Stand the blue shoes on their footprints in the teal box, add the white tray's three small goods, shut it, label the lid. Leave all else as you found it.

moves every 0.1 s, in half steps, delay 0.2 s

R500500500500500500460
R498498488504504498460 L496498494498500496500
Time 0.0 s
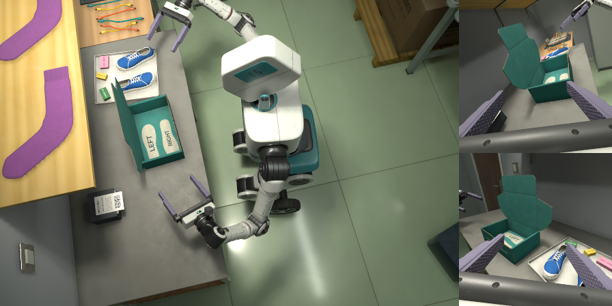C572 R412874493450528418419517556128e502905536 L433883344441522578580528553128e512929313

R495498468508508492460 L488494484492498490500
R493496448514514486500 L479490472488496484500
R491492434518518482460 L475486464486496480500
R493492430520520482464 L475486460484496480500e479432432
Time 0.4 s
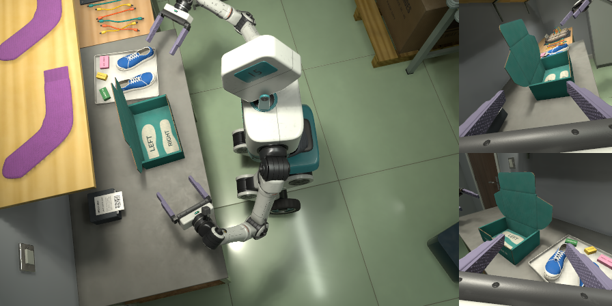C572 R411874488447534422422518560115e502903537 L431882342442528576581526553128e510927310

R495492436518518484500 L477486462484496482500e495426430
R497494442516516486500e487402526 L479486464486496484500e497430442
R497496454512514488500e474428511 L483488468488496486500
R497496464510512490500e456472493 L487492474490498488500
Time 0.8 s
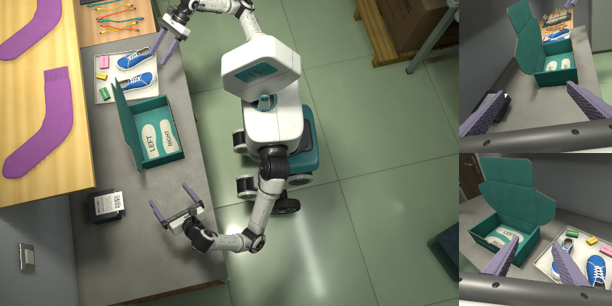C572 R410873474443552436434518573069e501887545 L426879333445545570583520552128e506912295

R497496466508510490500e436500479 L490492476492498490500e501452472
R497496464510510490500e421510468 L487490474492496490500e509446468
R497494450514512488500e393508444 L487486464488496488500e495436470
R497492434518518484500e374480427 L487482454484496482500e485424474
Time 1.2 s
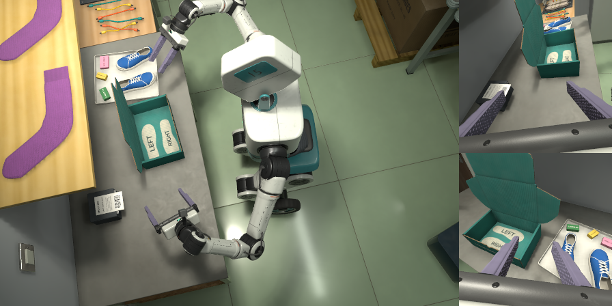C572 R409872465443562446443517580069e491878544 L423877327449556565584516552128e505900287

R497490428522522482500e376452414 L487480444482496478500e480414478
R499486428522522482500e394434410 L489478438484496478500e474416487
R499488430520520480500e416418412 L489478438484496478500e464426499
R499490432522520480500e436408413 L491476438484496478500e458428507
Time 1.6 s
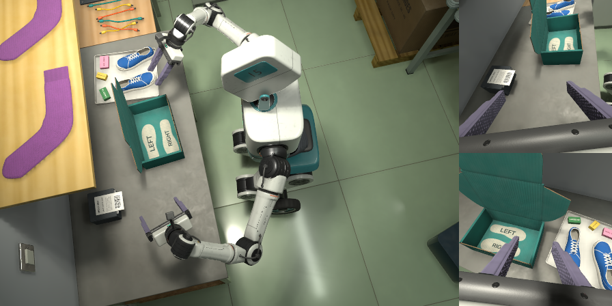C572 R409870451445576464457511589069e466874529 L420873317457570556585511552128e502883281

R501490442520518484500e456416423 L493478448486496480500e462436511
R501492452514514488500e475432438 L495482460488498484500e476444508
R501496472508508494500e489460466 L496488476492498492500e490462504
L498494492496498498500
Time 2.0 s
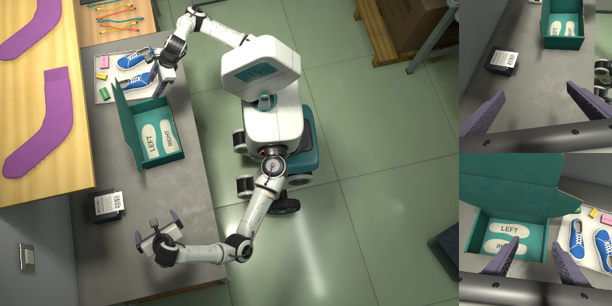C572 R409868437453587485471501596069e450855510 L419868304468582548585502553128e493867282

L500500500
R500500502498500500500
R500500500
hold
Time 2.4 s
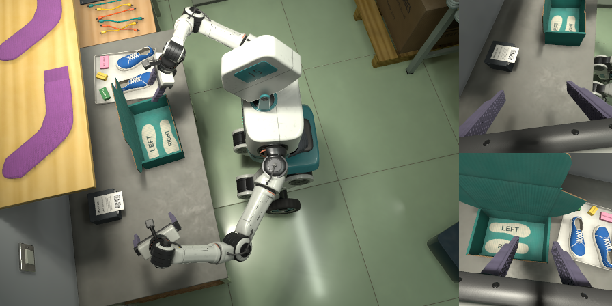C572 R409868435454588488474499596069e449850505 L418867302470584545584501554128e492862283

B500500503
B499500509
B498500517
B497500525
R500498498 L502500498 B497500532
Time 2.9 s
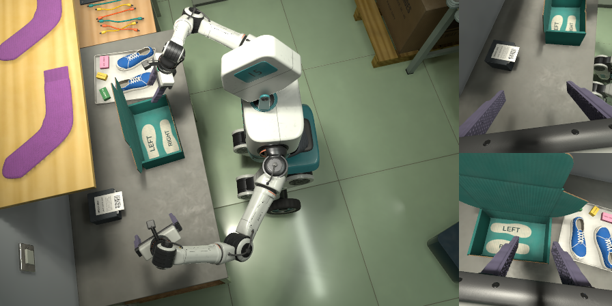C572 R409868433454588487473500596069e448850504 L420867301469584544583502555128e494862283

B496500538
B495500545
R500500500 B495500552
B494499557
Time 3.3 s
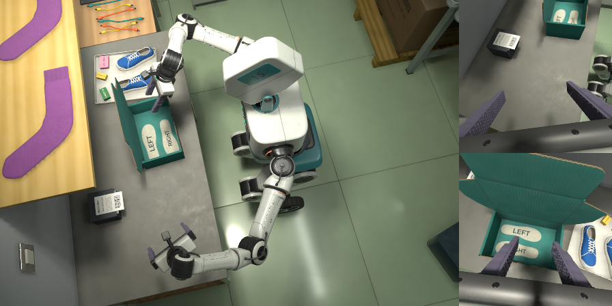C572 R409868421456588483464500593069e441850495 L433867290465584541578502563128e508862279

L500500498 B493499562
R500500500 B493500567
R501500498 B493500571
B492499574
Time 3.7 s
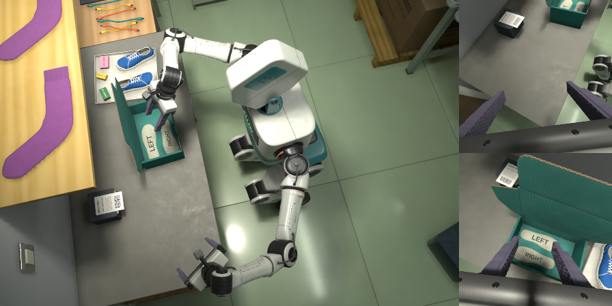C572 R412868399459588475448500585069e431850478 L458867275458584535566502575128e535862277

L502500501 B492499577
R502498501 B492499580
B492500581
B491500581
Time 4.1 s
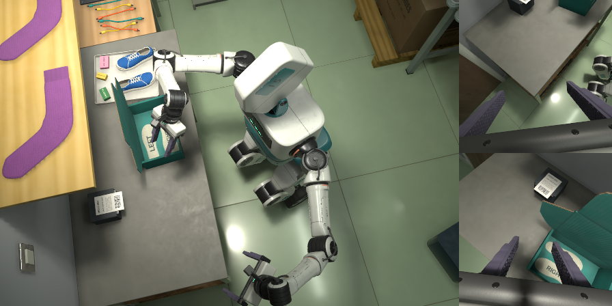C572 R422868372466588467430500571069e422850453 L496867262451584524547502588128e569862281

B491499581
B492499580
B492499579
B492500577
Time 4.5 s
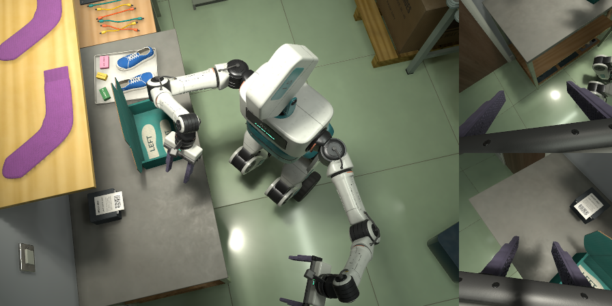C572 R440868345476588459414500551069e420850424 L539867257447584511523502597128e605863295

B492500573
B493499569
B493499566
B494500561
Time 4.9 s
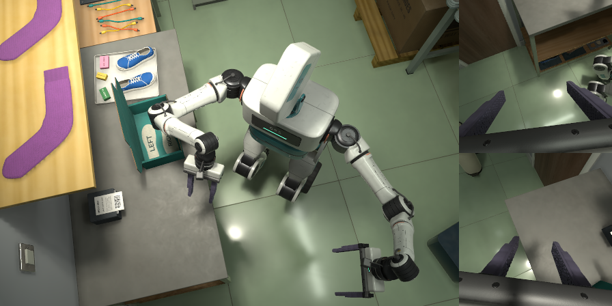C572 R462868325486588455404500529069e424850397 L580867263446584498499502600128e635863316

L500500500 B494500556
B495500550
R498500501 B496500543
R498500501 L497500499 B496500536
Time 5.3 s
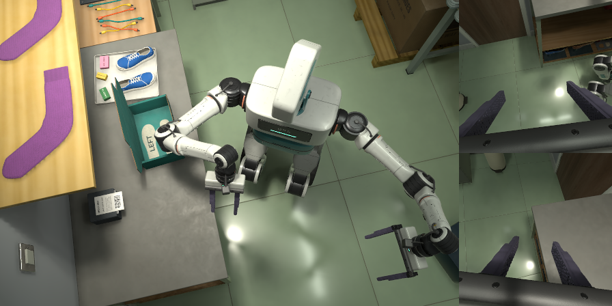C572 R483868314495588453401500511069e432850377 L611867275447584488480502598128e655863337

B497500530
R498500501 B498500523
B498500515
R498502501 L498500499 B499500507
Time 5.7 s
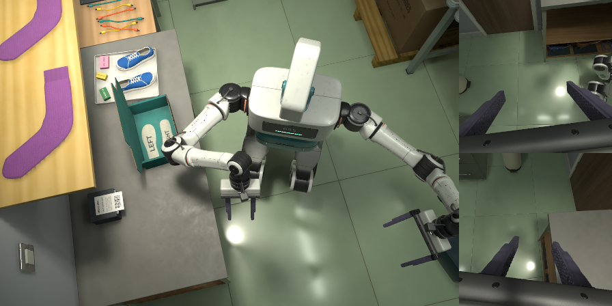C572 R497868309500588452400500499069e439850365 L628867285449584482469502595128e664863352

B498500504
B492500510
B484499520
R503496503 B476499529
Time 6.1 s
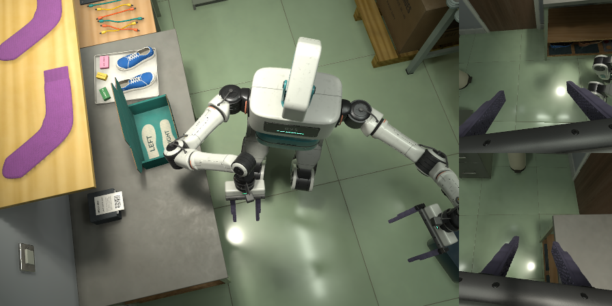C572 R500868308502588452400500496069e440850363 L632867288450584480466502594128e667862356

B468499538
L502500502 B461499547
R502498502 B455498555
B450497561
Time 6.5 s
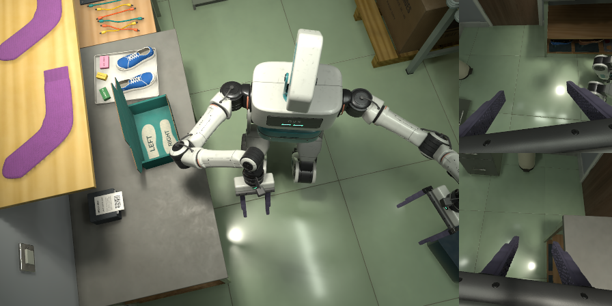C572 R512868314506588453401500487069e447850364 L644867305451584476458501591128e673862376

L500498502 B446496567
B442496571
B439496575
L500500502 B437496577
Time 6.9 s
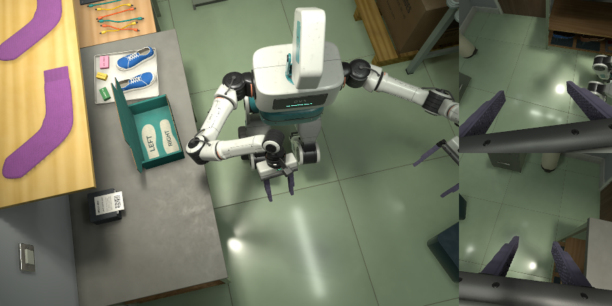C572 R535868331515588455405500469069e462850367 L667867348457584467442501581128e682862422

R500500500 B436495578
R500500500 B437495578
B438495577
B440496574
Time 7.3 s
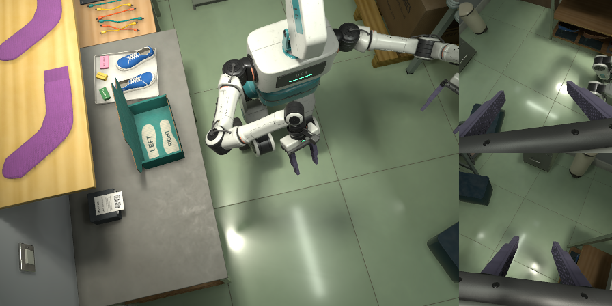C572 R559868358525588460415500447069e480850377 L683867406466584458424502565128e680863482

B443496570
B447497565
B452497559
L499500497 B458498552
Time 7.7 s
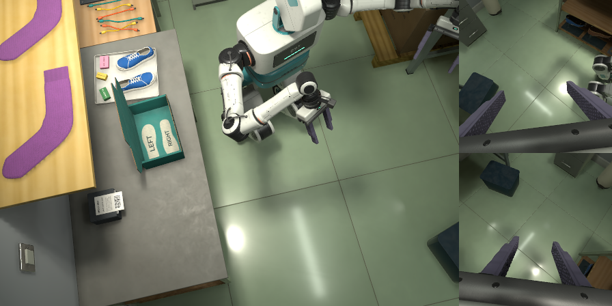C572 R575868390533588466429500429069e494850389 L685867465476584451411502546128e664863538

B464498545
B471499536
R500500497 B478500527
R500502497 L501502496 B486500517
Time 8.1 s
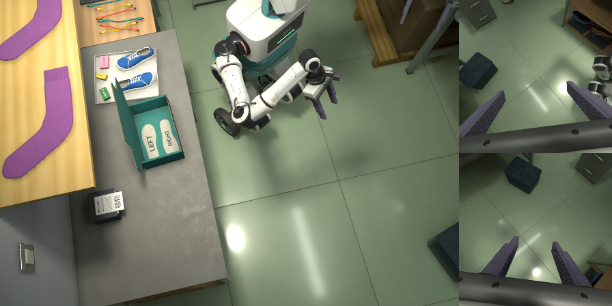C572 R582868414539588472442500418069e502850400 L678867506485584448405502531128e646863575

R498502496 L500502494 B494500508
R498502496 B499500499
B501500492
B501500486
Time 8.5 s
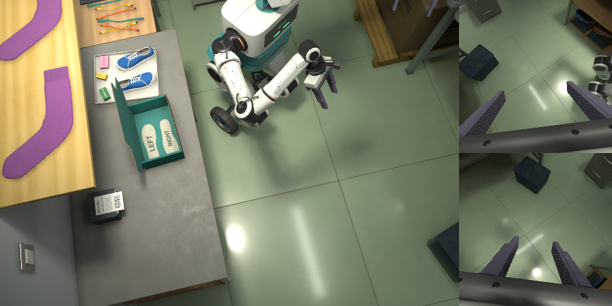C572 R583868422540588475447500415069e504850404 L674867520488584447403502525128e637863587

B501500480
B501500474
L501500498 B502500468
R498500499 B502500463
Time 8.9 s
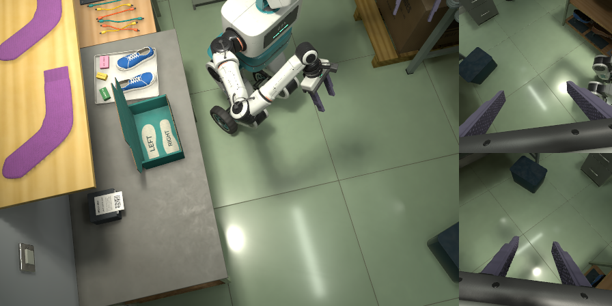C572 R579868419539588473444500417069e499850404 L673867513486584448404502529128e640863581

R498500499 L500500497 B502500457
B502500452
B503500447
B503500442
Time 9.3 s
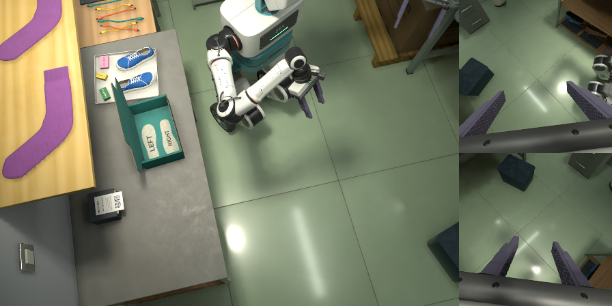C572 R567868411536588469435500424069e485850406 L671867494480584450408501540128e646862565

B504500438
B504499434
R498500499 B504499430
B504500427
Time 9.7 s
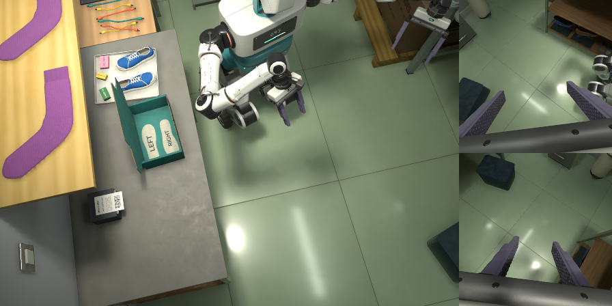C572 R546868403530588463422500437069e465850411 L663867465471584454417501555128e651862540

L498498499 B504500425
B504500423
B505500420
L500500500 B505500418
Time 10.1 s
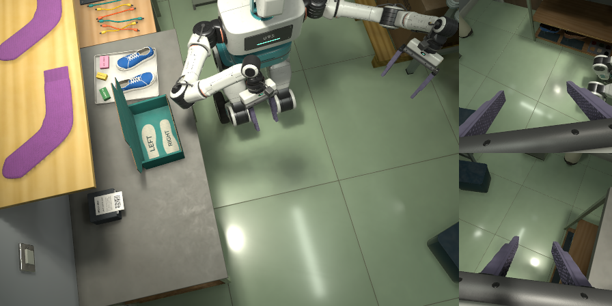C572 R518868397521588457410500456069e441850424 L646867431461584462431501573128e651862507

B505499418
B504499417
B504500417
L500500500 B505500418
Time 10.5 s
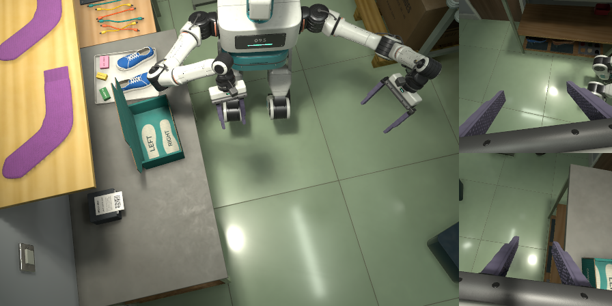C572 R486868399510588453402500480069e418850444 L619867399453584473452501588128e643862472

B505500419
B505499419
B504499421
B504500424
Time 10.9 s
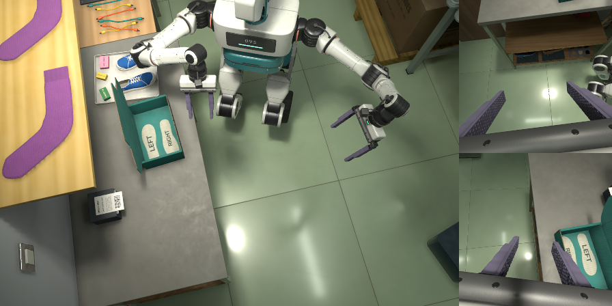C572 R455868408497588452400500506069e401850469 L584867375448584486475501597128e625862439

B504500427
B504500429
B504500432
B504500437
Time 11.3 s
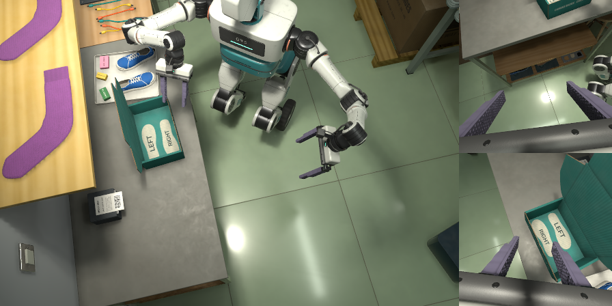C572 R429868424486588454404500529069e391850496 L546867361446584498499501600128e601862413

B503500441
R501500499 B503500445
B503500450
L503500500 B503499456
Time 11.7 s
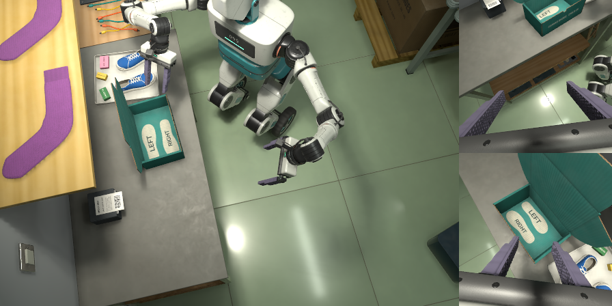C572 R411868442477588458412500548069e388850520 L513867357447584509519501598128e578862397

B502499461
B502500466
B501500472
R501500498 B501500478
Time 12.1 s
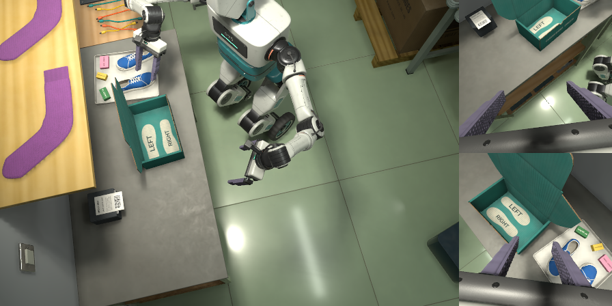C572 R400868456472588462420500560069e388850537 L489867358449584517533501594128e559862388

B501500484
R501500498 L503500499 B501500490
hold
hold
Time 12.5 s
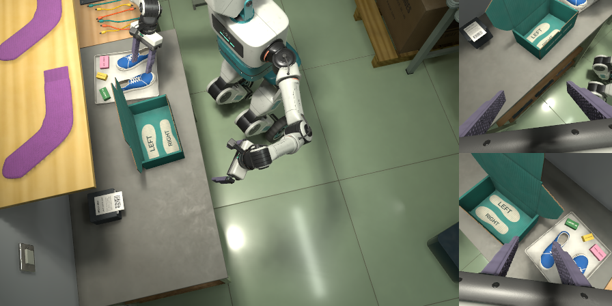C572 R396868464469588464424500565069e390850545 L478867360450584520540502592128e549862385

hold
hold
hold
L523494482499492497500e517486504
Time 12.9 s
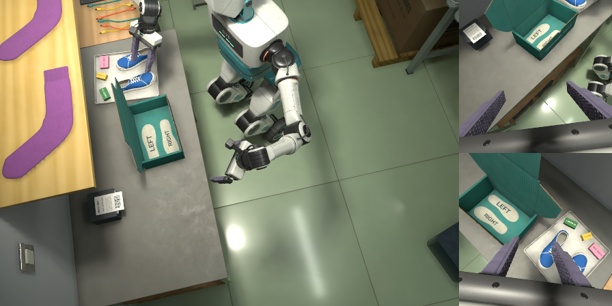C572 R395868465469588464425500566069e390850546 L477867360450584521540502592128e549862385

L547488464500484496500e532474506
L556486457500482496500e529474507
L549488460500484496500e526472507
L529494476
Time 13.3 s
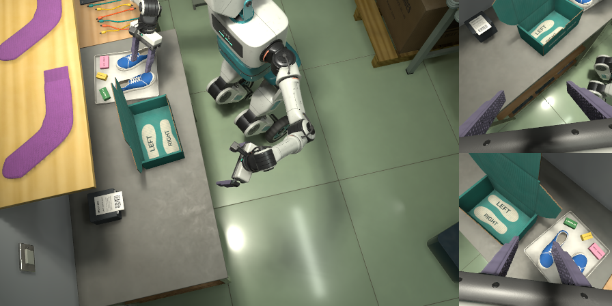C572 R395868465469588464425500566069e390850546 L484866354450585517533501594128e552860385

L510498492
hold
hold
hold
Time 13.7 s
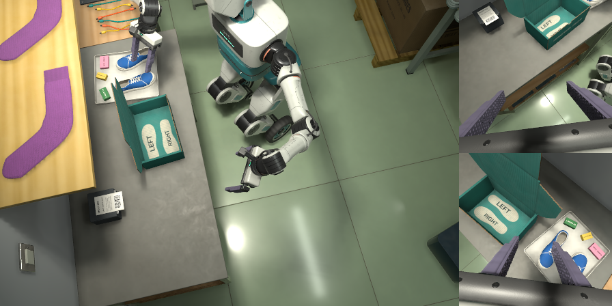C572 R395868465469588464425500566069e390850546 L489864350451586515528500596128e556856386

hold
R498504503499490502494e498498522 L500500500500498500500
R495510508501480503500e496498540
R491514513501472503500e497494557
R489518514500466504500e496504562
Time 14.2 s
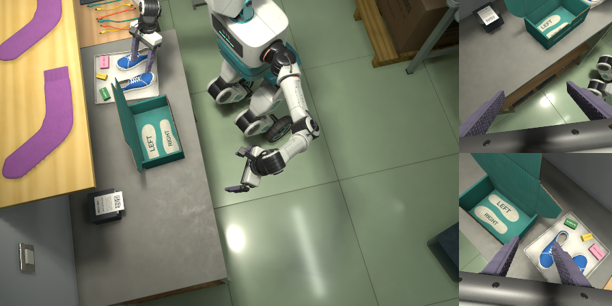C572 R395868465469588463423500563069e390849548 L489865350451586514527500596128e556856386

R489518517500464504500
R491520518500464504500
R489518517500464504500
R489518517500462504500
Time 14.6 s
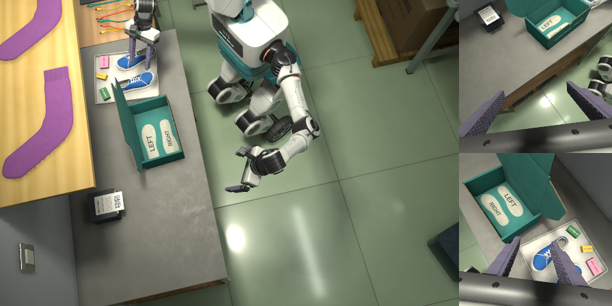C572 R393872468476587456410497543063e389851559 L489864350451586514527500596128e556856386

R489520517500462504500
R491520518500464504500
R491518518501464506500
R488518519500464507500
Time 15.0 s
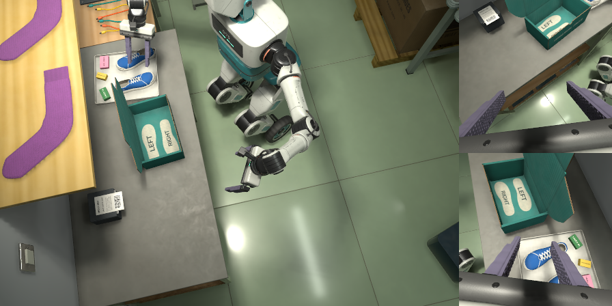C572 R391876472487586451401494515063e389857569 L489864350451586514527500596128e556856386

R488520519500464504500
R490520520500464504500
R490518520498464506500
R490518520500464507500
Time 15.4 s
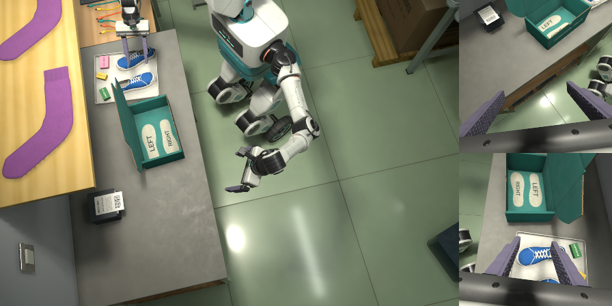C572 R388880476497585448401490488063e390862575 L489864350451586514527500596128e556856386

R490520520501464506500
R490520520500462504500
R489520521498462506500
R489520521498464506500
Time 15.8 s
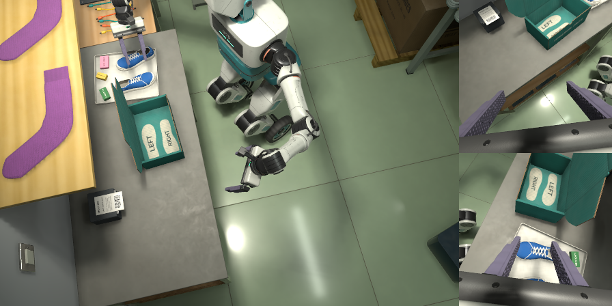C572 R386885480508585449409485461063e391865579 L489864350451586514527500596128e556856386

R490520522498464506500
R489518521500464507500
R489520521501464506500
R489520521501464506500
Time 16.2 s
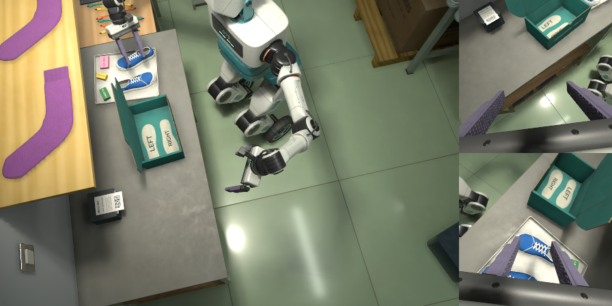C572 R384889485519585451425481437063e392868581 L489864350451586514527500596128e556856386

R489520521498464506500
R490520522498464506500
R489520524498464506500
R488518523498462506500
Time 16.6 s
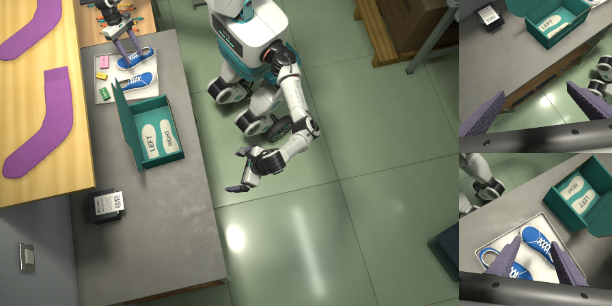C572 R381893490528586458446478419063e391869579 L489864350451586514527500596128e556856386

R488518523500462504500
R488520523500464504500
R488520523498464506500e496492491
R488520523498464506500e498482496
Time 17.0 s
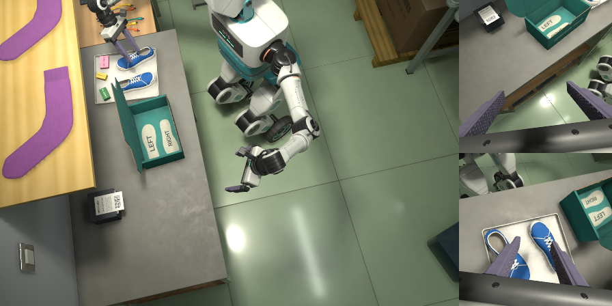C572 R379897495536587466472475407063e390870576 L489864350451586514527500596128e556856386

R486520522498464506500e496484491
R488520523498464506500e496484491
R487520525498464506500e497480493
R485520524498464506500e496480491
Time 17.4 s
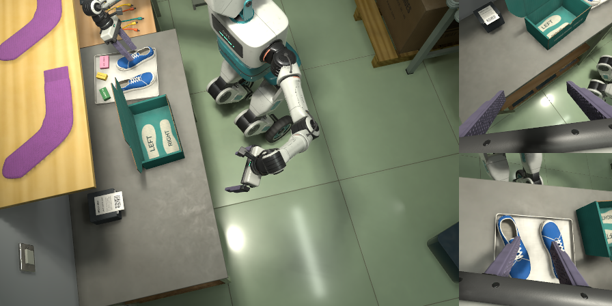C572 R376902500541588475500473404063e390868574 L489864350451586514527500596128e556856386

R485520524500464504500e496482488
R486518522500464504500e498490489
R488516519498470506500e498498489
R490514515500476504500e499500494
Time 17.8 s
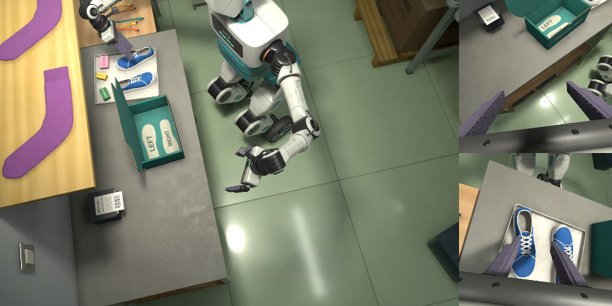C572 R373907506543589486527472408063e389864572 L489864350451586514527500596128e556856386

hold
R498502503500496500500
hold
R500500500
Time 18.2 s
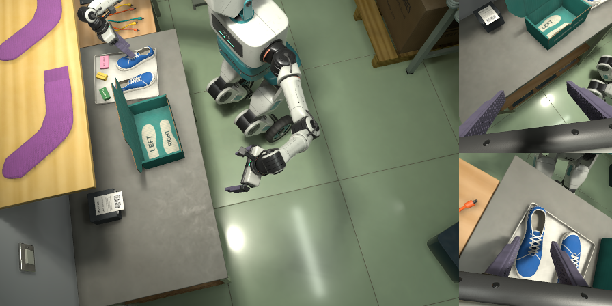C572 R371909509543590493544472415063e389864570 L489864350451586514527500596128e556856386

R501502498
R509518496500502500500
R516536494
R515540495500502500500
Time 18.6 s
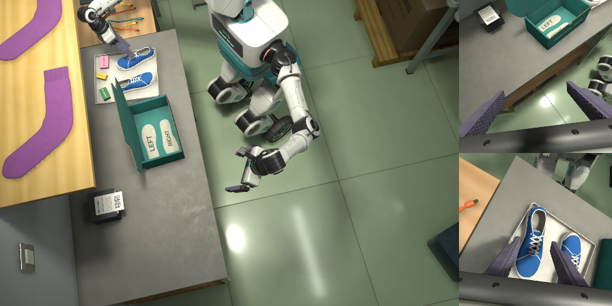C572 R371910509543590493544472415063e389864570 L489864350451586514527500596128e556856386

R509534496
R507532497
R507530500
R504518500
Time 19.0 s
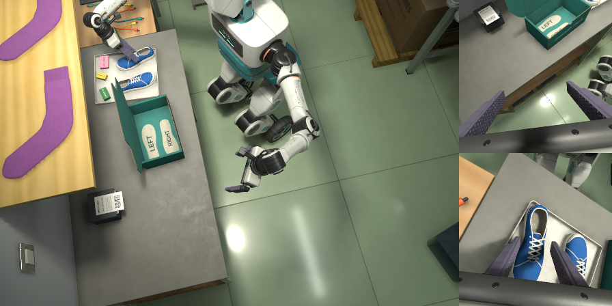C572 R374918508542590492543472414063e389867572 L489864350451586514527500596128e556856386

hold
R502508501500500500460
R502506501500500500460
R502506501501500498460
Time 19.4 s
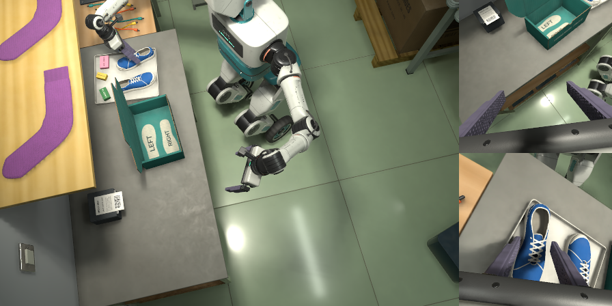C572 R374921508542590492543473414063e390868573 L489864350451586514527500596128e556856386

hold
R503506499499500497460
R501504498498500499490
R501504498500500500490
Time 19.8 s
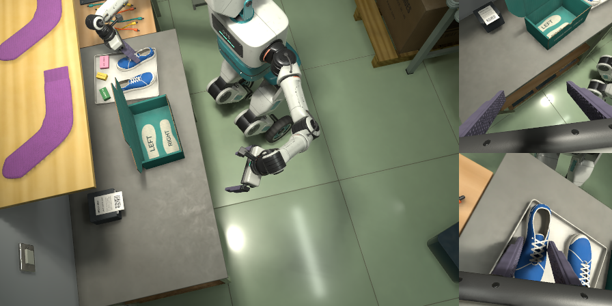C572 R374921508542590493544473414049e390868573 L489864350451586514527500596128e556856386

R500504500500500500490
R501504498500500500490
R500502500500500500490
hold
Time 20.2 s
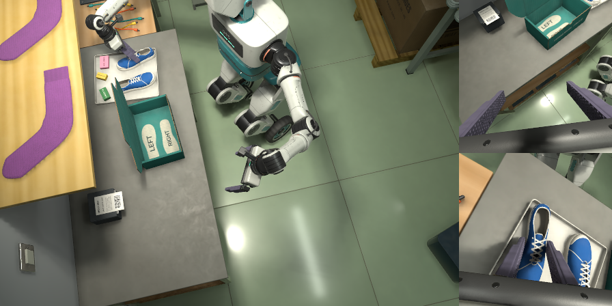C572 R374921508542590492544473414044e390869573 L489864350451586514527500596128e556856386

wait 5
R501482498
R503462495500502500500
R508446477500512500500
R512442458500522500500
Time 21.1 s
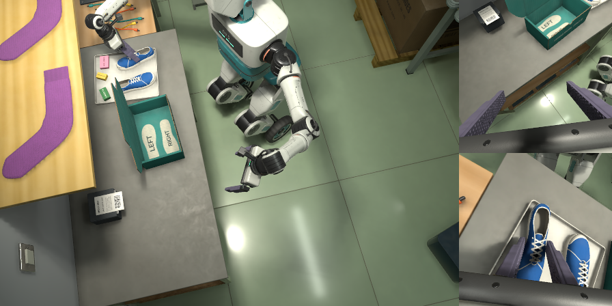C572 R374919508542590492543473414044e390868573 L489864350451586514527500596128e556856386

R518450442500530500500
R521458433498534499500
R524464430498536499500e498484485
R524468430498536499500e500484486
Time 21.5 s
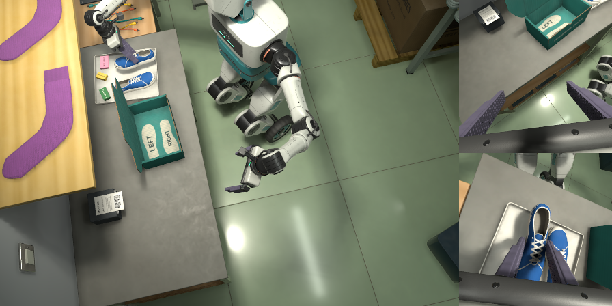C572 R378907497540591485527473408044e389865571 L489864350451586514527500596128e556856386

R525472431498536499500
R524472430497536501500
R527472427497536501500
R528478426498538499500
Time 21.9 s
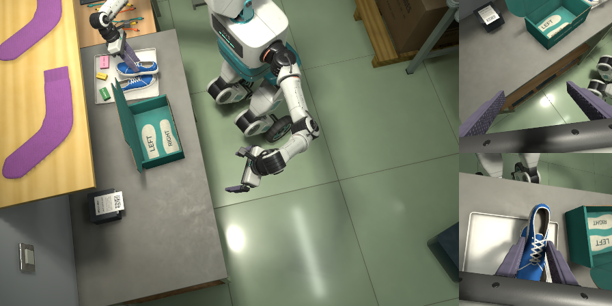C572 R383900482534590474500472404044e388862566 L489864350451586514527500596128e555856386

R529482424498538499500
R528484426497536501500
R530486427497536501500
R531488425497536501500
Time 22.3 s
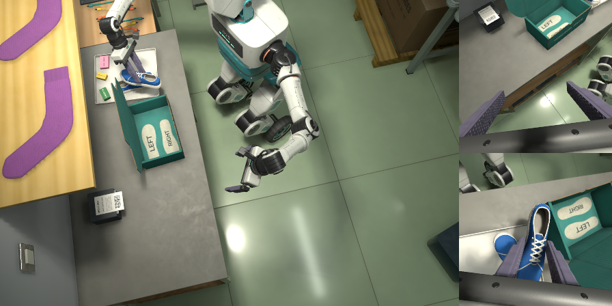C572 R389896465525590465473471408044e388859560 L489864350451586514527500596128e555856386

R529490424497536501500
R525492423497538501500e507476448
R521494423498538499500e510474443
R517496421497536501500
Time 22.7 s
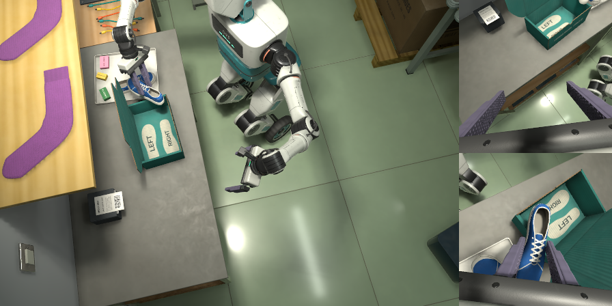C572 R396893448514590458449470419044e388856550 L489864350451586514527500596128e555856386

R513498420497536501500
R510500421499536502500
R506500421500536500500
R501502420498538499500
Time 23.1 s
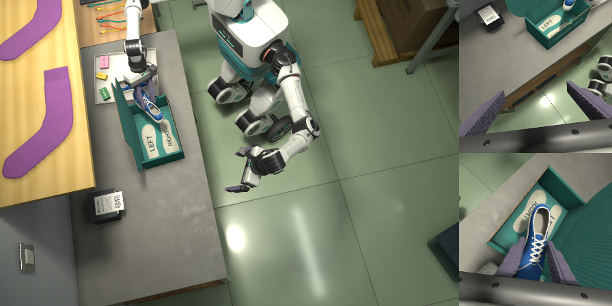C572 R400893431502589455429470437044e392851536 L489865350451586514527500596128e556856386

R496504421497538501500
R492504424499536502500
R491504435499530502500
R493504451499522502500
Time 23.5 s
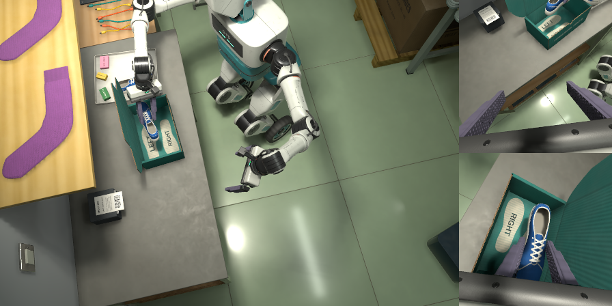C572 R400893413489589457414470459044e400848518 L489864350451586514527500596128e556856386

R496502473499512502500
hold
hold
hold
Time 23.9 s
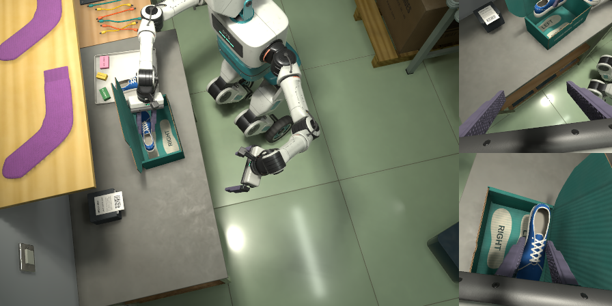C572 R399894404482589459409469472044e409847506 L489864350451586514527500596128e556856386

R494514494
R490528489
R490544486500502500500
R491554487
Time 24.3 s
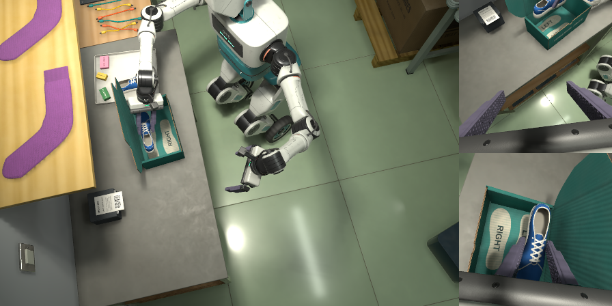C572 R398896403483589459409469472044e409847506 L489864350451586514527500596128e556856386

R495562492
R499564497
R500560500
R501554503
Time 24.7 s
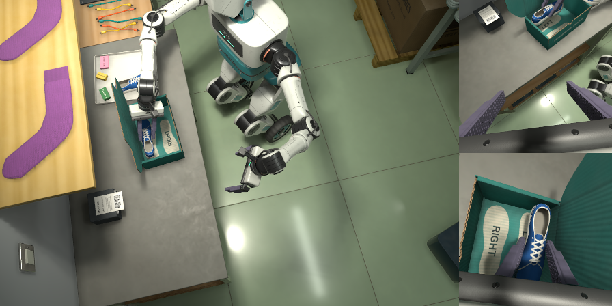C572 R396909401482589459409469473044e410853504 L489864350451586514527500596128e556856386

R500544500
R500532500
R500518500
hold
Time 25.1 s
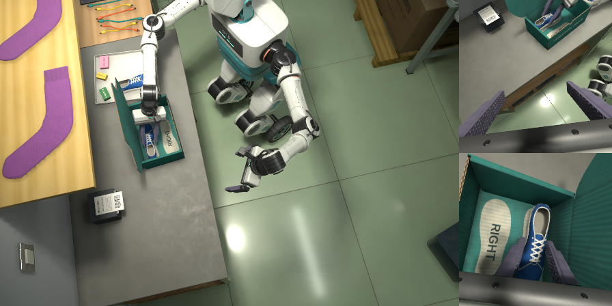C572 R396920401482589459409469473044e408859504 L489864350451586514527500596128e556856386

hold
R500502500500500500510
R500502500500500500509
hold
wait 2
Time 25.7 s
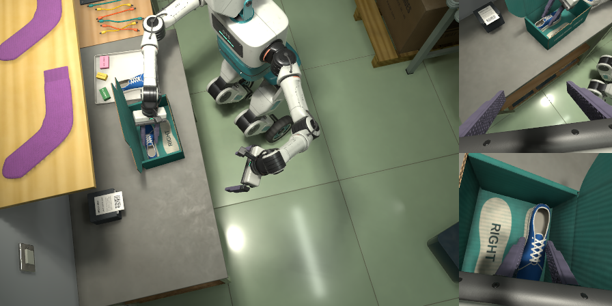C572 R396921401482589459409469473044e408860504 L489864350451586514527500596128e556856386

R500500500
R502494501
R506476506
R510456511
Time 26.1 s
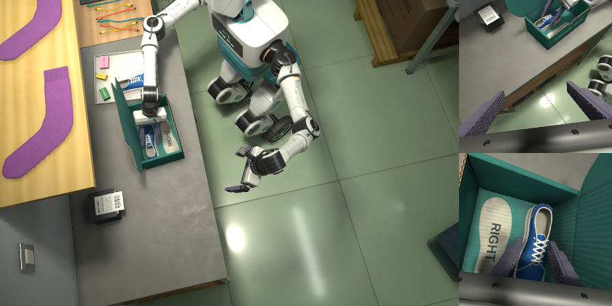C572 R396921401482589459409469472053e408861504 L489864350451586514527500596128e556856386

R514436519
R518424523
R516422534500496500500
R513434546503490499500
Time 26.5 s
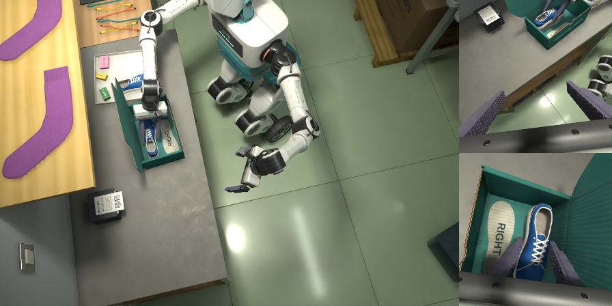C572 R399910404482589458409469473054e407856507 L489864350451586514527500596128e556856386

R503456559503480499500
R495478568504470500515
R489492573504464500500
R488496575504464500500
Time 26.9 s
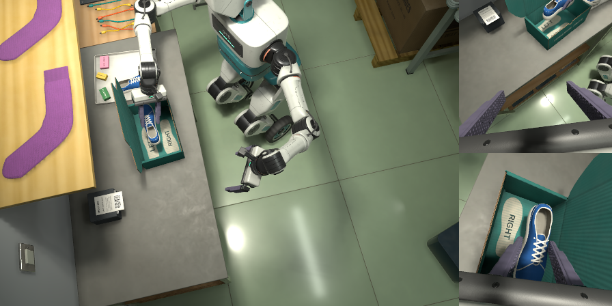C572 R401898416486590458413469462054e401848516 L489864350450586514527500596128e556856386

R483498575504464500500
R482498574504464500500
R480498573504464500500
R477498573506466499500
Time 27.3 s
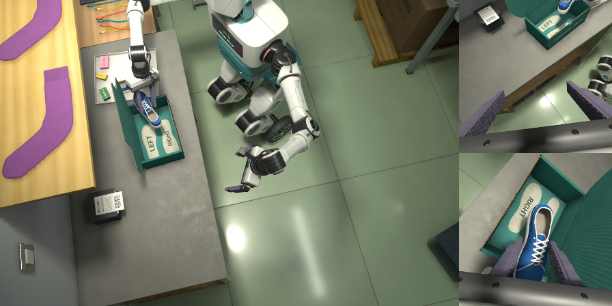C572 R398897432497591458427469439062e393850532 L489864350451586514527500596128e556856386

R474498571506466499500
R470498569506464499500
R469500568506464499500
R467504567506466499500
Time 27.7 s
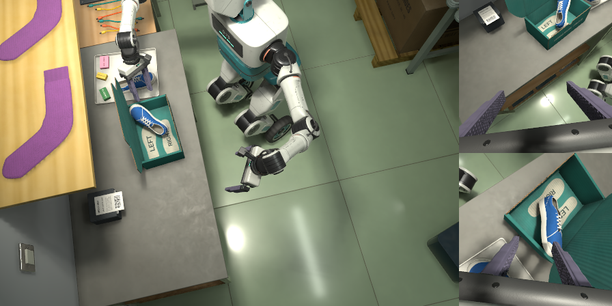C572 R392896448508592461446472421069e389853545 L489864350451586514527500596128e556856386

R468506558506466499500
R469506552507464497500
R468512546507464497500
R467516541504466498500
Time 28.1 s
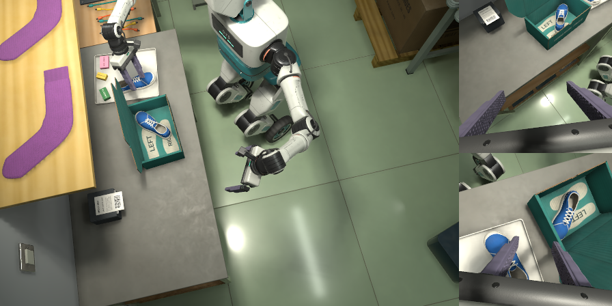C572 R385897462519593468469475408069e388856553 L489864350451586514527500596128e556856386

R469522534506466499500
R469526530506464499500
R473528521508464498500
R478526517508466498500
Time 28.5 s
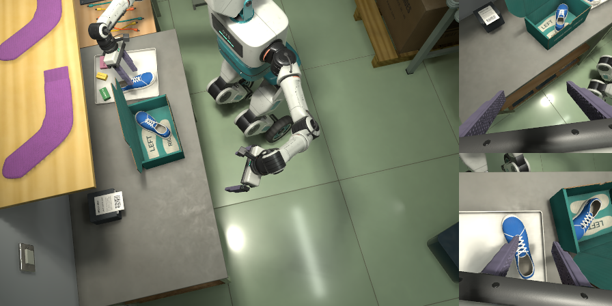C572 R378901471528593478494479402069e388857552 L489864350451586514527500596128e556856386

R481526511507466497500
R481526511507466497500
R483522508506472499500
R487518506506478499500
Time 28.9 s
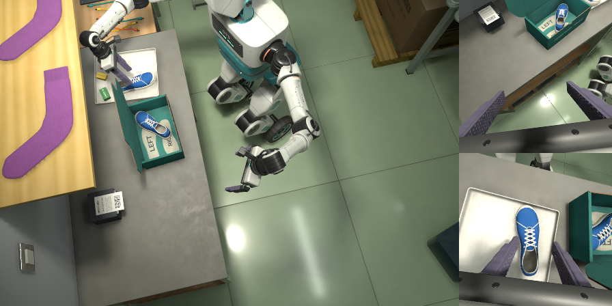C572 R373906474535593492520484403069e389858543 L489864350451586514527500596128e556856386

hold
hold
hold
R504520498
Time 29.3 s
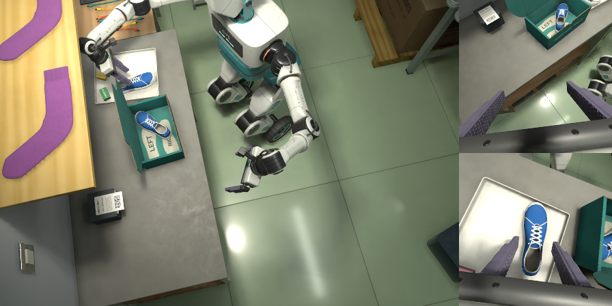C572 R371910475537593499533486406069e391859535 L489864350451586514527500596128e556856386

R509540496500502500500
R510542499
R507534500499502502500
R506530499
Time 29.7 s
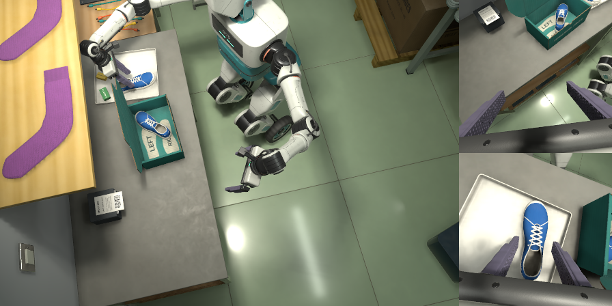C572 R372915475537593499532486406069e391861536 L489864350451586514527500596128e556856386

R506530499500500500500
R503518499
R502506501
hold
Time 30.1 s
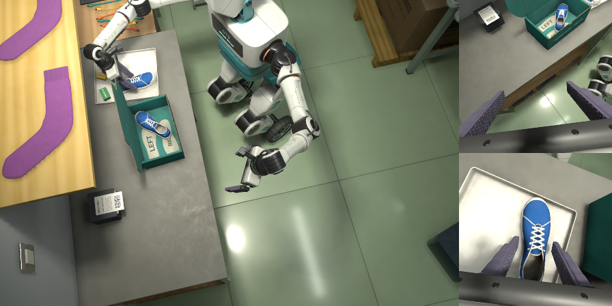C572 R373922475536593499531486406069e390865538 L489864350451586514527500596128e556856386

R500500500500500500460
R500500500500500500460
R500500500500500500460
hold
R500500500500500500460
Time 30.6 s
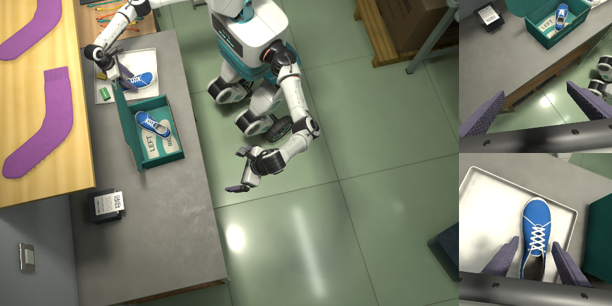C572 R374922475536593499531486406069e390865539 L489864350451586514527500596128e556856386

R500506500500500500490
R500502500500500500490
R500502500501500498490
R500502500501500498490
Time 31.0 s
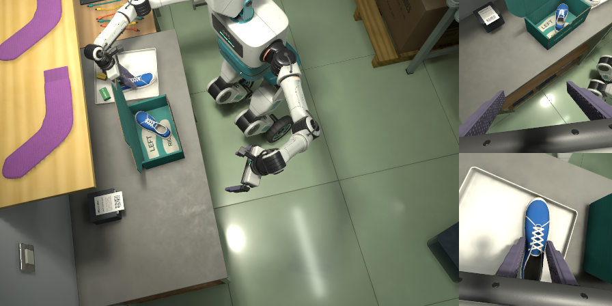C572 R374922475536593499531487406042e390865539 L489864350451586514527500596128e556856386

R500502500498500499490
hold
hold
hold
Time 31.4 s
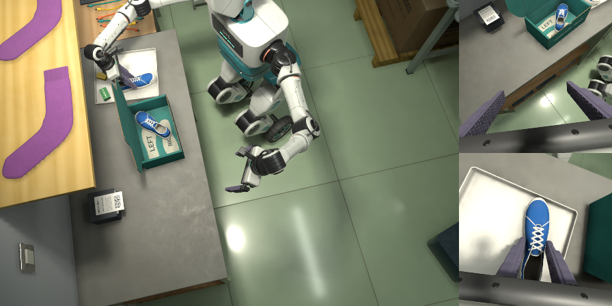C572 R373922475536593498531486406042e390865539 L489864350451586514527500596128e556856386

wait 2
R500482500
R501460498500502500500
R500446496500510500500
R500444496498520499500
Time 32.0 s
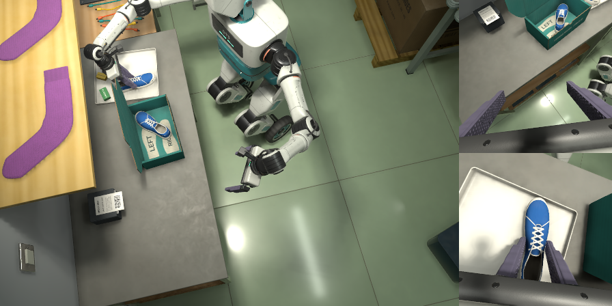C572 R373920475537593498531486406042e390864539 L489864350451586514527500596128e556856386

R502448494497530498500e496476526
R504454490497536498500e495478530
R510460485497536498500
R516464479497536498500
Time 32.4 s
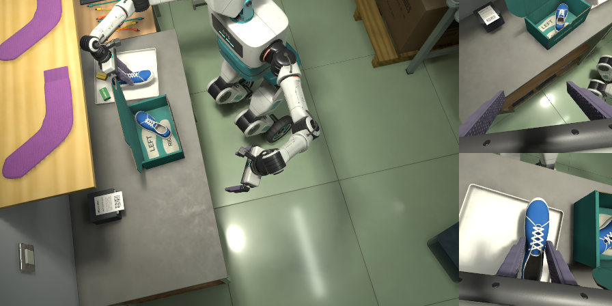C572 R374909474536593492517485403042e389859541 L489864350451586514527500596128e556856386

R526464474499536497500
R535466468501536498500
R538470463503536499500
R542474460501536498500
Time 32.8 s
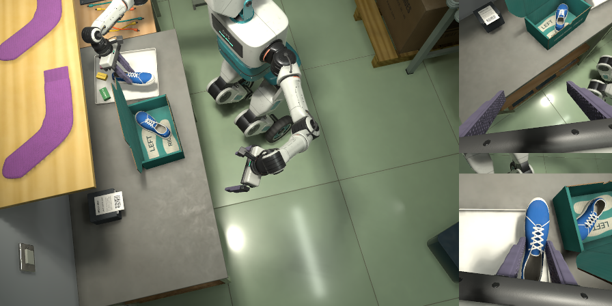C572 R377900470534592481489484402042e389856547 L489864350451586514527500596128e556856386

R544480457501536498500
R543484454501538498500
R547490449502538497500
R550494444502536497500
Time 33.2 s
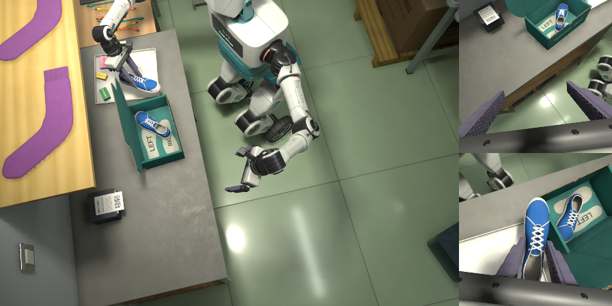C572 R386894461527593474462485409042e389854547 L489864350451586514527500596128e556856386

R549498441502536497500
R546502439502536497500
R540504433502536497500
R536502428502536497500e520478442
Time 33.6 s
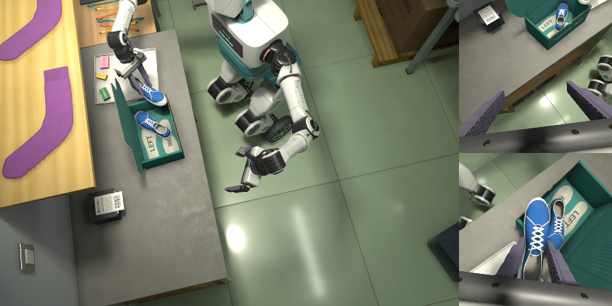C572 R397893448521593469438488423042e390851541 L489864350451586514527500596128e556856386

R534500424503538495500
R533500422503538495500
R530500419502536497500
R527500420502534497500
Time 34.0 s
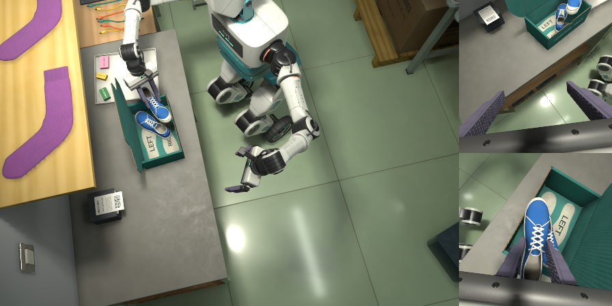C572 R406894433514593466418492443042e395848529 L489864350451586514527500596128e556856386

R521500433502530497500
R516500449502524497500
R508500472
hold
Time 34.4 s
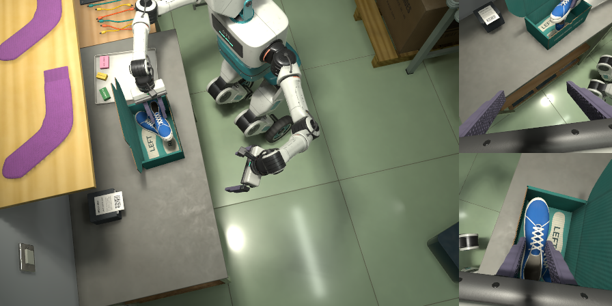C572 R412894416509594466406496466042e405845512 L489864350451586514527500596128e556856386

hold
R499500502500500500500
R501502498
R500514496
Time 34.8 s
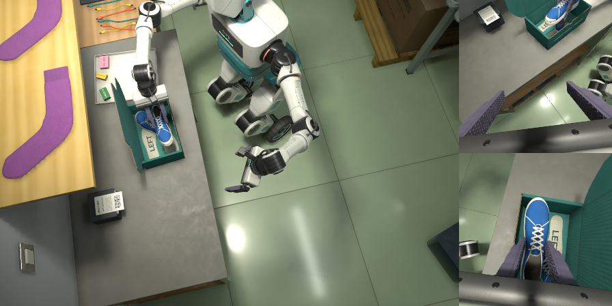C572 R413894412508594466404497471042e407845509 L489864350451586514527500596128e556856386

R500530493
R501546491
R503556492
R502562494
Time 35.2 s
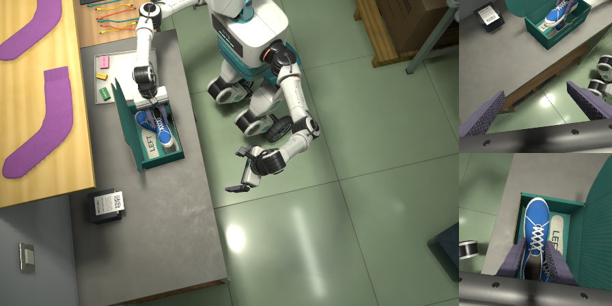C572 R413897411508594466404497471042e407847508 L489864350451586514527500596128e556856386

R501564498
R500560500
R498562503
R498572503
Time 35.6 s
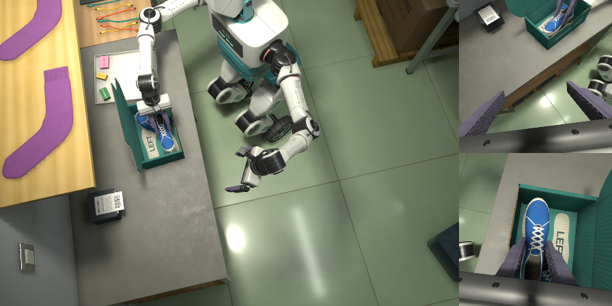C572 R413910410508594466404497471042e406853508 L489864350451586514527500596128e556856386

R497576505
R497574505
R496570507
hold
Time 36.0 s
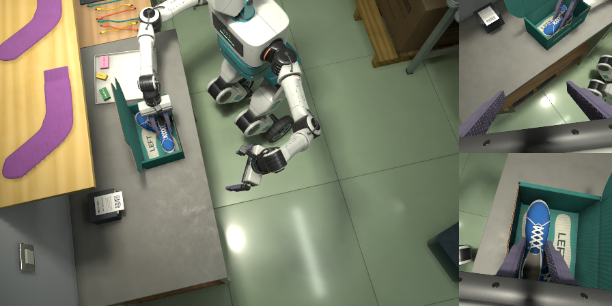C572 R414913409508592463404497471042e405855509 L489864351450586514527500596128e556856386

hold
R496544507 L475512510498502496460e502498501
R496516507 L451522528494504494460e500502500
R496478507 L434530544493506493460e494508498
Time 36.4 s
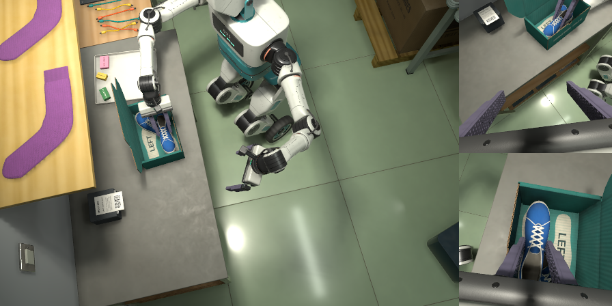C572 R414913409508592463404497471043e405856509 L489864351450586514527500596128e556856386

R495438508 L425532554492508495460e484506495
R499404513 L421534561492508495464
R500406531499498502500 L423534562492508495500
R496438562500494500500 L421536561493508493500
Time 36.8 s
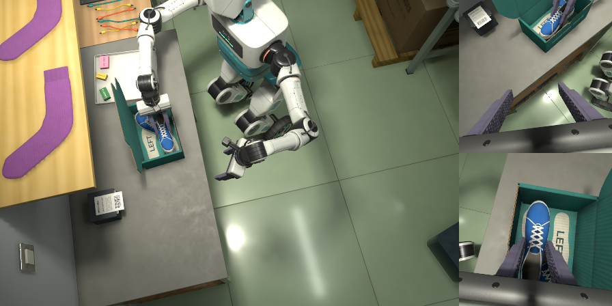C572 R413906410508594466404497471042e407851508 L476870360455589511531504595088e554858386

R493470593500492500500 L421536561493506493500
R492488606501490498500 L421532561492506495500
R494496610501490498500 L422532559493508496500
R494500610501490498500 L420534558496508495500
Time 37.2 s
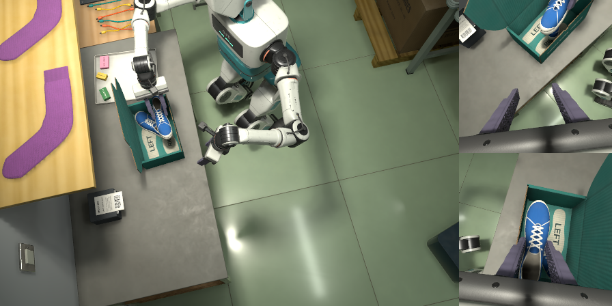C572 R412892423508594466405496468042e400844519 L458878373461592507537509593069e545859384

R493502612503490499500 L421534561494508494500
R493500612503490499500e479508600 L421534561494506494500
R494500610501490498500e488506601 L422536559494506494500
R494500610501490498500 L424538560494508494500
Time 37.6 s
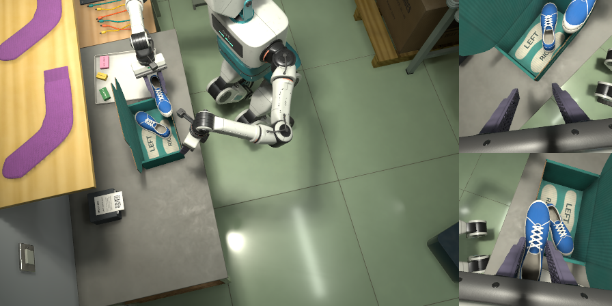C572 R411891447510594466408496461042e391846542 L441885387466594505543511590069e529860385

R495500608503490499500 L425538561494508494500
R496500592503492499500 L425538561494510494500
R495500571503494499500 L425540561494510494500
R497502538501496498500 L427542563494510494500
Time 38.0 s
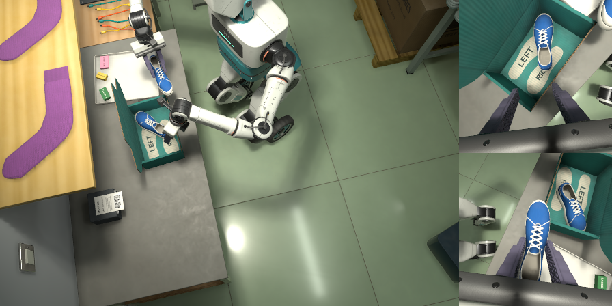C572 R409891471513594467411496454042e390848565 L423894401471596502548512587069e511860389

R499502513501498498500 L430540562494510494500
L439534551494508494500
L455526538496506495500
L475514520
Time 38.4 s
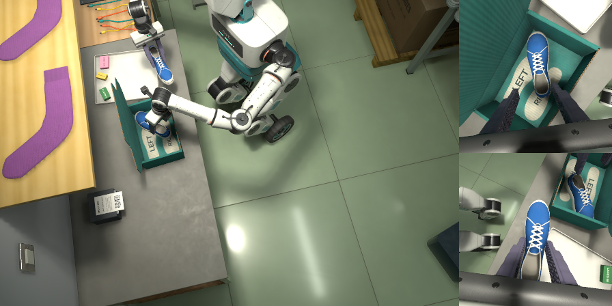C572 R409891481514594468413497451042e391850574 L407903415477597500556513582069e493860400

hold
R501498498 L500500500
hold
L500504500
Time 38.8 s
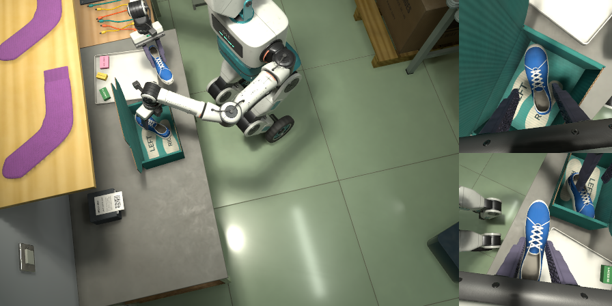C572 R409891481514594469413497451042e391850574 L401906420479598499558513580069e486860406

L495526504499492502500
L493548507500488504500
L493552507501492503500
L493546503500496500500
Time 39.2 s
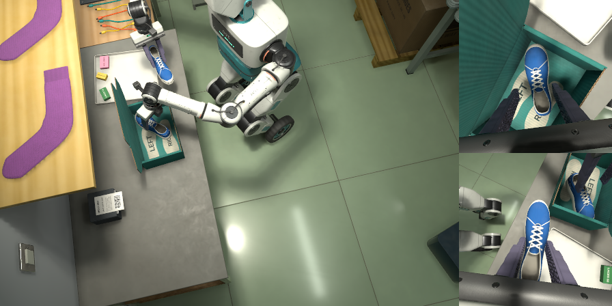C572 R409891481514594469413497451042e391850573 L400909420479598499556514582069e486862405

L494540501
L497536501
L498522499
hold
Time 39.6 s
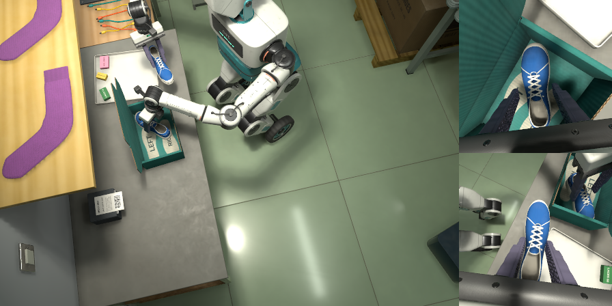C572 R409891481514594469413497451042e391850573 L399919421478598498553514584069e486867406

hold
L500500500500500500460
L500500500500500500460
L500500500500500500460
hold
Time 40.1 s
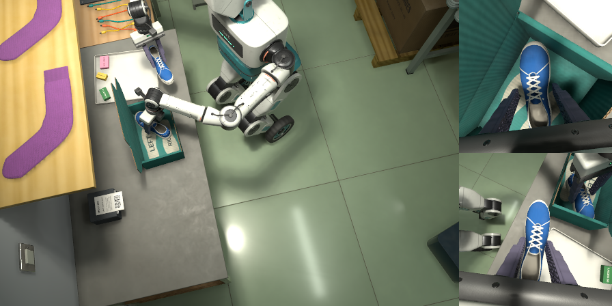C572 R409891481514594469413497451042e391850573 L399922421478597498553514584069e486868406

L500500500500500500460
L500500500500500500490
L500500500500500500490
L500500500500500500490
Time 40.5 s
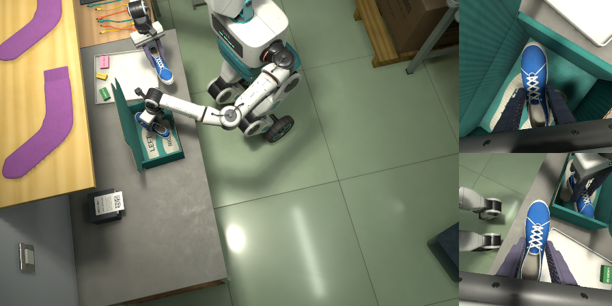C572 R409891481514594469413497451042e391850573 L399922421478597497553514584044e486868406

L500500500500500500490
hold
hold
hold
hold
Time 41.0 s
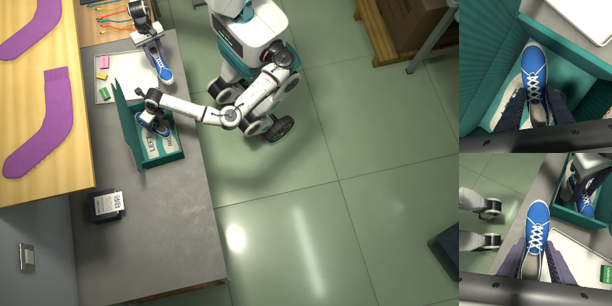C572 R409891481514594469413497451042e391850573 L399922421478597498553514584043e486868406

L505490496
L511480490
R500500500 L509474482498510503500
L506478475497520505500
L501486472497526505500
L497492472497530505500
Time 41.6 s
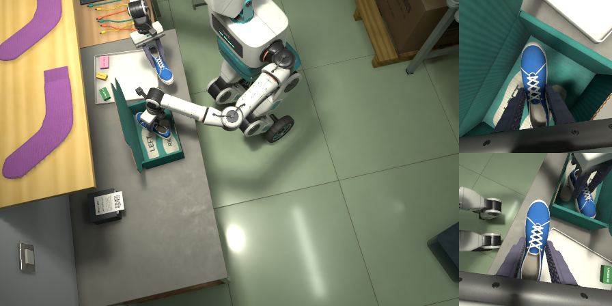C572 R409891481514594469413497451042e391850573 L400918419477597497555515582043e488867404

L495496471496532507500
L494498472495534508500
L494498472494532506500
L494496472494532506500
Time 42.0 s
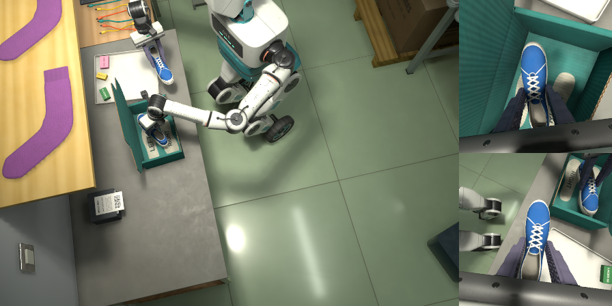C572 R409891481514594469413497451042e391850574 L400916413472596500571520567043e491867401

L494496472496534507500
L497498472496532507500
L494504475496530507500
L494510480494526506500
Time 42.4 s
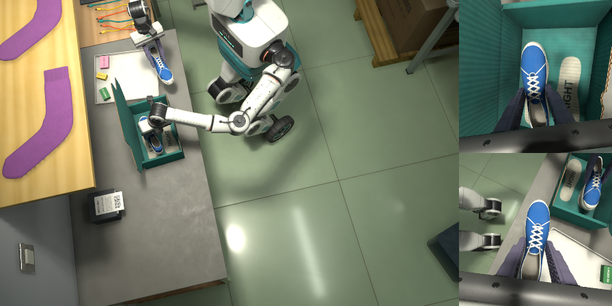C572 R409891481514594469413497451042e391850574 L399916406468595504585527546043e494867399

L495520485495516504500
L498526492499506502520
L499520497
hold
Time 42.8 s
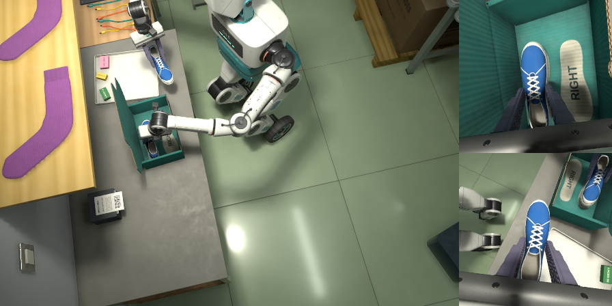C572 R409891481514594469413497451042e391850574 L397918402465593507591531528043e495869398

hold
hold
hold
hold
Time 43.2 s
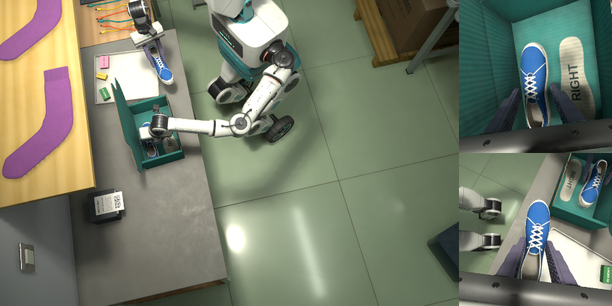C572 R409891481514594469413497451042e391850573 L397921402465593508591531528063e495870398

hold
L507478500
L515452498
L524430499
R500500496 L532420499
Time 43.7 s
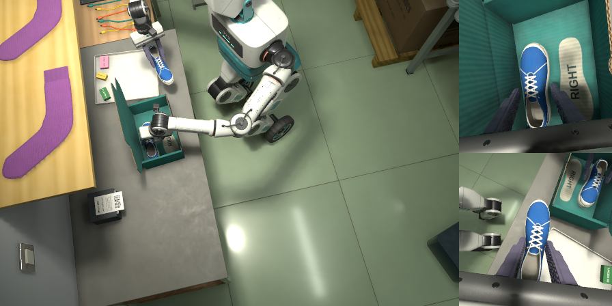C572 R409891481514594469413497451042e391850573 L398917401465593508591532528063e495869398

R500500474500502500500 L545422489503494499500
R498500447500504500500 L558430475507486500500
R497498422500506500500 L572448458510476499500
R496498405499508502500 L581464447514470497507
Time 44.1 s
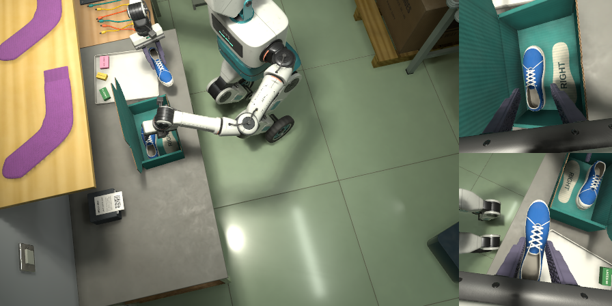C572 R409891477514594468412497452042e390850571 L407900400465593507589531532063e501862394

R496500398499510502500e503480410 L584470442515468498500
R496500398499510502500 L584472442514468500500
R498498399497510501500 L586472443513468499500
R498500399497510501500 L586470443513468499500
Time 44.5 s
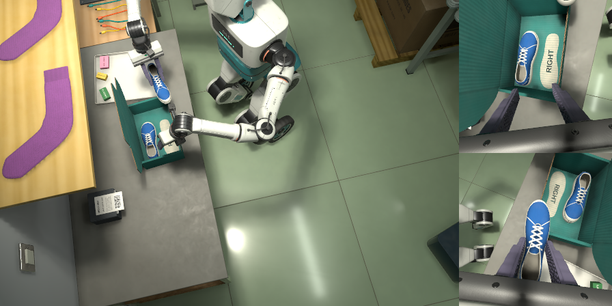C572 R408891456512594468409498458042e390847552 L425892388463593508580527554070e516860388

R502502400499510502500 L583468444513470499500
R508504398499508502500 L584468442513470499500
R514506400497508501500 L584468442513470499500
R517510406497510501500 L585468445513470499500
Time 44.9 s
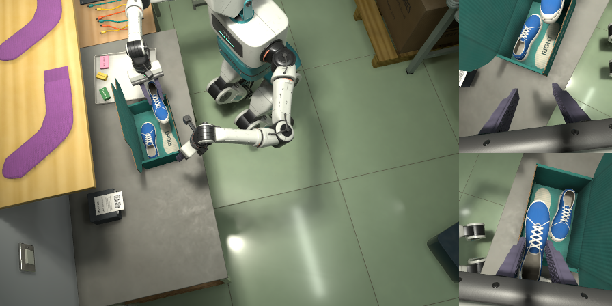C572 R408891434510594468407497464042e394845531 L444885375461592508564520574070e532859384

R517510421499508502500 L585468445515470498500
R515506439499506502500 L584468442515468498500
R510502466 L584470442513466499500
R502500489 L582470446513468499500
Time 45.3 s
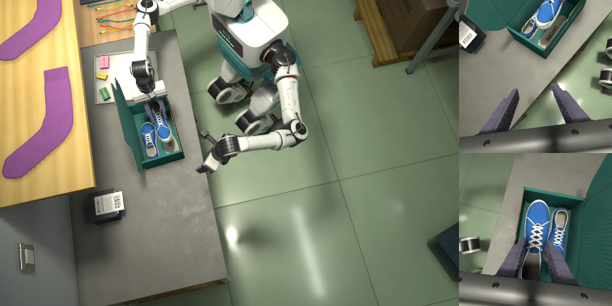C572 R412894415508594468405497470042e405845512 L463878362460591509544511589070e545858384

L570474454513474499500
L552480462508478498500
L528490478504488498500
hold
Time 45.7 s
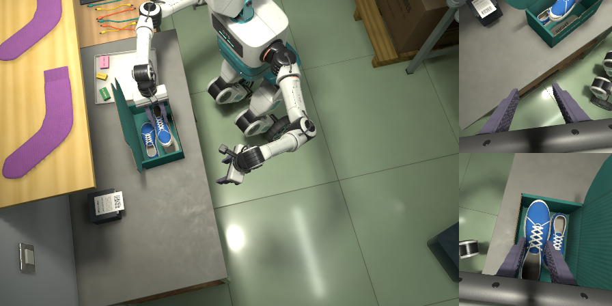C572 R413894412507594467404497471042e408845508 L480871351458590509523501597070e552856385

hold
hold
hold
R502514497
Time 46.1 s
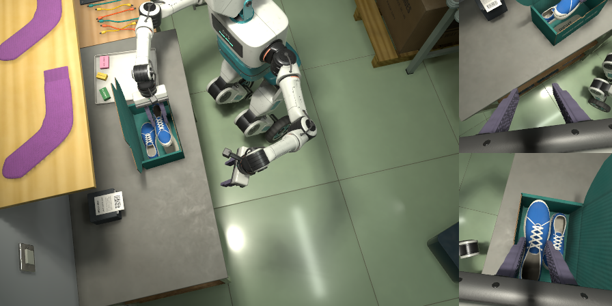C572 R413894412507594467404497471042e408845508 L482871350458591509520500598070e553855386

R503530492
R502548489
R501558491
R502562497498500499500
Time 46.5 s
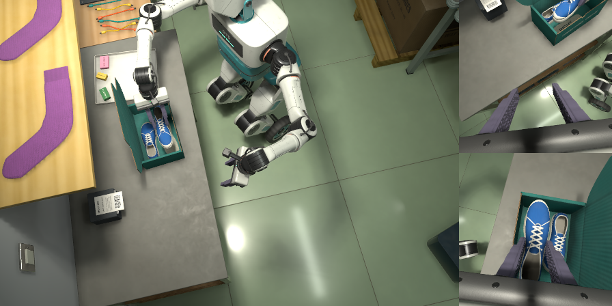C572 R413898411507594467404497471042e408847508 L482871350458591508520500598070e553855386

R500562500
R500560500
R501556498
R500544500
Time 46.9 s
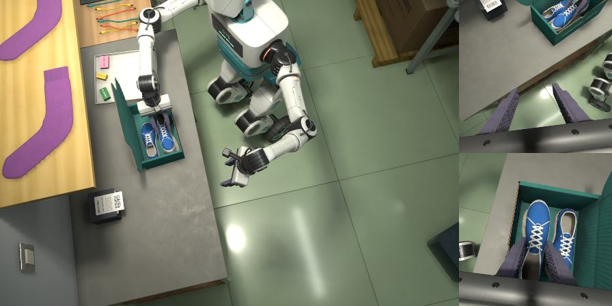C572 R413912410508594466404497471042e406854508 L482871350458591508520500598070e553855386

R499532502
R500516500 L502500501
hold
hold
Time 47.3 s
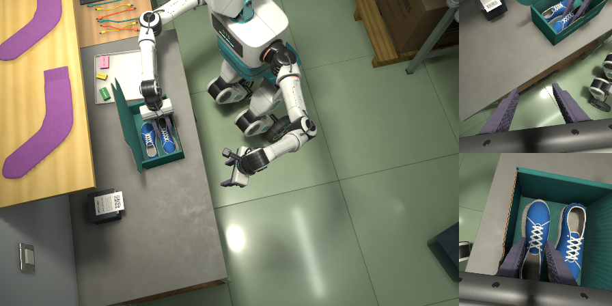C572 R413921410508594466404497471042e405859508 L482871350458591508520500598070e553855386

hold
R498502499502492501500
R498502499502486501517
hold
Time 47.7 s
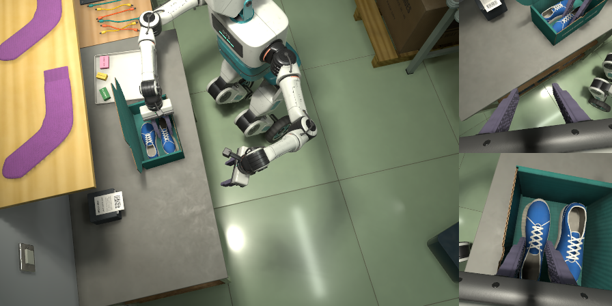C572 R413921410508594466405497470042e405859508 L482871350458591508520500598070e553855386

hold
hold
hold
hold
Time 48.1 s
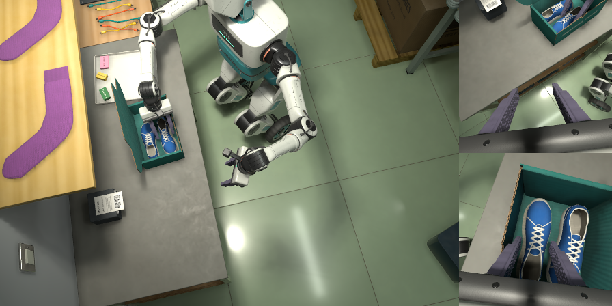C572 R413922410510594467406497465059e405860508 L482871350458591508520500598070e553855386

hold
R498476503
R497452508
R496430517 L500500500
R494422525
R485432542501510498500
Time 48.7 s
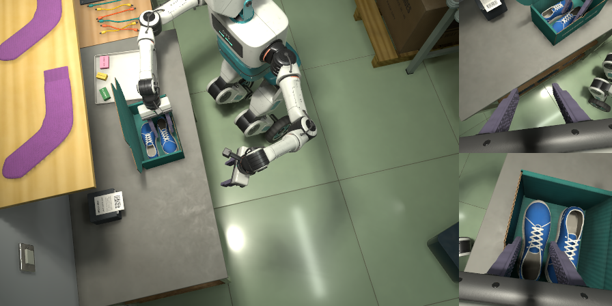C572 R413916411509594467406497465059e405857508 L482871350458591509520500598070e553855386

R475452565501522498500
R467472578502530497500e462472575
R462486582502534497519
R457496582502536497500
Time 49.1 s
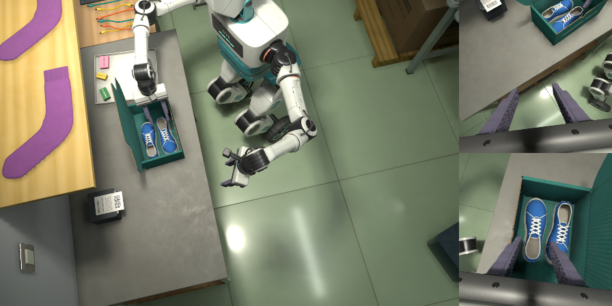C572 R410902420507594466404497473059e400849518 L482871350458591509520500598070e553855386

R455498583503536495500
R449500579503536495500
R446502577502536497500
R441506574503536495500
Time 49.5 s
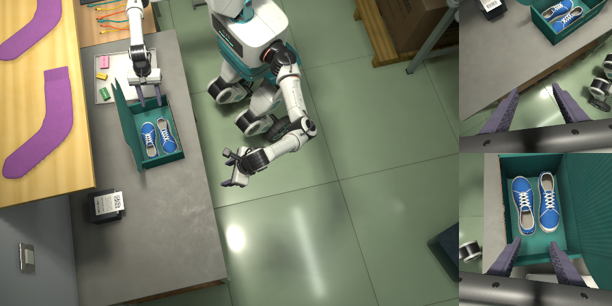C572 R400900439500594466400500500069e393846536 L482871350458591509520500598070e553855386

R434508570505534496500
R429512564507534497500
R425516559507536497500
R422520552505536496500e500500531
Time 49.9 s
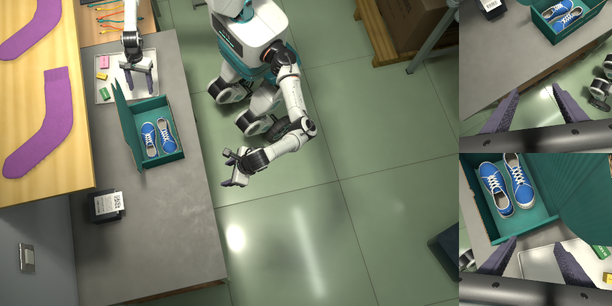C572 R387901455494595468404503527078e390847551 L482871350458591509520500598070e553855386

R418522543504536498500e500500519
R415522536506536499500
R414526531506536499500
R413526521506534499500
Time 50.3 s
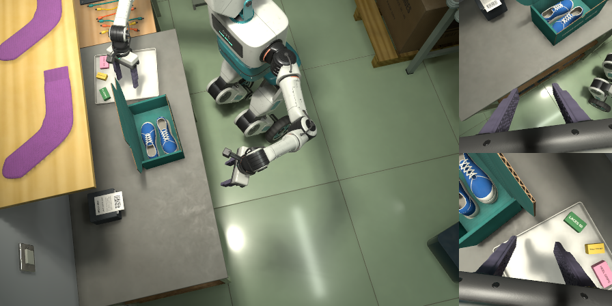C572 R370905467489596474415504553078e389847558 L482871350458591508520500598070e553855386

R417526511506534499500
R424526497506536499500
R436524481504536500500
R454518471504530500500
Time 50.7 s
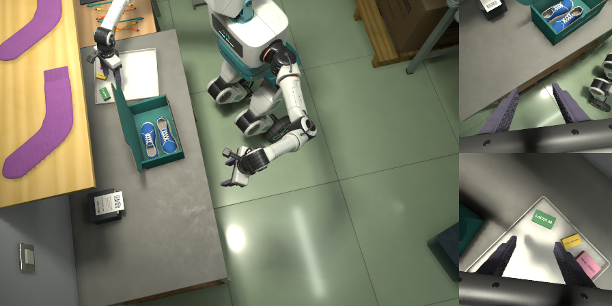C572 R351910472485597482433503574078e389850553 L482871350458591508520500598070e553855386

R473512468504522500500
R488508478
R495502492501504503500
hold
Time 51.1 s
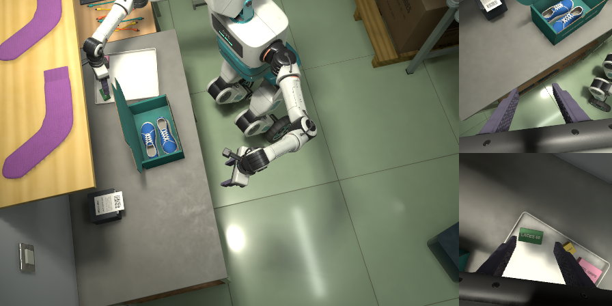C572 R340915467483598489451501587078e391852538 L482871350459591508520500598070e553855386

hold
R506500499
R507500500500502500500
R504498500500504500500
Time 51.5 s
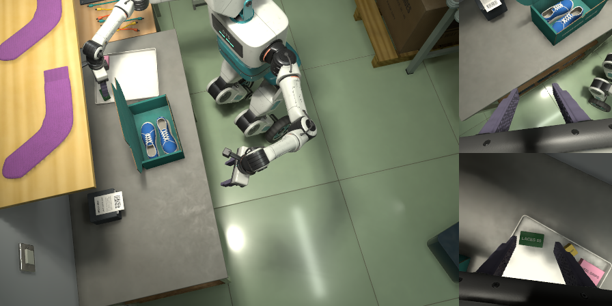C572 R339915466482598490453500588078e391852536 L482871350458591508520500598070e553855386

hold
hold
hold
R498516499
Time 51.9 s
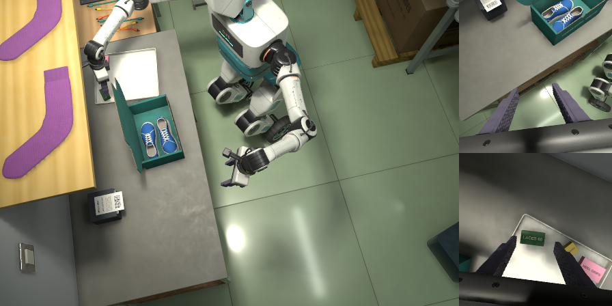C572 R340915466482598491455500589078e391852537 L482871350458591509520500598070e553855386

R498532499
R497538498500498500500
R497534498
R498520499
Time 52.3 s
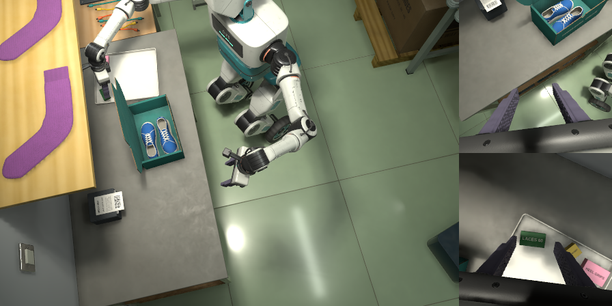C572 R340919466482598490454500589078e391854537 L482871350458591509520500598070e553855386

hold
hold
hold
R500502500
R498506499
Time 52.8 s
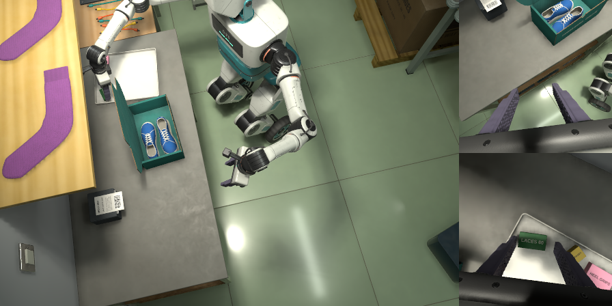C572 R340923466482598490454500589078e391856537 L482871350458591508520500598070e553855386

R498510499
R500510500
R500510500
R498510499
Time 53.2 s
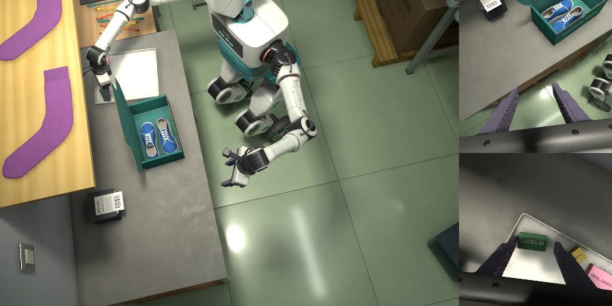C572 R339924466482598490454500589078e391856536 L482871350458591508520500598070e553855386

R498510499
R500510500
R500508500
hold
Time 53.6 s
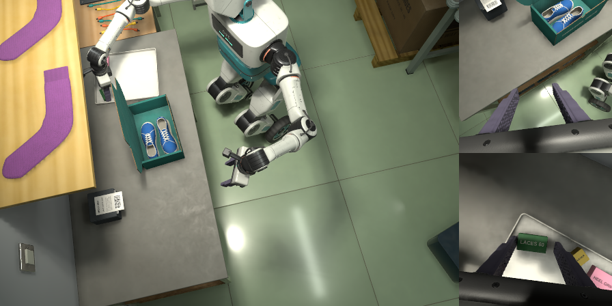C572 R339927465482598490454500589078e391857536 L482871350458591508520500598070e553855386

hold
R500502500500500500497
hold
hold
R500502500500500500497
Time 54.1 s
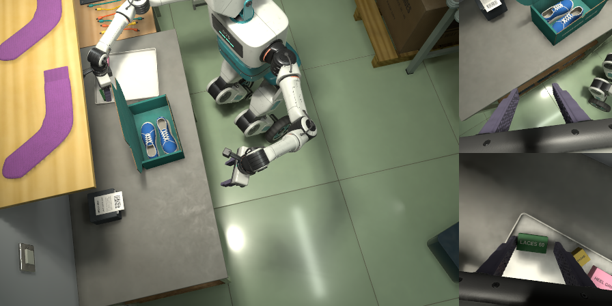C572 R339927465482598490454500589078e391858536 L482871350458591508520500598070e553855386

hold
R500502500500500500497
hold
R500502500500500500497
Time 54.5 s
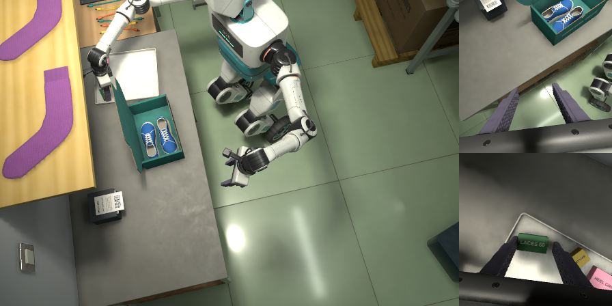C572 R339927465481598490454500589068e391858536 L482871350458591508520500598070e553855386

hold
R500502500500500500497
hold
R500502500500500500497
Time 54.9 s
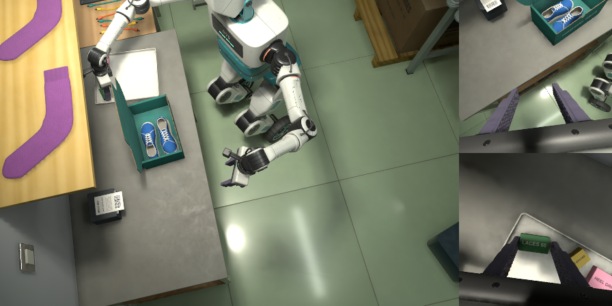C572 R339927465481598490454500589062e391858536 L482871350458591508520500598070e553855386

hold
R500502500500500500497
hold
hold
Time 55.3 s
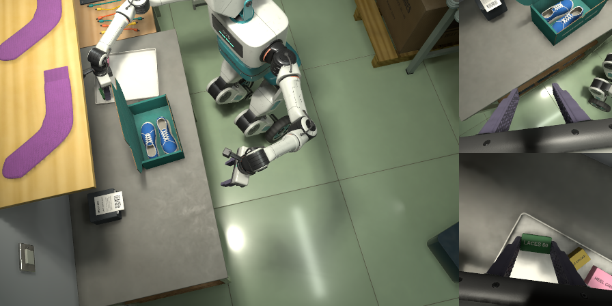C572 R339927465481598490454500589058e391858536 L482871350458591508520500598070e553855386

R500502500500500500497
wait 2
R500482500
R502464504500498500500
R511456516498490499500
R521464527498480499500
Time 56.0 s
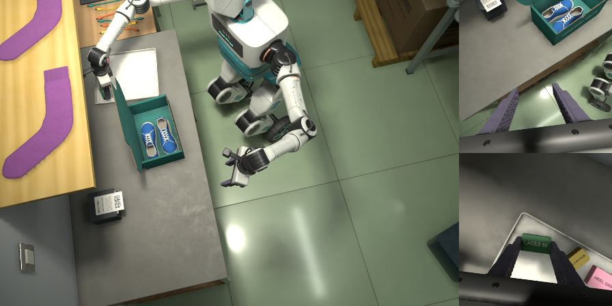C572 R339926466481598490454500589057e391857536 L482871350458591508520500598070e553855386

R530476531498472499500
R539486525498466499500
R545486515498464499500
R553480503498466499500
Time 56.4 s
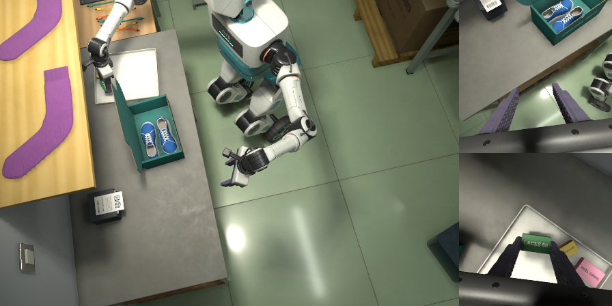C572 R344918470483598487442501581057e389853546 L482871350458591509520500598070e553855386

R562474492500466500500
R569472485500466500500
R571470481500466500500e503482507
R572468480502466501500e504478498
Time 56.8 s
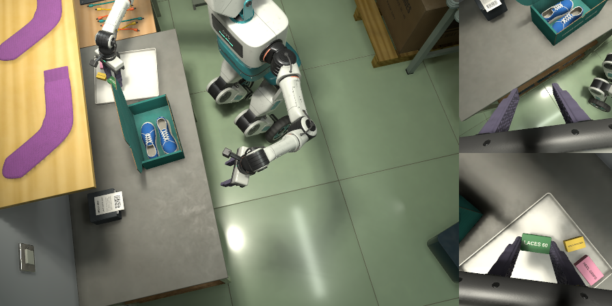C572 R356914472487597482422502563057e389852555 L482871350458591509520500598070e553855386

R573468475502464501500
R570470469500464500500
R568474465500466500500
R567474462500466500500
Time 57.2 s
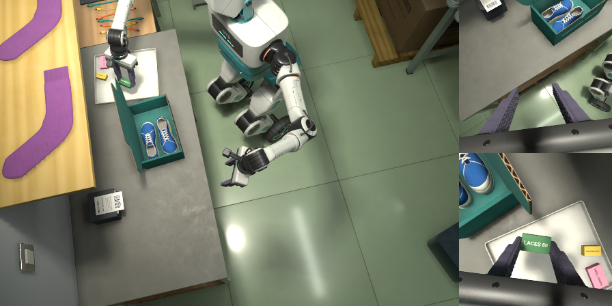C572 R372907467491597479408500540057e389848555 L482871350458591509520500598070e553855386

R564478455500466500500
R561482449500466500500
R557488444503466499500
R553492439503466499500
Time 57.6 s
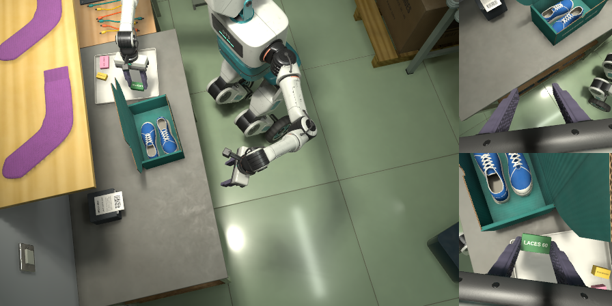C572 R386901458496597477401500514057e390846548 L482871350459591508520500598070e553855386

R549496434501466498500
R542500434501466498500
R532504442500472500500
R523504456500478500500
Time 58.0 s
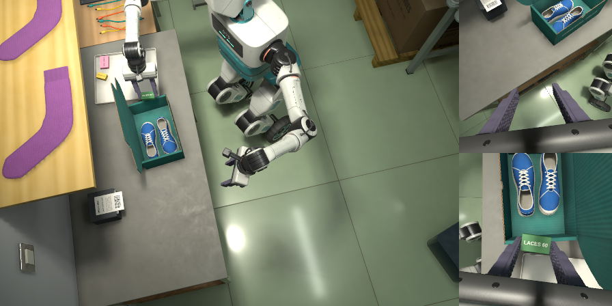C572 R398899445503598479401500487057e394845533 L482871350459591508520500598070e553855386

R512502474498488499500
hold
hold
hold
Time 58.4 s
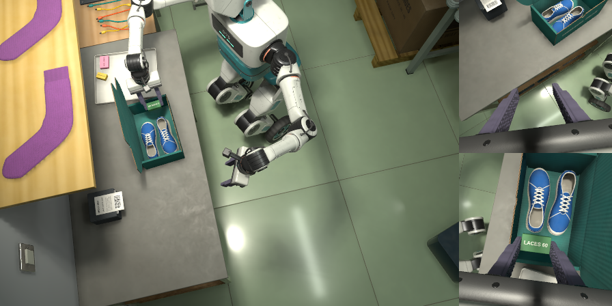C572 R404900435507598481404501471057e398846522 L482871350458591508520500598070e553855386

R493514503
R485530505
R481544507
R482554505
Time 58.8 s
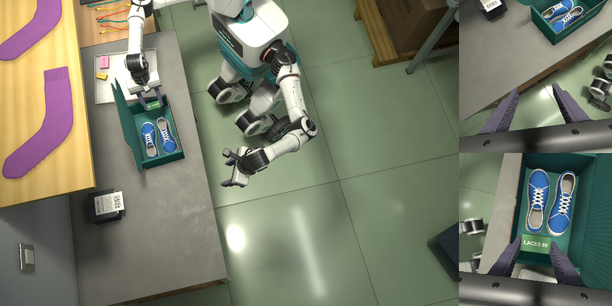C572 R403901435507598480404501471057e398847523 L482871350458591508520500598070e553855386

R489562502e493522507
R497564501
R500562500
R500558500500498500500
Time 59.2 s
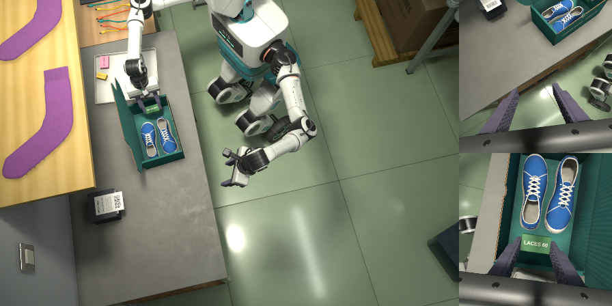C572 R400913436507598480404501471057e396852524 L482871350458591509520500598070e553855386

R499548502
R500534500
R500516500
hold
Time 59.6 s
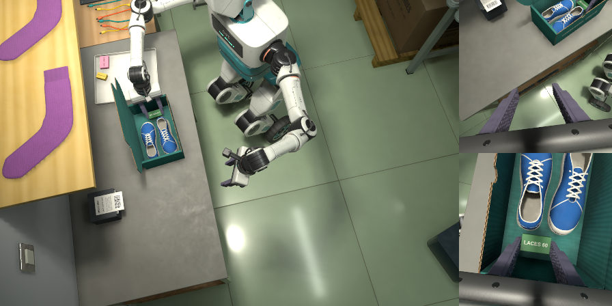C572 R400925436507598480405501470057e395858525 L482871350458591508520500598070e553855386

hold
R500500500500500500511
hold
hold
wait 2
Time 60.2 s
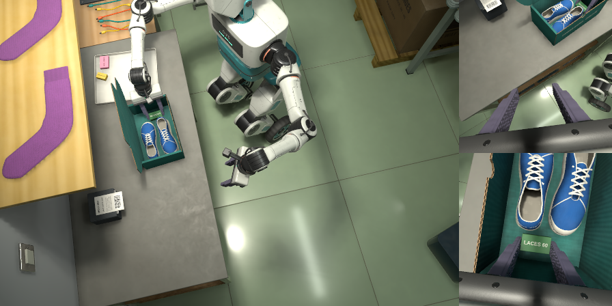C572 R400927436507598480405501470057e395859525 L482871350458591508520500598070e553855386

hold
R499488502
R498466503
R497442505
R497424508
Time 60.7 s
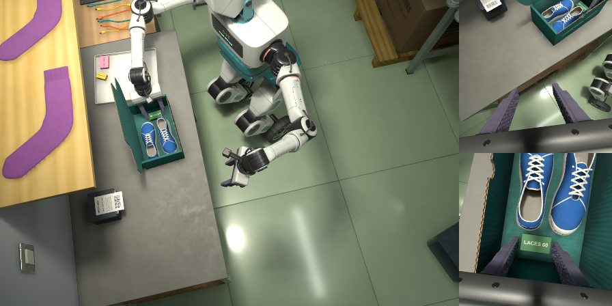C572 R400926436507598480405501470068e395858525 L482871350458591509520500598070e553855386

R495418516502500501500
R492418528502496501500
R484432551504488505500
R472456577507478507500
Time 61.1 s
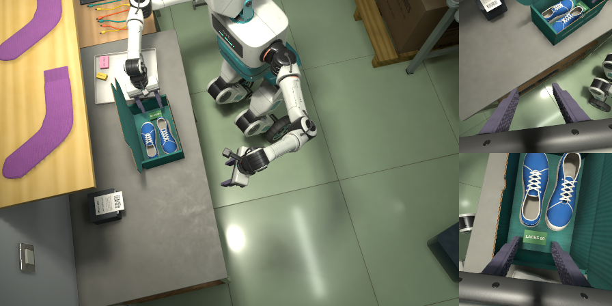C572 R399911438507598480405500470068e395851527 L482871350458591509520500598070e553855386

R462476590509470508497
R453484593509468508500
R444488585511468509500
R433492571512468510500
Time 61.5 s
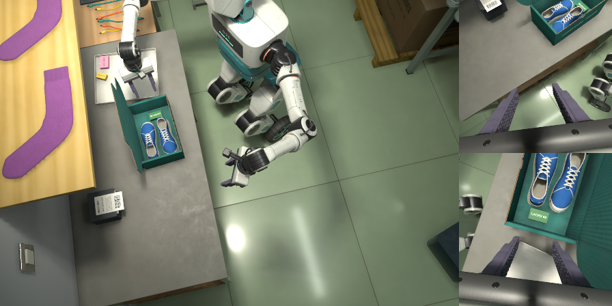C572 R393900454504599485411497455068e392846538 L482871350458591509520500598070e553855386

R422498555512468510497
R414506535511468509500
R408514525511468509497
R411522521510466511500
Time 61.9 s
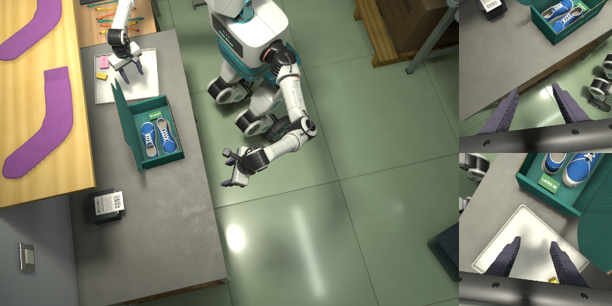C572 R378898470500600493425495434062e390846547 L482871350458591509520500598070e553855386

R413530525510466511497e501504491
R411536531510468511500
R411540536510468511497
R414546538510468511500
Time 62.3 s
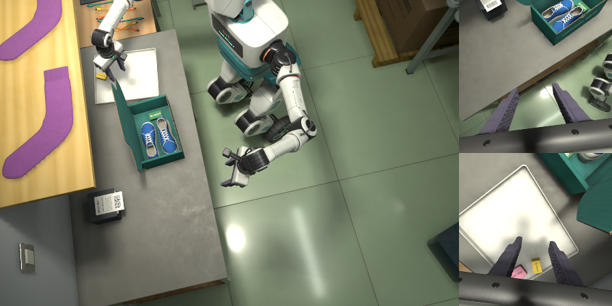C572 R359903475494600500444496417056e390847544 L482871350458591508520500598070e553855386

R423542536508470510497
R437534531506476509500
R458524521505484508500
R482510510
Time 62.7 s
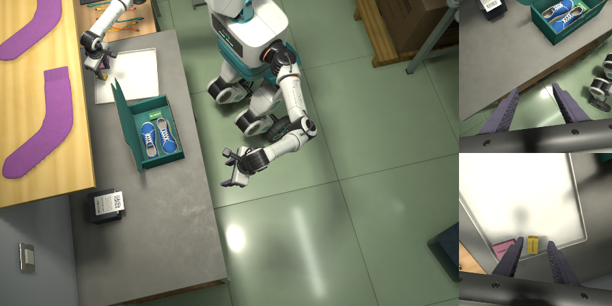C572 R340912484487599504465499406050e390851543 L482871350458591508520500598070e553855386

R496502502
R501500498500500500500
hold
hold
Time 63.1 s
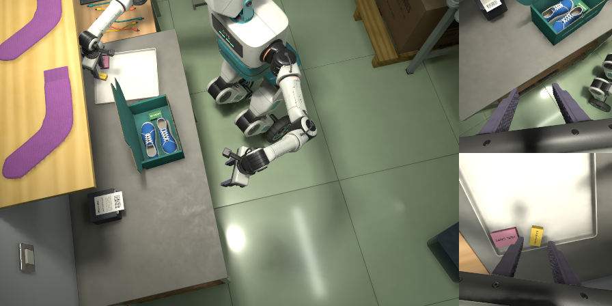C572 R334915487483598505472500404050e390853544 L482871350458591508520500598070e553855386

hold
R503520499500500500504
R503540499500502500500
R500544500
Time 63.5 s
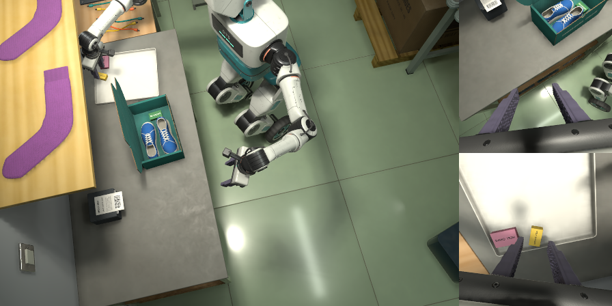C572 R334915486483598505472500404050e390853544 L482871350458591508520500598070e553855386

R498536499
R498532499
R497528501
R499518502
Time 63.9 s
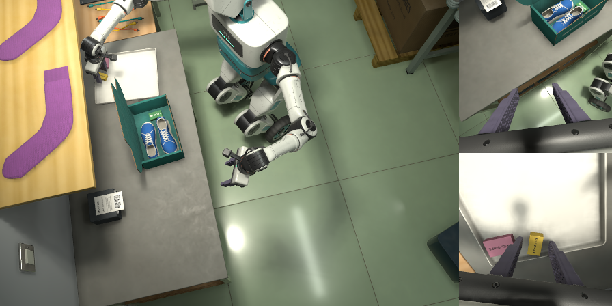C572 R335925486484599505471500404054e389857544 L482871350458591508520500598070e553855386

hold
R500502500
R500502500500500500497
hold
hold
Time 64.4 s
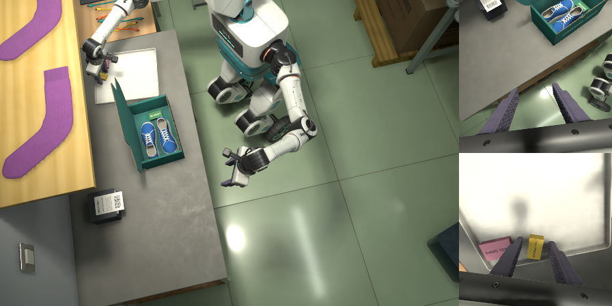C572 R334927486483598505471500404054e389859544 L482871350458591508520500598070e553855386

R500502500500500500497
hold
R500502500500500500497
hold
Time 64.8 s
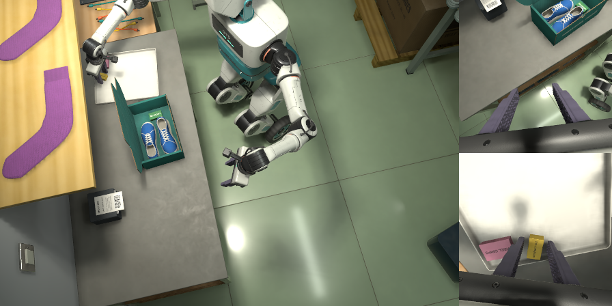C572 R334927486483598505471500404048e389859544 L482871350458591508520500598070e553855386

R500502500500500500497
hold
R498502499500500500497
hold
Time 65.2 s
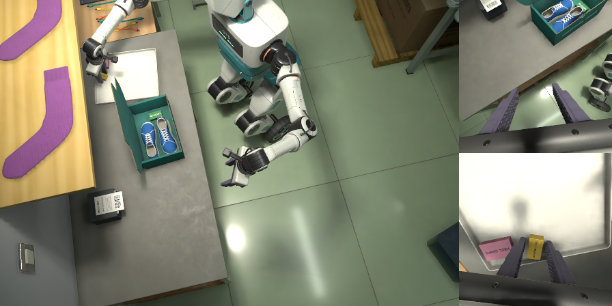C572 R334927486483598505471500404041e389859544 L482871350458591508520500598070e553855386

R500502500500500500497
hold
R500502500500500500497
hold
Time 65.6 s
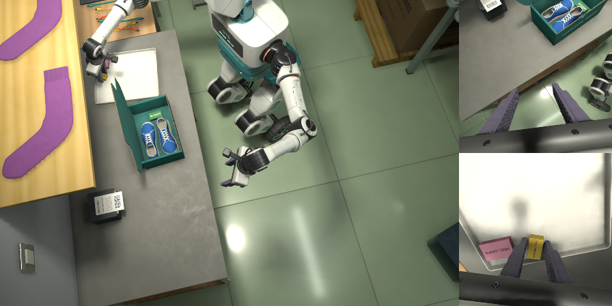C572 R334927486483598505471500404035e389859544 L482871350458591508520500598070e553855386

R500502500500500500497
hold
R500502500500500500497
hold
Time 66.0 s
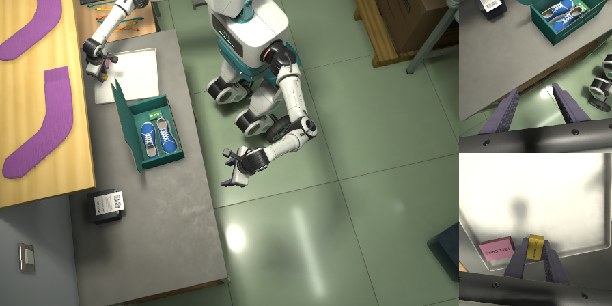C572 R334927486483598505471500404027e389859544 L482871350458591508520500598070e553855386

R500502500500500500497
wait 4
R501482498
R508460495500498500500
R535446487493490503500
R564448477486482508500
R584458468482476510500
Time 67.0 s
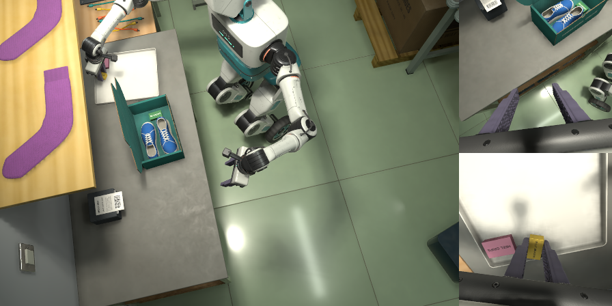C572 R335923486483598505472500404027e389857545 L482871350459591509520500598070e553855386

R596466461479472510500
R597470455479472510500
R596468450483474508500
R594470446493476503500e503478481
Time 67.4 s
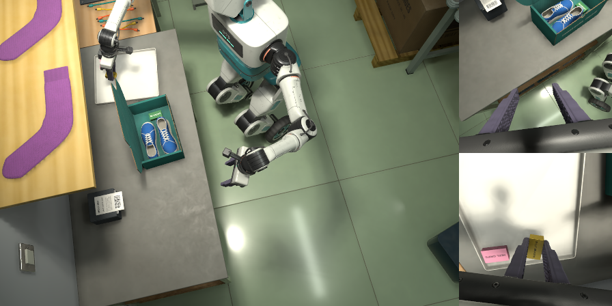C572 R352914479476597489490486402027e388853559 L482871350458591509520500598070e553855386

R589470443507480500500
R581470436514484497500
R575470427514484497500
R568474423514482497500
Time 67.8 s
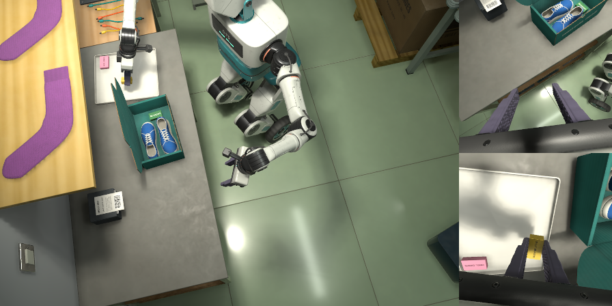C572 R373907468475595480508481402027e389849556 L482871350458591508520500598070e553855386

R566476419515484498500
R564482418520484498500
R560490420523486498500
R552498433520488498500
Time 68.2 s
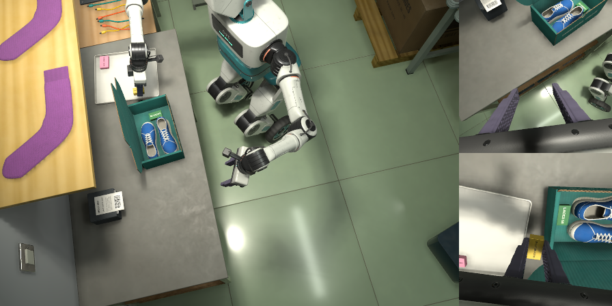C572 R389901451479597488520492402027e394843533 L482871350459591508520500598070e553855386

R541502448517490499500
R521502471
hold
hold
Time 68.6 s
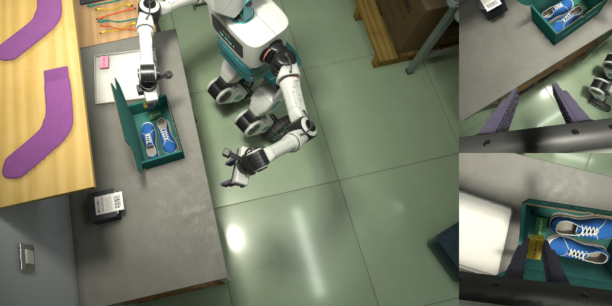C572 R400899436481598503529508405027e409842508 L482871350459591508520500598070e553855386

hold
hold
R492514502
R483532504
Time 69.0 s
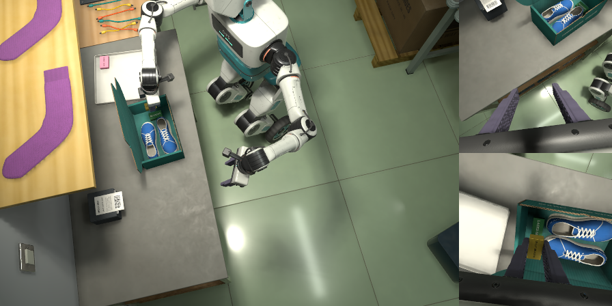C572 R401900435481598503530509405027e410842507 L482871350458591508520500598070e553855386

R481550504
R483562504502500501500
R492568502
R498566499
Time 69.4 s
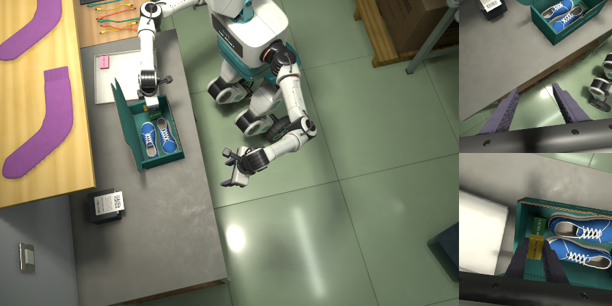C572 R398906435481598503530508405027e408846508 L482871350458591509520500598070e553855386

R500554500
R500538500
R500520500
R500506500
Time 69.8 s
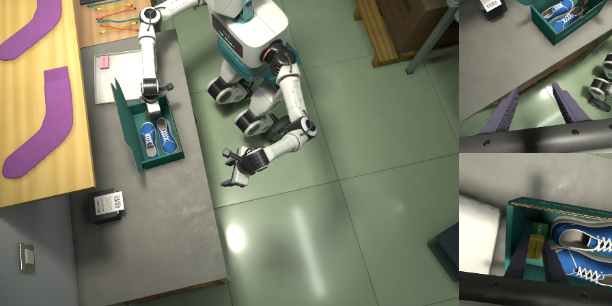C572 R397920435481598504530509405027e406852508 L482871350458591508520500598070e553855386

hold
hold
R500500500500500500507
hold
hold
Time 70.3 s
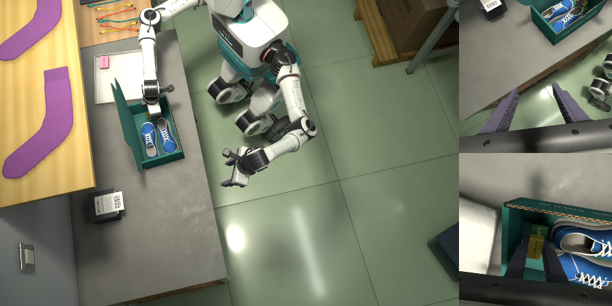C572 R397923435481598504530509405027e406854508 L482871350458591508520500598070e553855386

hold
R503488499
R504466498
R507440497
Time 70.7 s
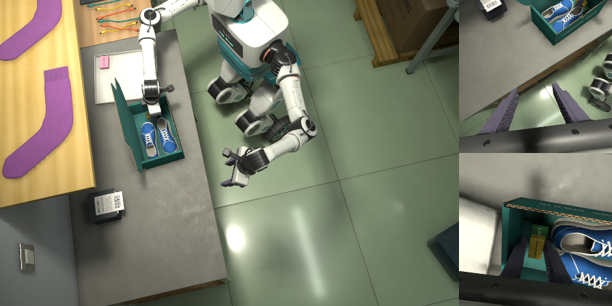C572 R397923435481598504530509405034e406854508 L482871350458591508520500598070e553855386

R508422498
R503420507498506499500
R491434525495514497500
R480456542492522495500
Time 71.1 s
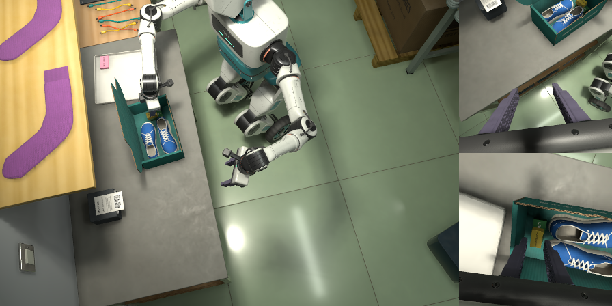C572 R399908435481598503529509405034e407848508 L482871350458591509520500598070e553855386

R477476552491530492500
R474488552491534492527
R473494554491534492500
R470494554491532492500e470496566
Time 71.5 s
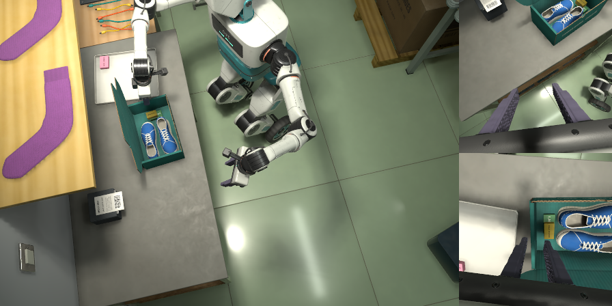C572 R394900444485599500511502401034e402843517 L482871350458591509520500598070e553855386

R468494553491532492500
R468496551491534492500
R465498551491534492500
R462500552491534492500
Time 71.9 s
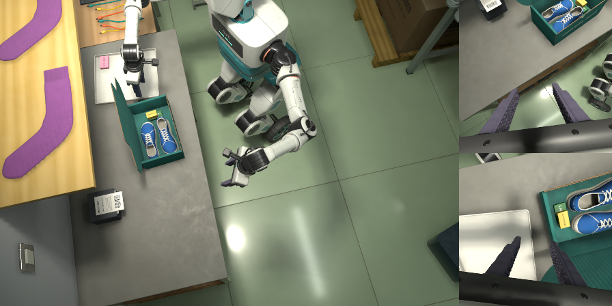C572 R388898456491599495485494401061e395843532 L482871350458591509520500598070e553855386

R458502551492534490500
R453504548492534490500
R449506543492534490500
R448510540492532490500
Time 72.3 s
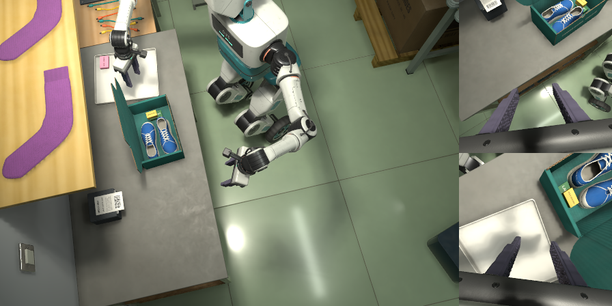C572 R379899468496599490459489410061e391845546 L482871350458591509520500598070e553855386

R446514539492532490500
R445516538493534493500
R445518538493534493500
R448518540492534490500
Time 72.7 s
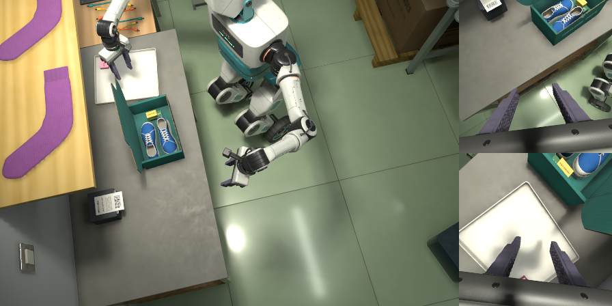C572 R367901477500599484436488424061e389849557 L482871350458591509520500598070e553855386

R450520542492534490500
R449520543492534490500e502508534
R449520543492532490500
R449520543492532490500
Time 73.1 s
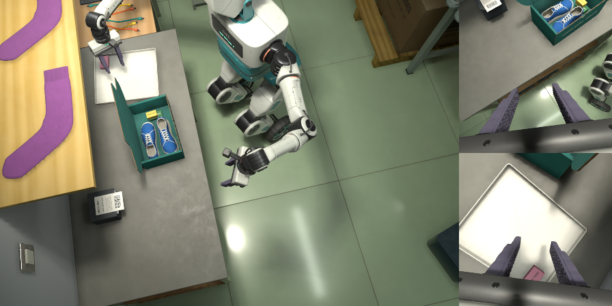C572 R355905486502598478418489444061e389853565 L482871350458591509520500598070e553855386

R449522543493534488500
R450522544495534490500
R452522545494534491500
R455520540494530491500
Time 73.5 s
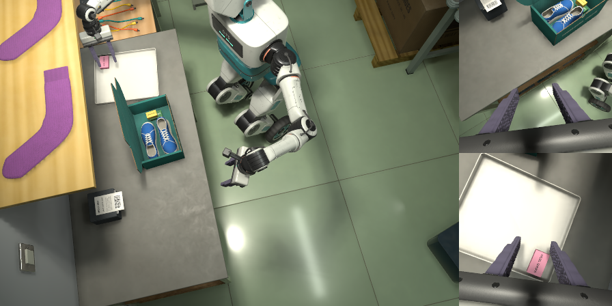C572 R344910496504596472405494468061e389855571 L482871350458591508520500598070e553855386

R462516533494524491500
R477512521496516495500
R489504510
hold
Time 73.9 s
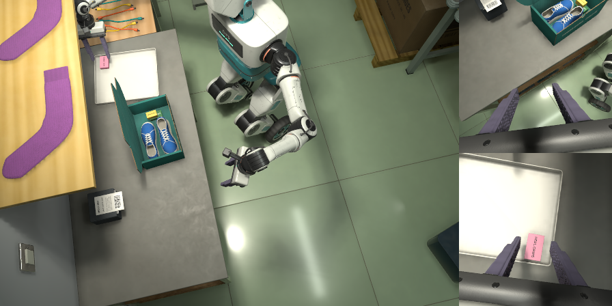C572 R335914504504594466401500489061e390858574 L482871350458591509520500598070e553855386

hold
hold
R502510497500500500497
R504518493
R504522493
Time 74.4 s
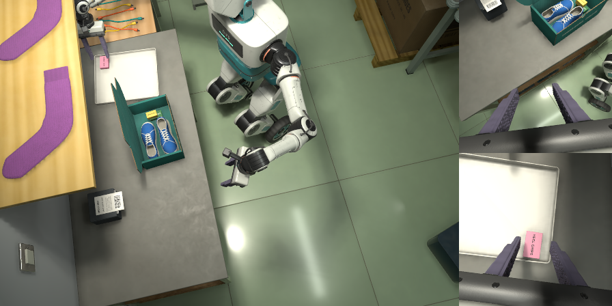C572 R334914505504594466401500490061e390859574 L482871350458591508520500598070e553855386

R503522495500502500497
R503524495
R504528493500500500497
R504534493
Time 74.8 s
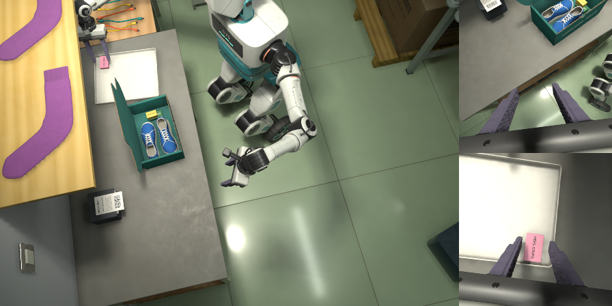C572 R335919503504594466400500491055e390860574 L482871350458591508520500598070e553855386

R502534494
R500522496
hold
R500500500
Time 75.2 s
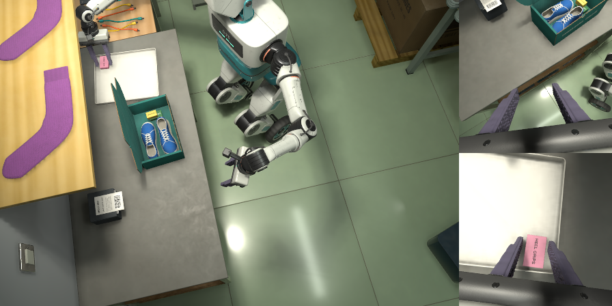C572 R335926502504594466400500491052e390863574 L482871350458591508520500598070e553855386

R500500500500500500497
hold
hold
hold
R500500500500500500497
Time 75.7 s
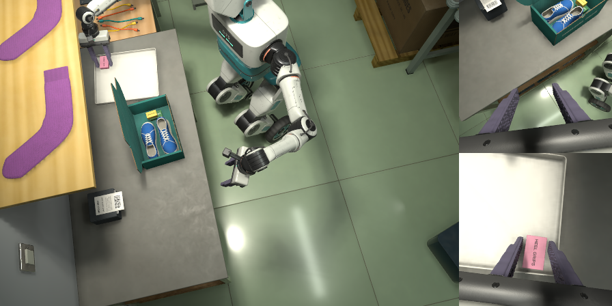C572 R335927502504594466400500491051e390863574 L482871350458591508520500598070e553855386

hold
R500500500500500500497
hold
R500500500500500500497
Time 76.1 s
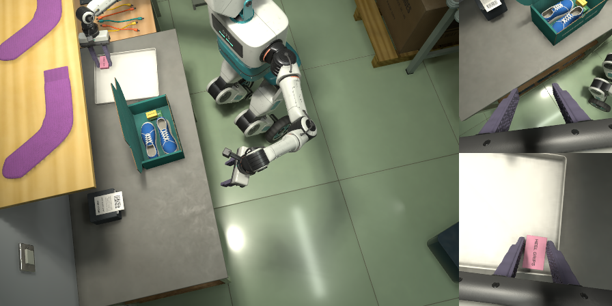C572 R335927502504594466400500491046e390863574 L482871350458591508520500598070e553855386

hold
R500500500500500500497
hold
hold
hold
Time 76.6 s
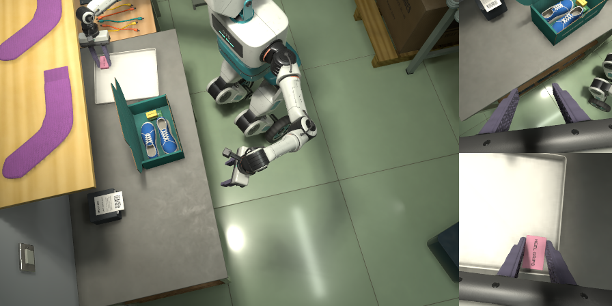C572 R335927502504594466400500491040e390863574 L482871350458591508520500598070e553855386

R500480500
R505460496500502500500
R517450480501510503500
R531452466502520504500
R542462456502528504500
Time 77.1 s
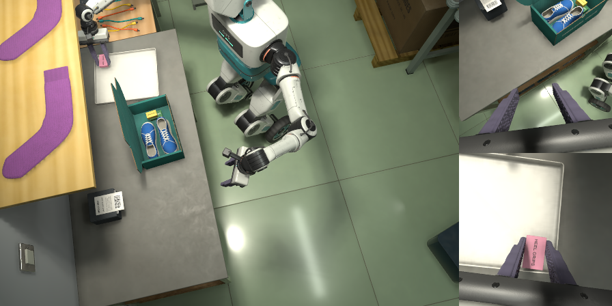C572 R336921501503594466400500492040e390862574 L482871350458591508520500598070e553855386

R550474451502532504500e502474501
R552478448502534504500e501474491 Le506496502
R553476446502534504500
R555476447502534504500
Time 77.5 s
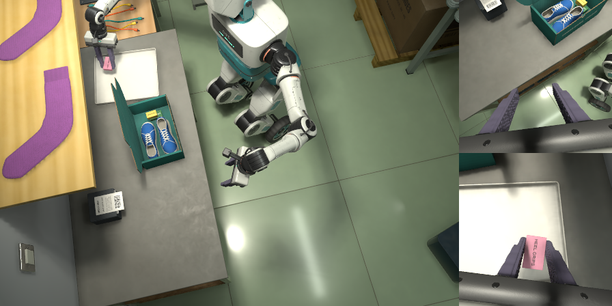C572 R346913491492595469401496514040e390857576 L482871350459591509520500598070e553855386

R555476447502534504500
R558474447502534504500
R559474448502534504500
R560472446504534505500
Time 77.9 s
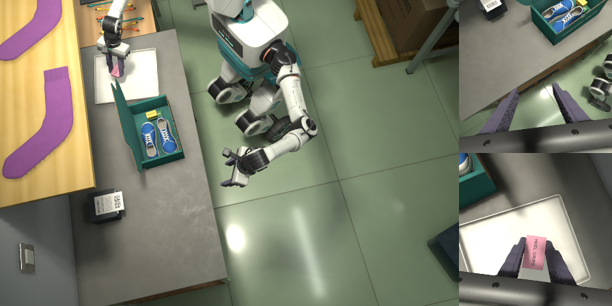C572 R358908479481595474408492539040e390852570 L482871350458591508520500598070e553854386

R560472446504534505500
R560476443502536504500
R558480442502536504500e518464412
R556484438502534504500
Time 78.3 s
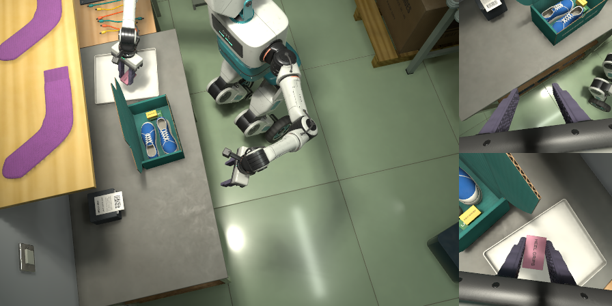C572 R372902467472594483422487561040e390845555 L482871350459591508520500598070e553854386

R552486433503534507500
R551492431504534505500
R551496428502534504500
R549498427502532504500
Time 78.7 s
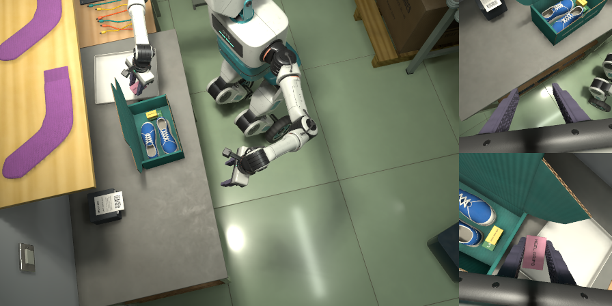C572 R384898452465593494441483579040e395839534 L482871350459591508520500598070e553854386

R546500427504532505500
R538502437502528504500
R528500452501520503500
R513500475501510503500
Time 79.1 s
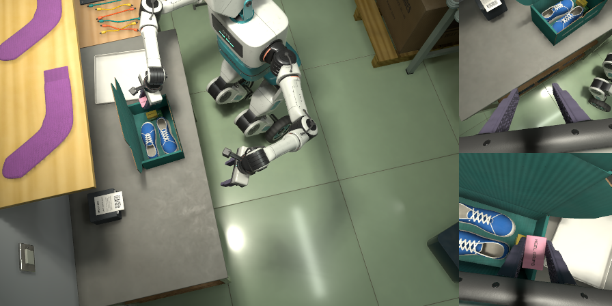C572 R395898437462592507464479591040e409839509 L482871350459591508520500598070e553854386

hold
R498500499
hold
R497504501
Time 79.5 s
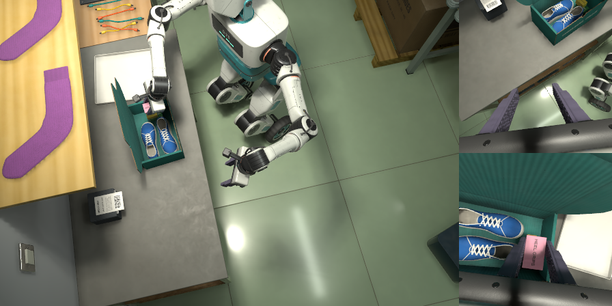C572 R397898432461592510471478593040e418840500 L482871350458591508520500598070e553854386

R486526503
R473550504500502500500
R476564504
R489568502
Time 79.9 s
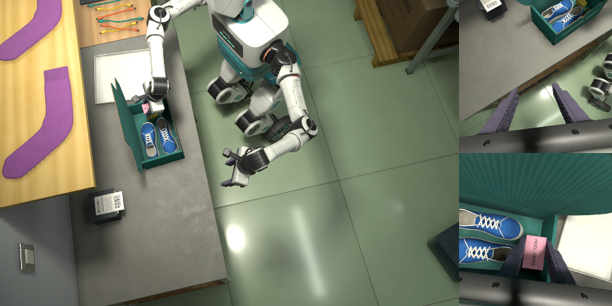C572 R395902432461592510471478593040e417841500 L482871350458591508520500598070e553854386

R497556501
R498540499
R500522500
hold
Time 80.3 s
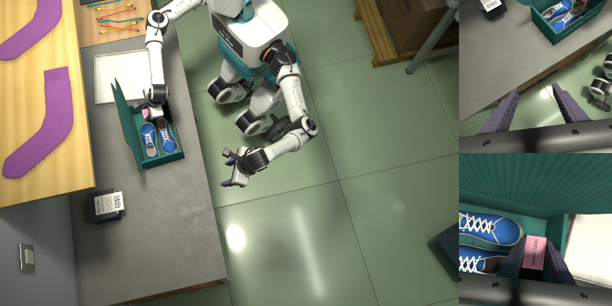C572 R393915433461592510471478593040e414848501 L482871350458591508520500598070e553854386

hold
R500500500500500500508 L483502504501498503460
R501496498 L465504506500496504460
R505480496 L449506510500496504460
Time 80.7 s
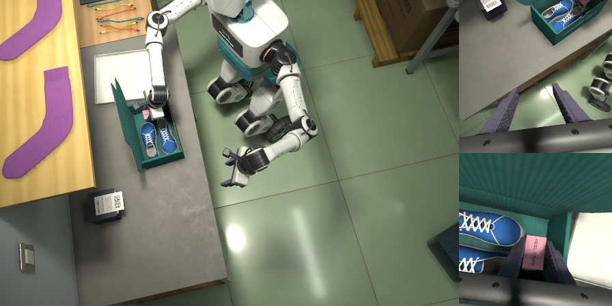C572 R393917433461592510471478593040e414850501 L482871350458590508520500598070e553854386

R512458493 L439506511500494504500
R515438491 L436506511500494507460
R519426493498498499500 L436506511500494507460
R521430501492490502500 L436506511500496507470
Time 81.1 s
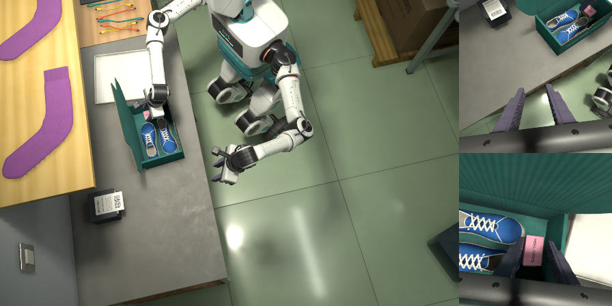C572 R394911432461592510471478593048e415847500 L469872352455589507516501599033e550855385

R519440515486482503512 L435506513498496506500
R520442525482478503500 L435506513498494506500
R524438529479478503500 L438506512500494507500
R526436531477476502500 L438508512501496506500
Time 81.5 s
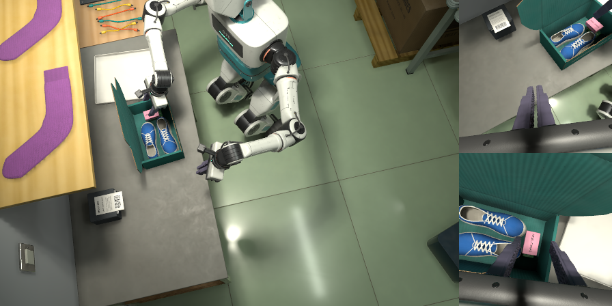C572 R399896433459591499463484591060e413839505 L455874355450587505513502599000e543856384

R526438531480476502500 L439508511501496506500
R521446527485480502500 L447506509500494507500
R519458519489484502500 L461504506
R511478509494490501500 L479502503
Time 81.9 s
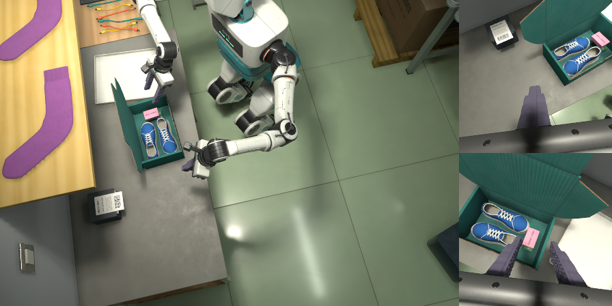C572 R404882440459588477447498585060e404831523 L441875357447584504509501600000e536856384

L492500502
hold
R500500500
B499500501
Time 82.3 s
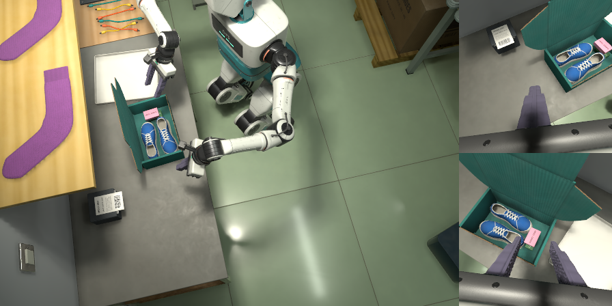C572 R406878442460587470442501581060e402829529 L437876358445584503507502600000e533857385

B495500507
B488500519
R503500499 L506498499 B479499533
B471499545
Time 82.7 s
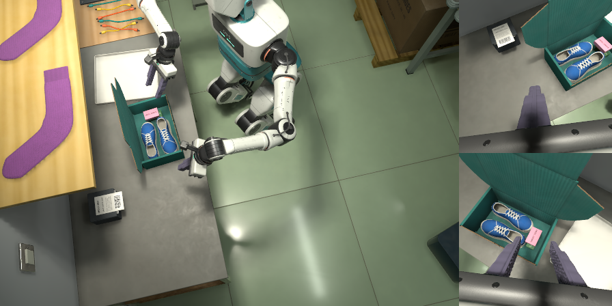C572 R408878441461587470440501580060e402829529 L441876358445584502506502600000e534857385

R503498500 L504496501500498503500 B465498555
R503498500 L503498500 B460498563
L503500500500500500500 B456497569
B454497572
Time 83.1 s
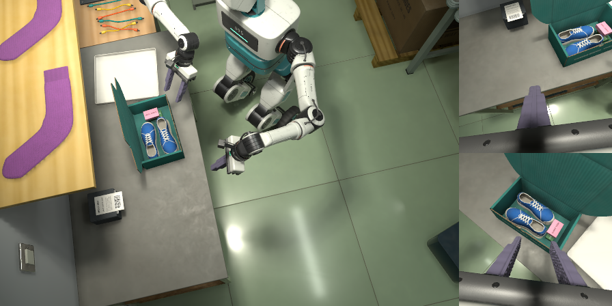C572 R431878435466587465429500571060e411829522 L476876358445583493490501600000e561857397

B453497572
R500500500 B455497570
B458497566
B463498559
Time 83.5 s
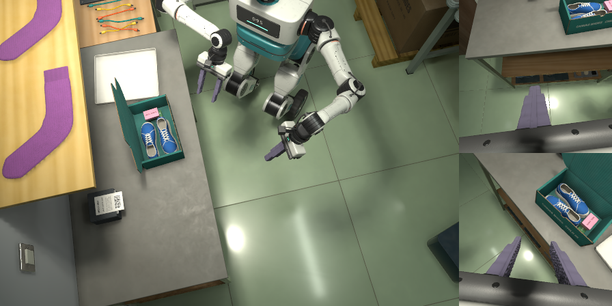C572 R466878434474587458415500553060e427829514 L527875368448583481469501595000e601857425

B469499549
L497502499 B476499538
R497502499 L495502498 B484499526
R496502500 B493500512
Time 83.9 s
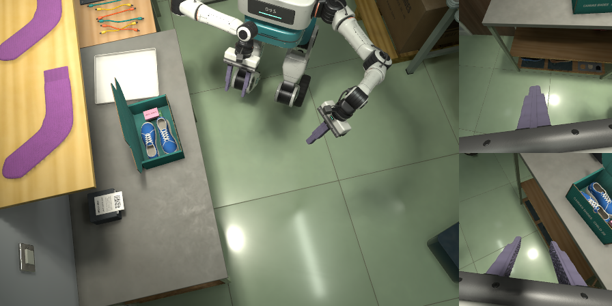C572 R493878438481587454408500538060e442829509 L564875384452583473453502588000e629857455

R495502498 L495502498 B502500503
B511500502
B520500505
B528500508
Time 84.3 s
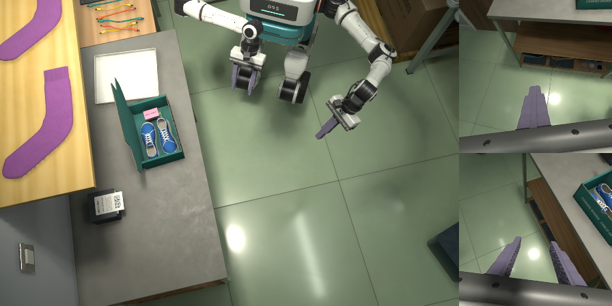C572 R497878438483587453406500535060e445829508 L570875386453583471450502586000e635857463

L501502497 B536500510
B544501512
B551501514
B556501516
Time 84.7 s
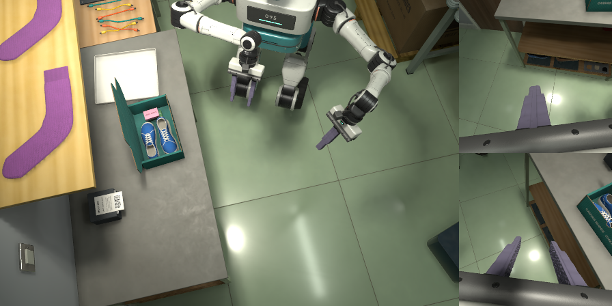C572 R496878424484587453405501532060e442829495 L570875374454583470447502585000e633857453

R500500500 B560501517
B564501518
B567501518
B567501519
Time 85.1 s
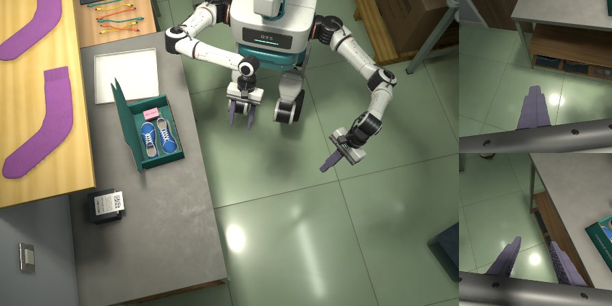C572 R496878397487587452404501527060e438829467 L572875351455583468443502582000e631857434

B567501519
B566501518
B563501517
B559501516
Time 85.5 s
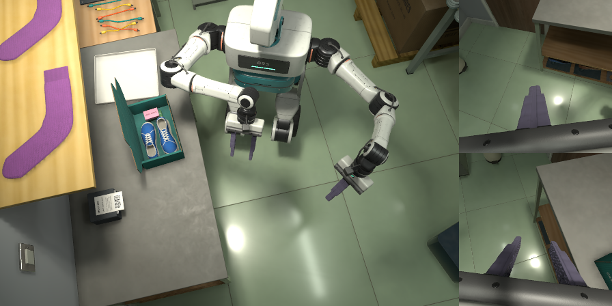C572 R497878366490587452402500522060e436829432 L576875324457583465439502579000e630857411

B554501515
B547501514
B540501512
B533500509
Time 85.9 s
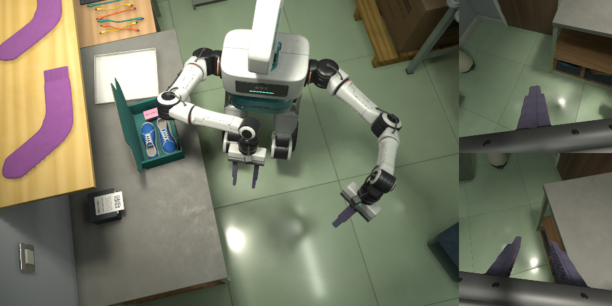C572 R499878339492587451401500517060e435829401 L580876301459583463435501576000e629857389

B525500506
B516500504
B507500502
B501500497
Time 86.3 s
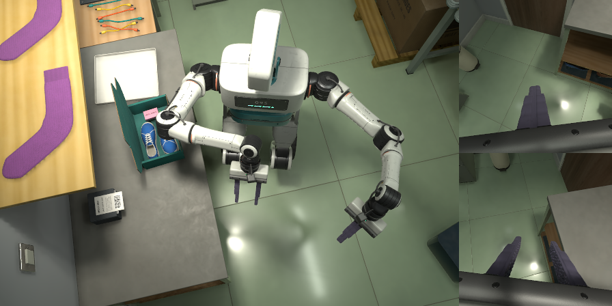C572 R501878325493587451401500514060e435829383 L583876289460584462433501574000e630857377

B497500490
B496500481
B495500473
R498500500 L498500499 B494500465
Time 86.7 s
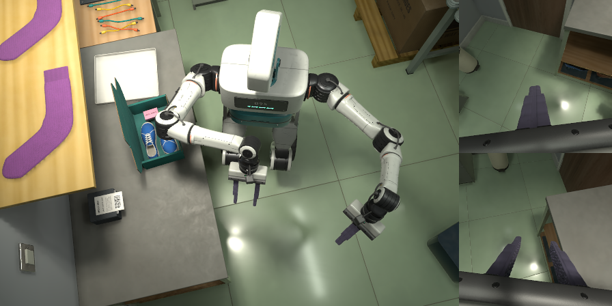C572 R498878325492587451401500516060e434829383 L580876288459583463434501575000e629857375

R498500500 B492500457
R498500501 L498500501 B490501449
R498500501 L498500501 B489501443
L498500501500502500500 B488501438
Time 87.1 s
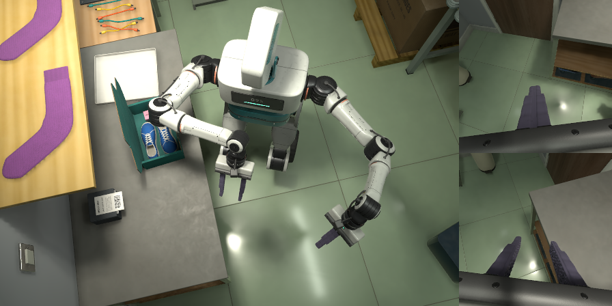C572 R484878332487587452404501528060e427829395 L560876285455583468444501583000e620857367

B487501433
B486501428
L500498500 B486501425
R498500501 B485501423
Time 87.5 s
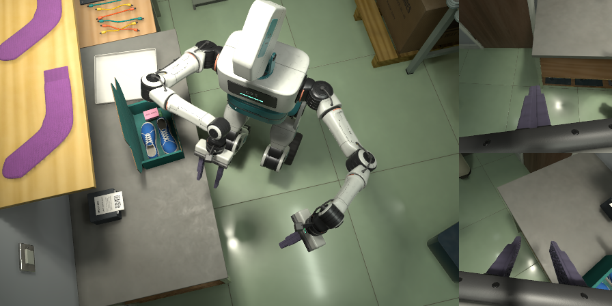C572 R462878347478587456411501546060e419829419 L527876286449583478462501593000e603857354

R498500501500502500500 B484501421
B484501420
B485501420
L500500500 B485501422
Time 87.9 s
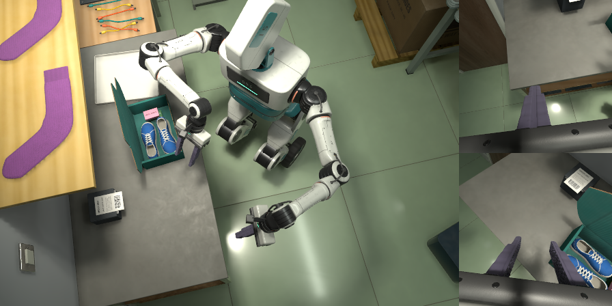C572 R439878371467587463426501567060e415829451 L488876296446584491486501599000e579857344

B485501424
B486501426
B487501430
B487501435
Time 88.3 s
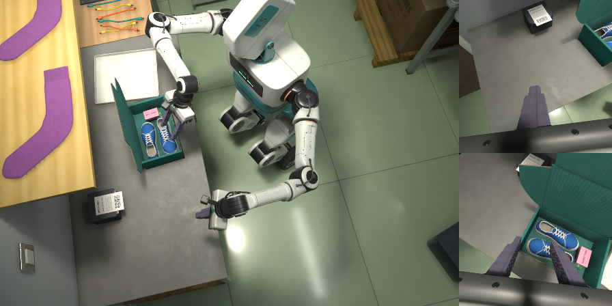C572 R423878400459587472444501583060e420829483 L453875315445584504510501600000e552857340

R501500498 B488501441
L503500499 B490500447
B491500453
L501500498 B492500460
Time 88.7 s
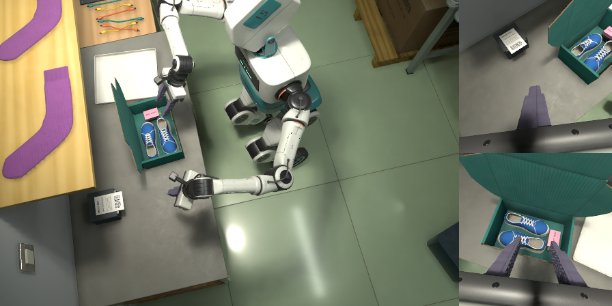C572 R416878425455587480461501592060e429829508 L428875336447584515529501596000e529857341

B494500468
R501500498 B496500477
L500502498 B497500485
R501500496500498500500 L503500497500498500500 B499500493
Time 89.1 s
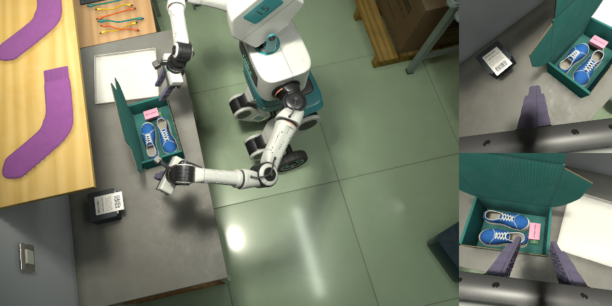C572 R414878440453587485472501596060e438829523 L416875351449584521540501592000e516857344

hold
hold
hold
hold
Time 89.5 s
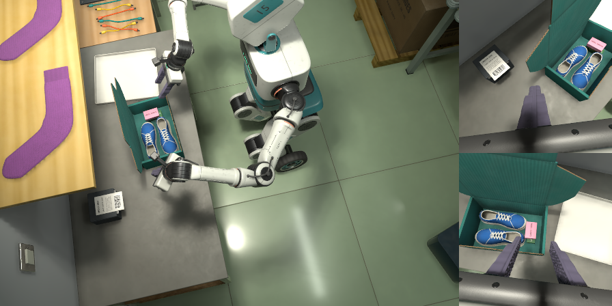C572 R414878442453587486473501596060e440829526 L414875353449584521541501591000e513857345

R478502505497492503530 L482502496503496505500
R454506512494484507500 L465504492504494509500
R434510520492478510500 L459504493504492511500
R423510524491474514500 L461504491504492511500
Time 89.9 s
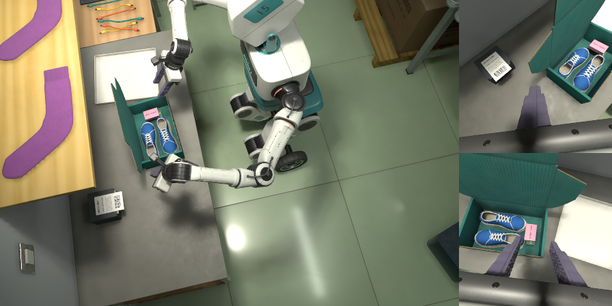C572 R410878443451586483469502595060e439830527 L412876352447582522539501592000e513857345

R421510526491474514500 L461504491506492511500
R419510523492474517500 L458504495505492513500
R419510523492474519500 L460502497503492513500
R422508522492474519500 L462498498504492511500
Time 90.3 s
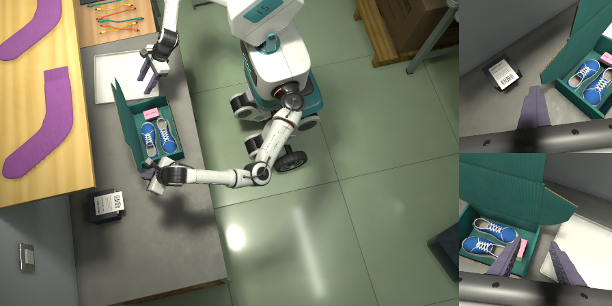C572 R394880448448579467451504587062e437838542 L403877350439576521534501594000e510859346

R428502513492472517500 L465494502504492511500
R439498499491472514500 L470494508506492511500
R451498481491476512500 L476502509
R460502467494480511500e493514486 L477512511501498504500
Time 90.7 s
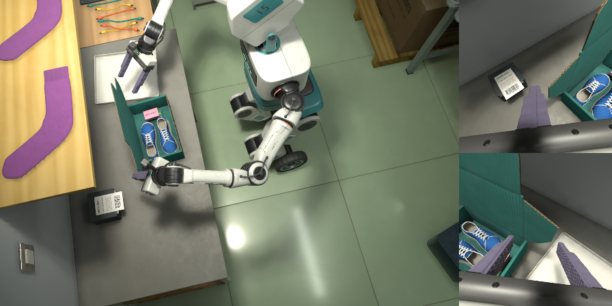C572 R377882451447570452433501575090e437847553 L395876351431570519528500596000e508861347

R475512464497488505500 L479518512
R483516474 L484516509
R493512486 L491510504
hold
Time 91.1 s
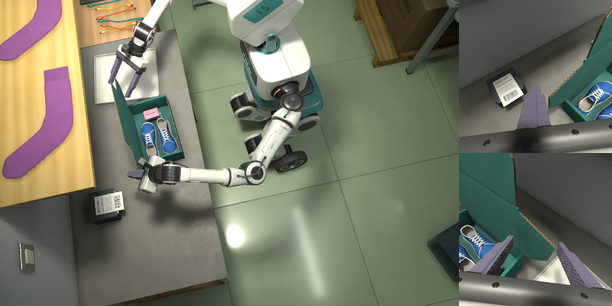C572 R369883445450565443425500566090e435851551 L390879353429568519526500597000e506863348

hold
R500500500 L500498500
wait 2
R508500493 L504500509
R513500487 L507500516
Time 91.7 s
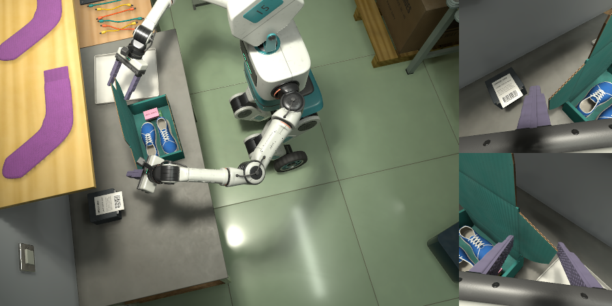C572 R369884444449565443425500566090e435851550 L389879353429568519526500597000e505863349

R513498488 L505500513
R510500494 L504500509500500498500
R510500500500504498500 L511500506499496496500
R518502502503510495500 L519500508498490491500
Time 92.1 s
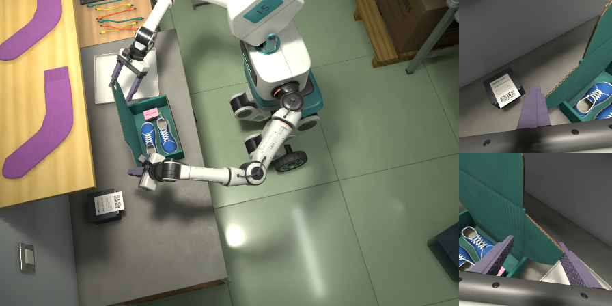C572 R371884442449565443425500566090e435851549 L390879355429568519526500597000e506864348

R526502502508516493500 L530500513497484487500
R533500501508520492488 L537502518498480483500
R537500500508524490500 L541502527498478479500
R538500496509526488469 L539502535501476478500
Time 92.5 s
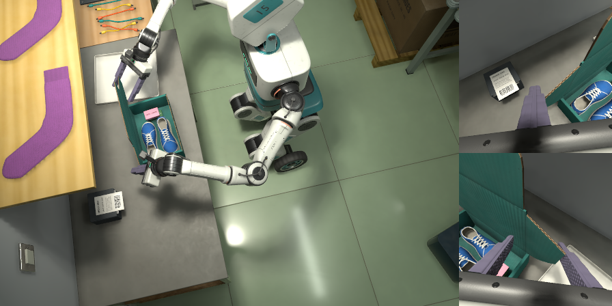C572 R374885443447568449430500572090e435849548 L394880357432573512518501598000e508862347

R537498492507526487500 L533500546501474478500
R535502489507526487466 L528500551501474476500
R528504494509526488500 L525502544503474476500
R526502491507526487483 L519502543503474478500
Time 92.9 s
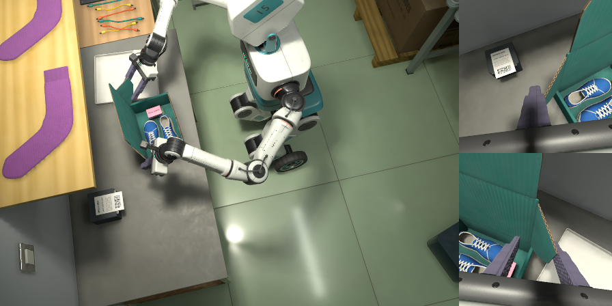C572 R381884444445575464446501584060e435843540 L403880362444583500500500600000e507857348

R523500489507526487500 L515500542503476478500
R521500486505526487484 L509498543505476479500
R518500485505524487500 L503500542505476479500
R516500485505520489500 L498502536506480483500
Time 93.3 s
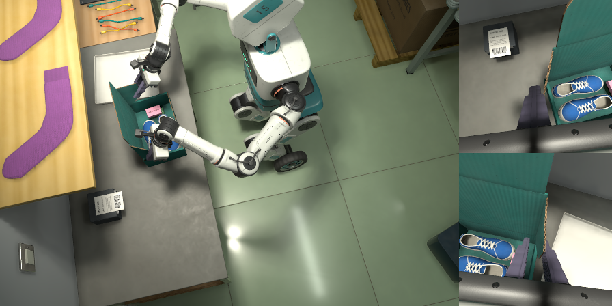C572 R387885442447582480465500594025e435839529 L407881371459591492480500598000e498852354

R508500490501512494500 L497500522504488491500
L498500508501496496500
hold
R500500498500500500491
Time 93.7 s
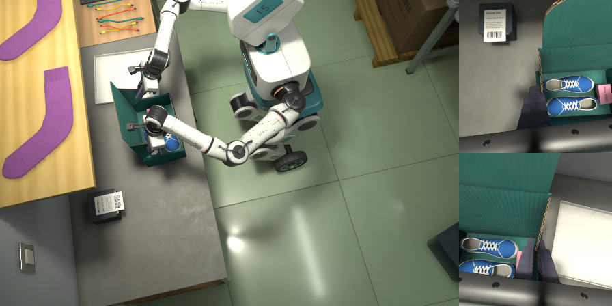C572 R390885440451587490479500598009e437837519 L408881379472596490466500594000e490849363

hold
hold
hold
hold
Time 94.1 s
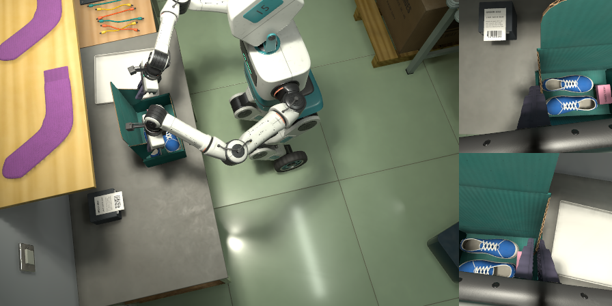C572 R390885439451587490480500598009e437837519 L407881379473596490466500594000e490848363

hold
R508504502496498507500 L510504502498502508500
R514510503495500515500 L520508504497502514500
R516510503494500519500e499494522 L523508505497502516500
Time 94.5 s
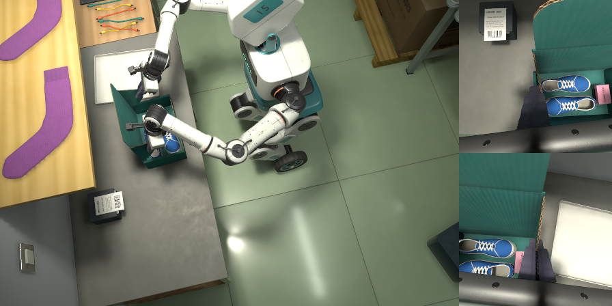C572 R390885439451586490480499598002e437837519 L407881379473596490466500594000e490848363

R513510505494500519500 L523510507497502516500
R515514507494502525500 L525516508493502523500
R519520506491502531500 L525522508491500531500
R521524507490500535500 L527528508492500535500
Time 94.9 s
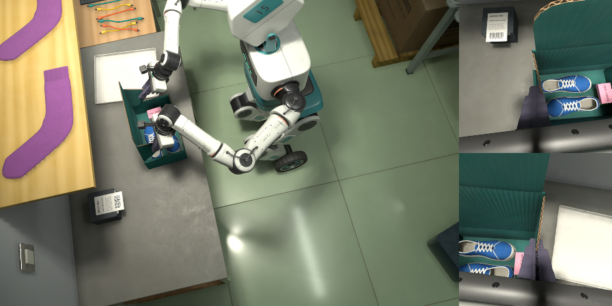C572 R393887440439578487480501598002e436837525 L412883380462591487467500594000e498853355

R521526507492500537500 L526530510490502535500
R520528504492500535500 L523534509490502535500
R516530503492500535500 L521536507490502535500
R514532503490500535500 L519536506491502533500
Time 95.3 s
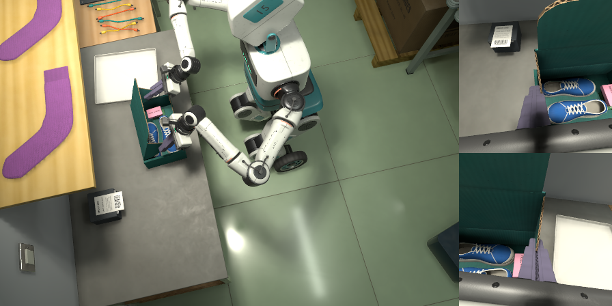C572 R397892442420558482480503598002e435839526 L418888381439577480467498594000e511860346

R512528501491500533500e496528460 L515532507491500531500
R508516500496500520500 L509520506496500520500
hold
hold
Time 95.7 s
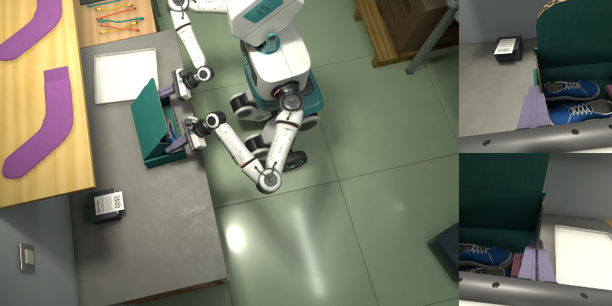C572 R400899443408533478479505598002e434845520 L422896382421557475468497595000e522869341

R498500500
L500500498500502498500
L511494488497504497500
L521486478493508494500
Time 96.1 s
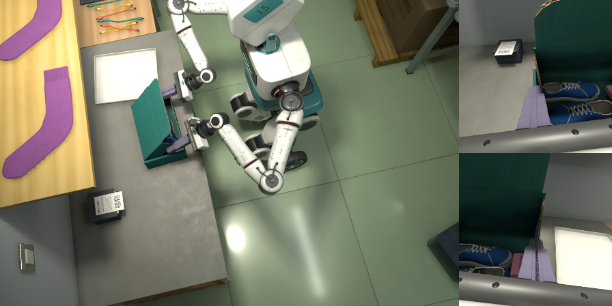C572 R401899443407531478479505598002e434845519 L422897383420554475468496595000e523870341

L526476491488516491500
L527470506483524486540
L521464507481526484540
L512460501482526482540
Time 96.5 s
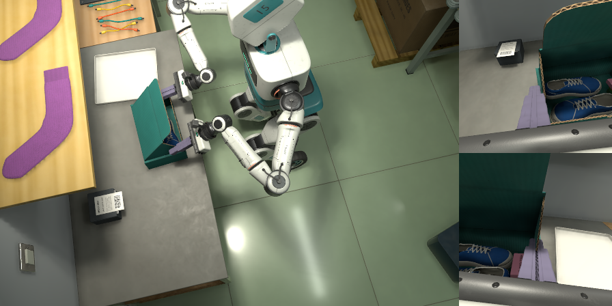C572 R401899443408531478478505597002e434845519 L426894380420556478475503597000e529867339

L502454490480526481540e502466500
L493450484479528483540
L487450477481528484522
L482450471481528484500
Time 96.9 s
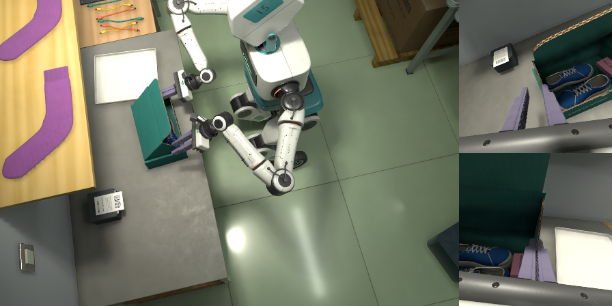C572 R401899443408531478478505597002e434845519 L429885380425564485497520598039e531861339

L481452467479528485500
L477454466479526485500
L473454472479526483500
L469454483479528483500
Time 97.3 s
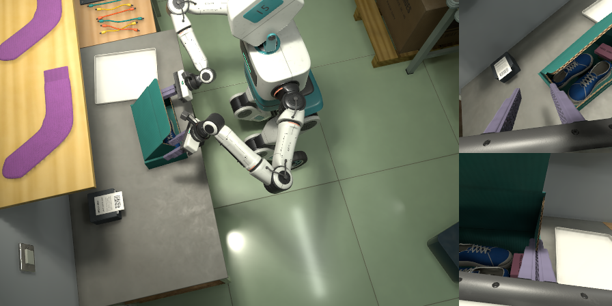C572 R401899443408531478478505597002e434845519 L426874374431571490521533592061e528855340

L467456503479528485500
L466462523479526485500
L468470544479526485500
L468476561481528486500
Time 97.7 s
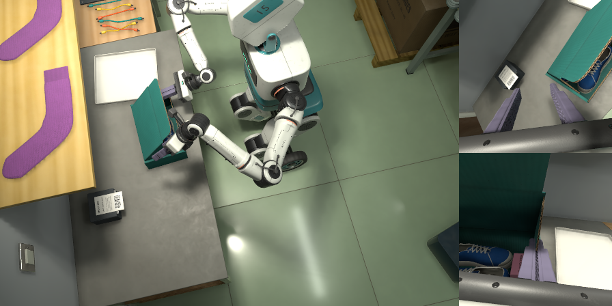C572 R401899443408531478478505597002e434845519 L419863371438578493544542579061e517849344

L470482571481528484500
L475488578481526484500
L478494583481526484500
L480496584483528484500
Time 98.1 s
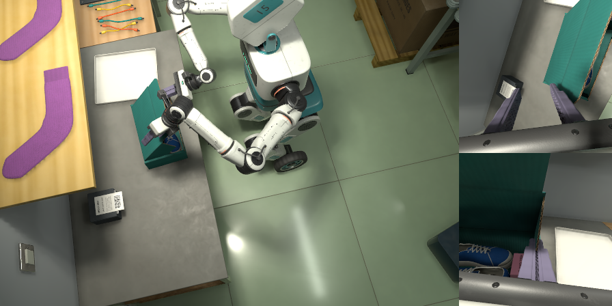C572 R401899443408531478478505597002e434845519 L412858384447585493565546561061e502840355

L482498582483528484500
L487504579483528486500
L499512567486522489500
L515522551492514492500
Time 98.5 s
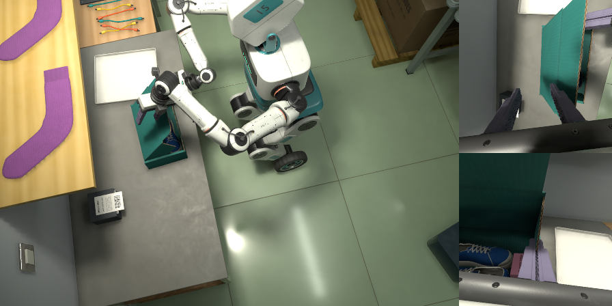C572 R401899443408531478478505597002e434845519 L408857402457590491582543539061e490833370

L528530529497506493500e500502498
L534536514502502492500e512498484
L531546509504500493500e513502478
L525556508501500494500e507516477
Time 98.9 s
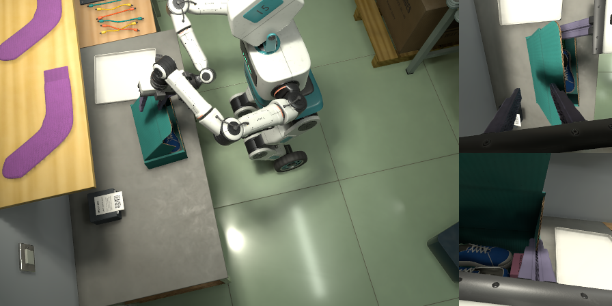C572 R401899443407531478478505597002e434846519 L410861414462592489588539526060e486832376

L509564504502500492500e497526485
L496566499504500491500
L481560494505500489500
L474554490503500486500
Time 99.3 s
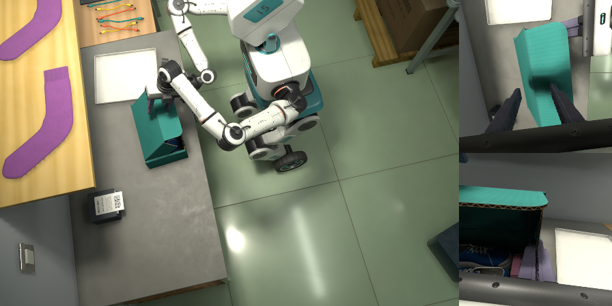C572 R401899443407529477478505597002e434846518 L415871415466593490590536526060e488834373

L479536493503500488500
L493516496504500491500
L510494500505500485500
L520482504507500479500
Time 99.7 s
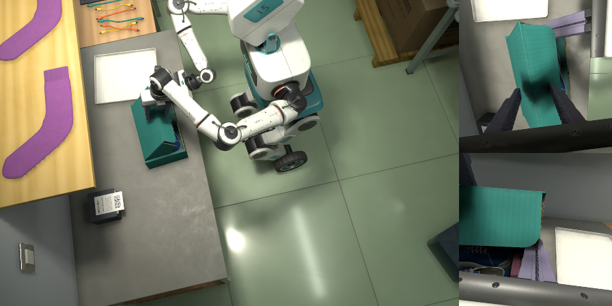C572 R400899443407530477478505597002e434846519 L411880414475596492593526527061e484838375

L513486505505500487500
hold
L500500500
hold
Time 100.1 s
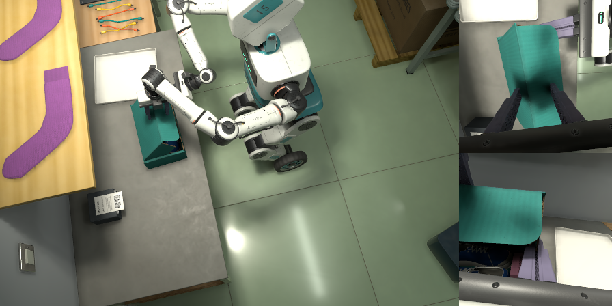C572 R400899443408531478478505598002e434845519 L414878415487599496595514527060e482837379

hold
hold
R500500500500500500516
hold
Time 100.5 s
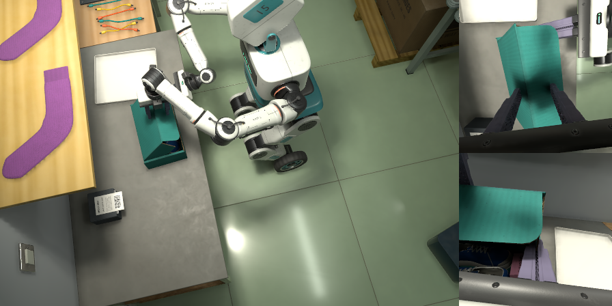C572 R400899443408531478478505597002e434845519 L414878415486599496595514527061e482837379

hold
hold
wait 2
R512498503500496498500
R539488511504486493500
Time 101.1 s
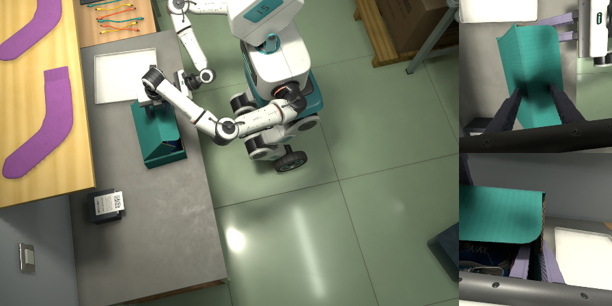C572 R400899443407531478478505597018e434845519 L414878415486599496595514527061e482837379

R560480517505476487500
R567478521505474485500e508462565
R548478531505478487482
R500480555504488491500
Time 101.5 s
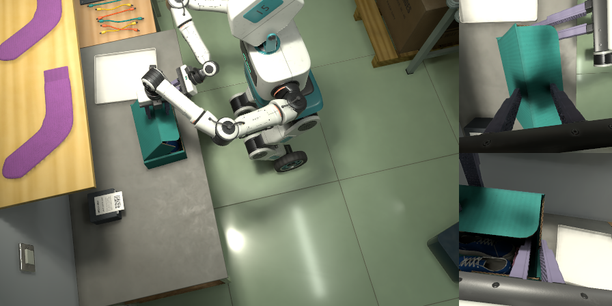C572 R408897445412536469469504595018e434842526 L414878415487599496595514527061e482837379

R454486561500494490500 L502504502500500498500
R422492530498492481500e526500606 L507514506501500496500
R407496494498490473500e522498568 L511524506
R406498473497488469500e512500531 L511524505498500508500
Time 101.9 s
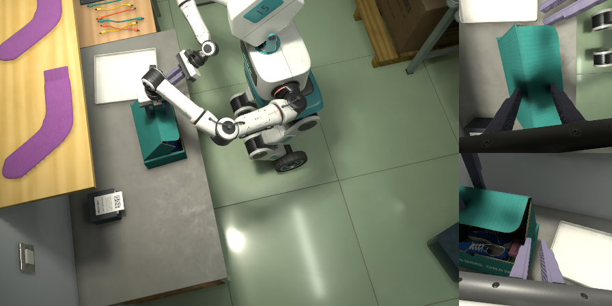C572 R410892455420544460458506591018e438838548 L414878415487599496595513527060e482837379

R408500463495488468500e501500504 L511522505495500513500
R412500452492486470500e491500476 L512522503495500515500
R424508438492486470500 L509520504497500514500
R442518420493486468500 L506512501
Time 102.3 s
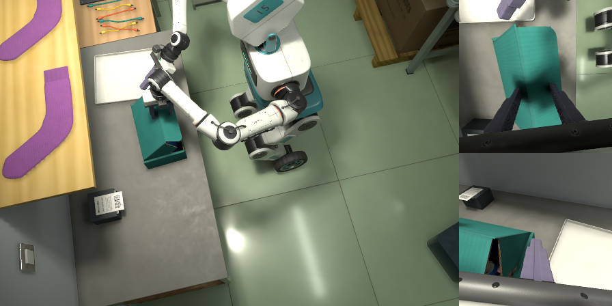C572 R389892451435560453454518587000e441838556 L417882416483598495595518527061e484839375

R463528406493486468500
R485536400495488468500
R500542400497488469500
R508548408496490472500
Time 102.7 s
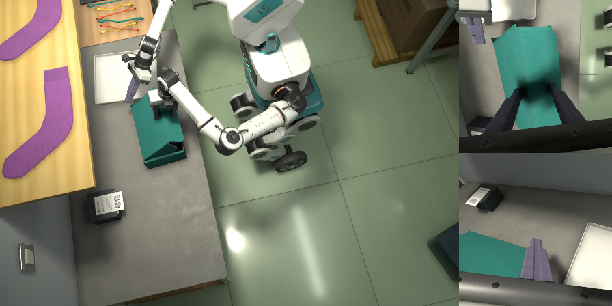C572 R376895435457570443451534580000e435842541 L418884417476597493593525527061e486840371

R509550424496492479500
R507542448498496489500
R504530470
R501516488500500500500
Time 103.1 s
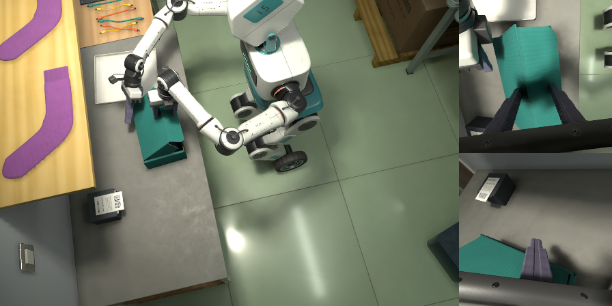C572 R376904416476575439453547575000e433853520 L418884417477597493593524527061e486840371

hold
hold
R512500501
R522500503500498500500 L498504500
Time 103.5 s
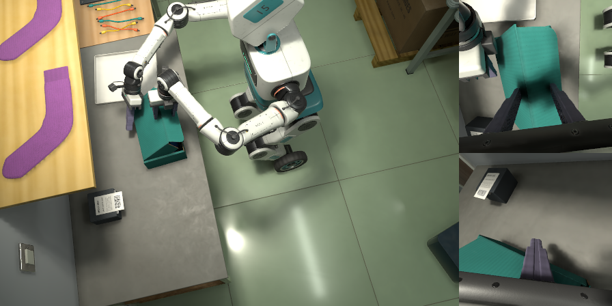C572 R376908412478576439454547575000e433856516 L418884417477597493593524527061e486840371

L492514498500500498500
R504500501 L485526495
L481536494500498498500
L483540492500498500500
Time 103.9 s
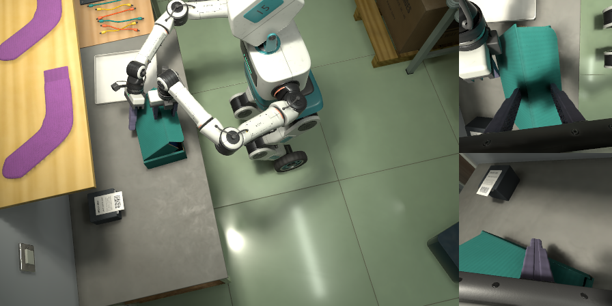C572 R379908412478576438453547575000e433855518 L418885417477597494593524527061e486841371

L493540496495500511500
L502538498490500525500
L508538500491500533500
L510534500491500531515
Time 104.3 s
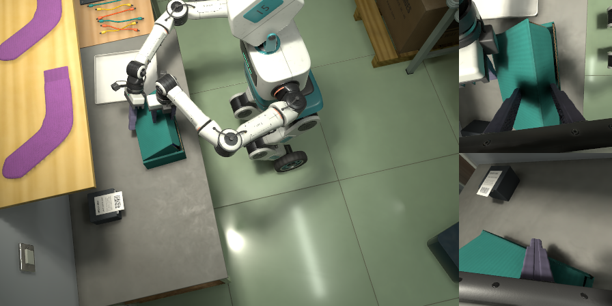C572 R379908412478575438453547575000e433855518 L416893416475596492593526527061e485845370

L514520503498500508500
L518508504506500483500
L518510504508500471500
L513518505506500473500
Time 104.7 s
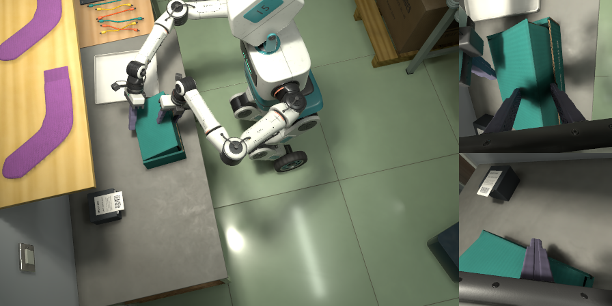C572 R379908412478575438453547575000e433855518 L419899417459590488587543525062e490847364

L511526505503500484500
R498498502 L509534504501500494500
R496488507 L506536501
R497476516 L504534501
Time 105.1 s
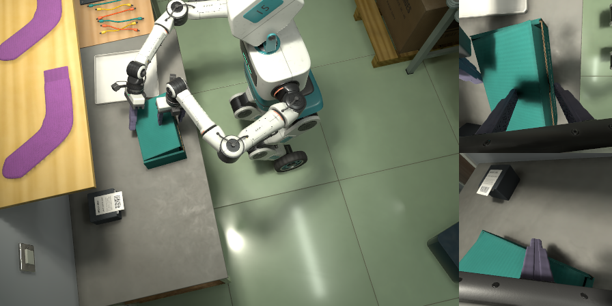C572 R380908412478576438453547575000e433855518 L422902417474596492592527527076e487849366

R509468523503494503500 L502526500
R523462528509488506500 L502516500
R535460528513484507500 L502508500
R541466527513484507500 L500500500
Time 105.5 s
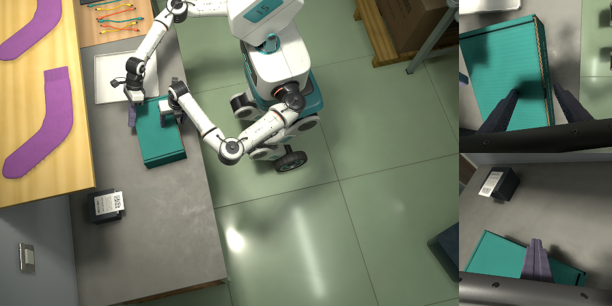C572 R380904415479576439451546574000e433852521 L422909418475596492593527527076e487852365

R540472521511484505500 L498474498
R531480517509488504500 L494448489500500500500
R517488508505494503500 L479446456498500510500
R505498503502498500500 L464456420494500517460e536482467
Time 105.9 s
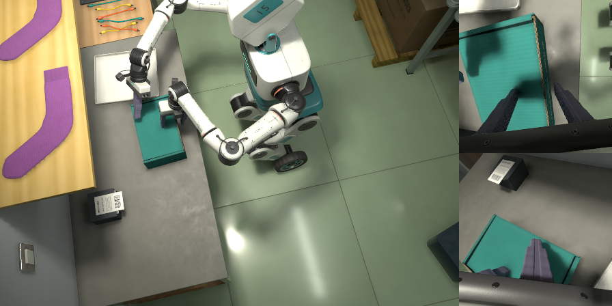C572 R388896421481580443440537571000e433845527 L422908417475597492593526527076e487851365

L454468402491502521460
L451476399491502523460
L451484397492502525462
L453488397492502527500
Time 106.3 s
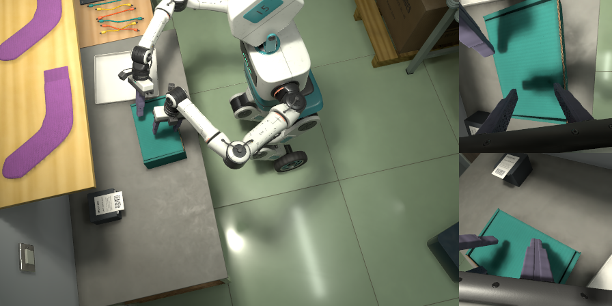C572 R391894422482581445438534571000e434844528 L415898402465593489589537525070e494848360

L451496399490502528500
L451502399491502531500
L450514401491502531500
L450522403491504531500
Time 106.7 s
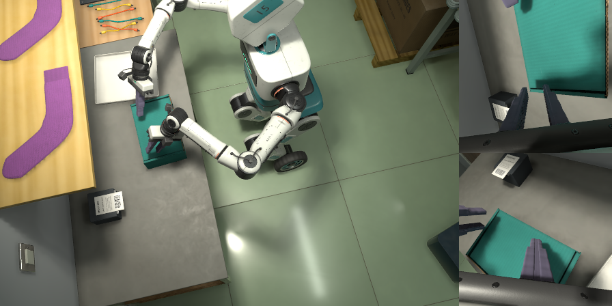C572 R391894422482581445438534571000e434844528 L404895380447583484581555521032e503852351

L449528407493504531500
L448532409493504533500
L446534410492504535500e521538490
L447534415495502534500
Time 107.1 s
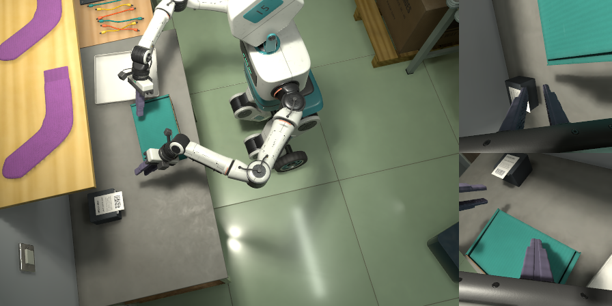C572 R391894422482581445438534571000e434844528 L393899358429568481566574515032e512860345

L456530429497502530500
L466524450497502524500
L479512473499502514500
hold
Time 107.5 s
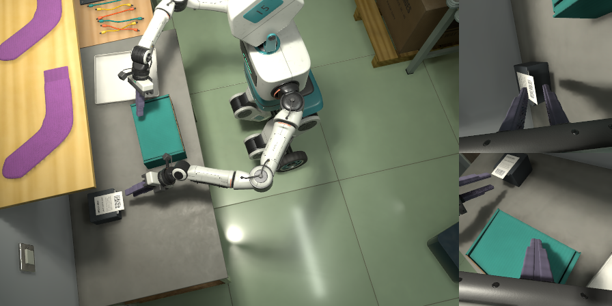C572 R391894422482581445438534571000e434844528 L382907339414548480547588510032e515868344

L500500500
hold
L498500500
L488500497
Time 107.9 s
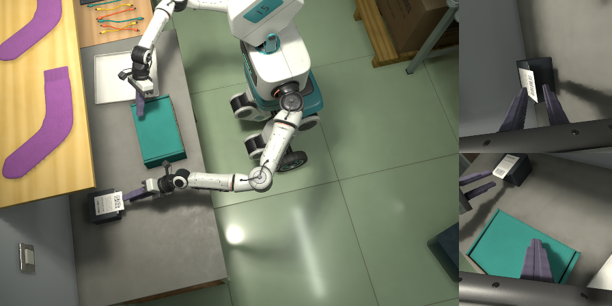C572 R391894422482581445438534571000e434844528 L380908336411542481541591509032e514871344

L477500495
L471502494
L471500494
L473500494
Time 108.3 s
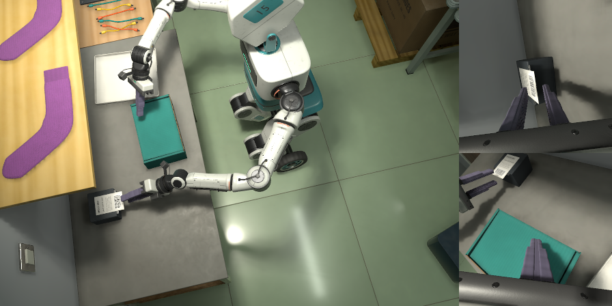C572 R391894422482581445438534571000e434844527 L377908335411542481541591509032e512871346

L475500494
L484502497
hold
hold
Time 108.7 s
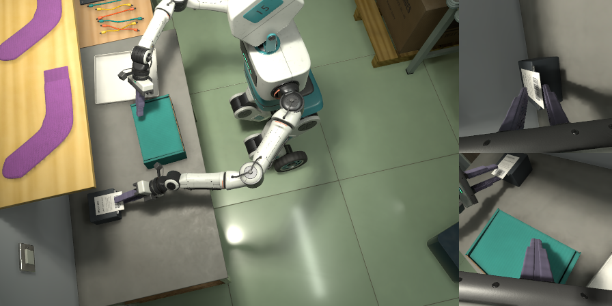C572 R391894422482581445438534571000e434844527 L371908334411542481541591509032e505870349

L500500500500498500468
hold
hold
hold
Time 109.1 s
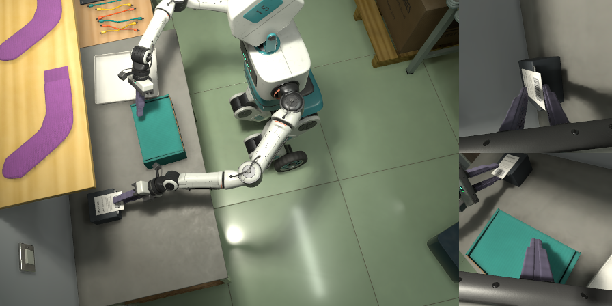C572 R391894422482581445438534571000e434844527 L370909334412542480541591509032e505871350

hold
hold
L502502500
hold
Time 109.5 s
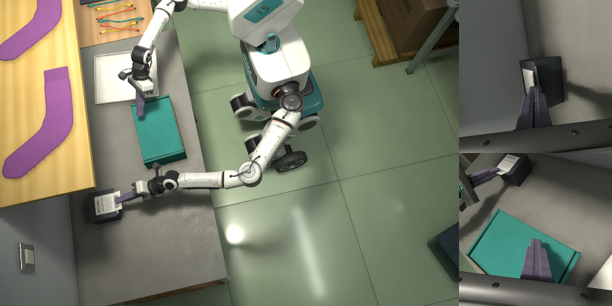C572 R391894422482581445438534571000e434844527 L370908334411542480541591509000e504871350

hold
L508478502
L515450505
L526426520
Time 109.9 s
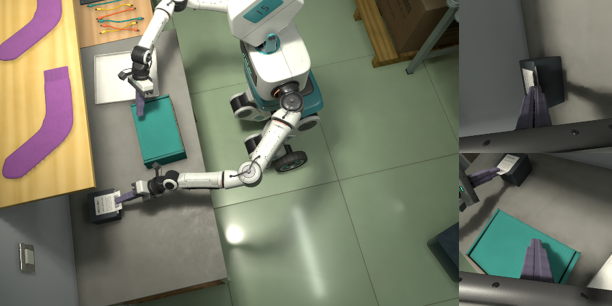C572 R391894422482581445438534571000e434844528 L370908334411542480541591509000e505871350

L533424538500498500500e529466482
L536440559
L540458577
L543470583500498498500
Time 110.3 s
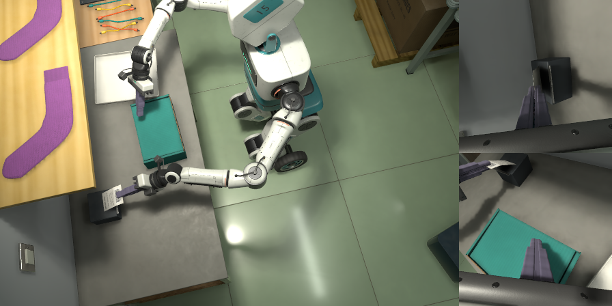C572 R391894422482581445438534571000e434844528 L375895338412542480541591510000e510865346

L543474585
L542480587500498500500
L542484589
L541490591
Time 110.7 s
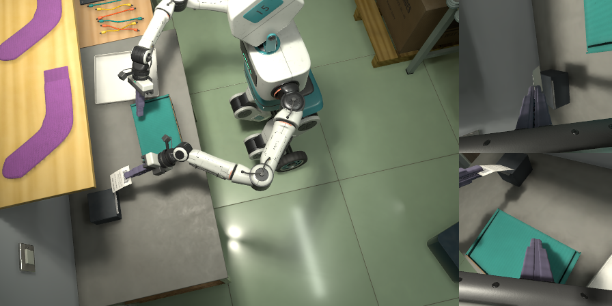C572 R391894422482581445438534571000e434844528 L385887356412543478542590510000e514863344

L539494591500498500500e482490508
L539500591
L539502593500498498500
L539506591500498498500
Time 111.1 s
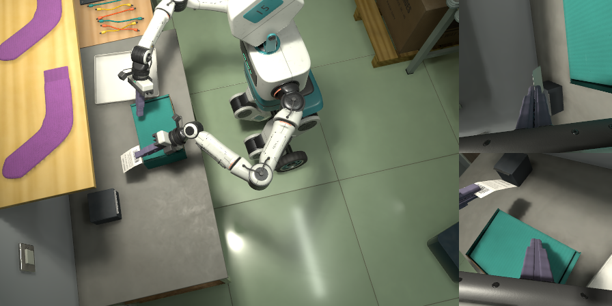C572 R391894422482581445438534571000e434844528 L394884376412542477541591511000e512862345

L539506591
L541508591
L540506589500498500500
L533506575e447492544
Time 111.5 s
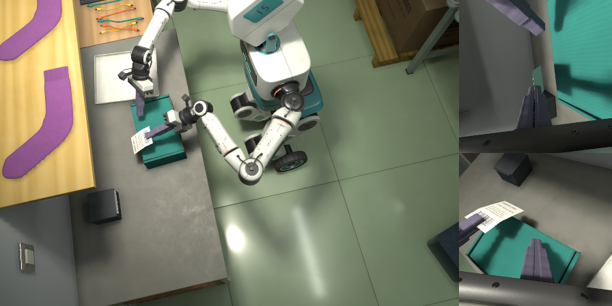C572 R391895422482581445438534571000e434844528 L403885396413542476541591511000e504861350

L524506557
L514502532
hold
hold
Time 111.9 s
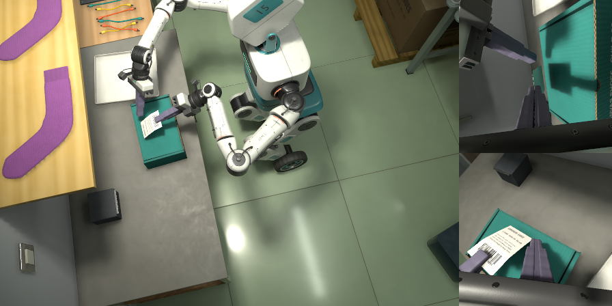C572 R391894422482581445438534571000e434844527 L411886413413542475540591511000e493860358

hold
hold
R510510474 L504526501500498498500
R522518447 L510550502
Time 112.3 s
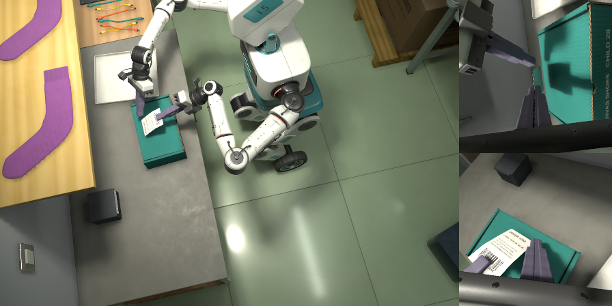C572 R391894422482581445438534571000e434844528 L411886414413542475541591511000e492860359

R528524437 L514554503
R527524442 L515546505
R519528461 L515542505
R509532479 L513538505
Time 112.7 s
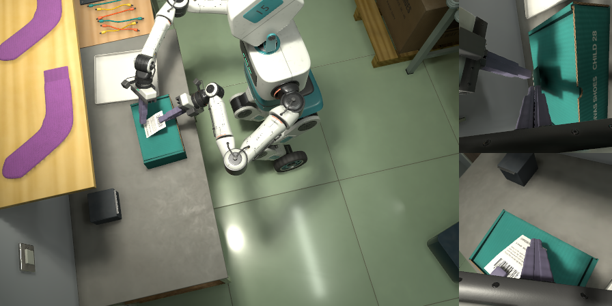C572 R394898413482581445438534571000e434845520 L413894415413543474541590512000e491865359

R504530493 L508524502
R500524500 L504508501500500500514
R500514502e500498500
R500514502
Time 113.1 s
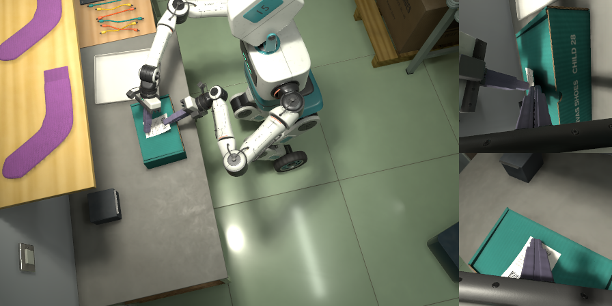C572 R397904407482581445438534571000e434847515 L416902416413543475541590512000e491869360

hold
L500500500
R500514502 L512498503e498482500
R500512502 L525496506e495468503
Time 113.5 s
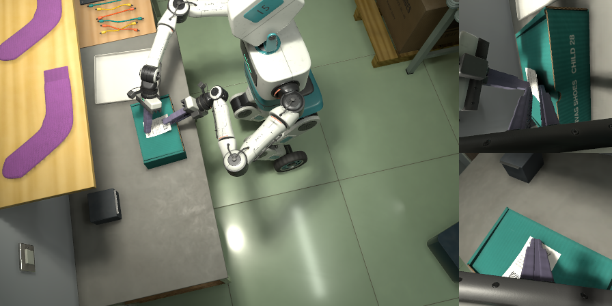C572 R397904407482581444438535570000e434847515 L416902416413543475541590512014e492869360

R500502502 L535492500e500460498
R505490503 L541488489501500496500e515458487
R534488512 L536478467501500494500e538462467
R562492518 L527474451502500492500
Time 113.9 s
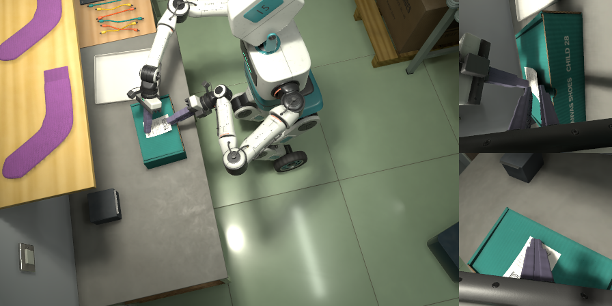C572 R397904407482581444438535570000e435846515 L421901416413543475541590512014e491863360

R546508514 L523470442502500490500
R515526505 L522472439502500490500
R500522500 L520472439502498490500
L522472439504498491500
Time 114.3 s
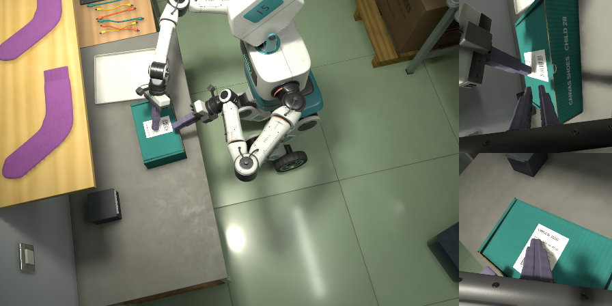C572 R406904410482581445438534571000e435843520 L428895407416548476546588513014e503857350

R500500500 L522472439504500491500
R506488501 L520472439502500492500
R535484510 L521472441502500492500
R560492517 L523472444502500492536
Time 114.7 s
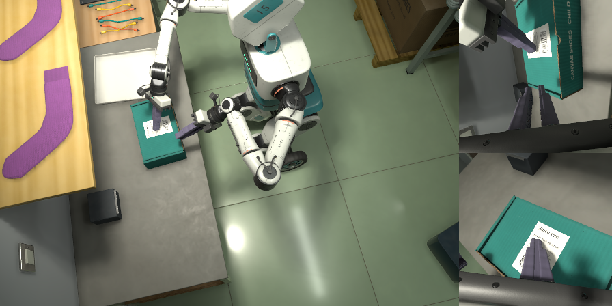C572 R406905410482581444438534571000e435843520 L433889393419554477552584515014e522854342

R544512514 L519474451502500492500
R515528505 L513482462501500494500
R500524500 L505492479
R500512500 L502498492
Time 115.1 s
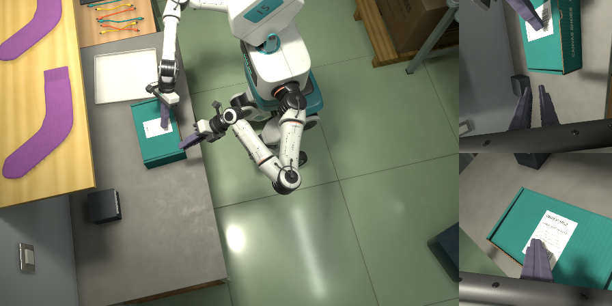C572 R415904412482581445438534571000e435839524 L438883381423559478557580517014e537854338

R500492500
R499468506
R494450529
R488448557
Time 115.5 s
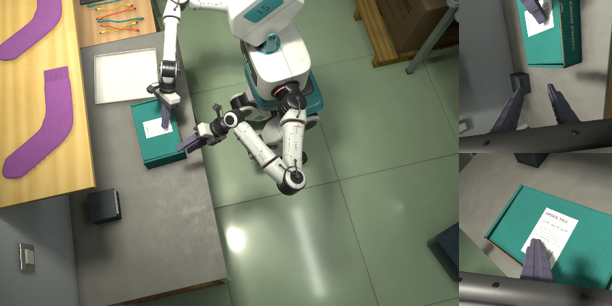C572 R415905413482581445438534571000e435840524 L439882378423560478558580517050e540855338

R485450566
R485452568500500500540
R485452568500500500540
R485454566502500498540e515486554
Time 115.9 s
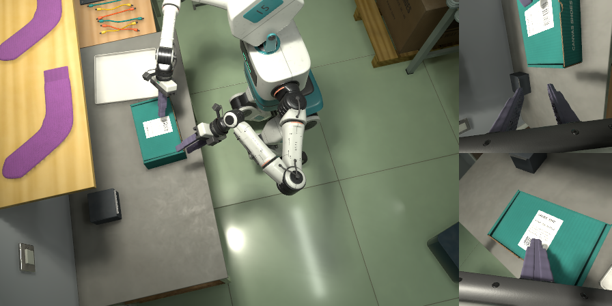C572 R413894423482581445438534571000e436836534 L439882378423560478558580517050e540855338

R488460555502500498540
R491470541500500500540
R495484523500500500525
hold
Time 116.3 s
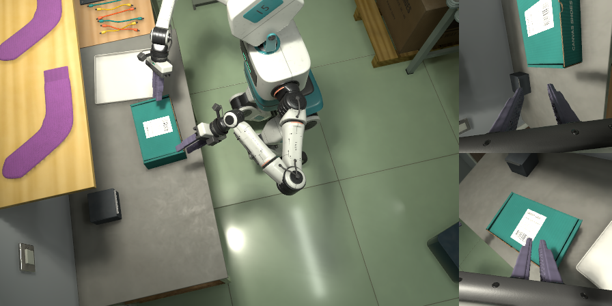C572 R410884437482581445438534571025e439834547 L439882378423560478558580517050e540855338

hold
hold
hold
hold
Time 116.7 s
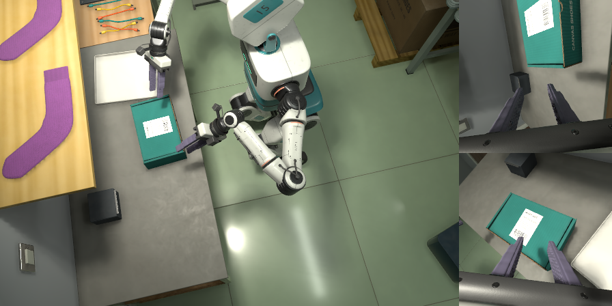C572 R409881440482581445438534571050e440834550 L439882378423560478558580517050e540855338

hold
hold
hold
hold
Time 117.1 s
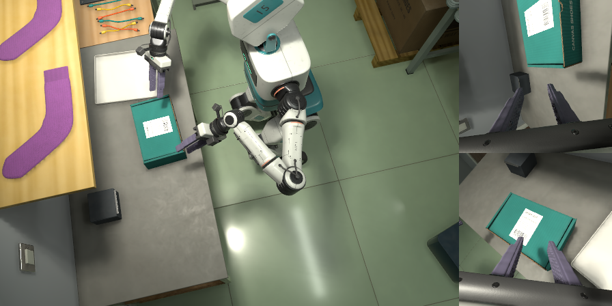C572 R409882440482581445438534571050e440834550 L439882378423560478558580517050e540855338

hold
hold
hold
hold
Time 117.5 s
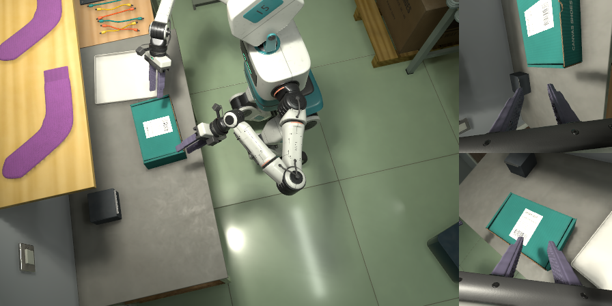C572 R409882440482581445438534571050e440834550 L439882378423560478558580517050e540855338

done
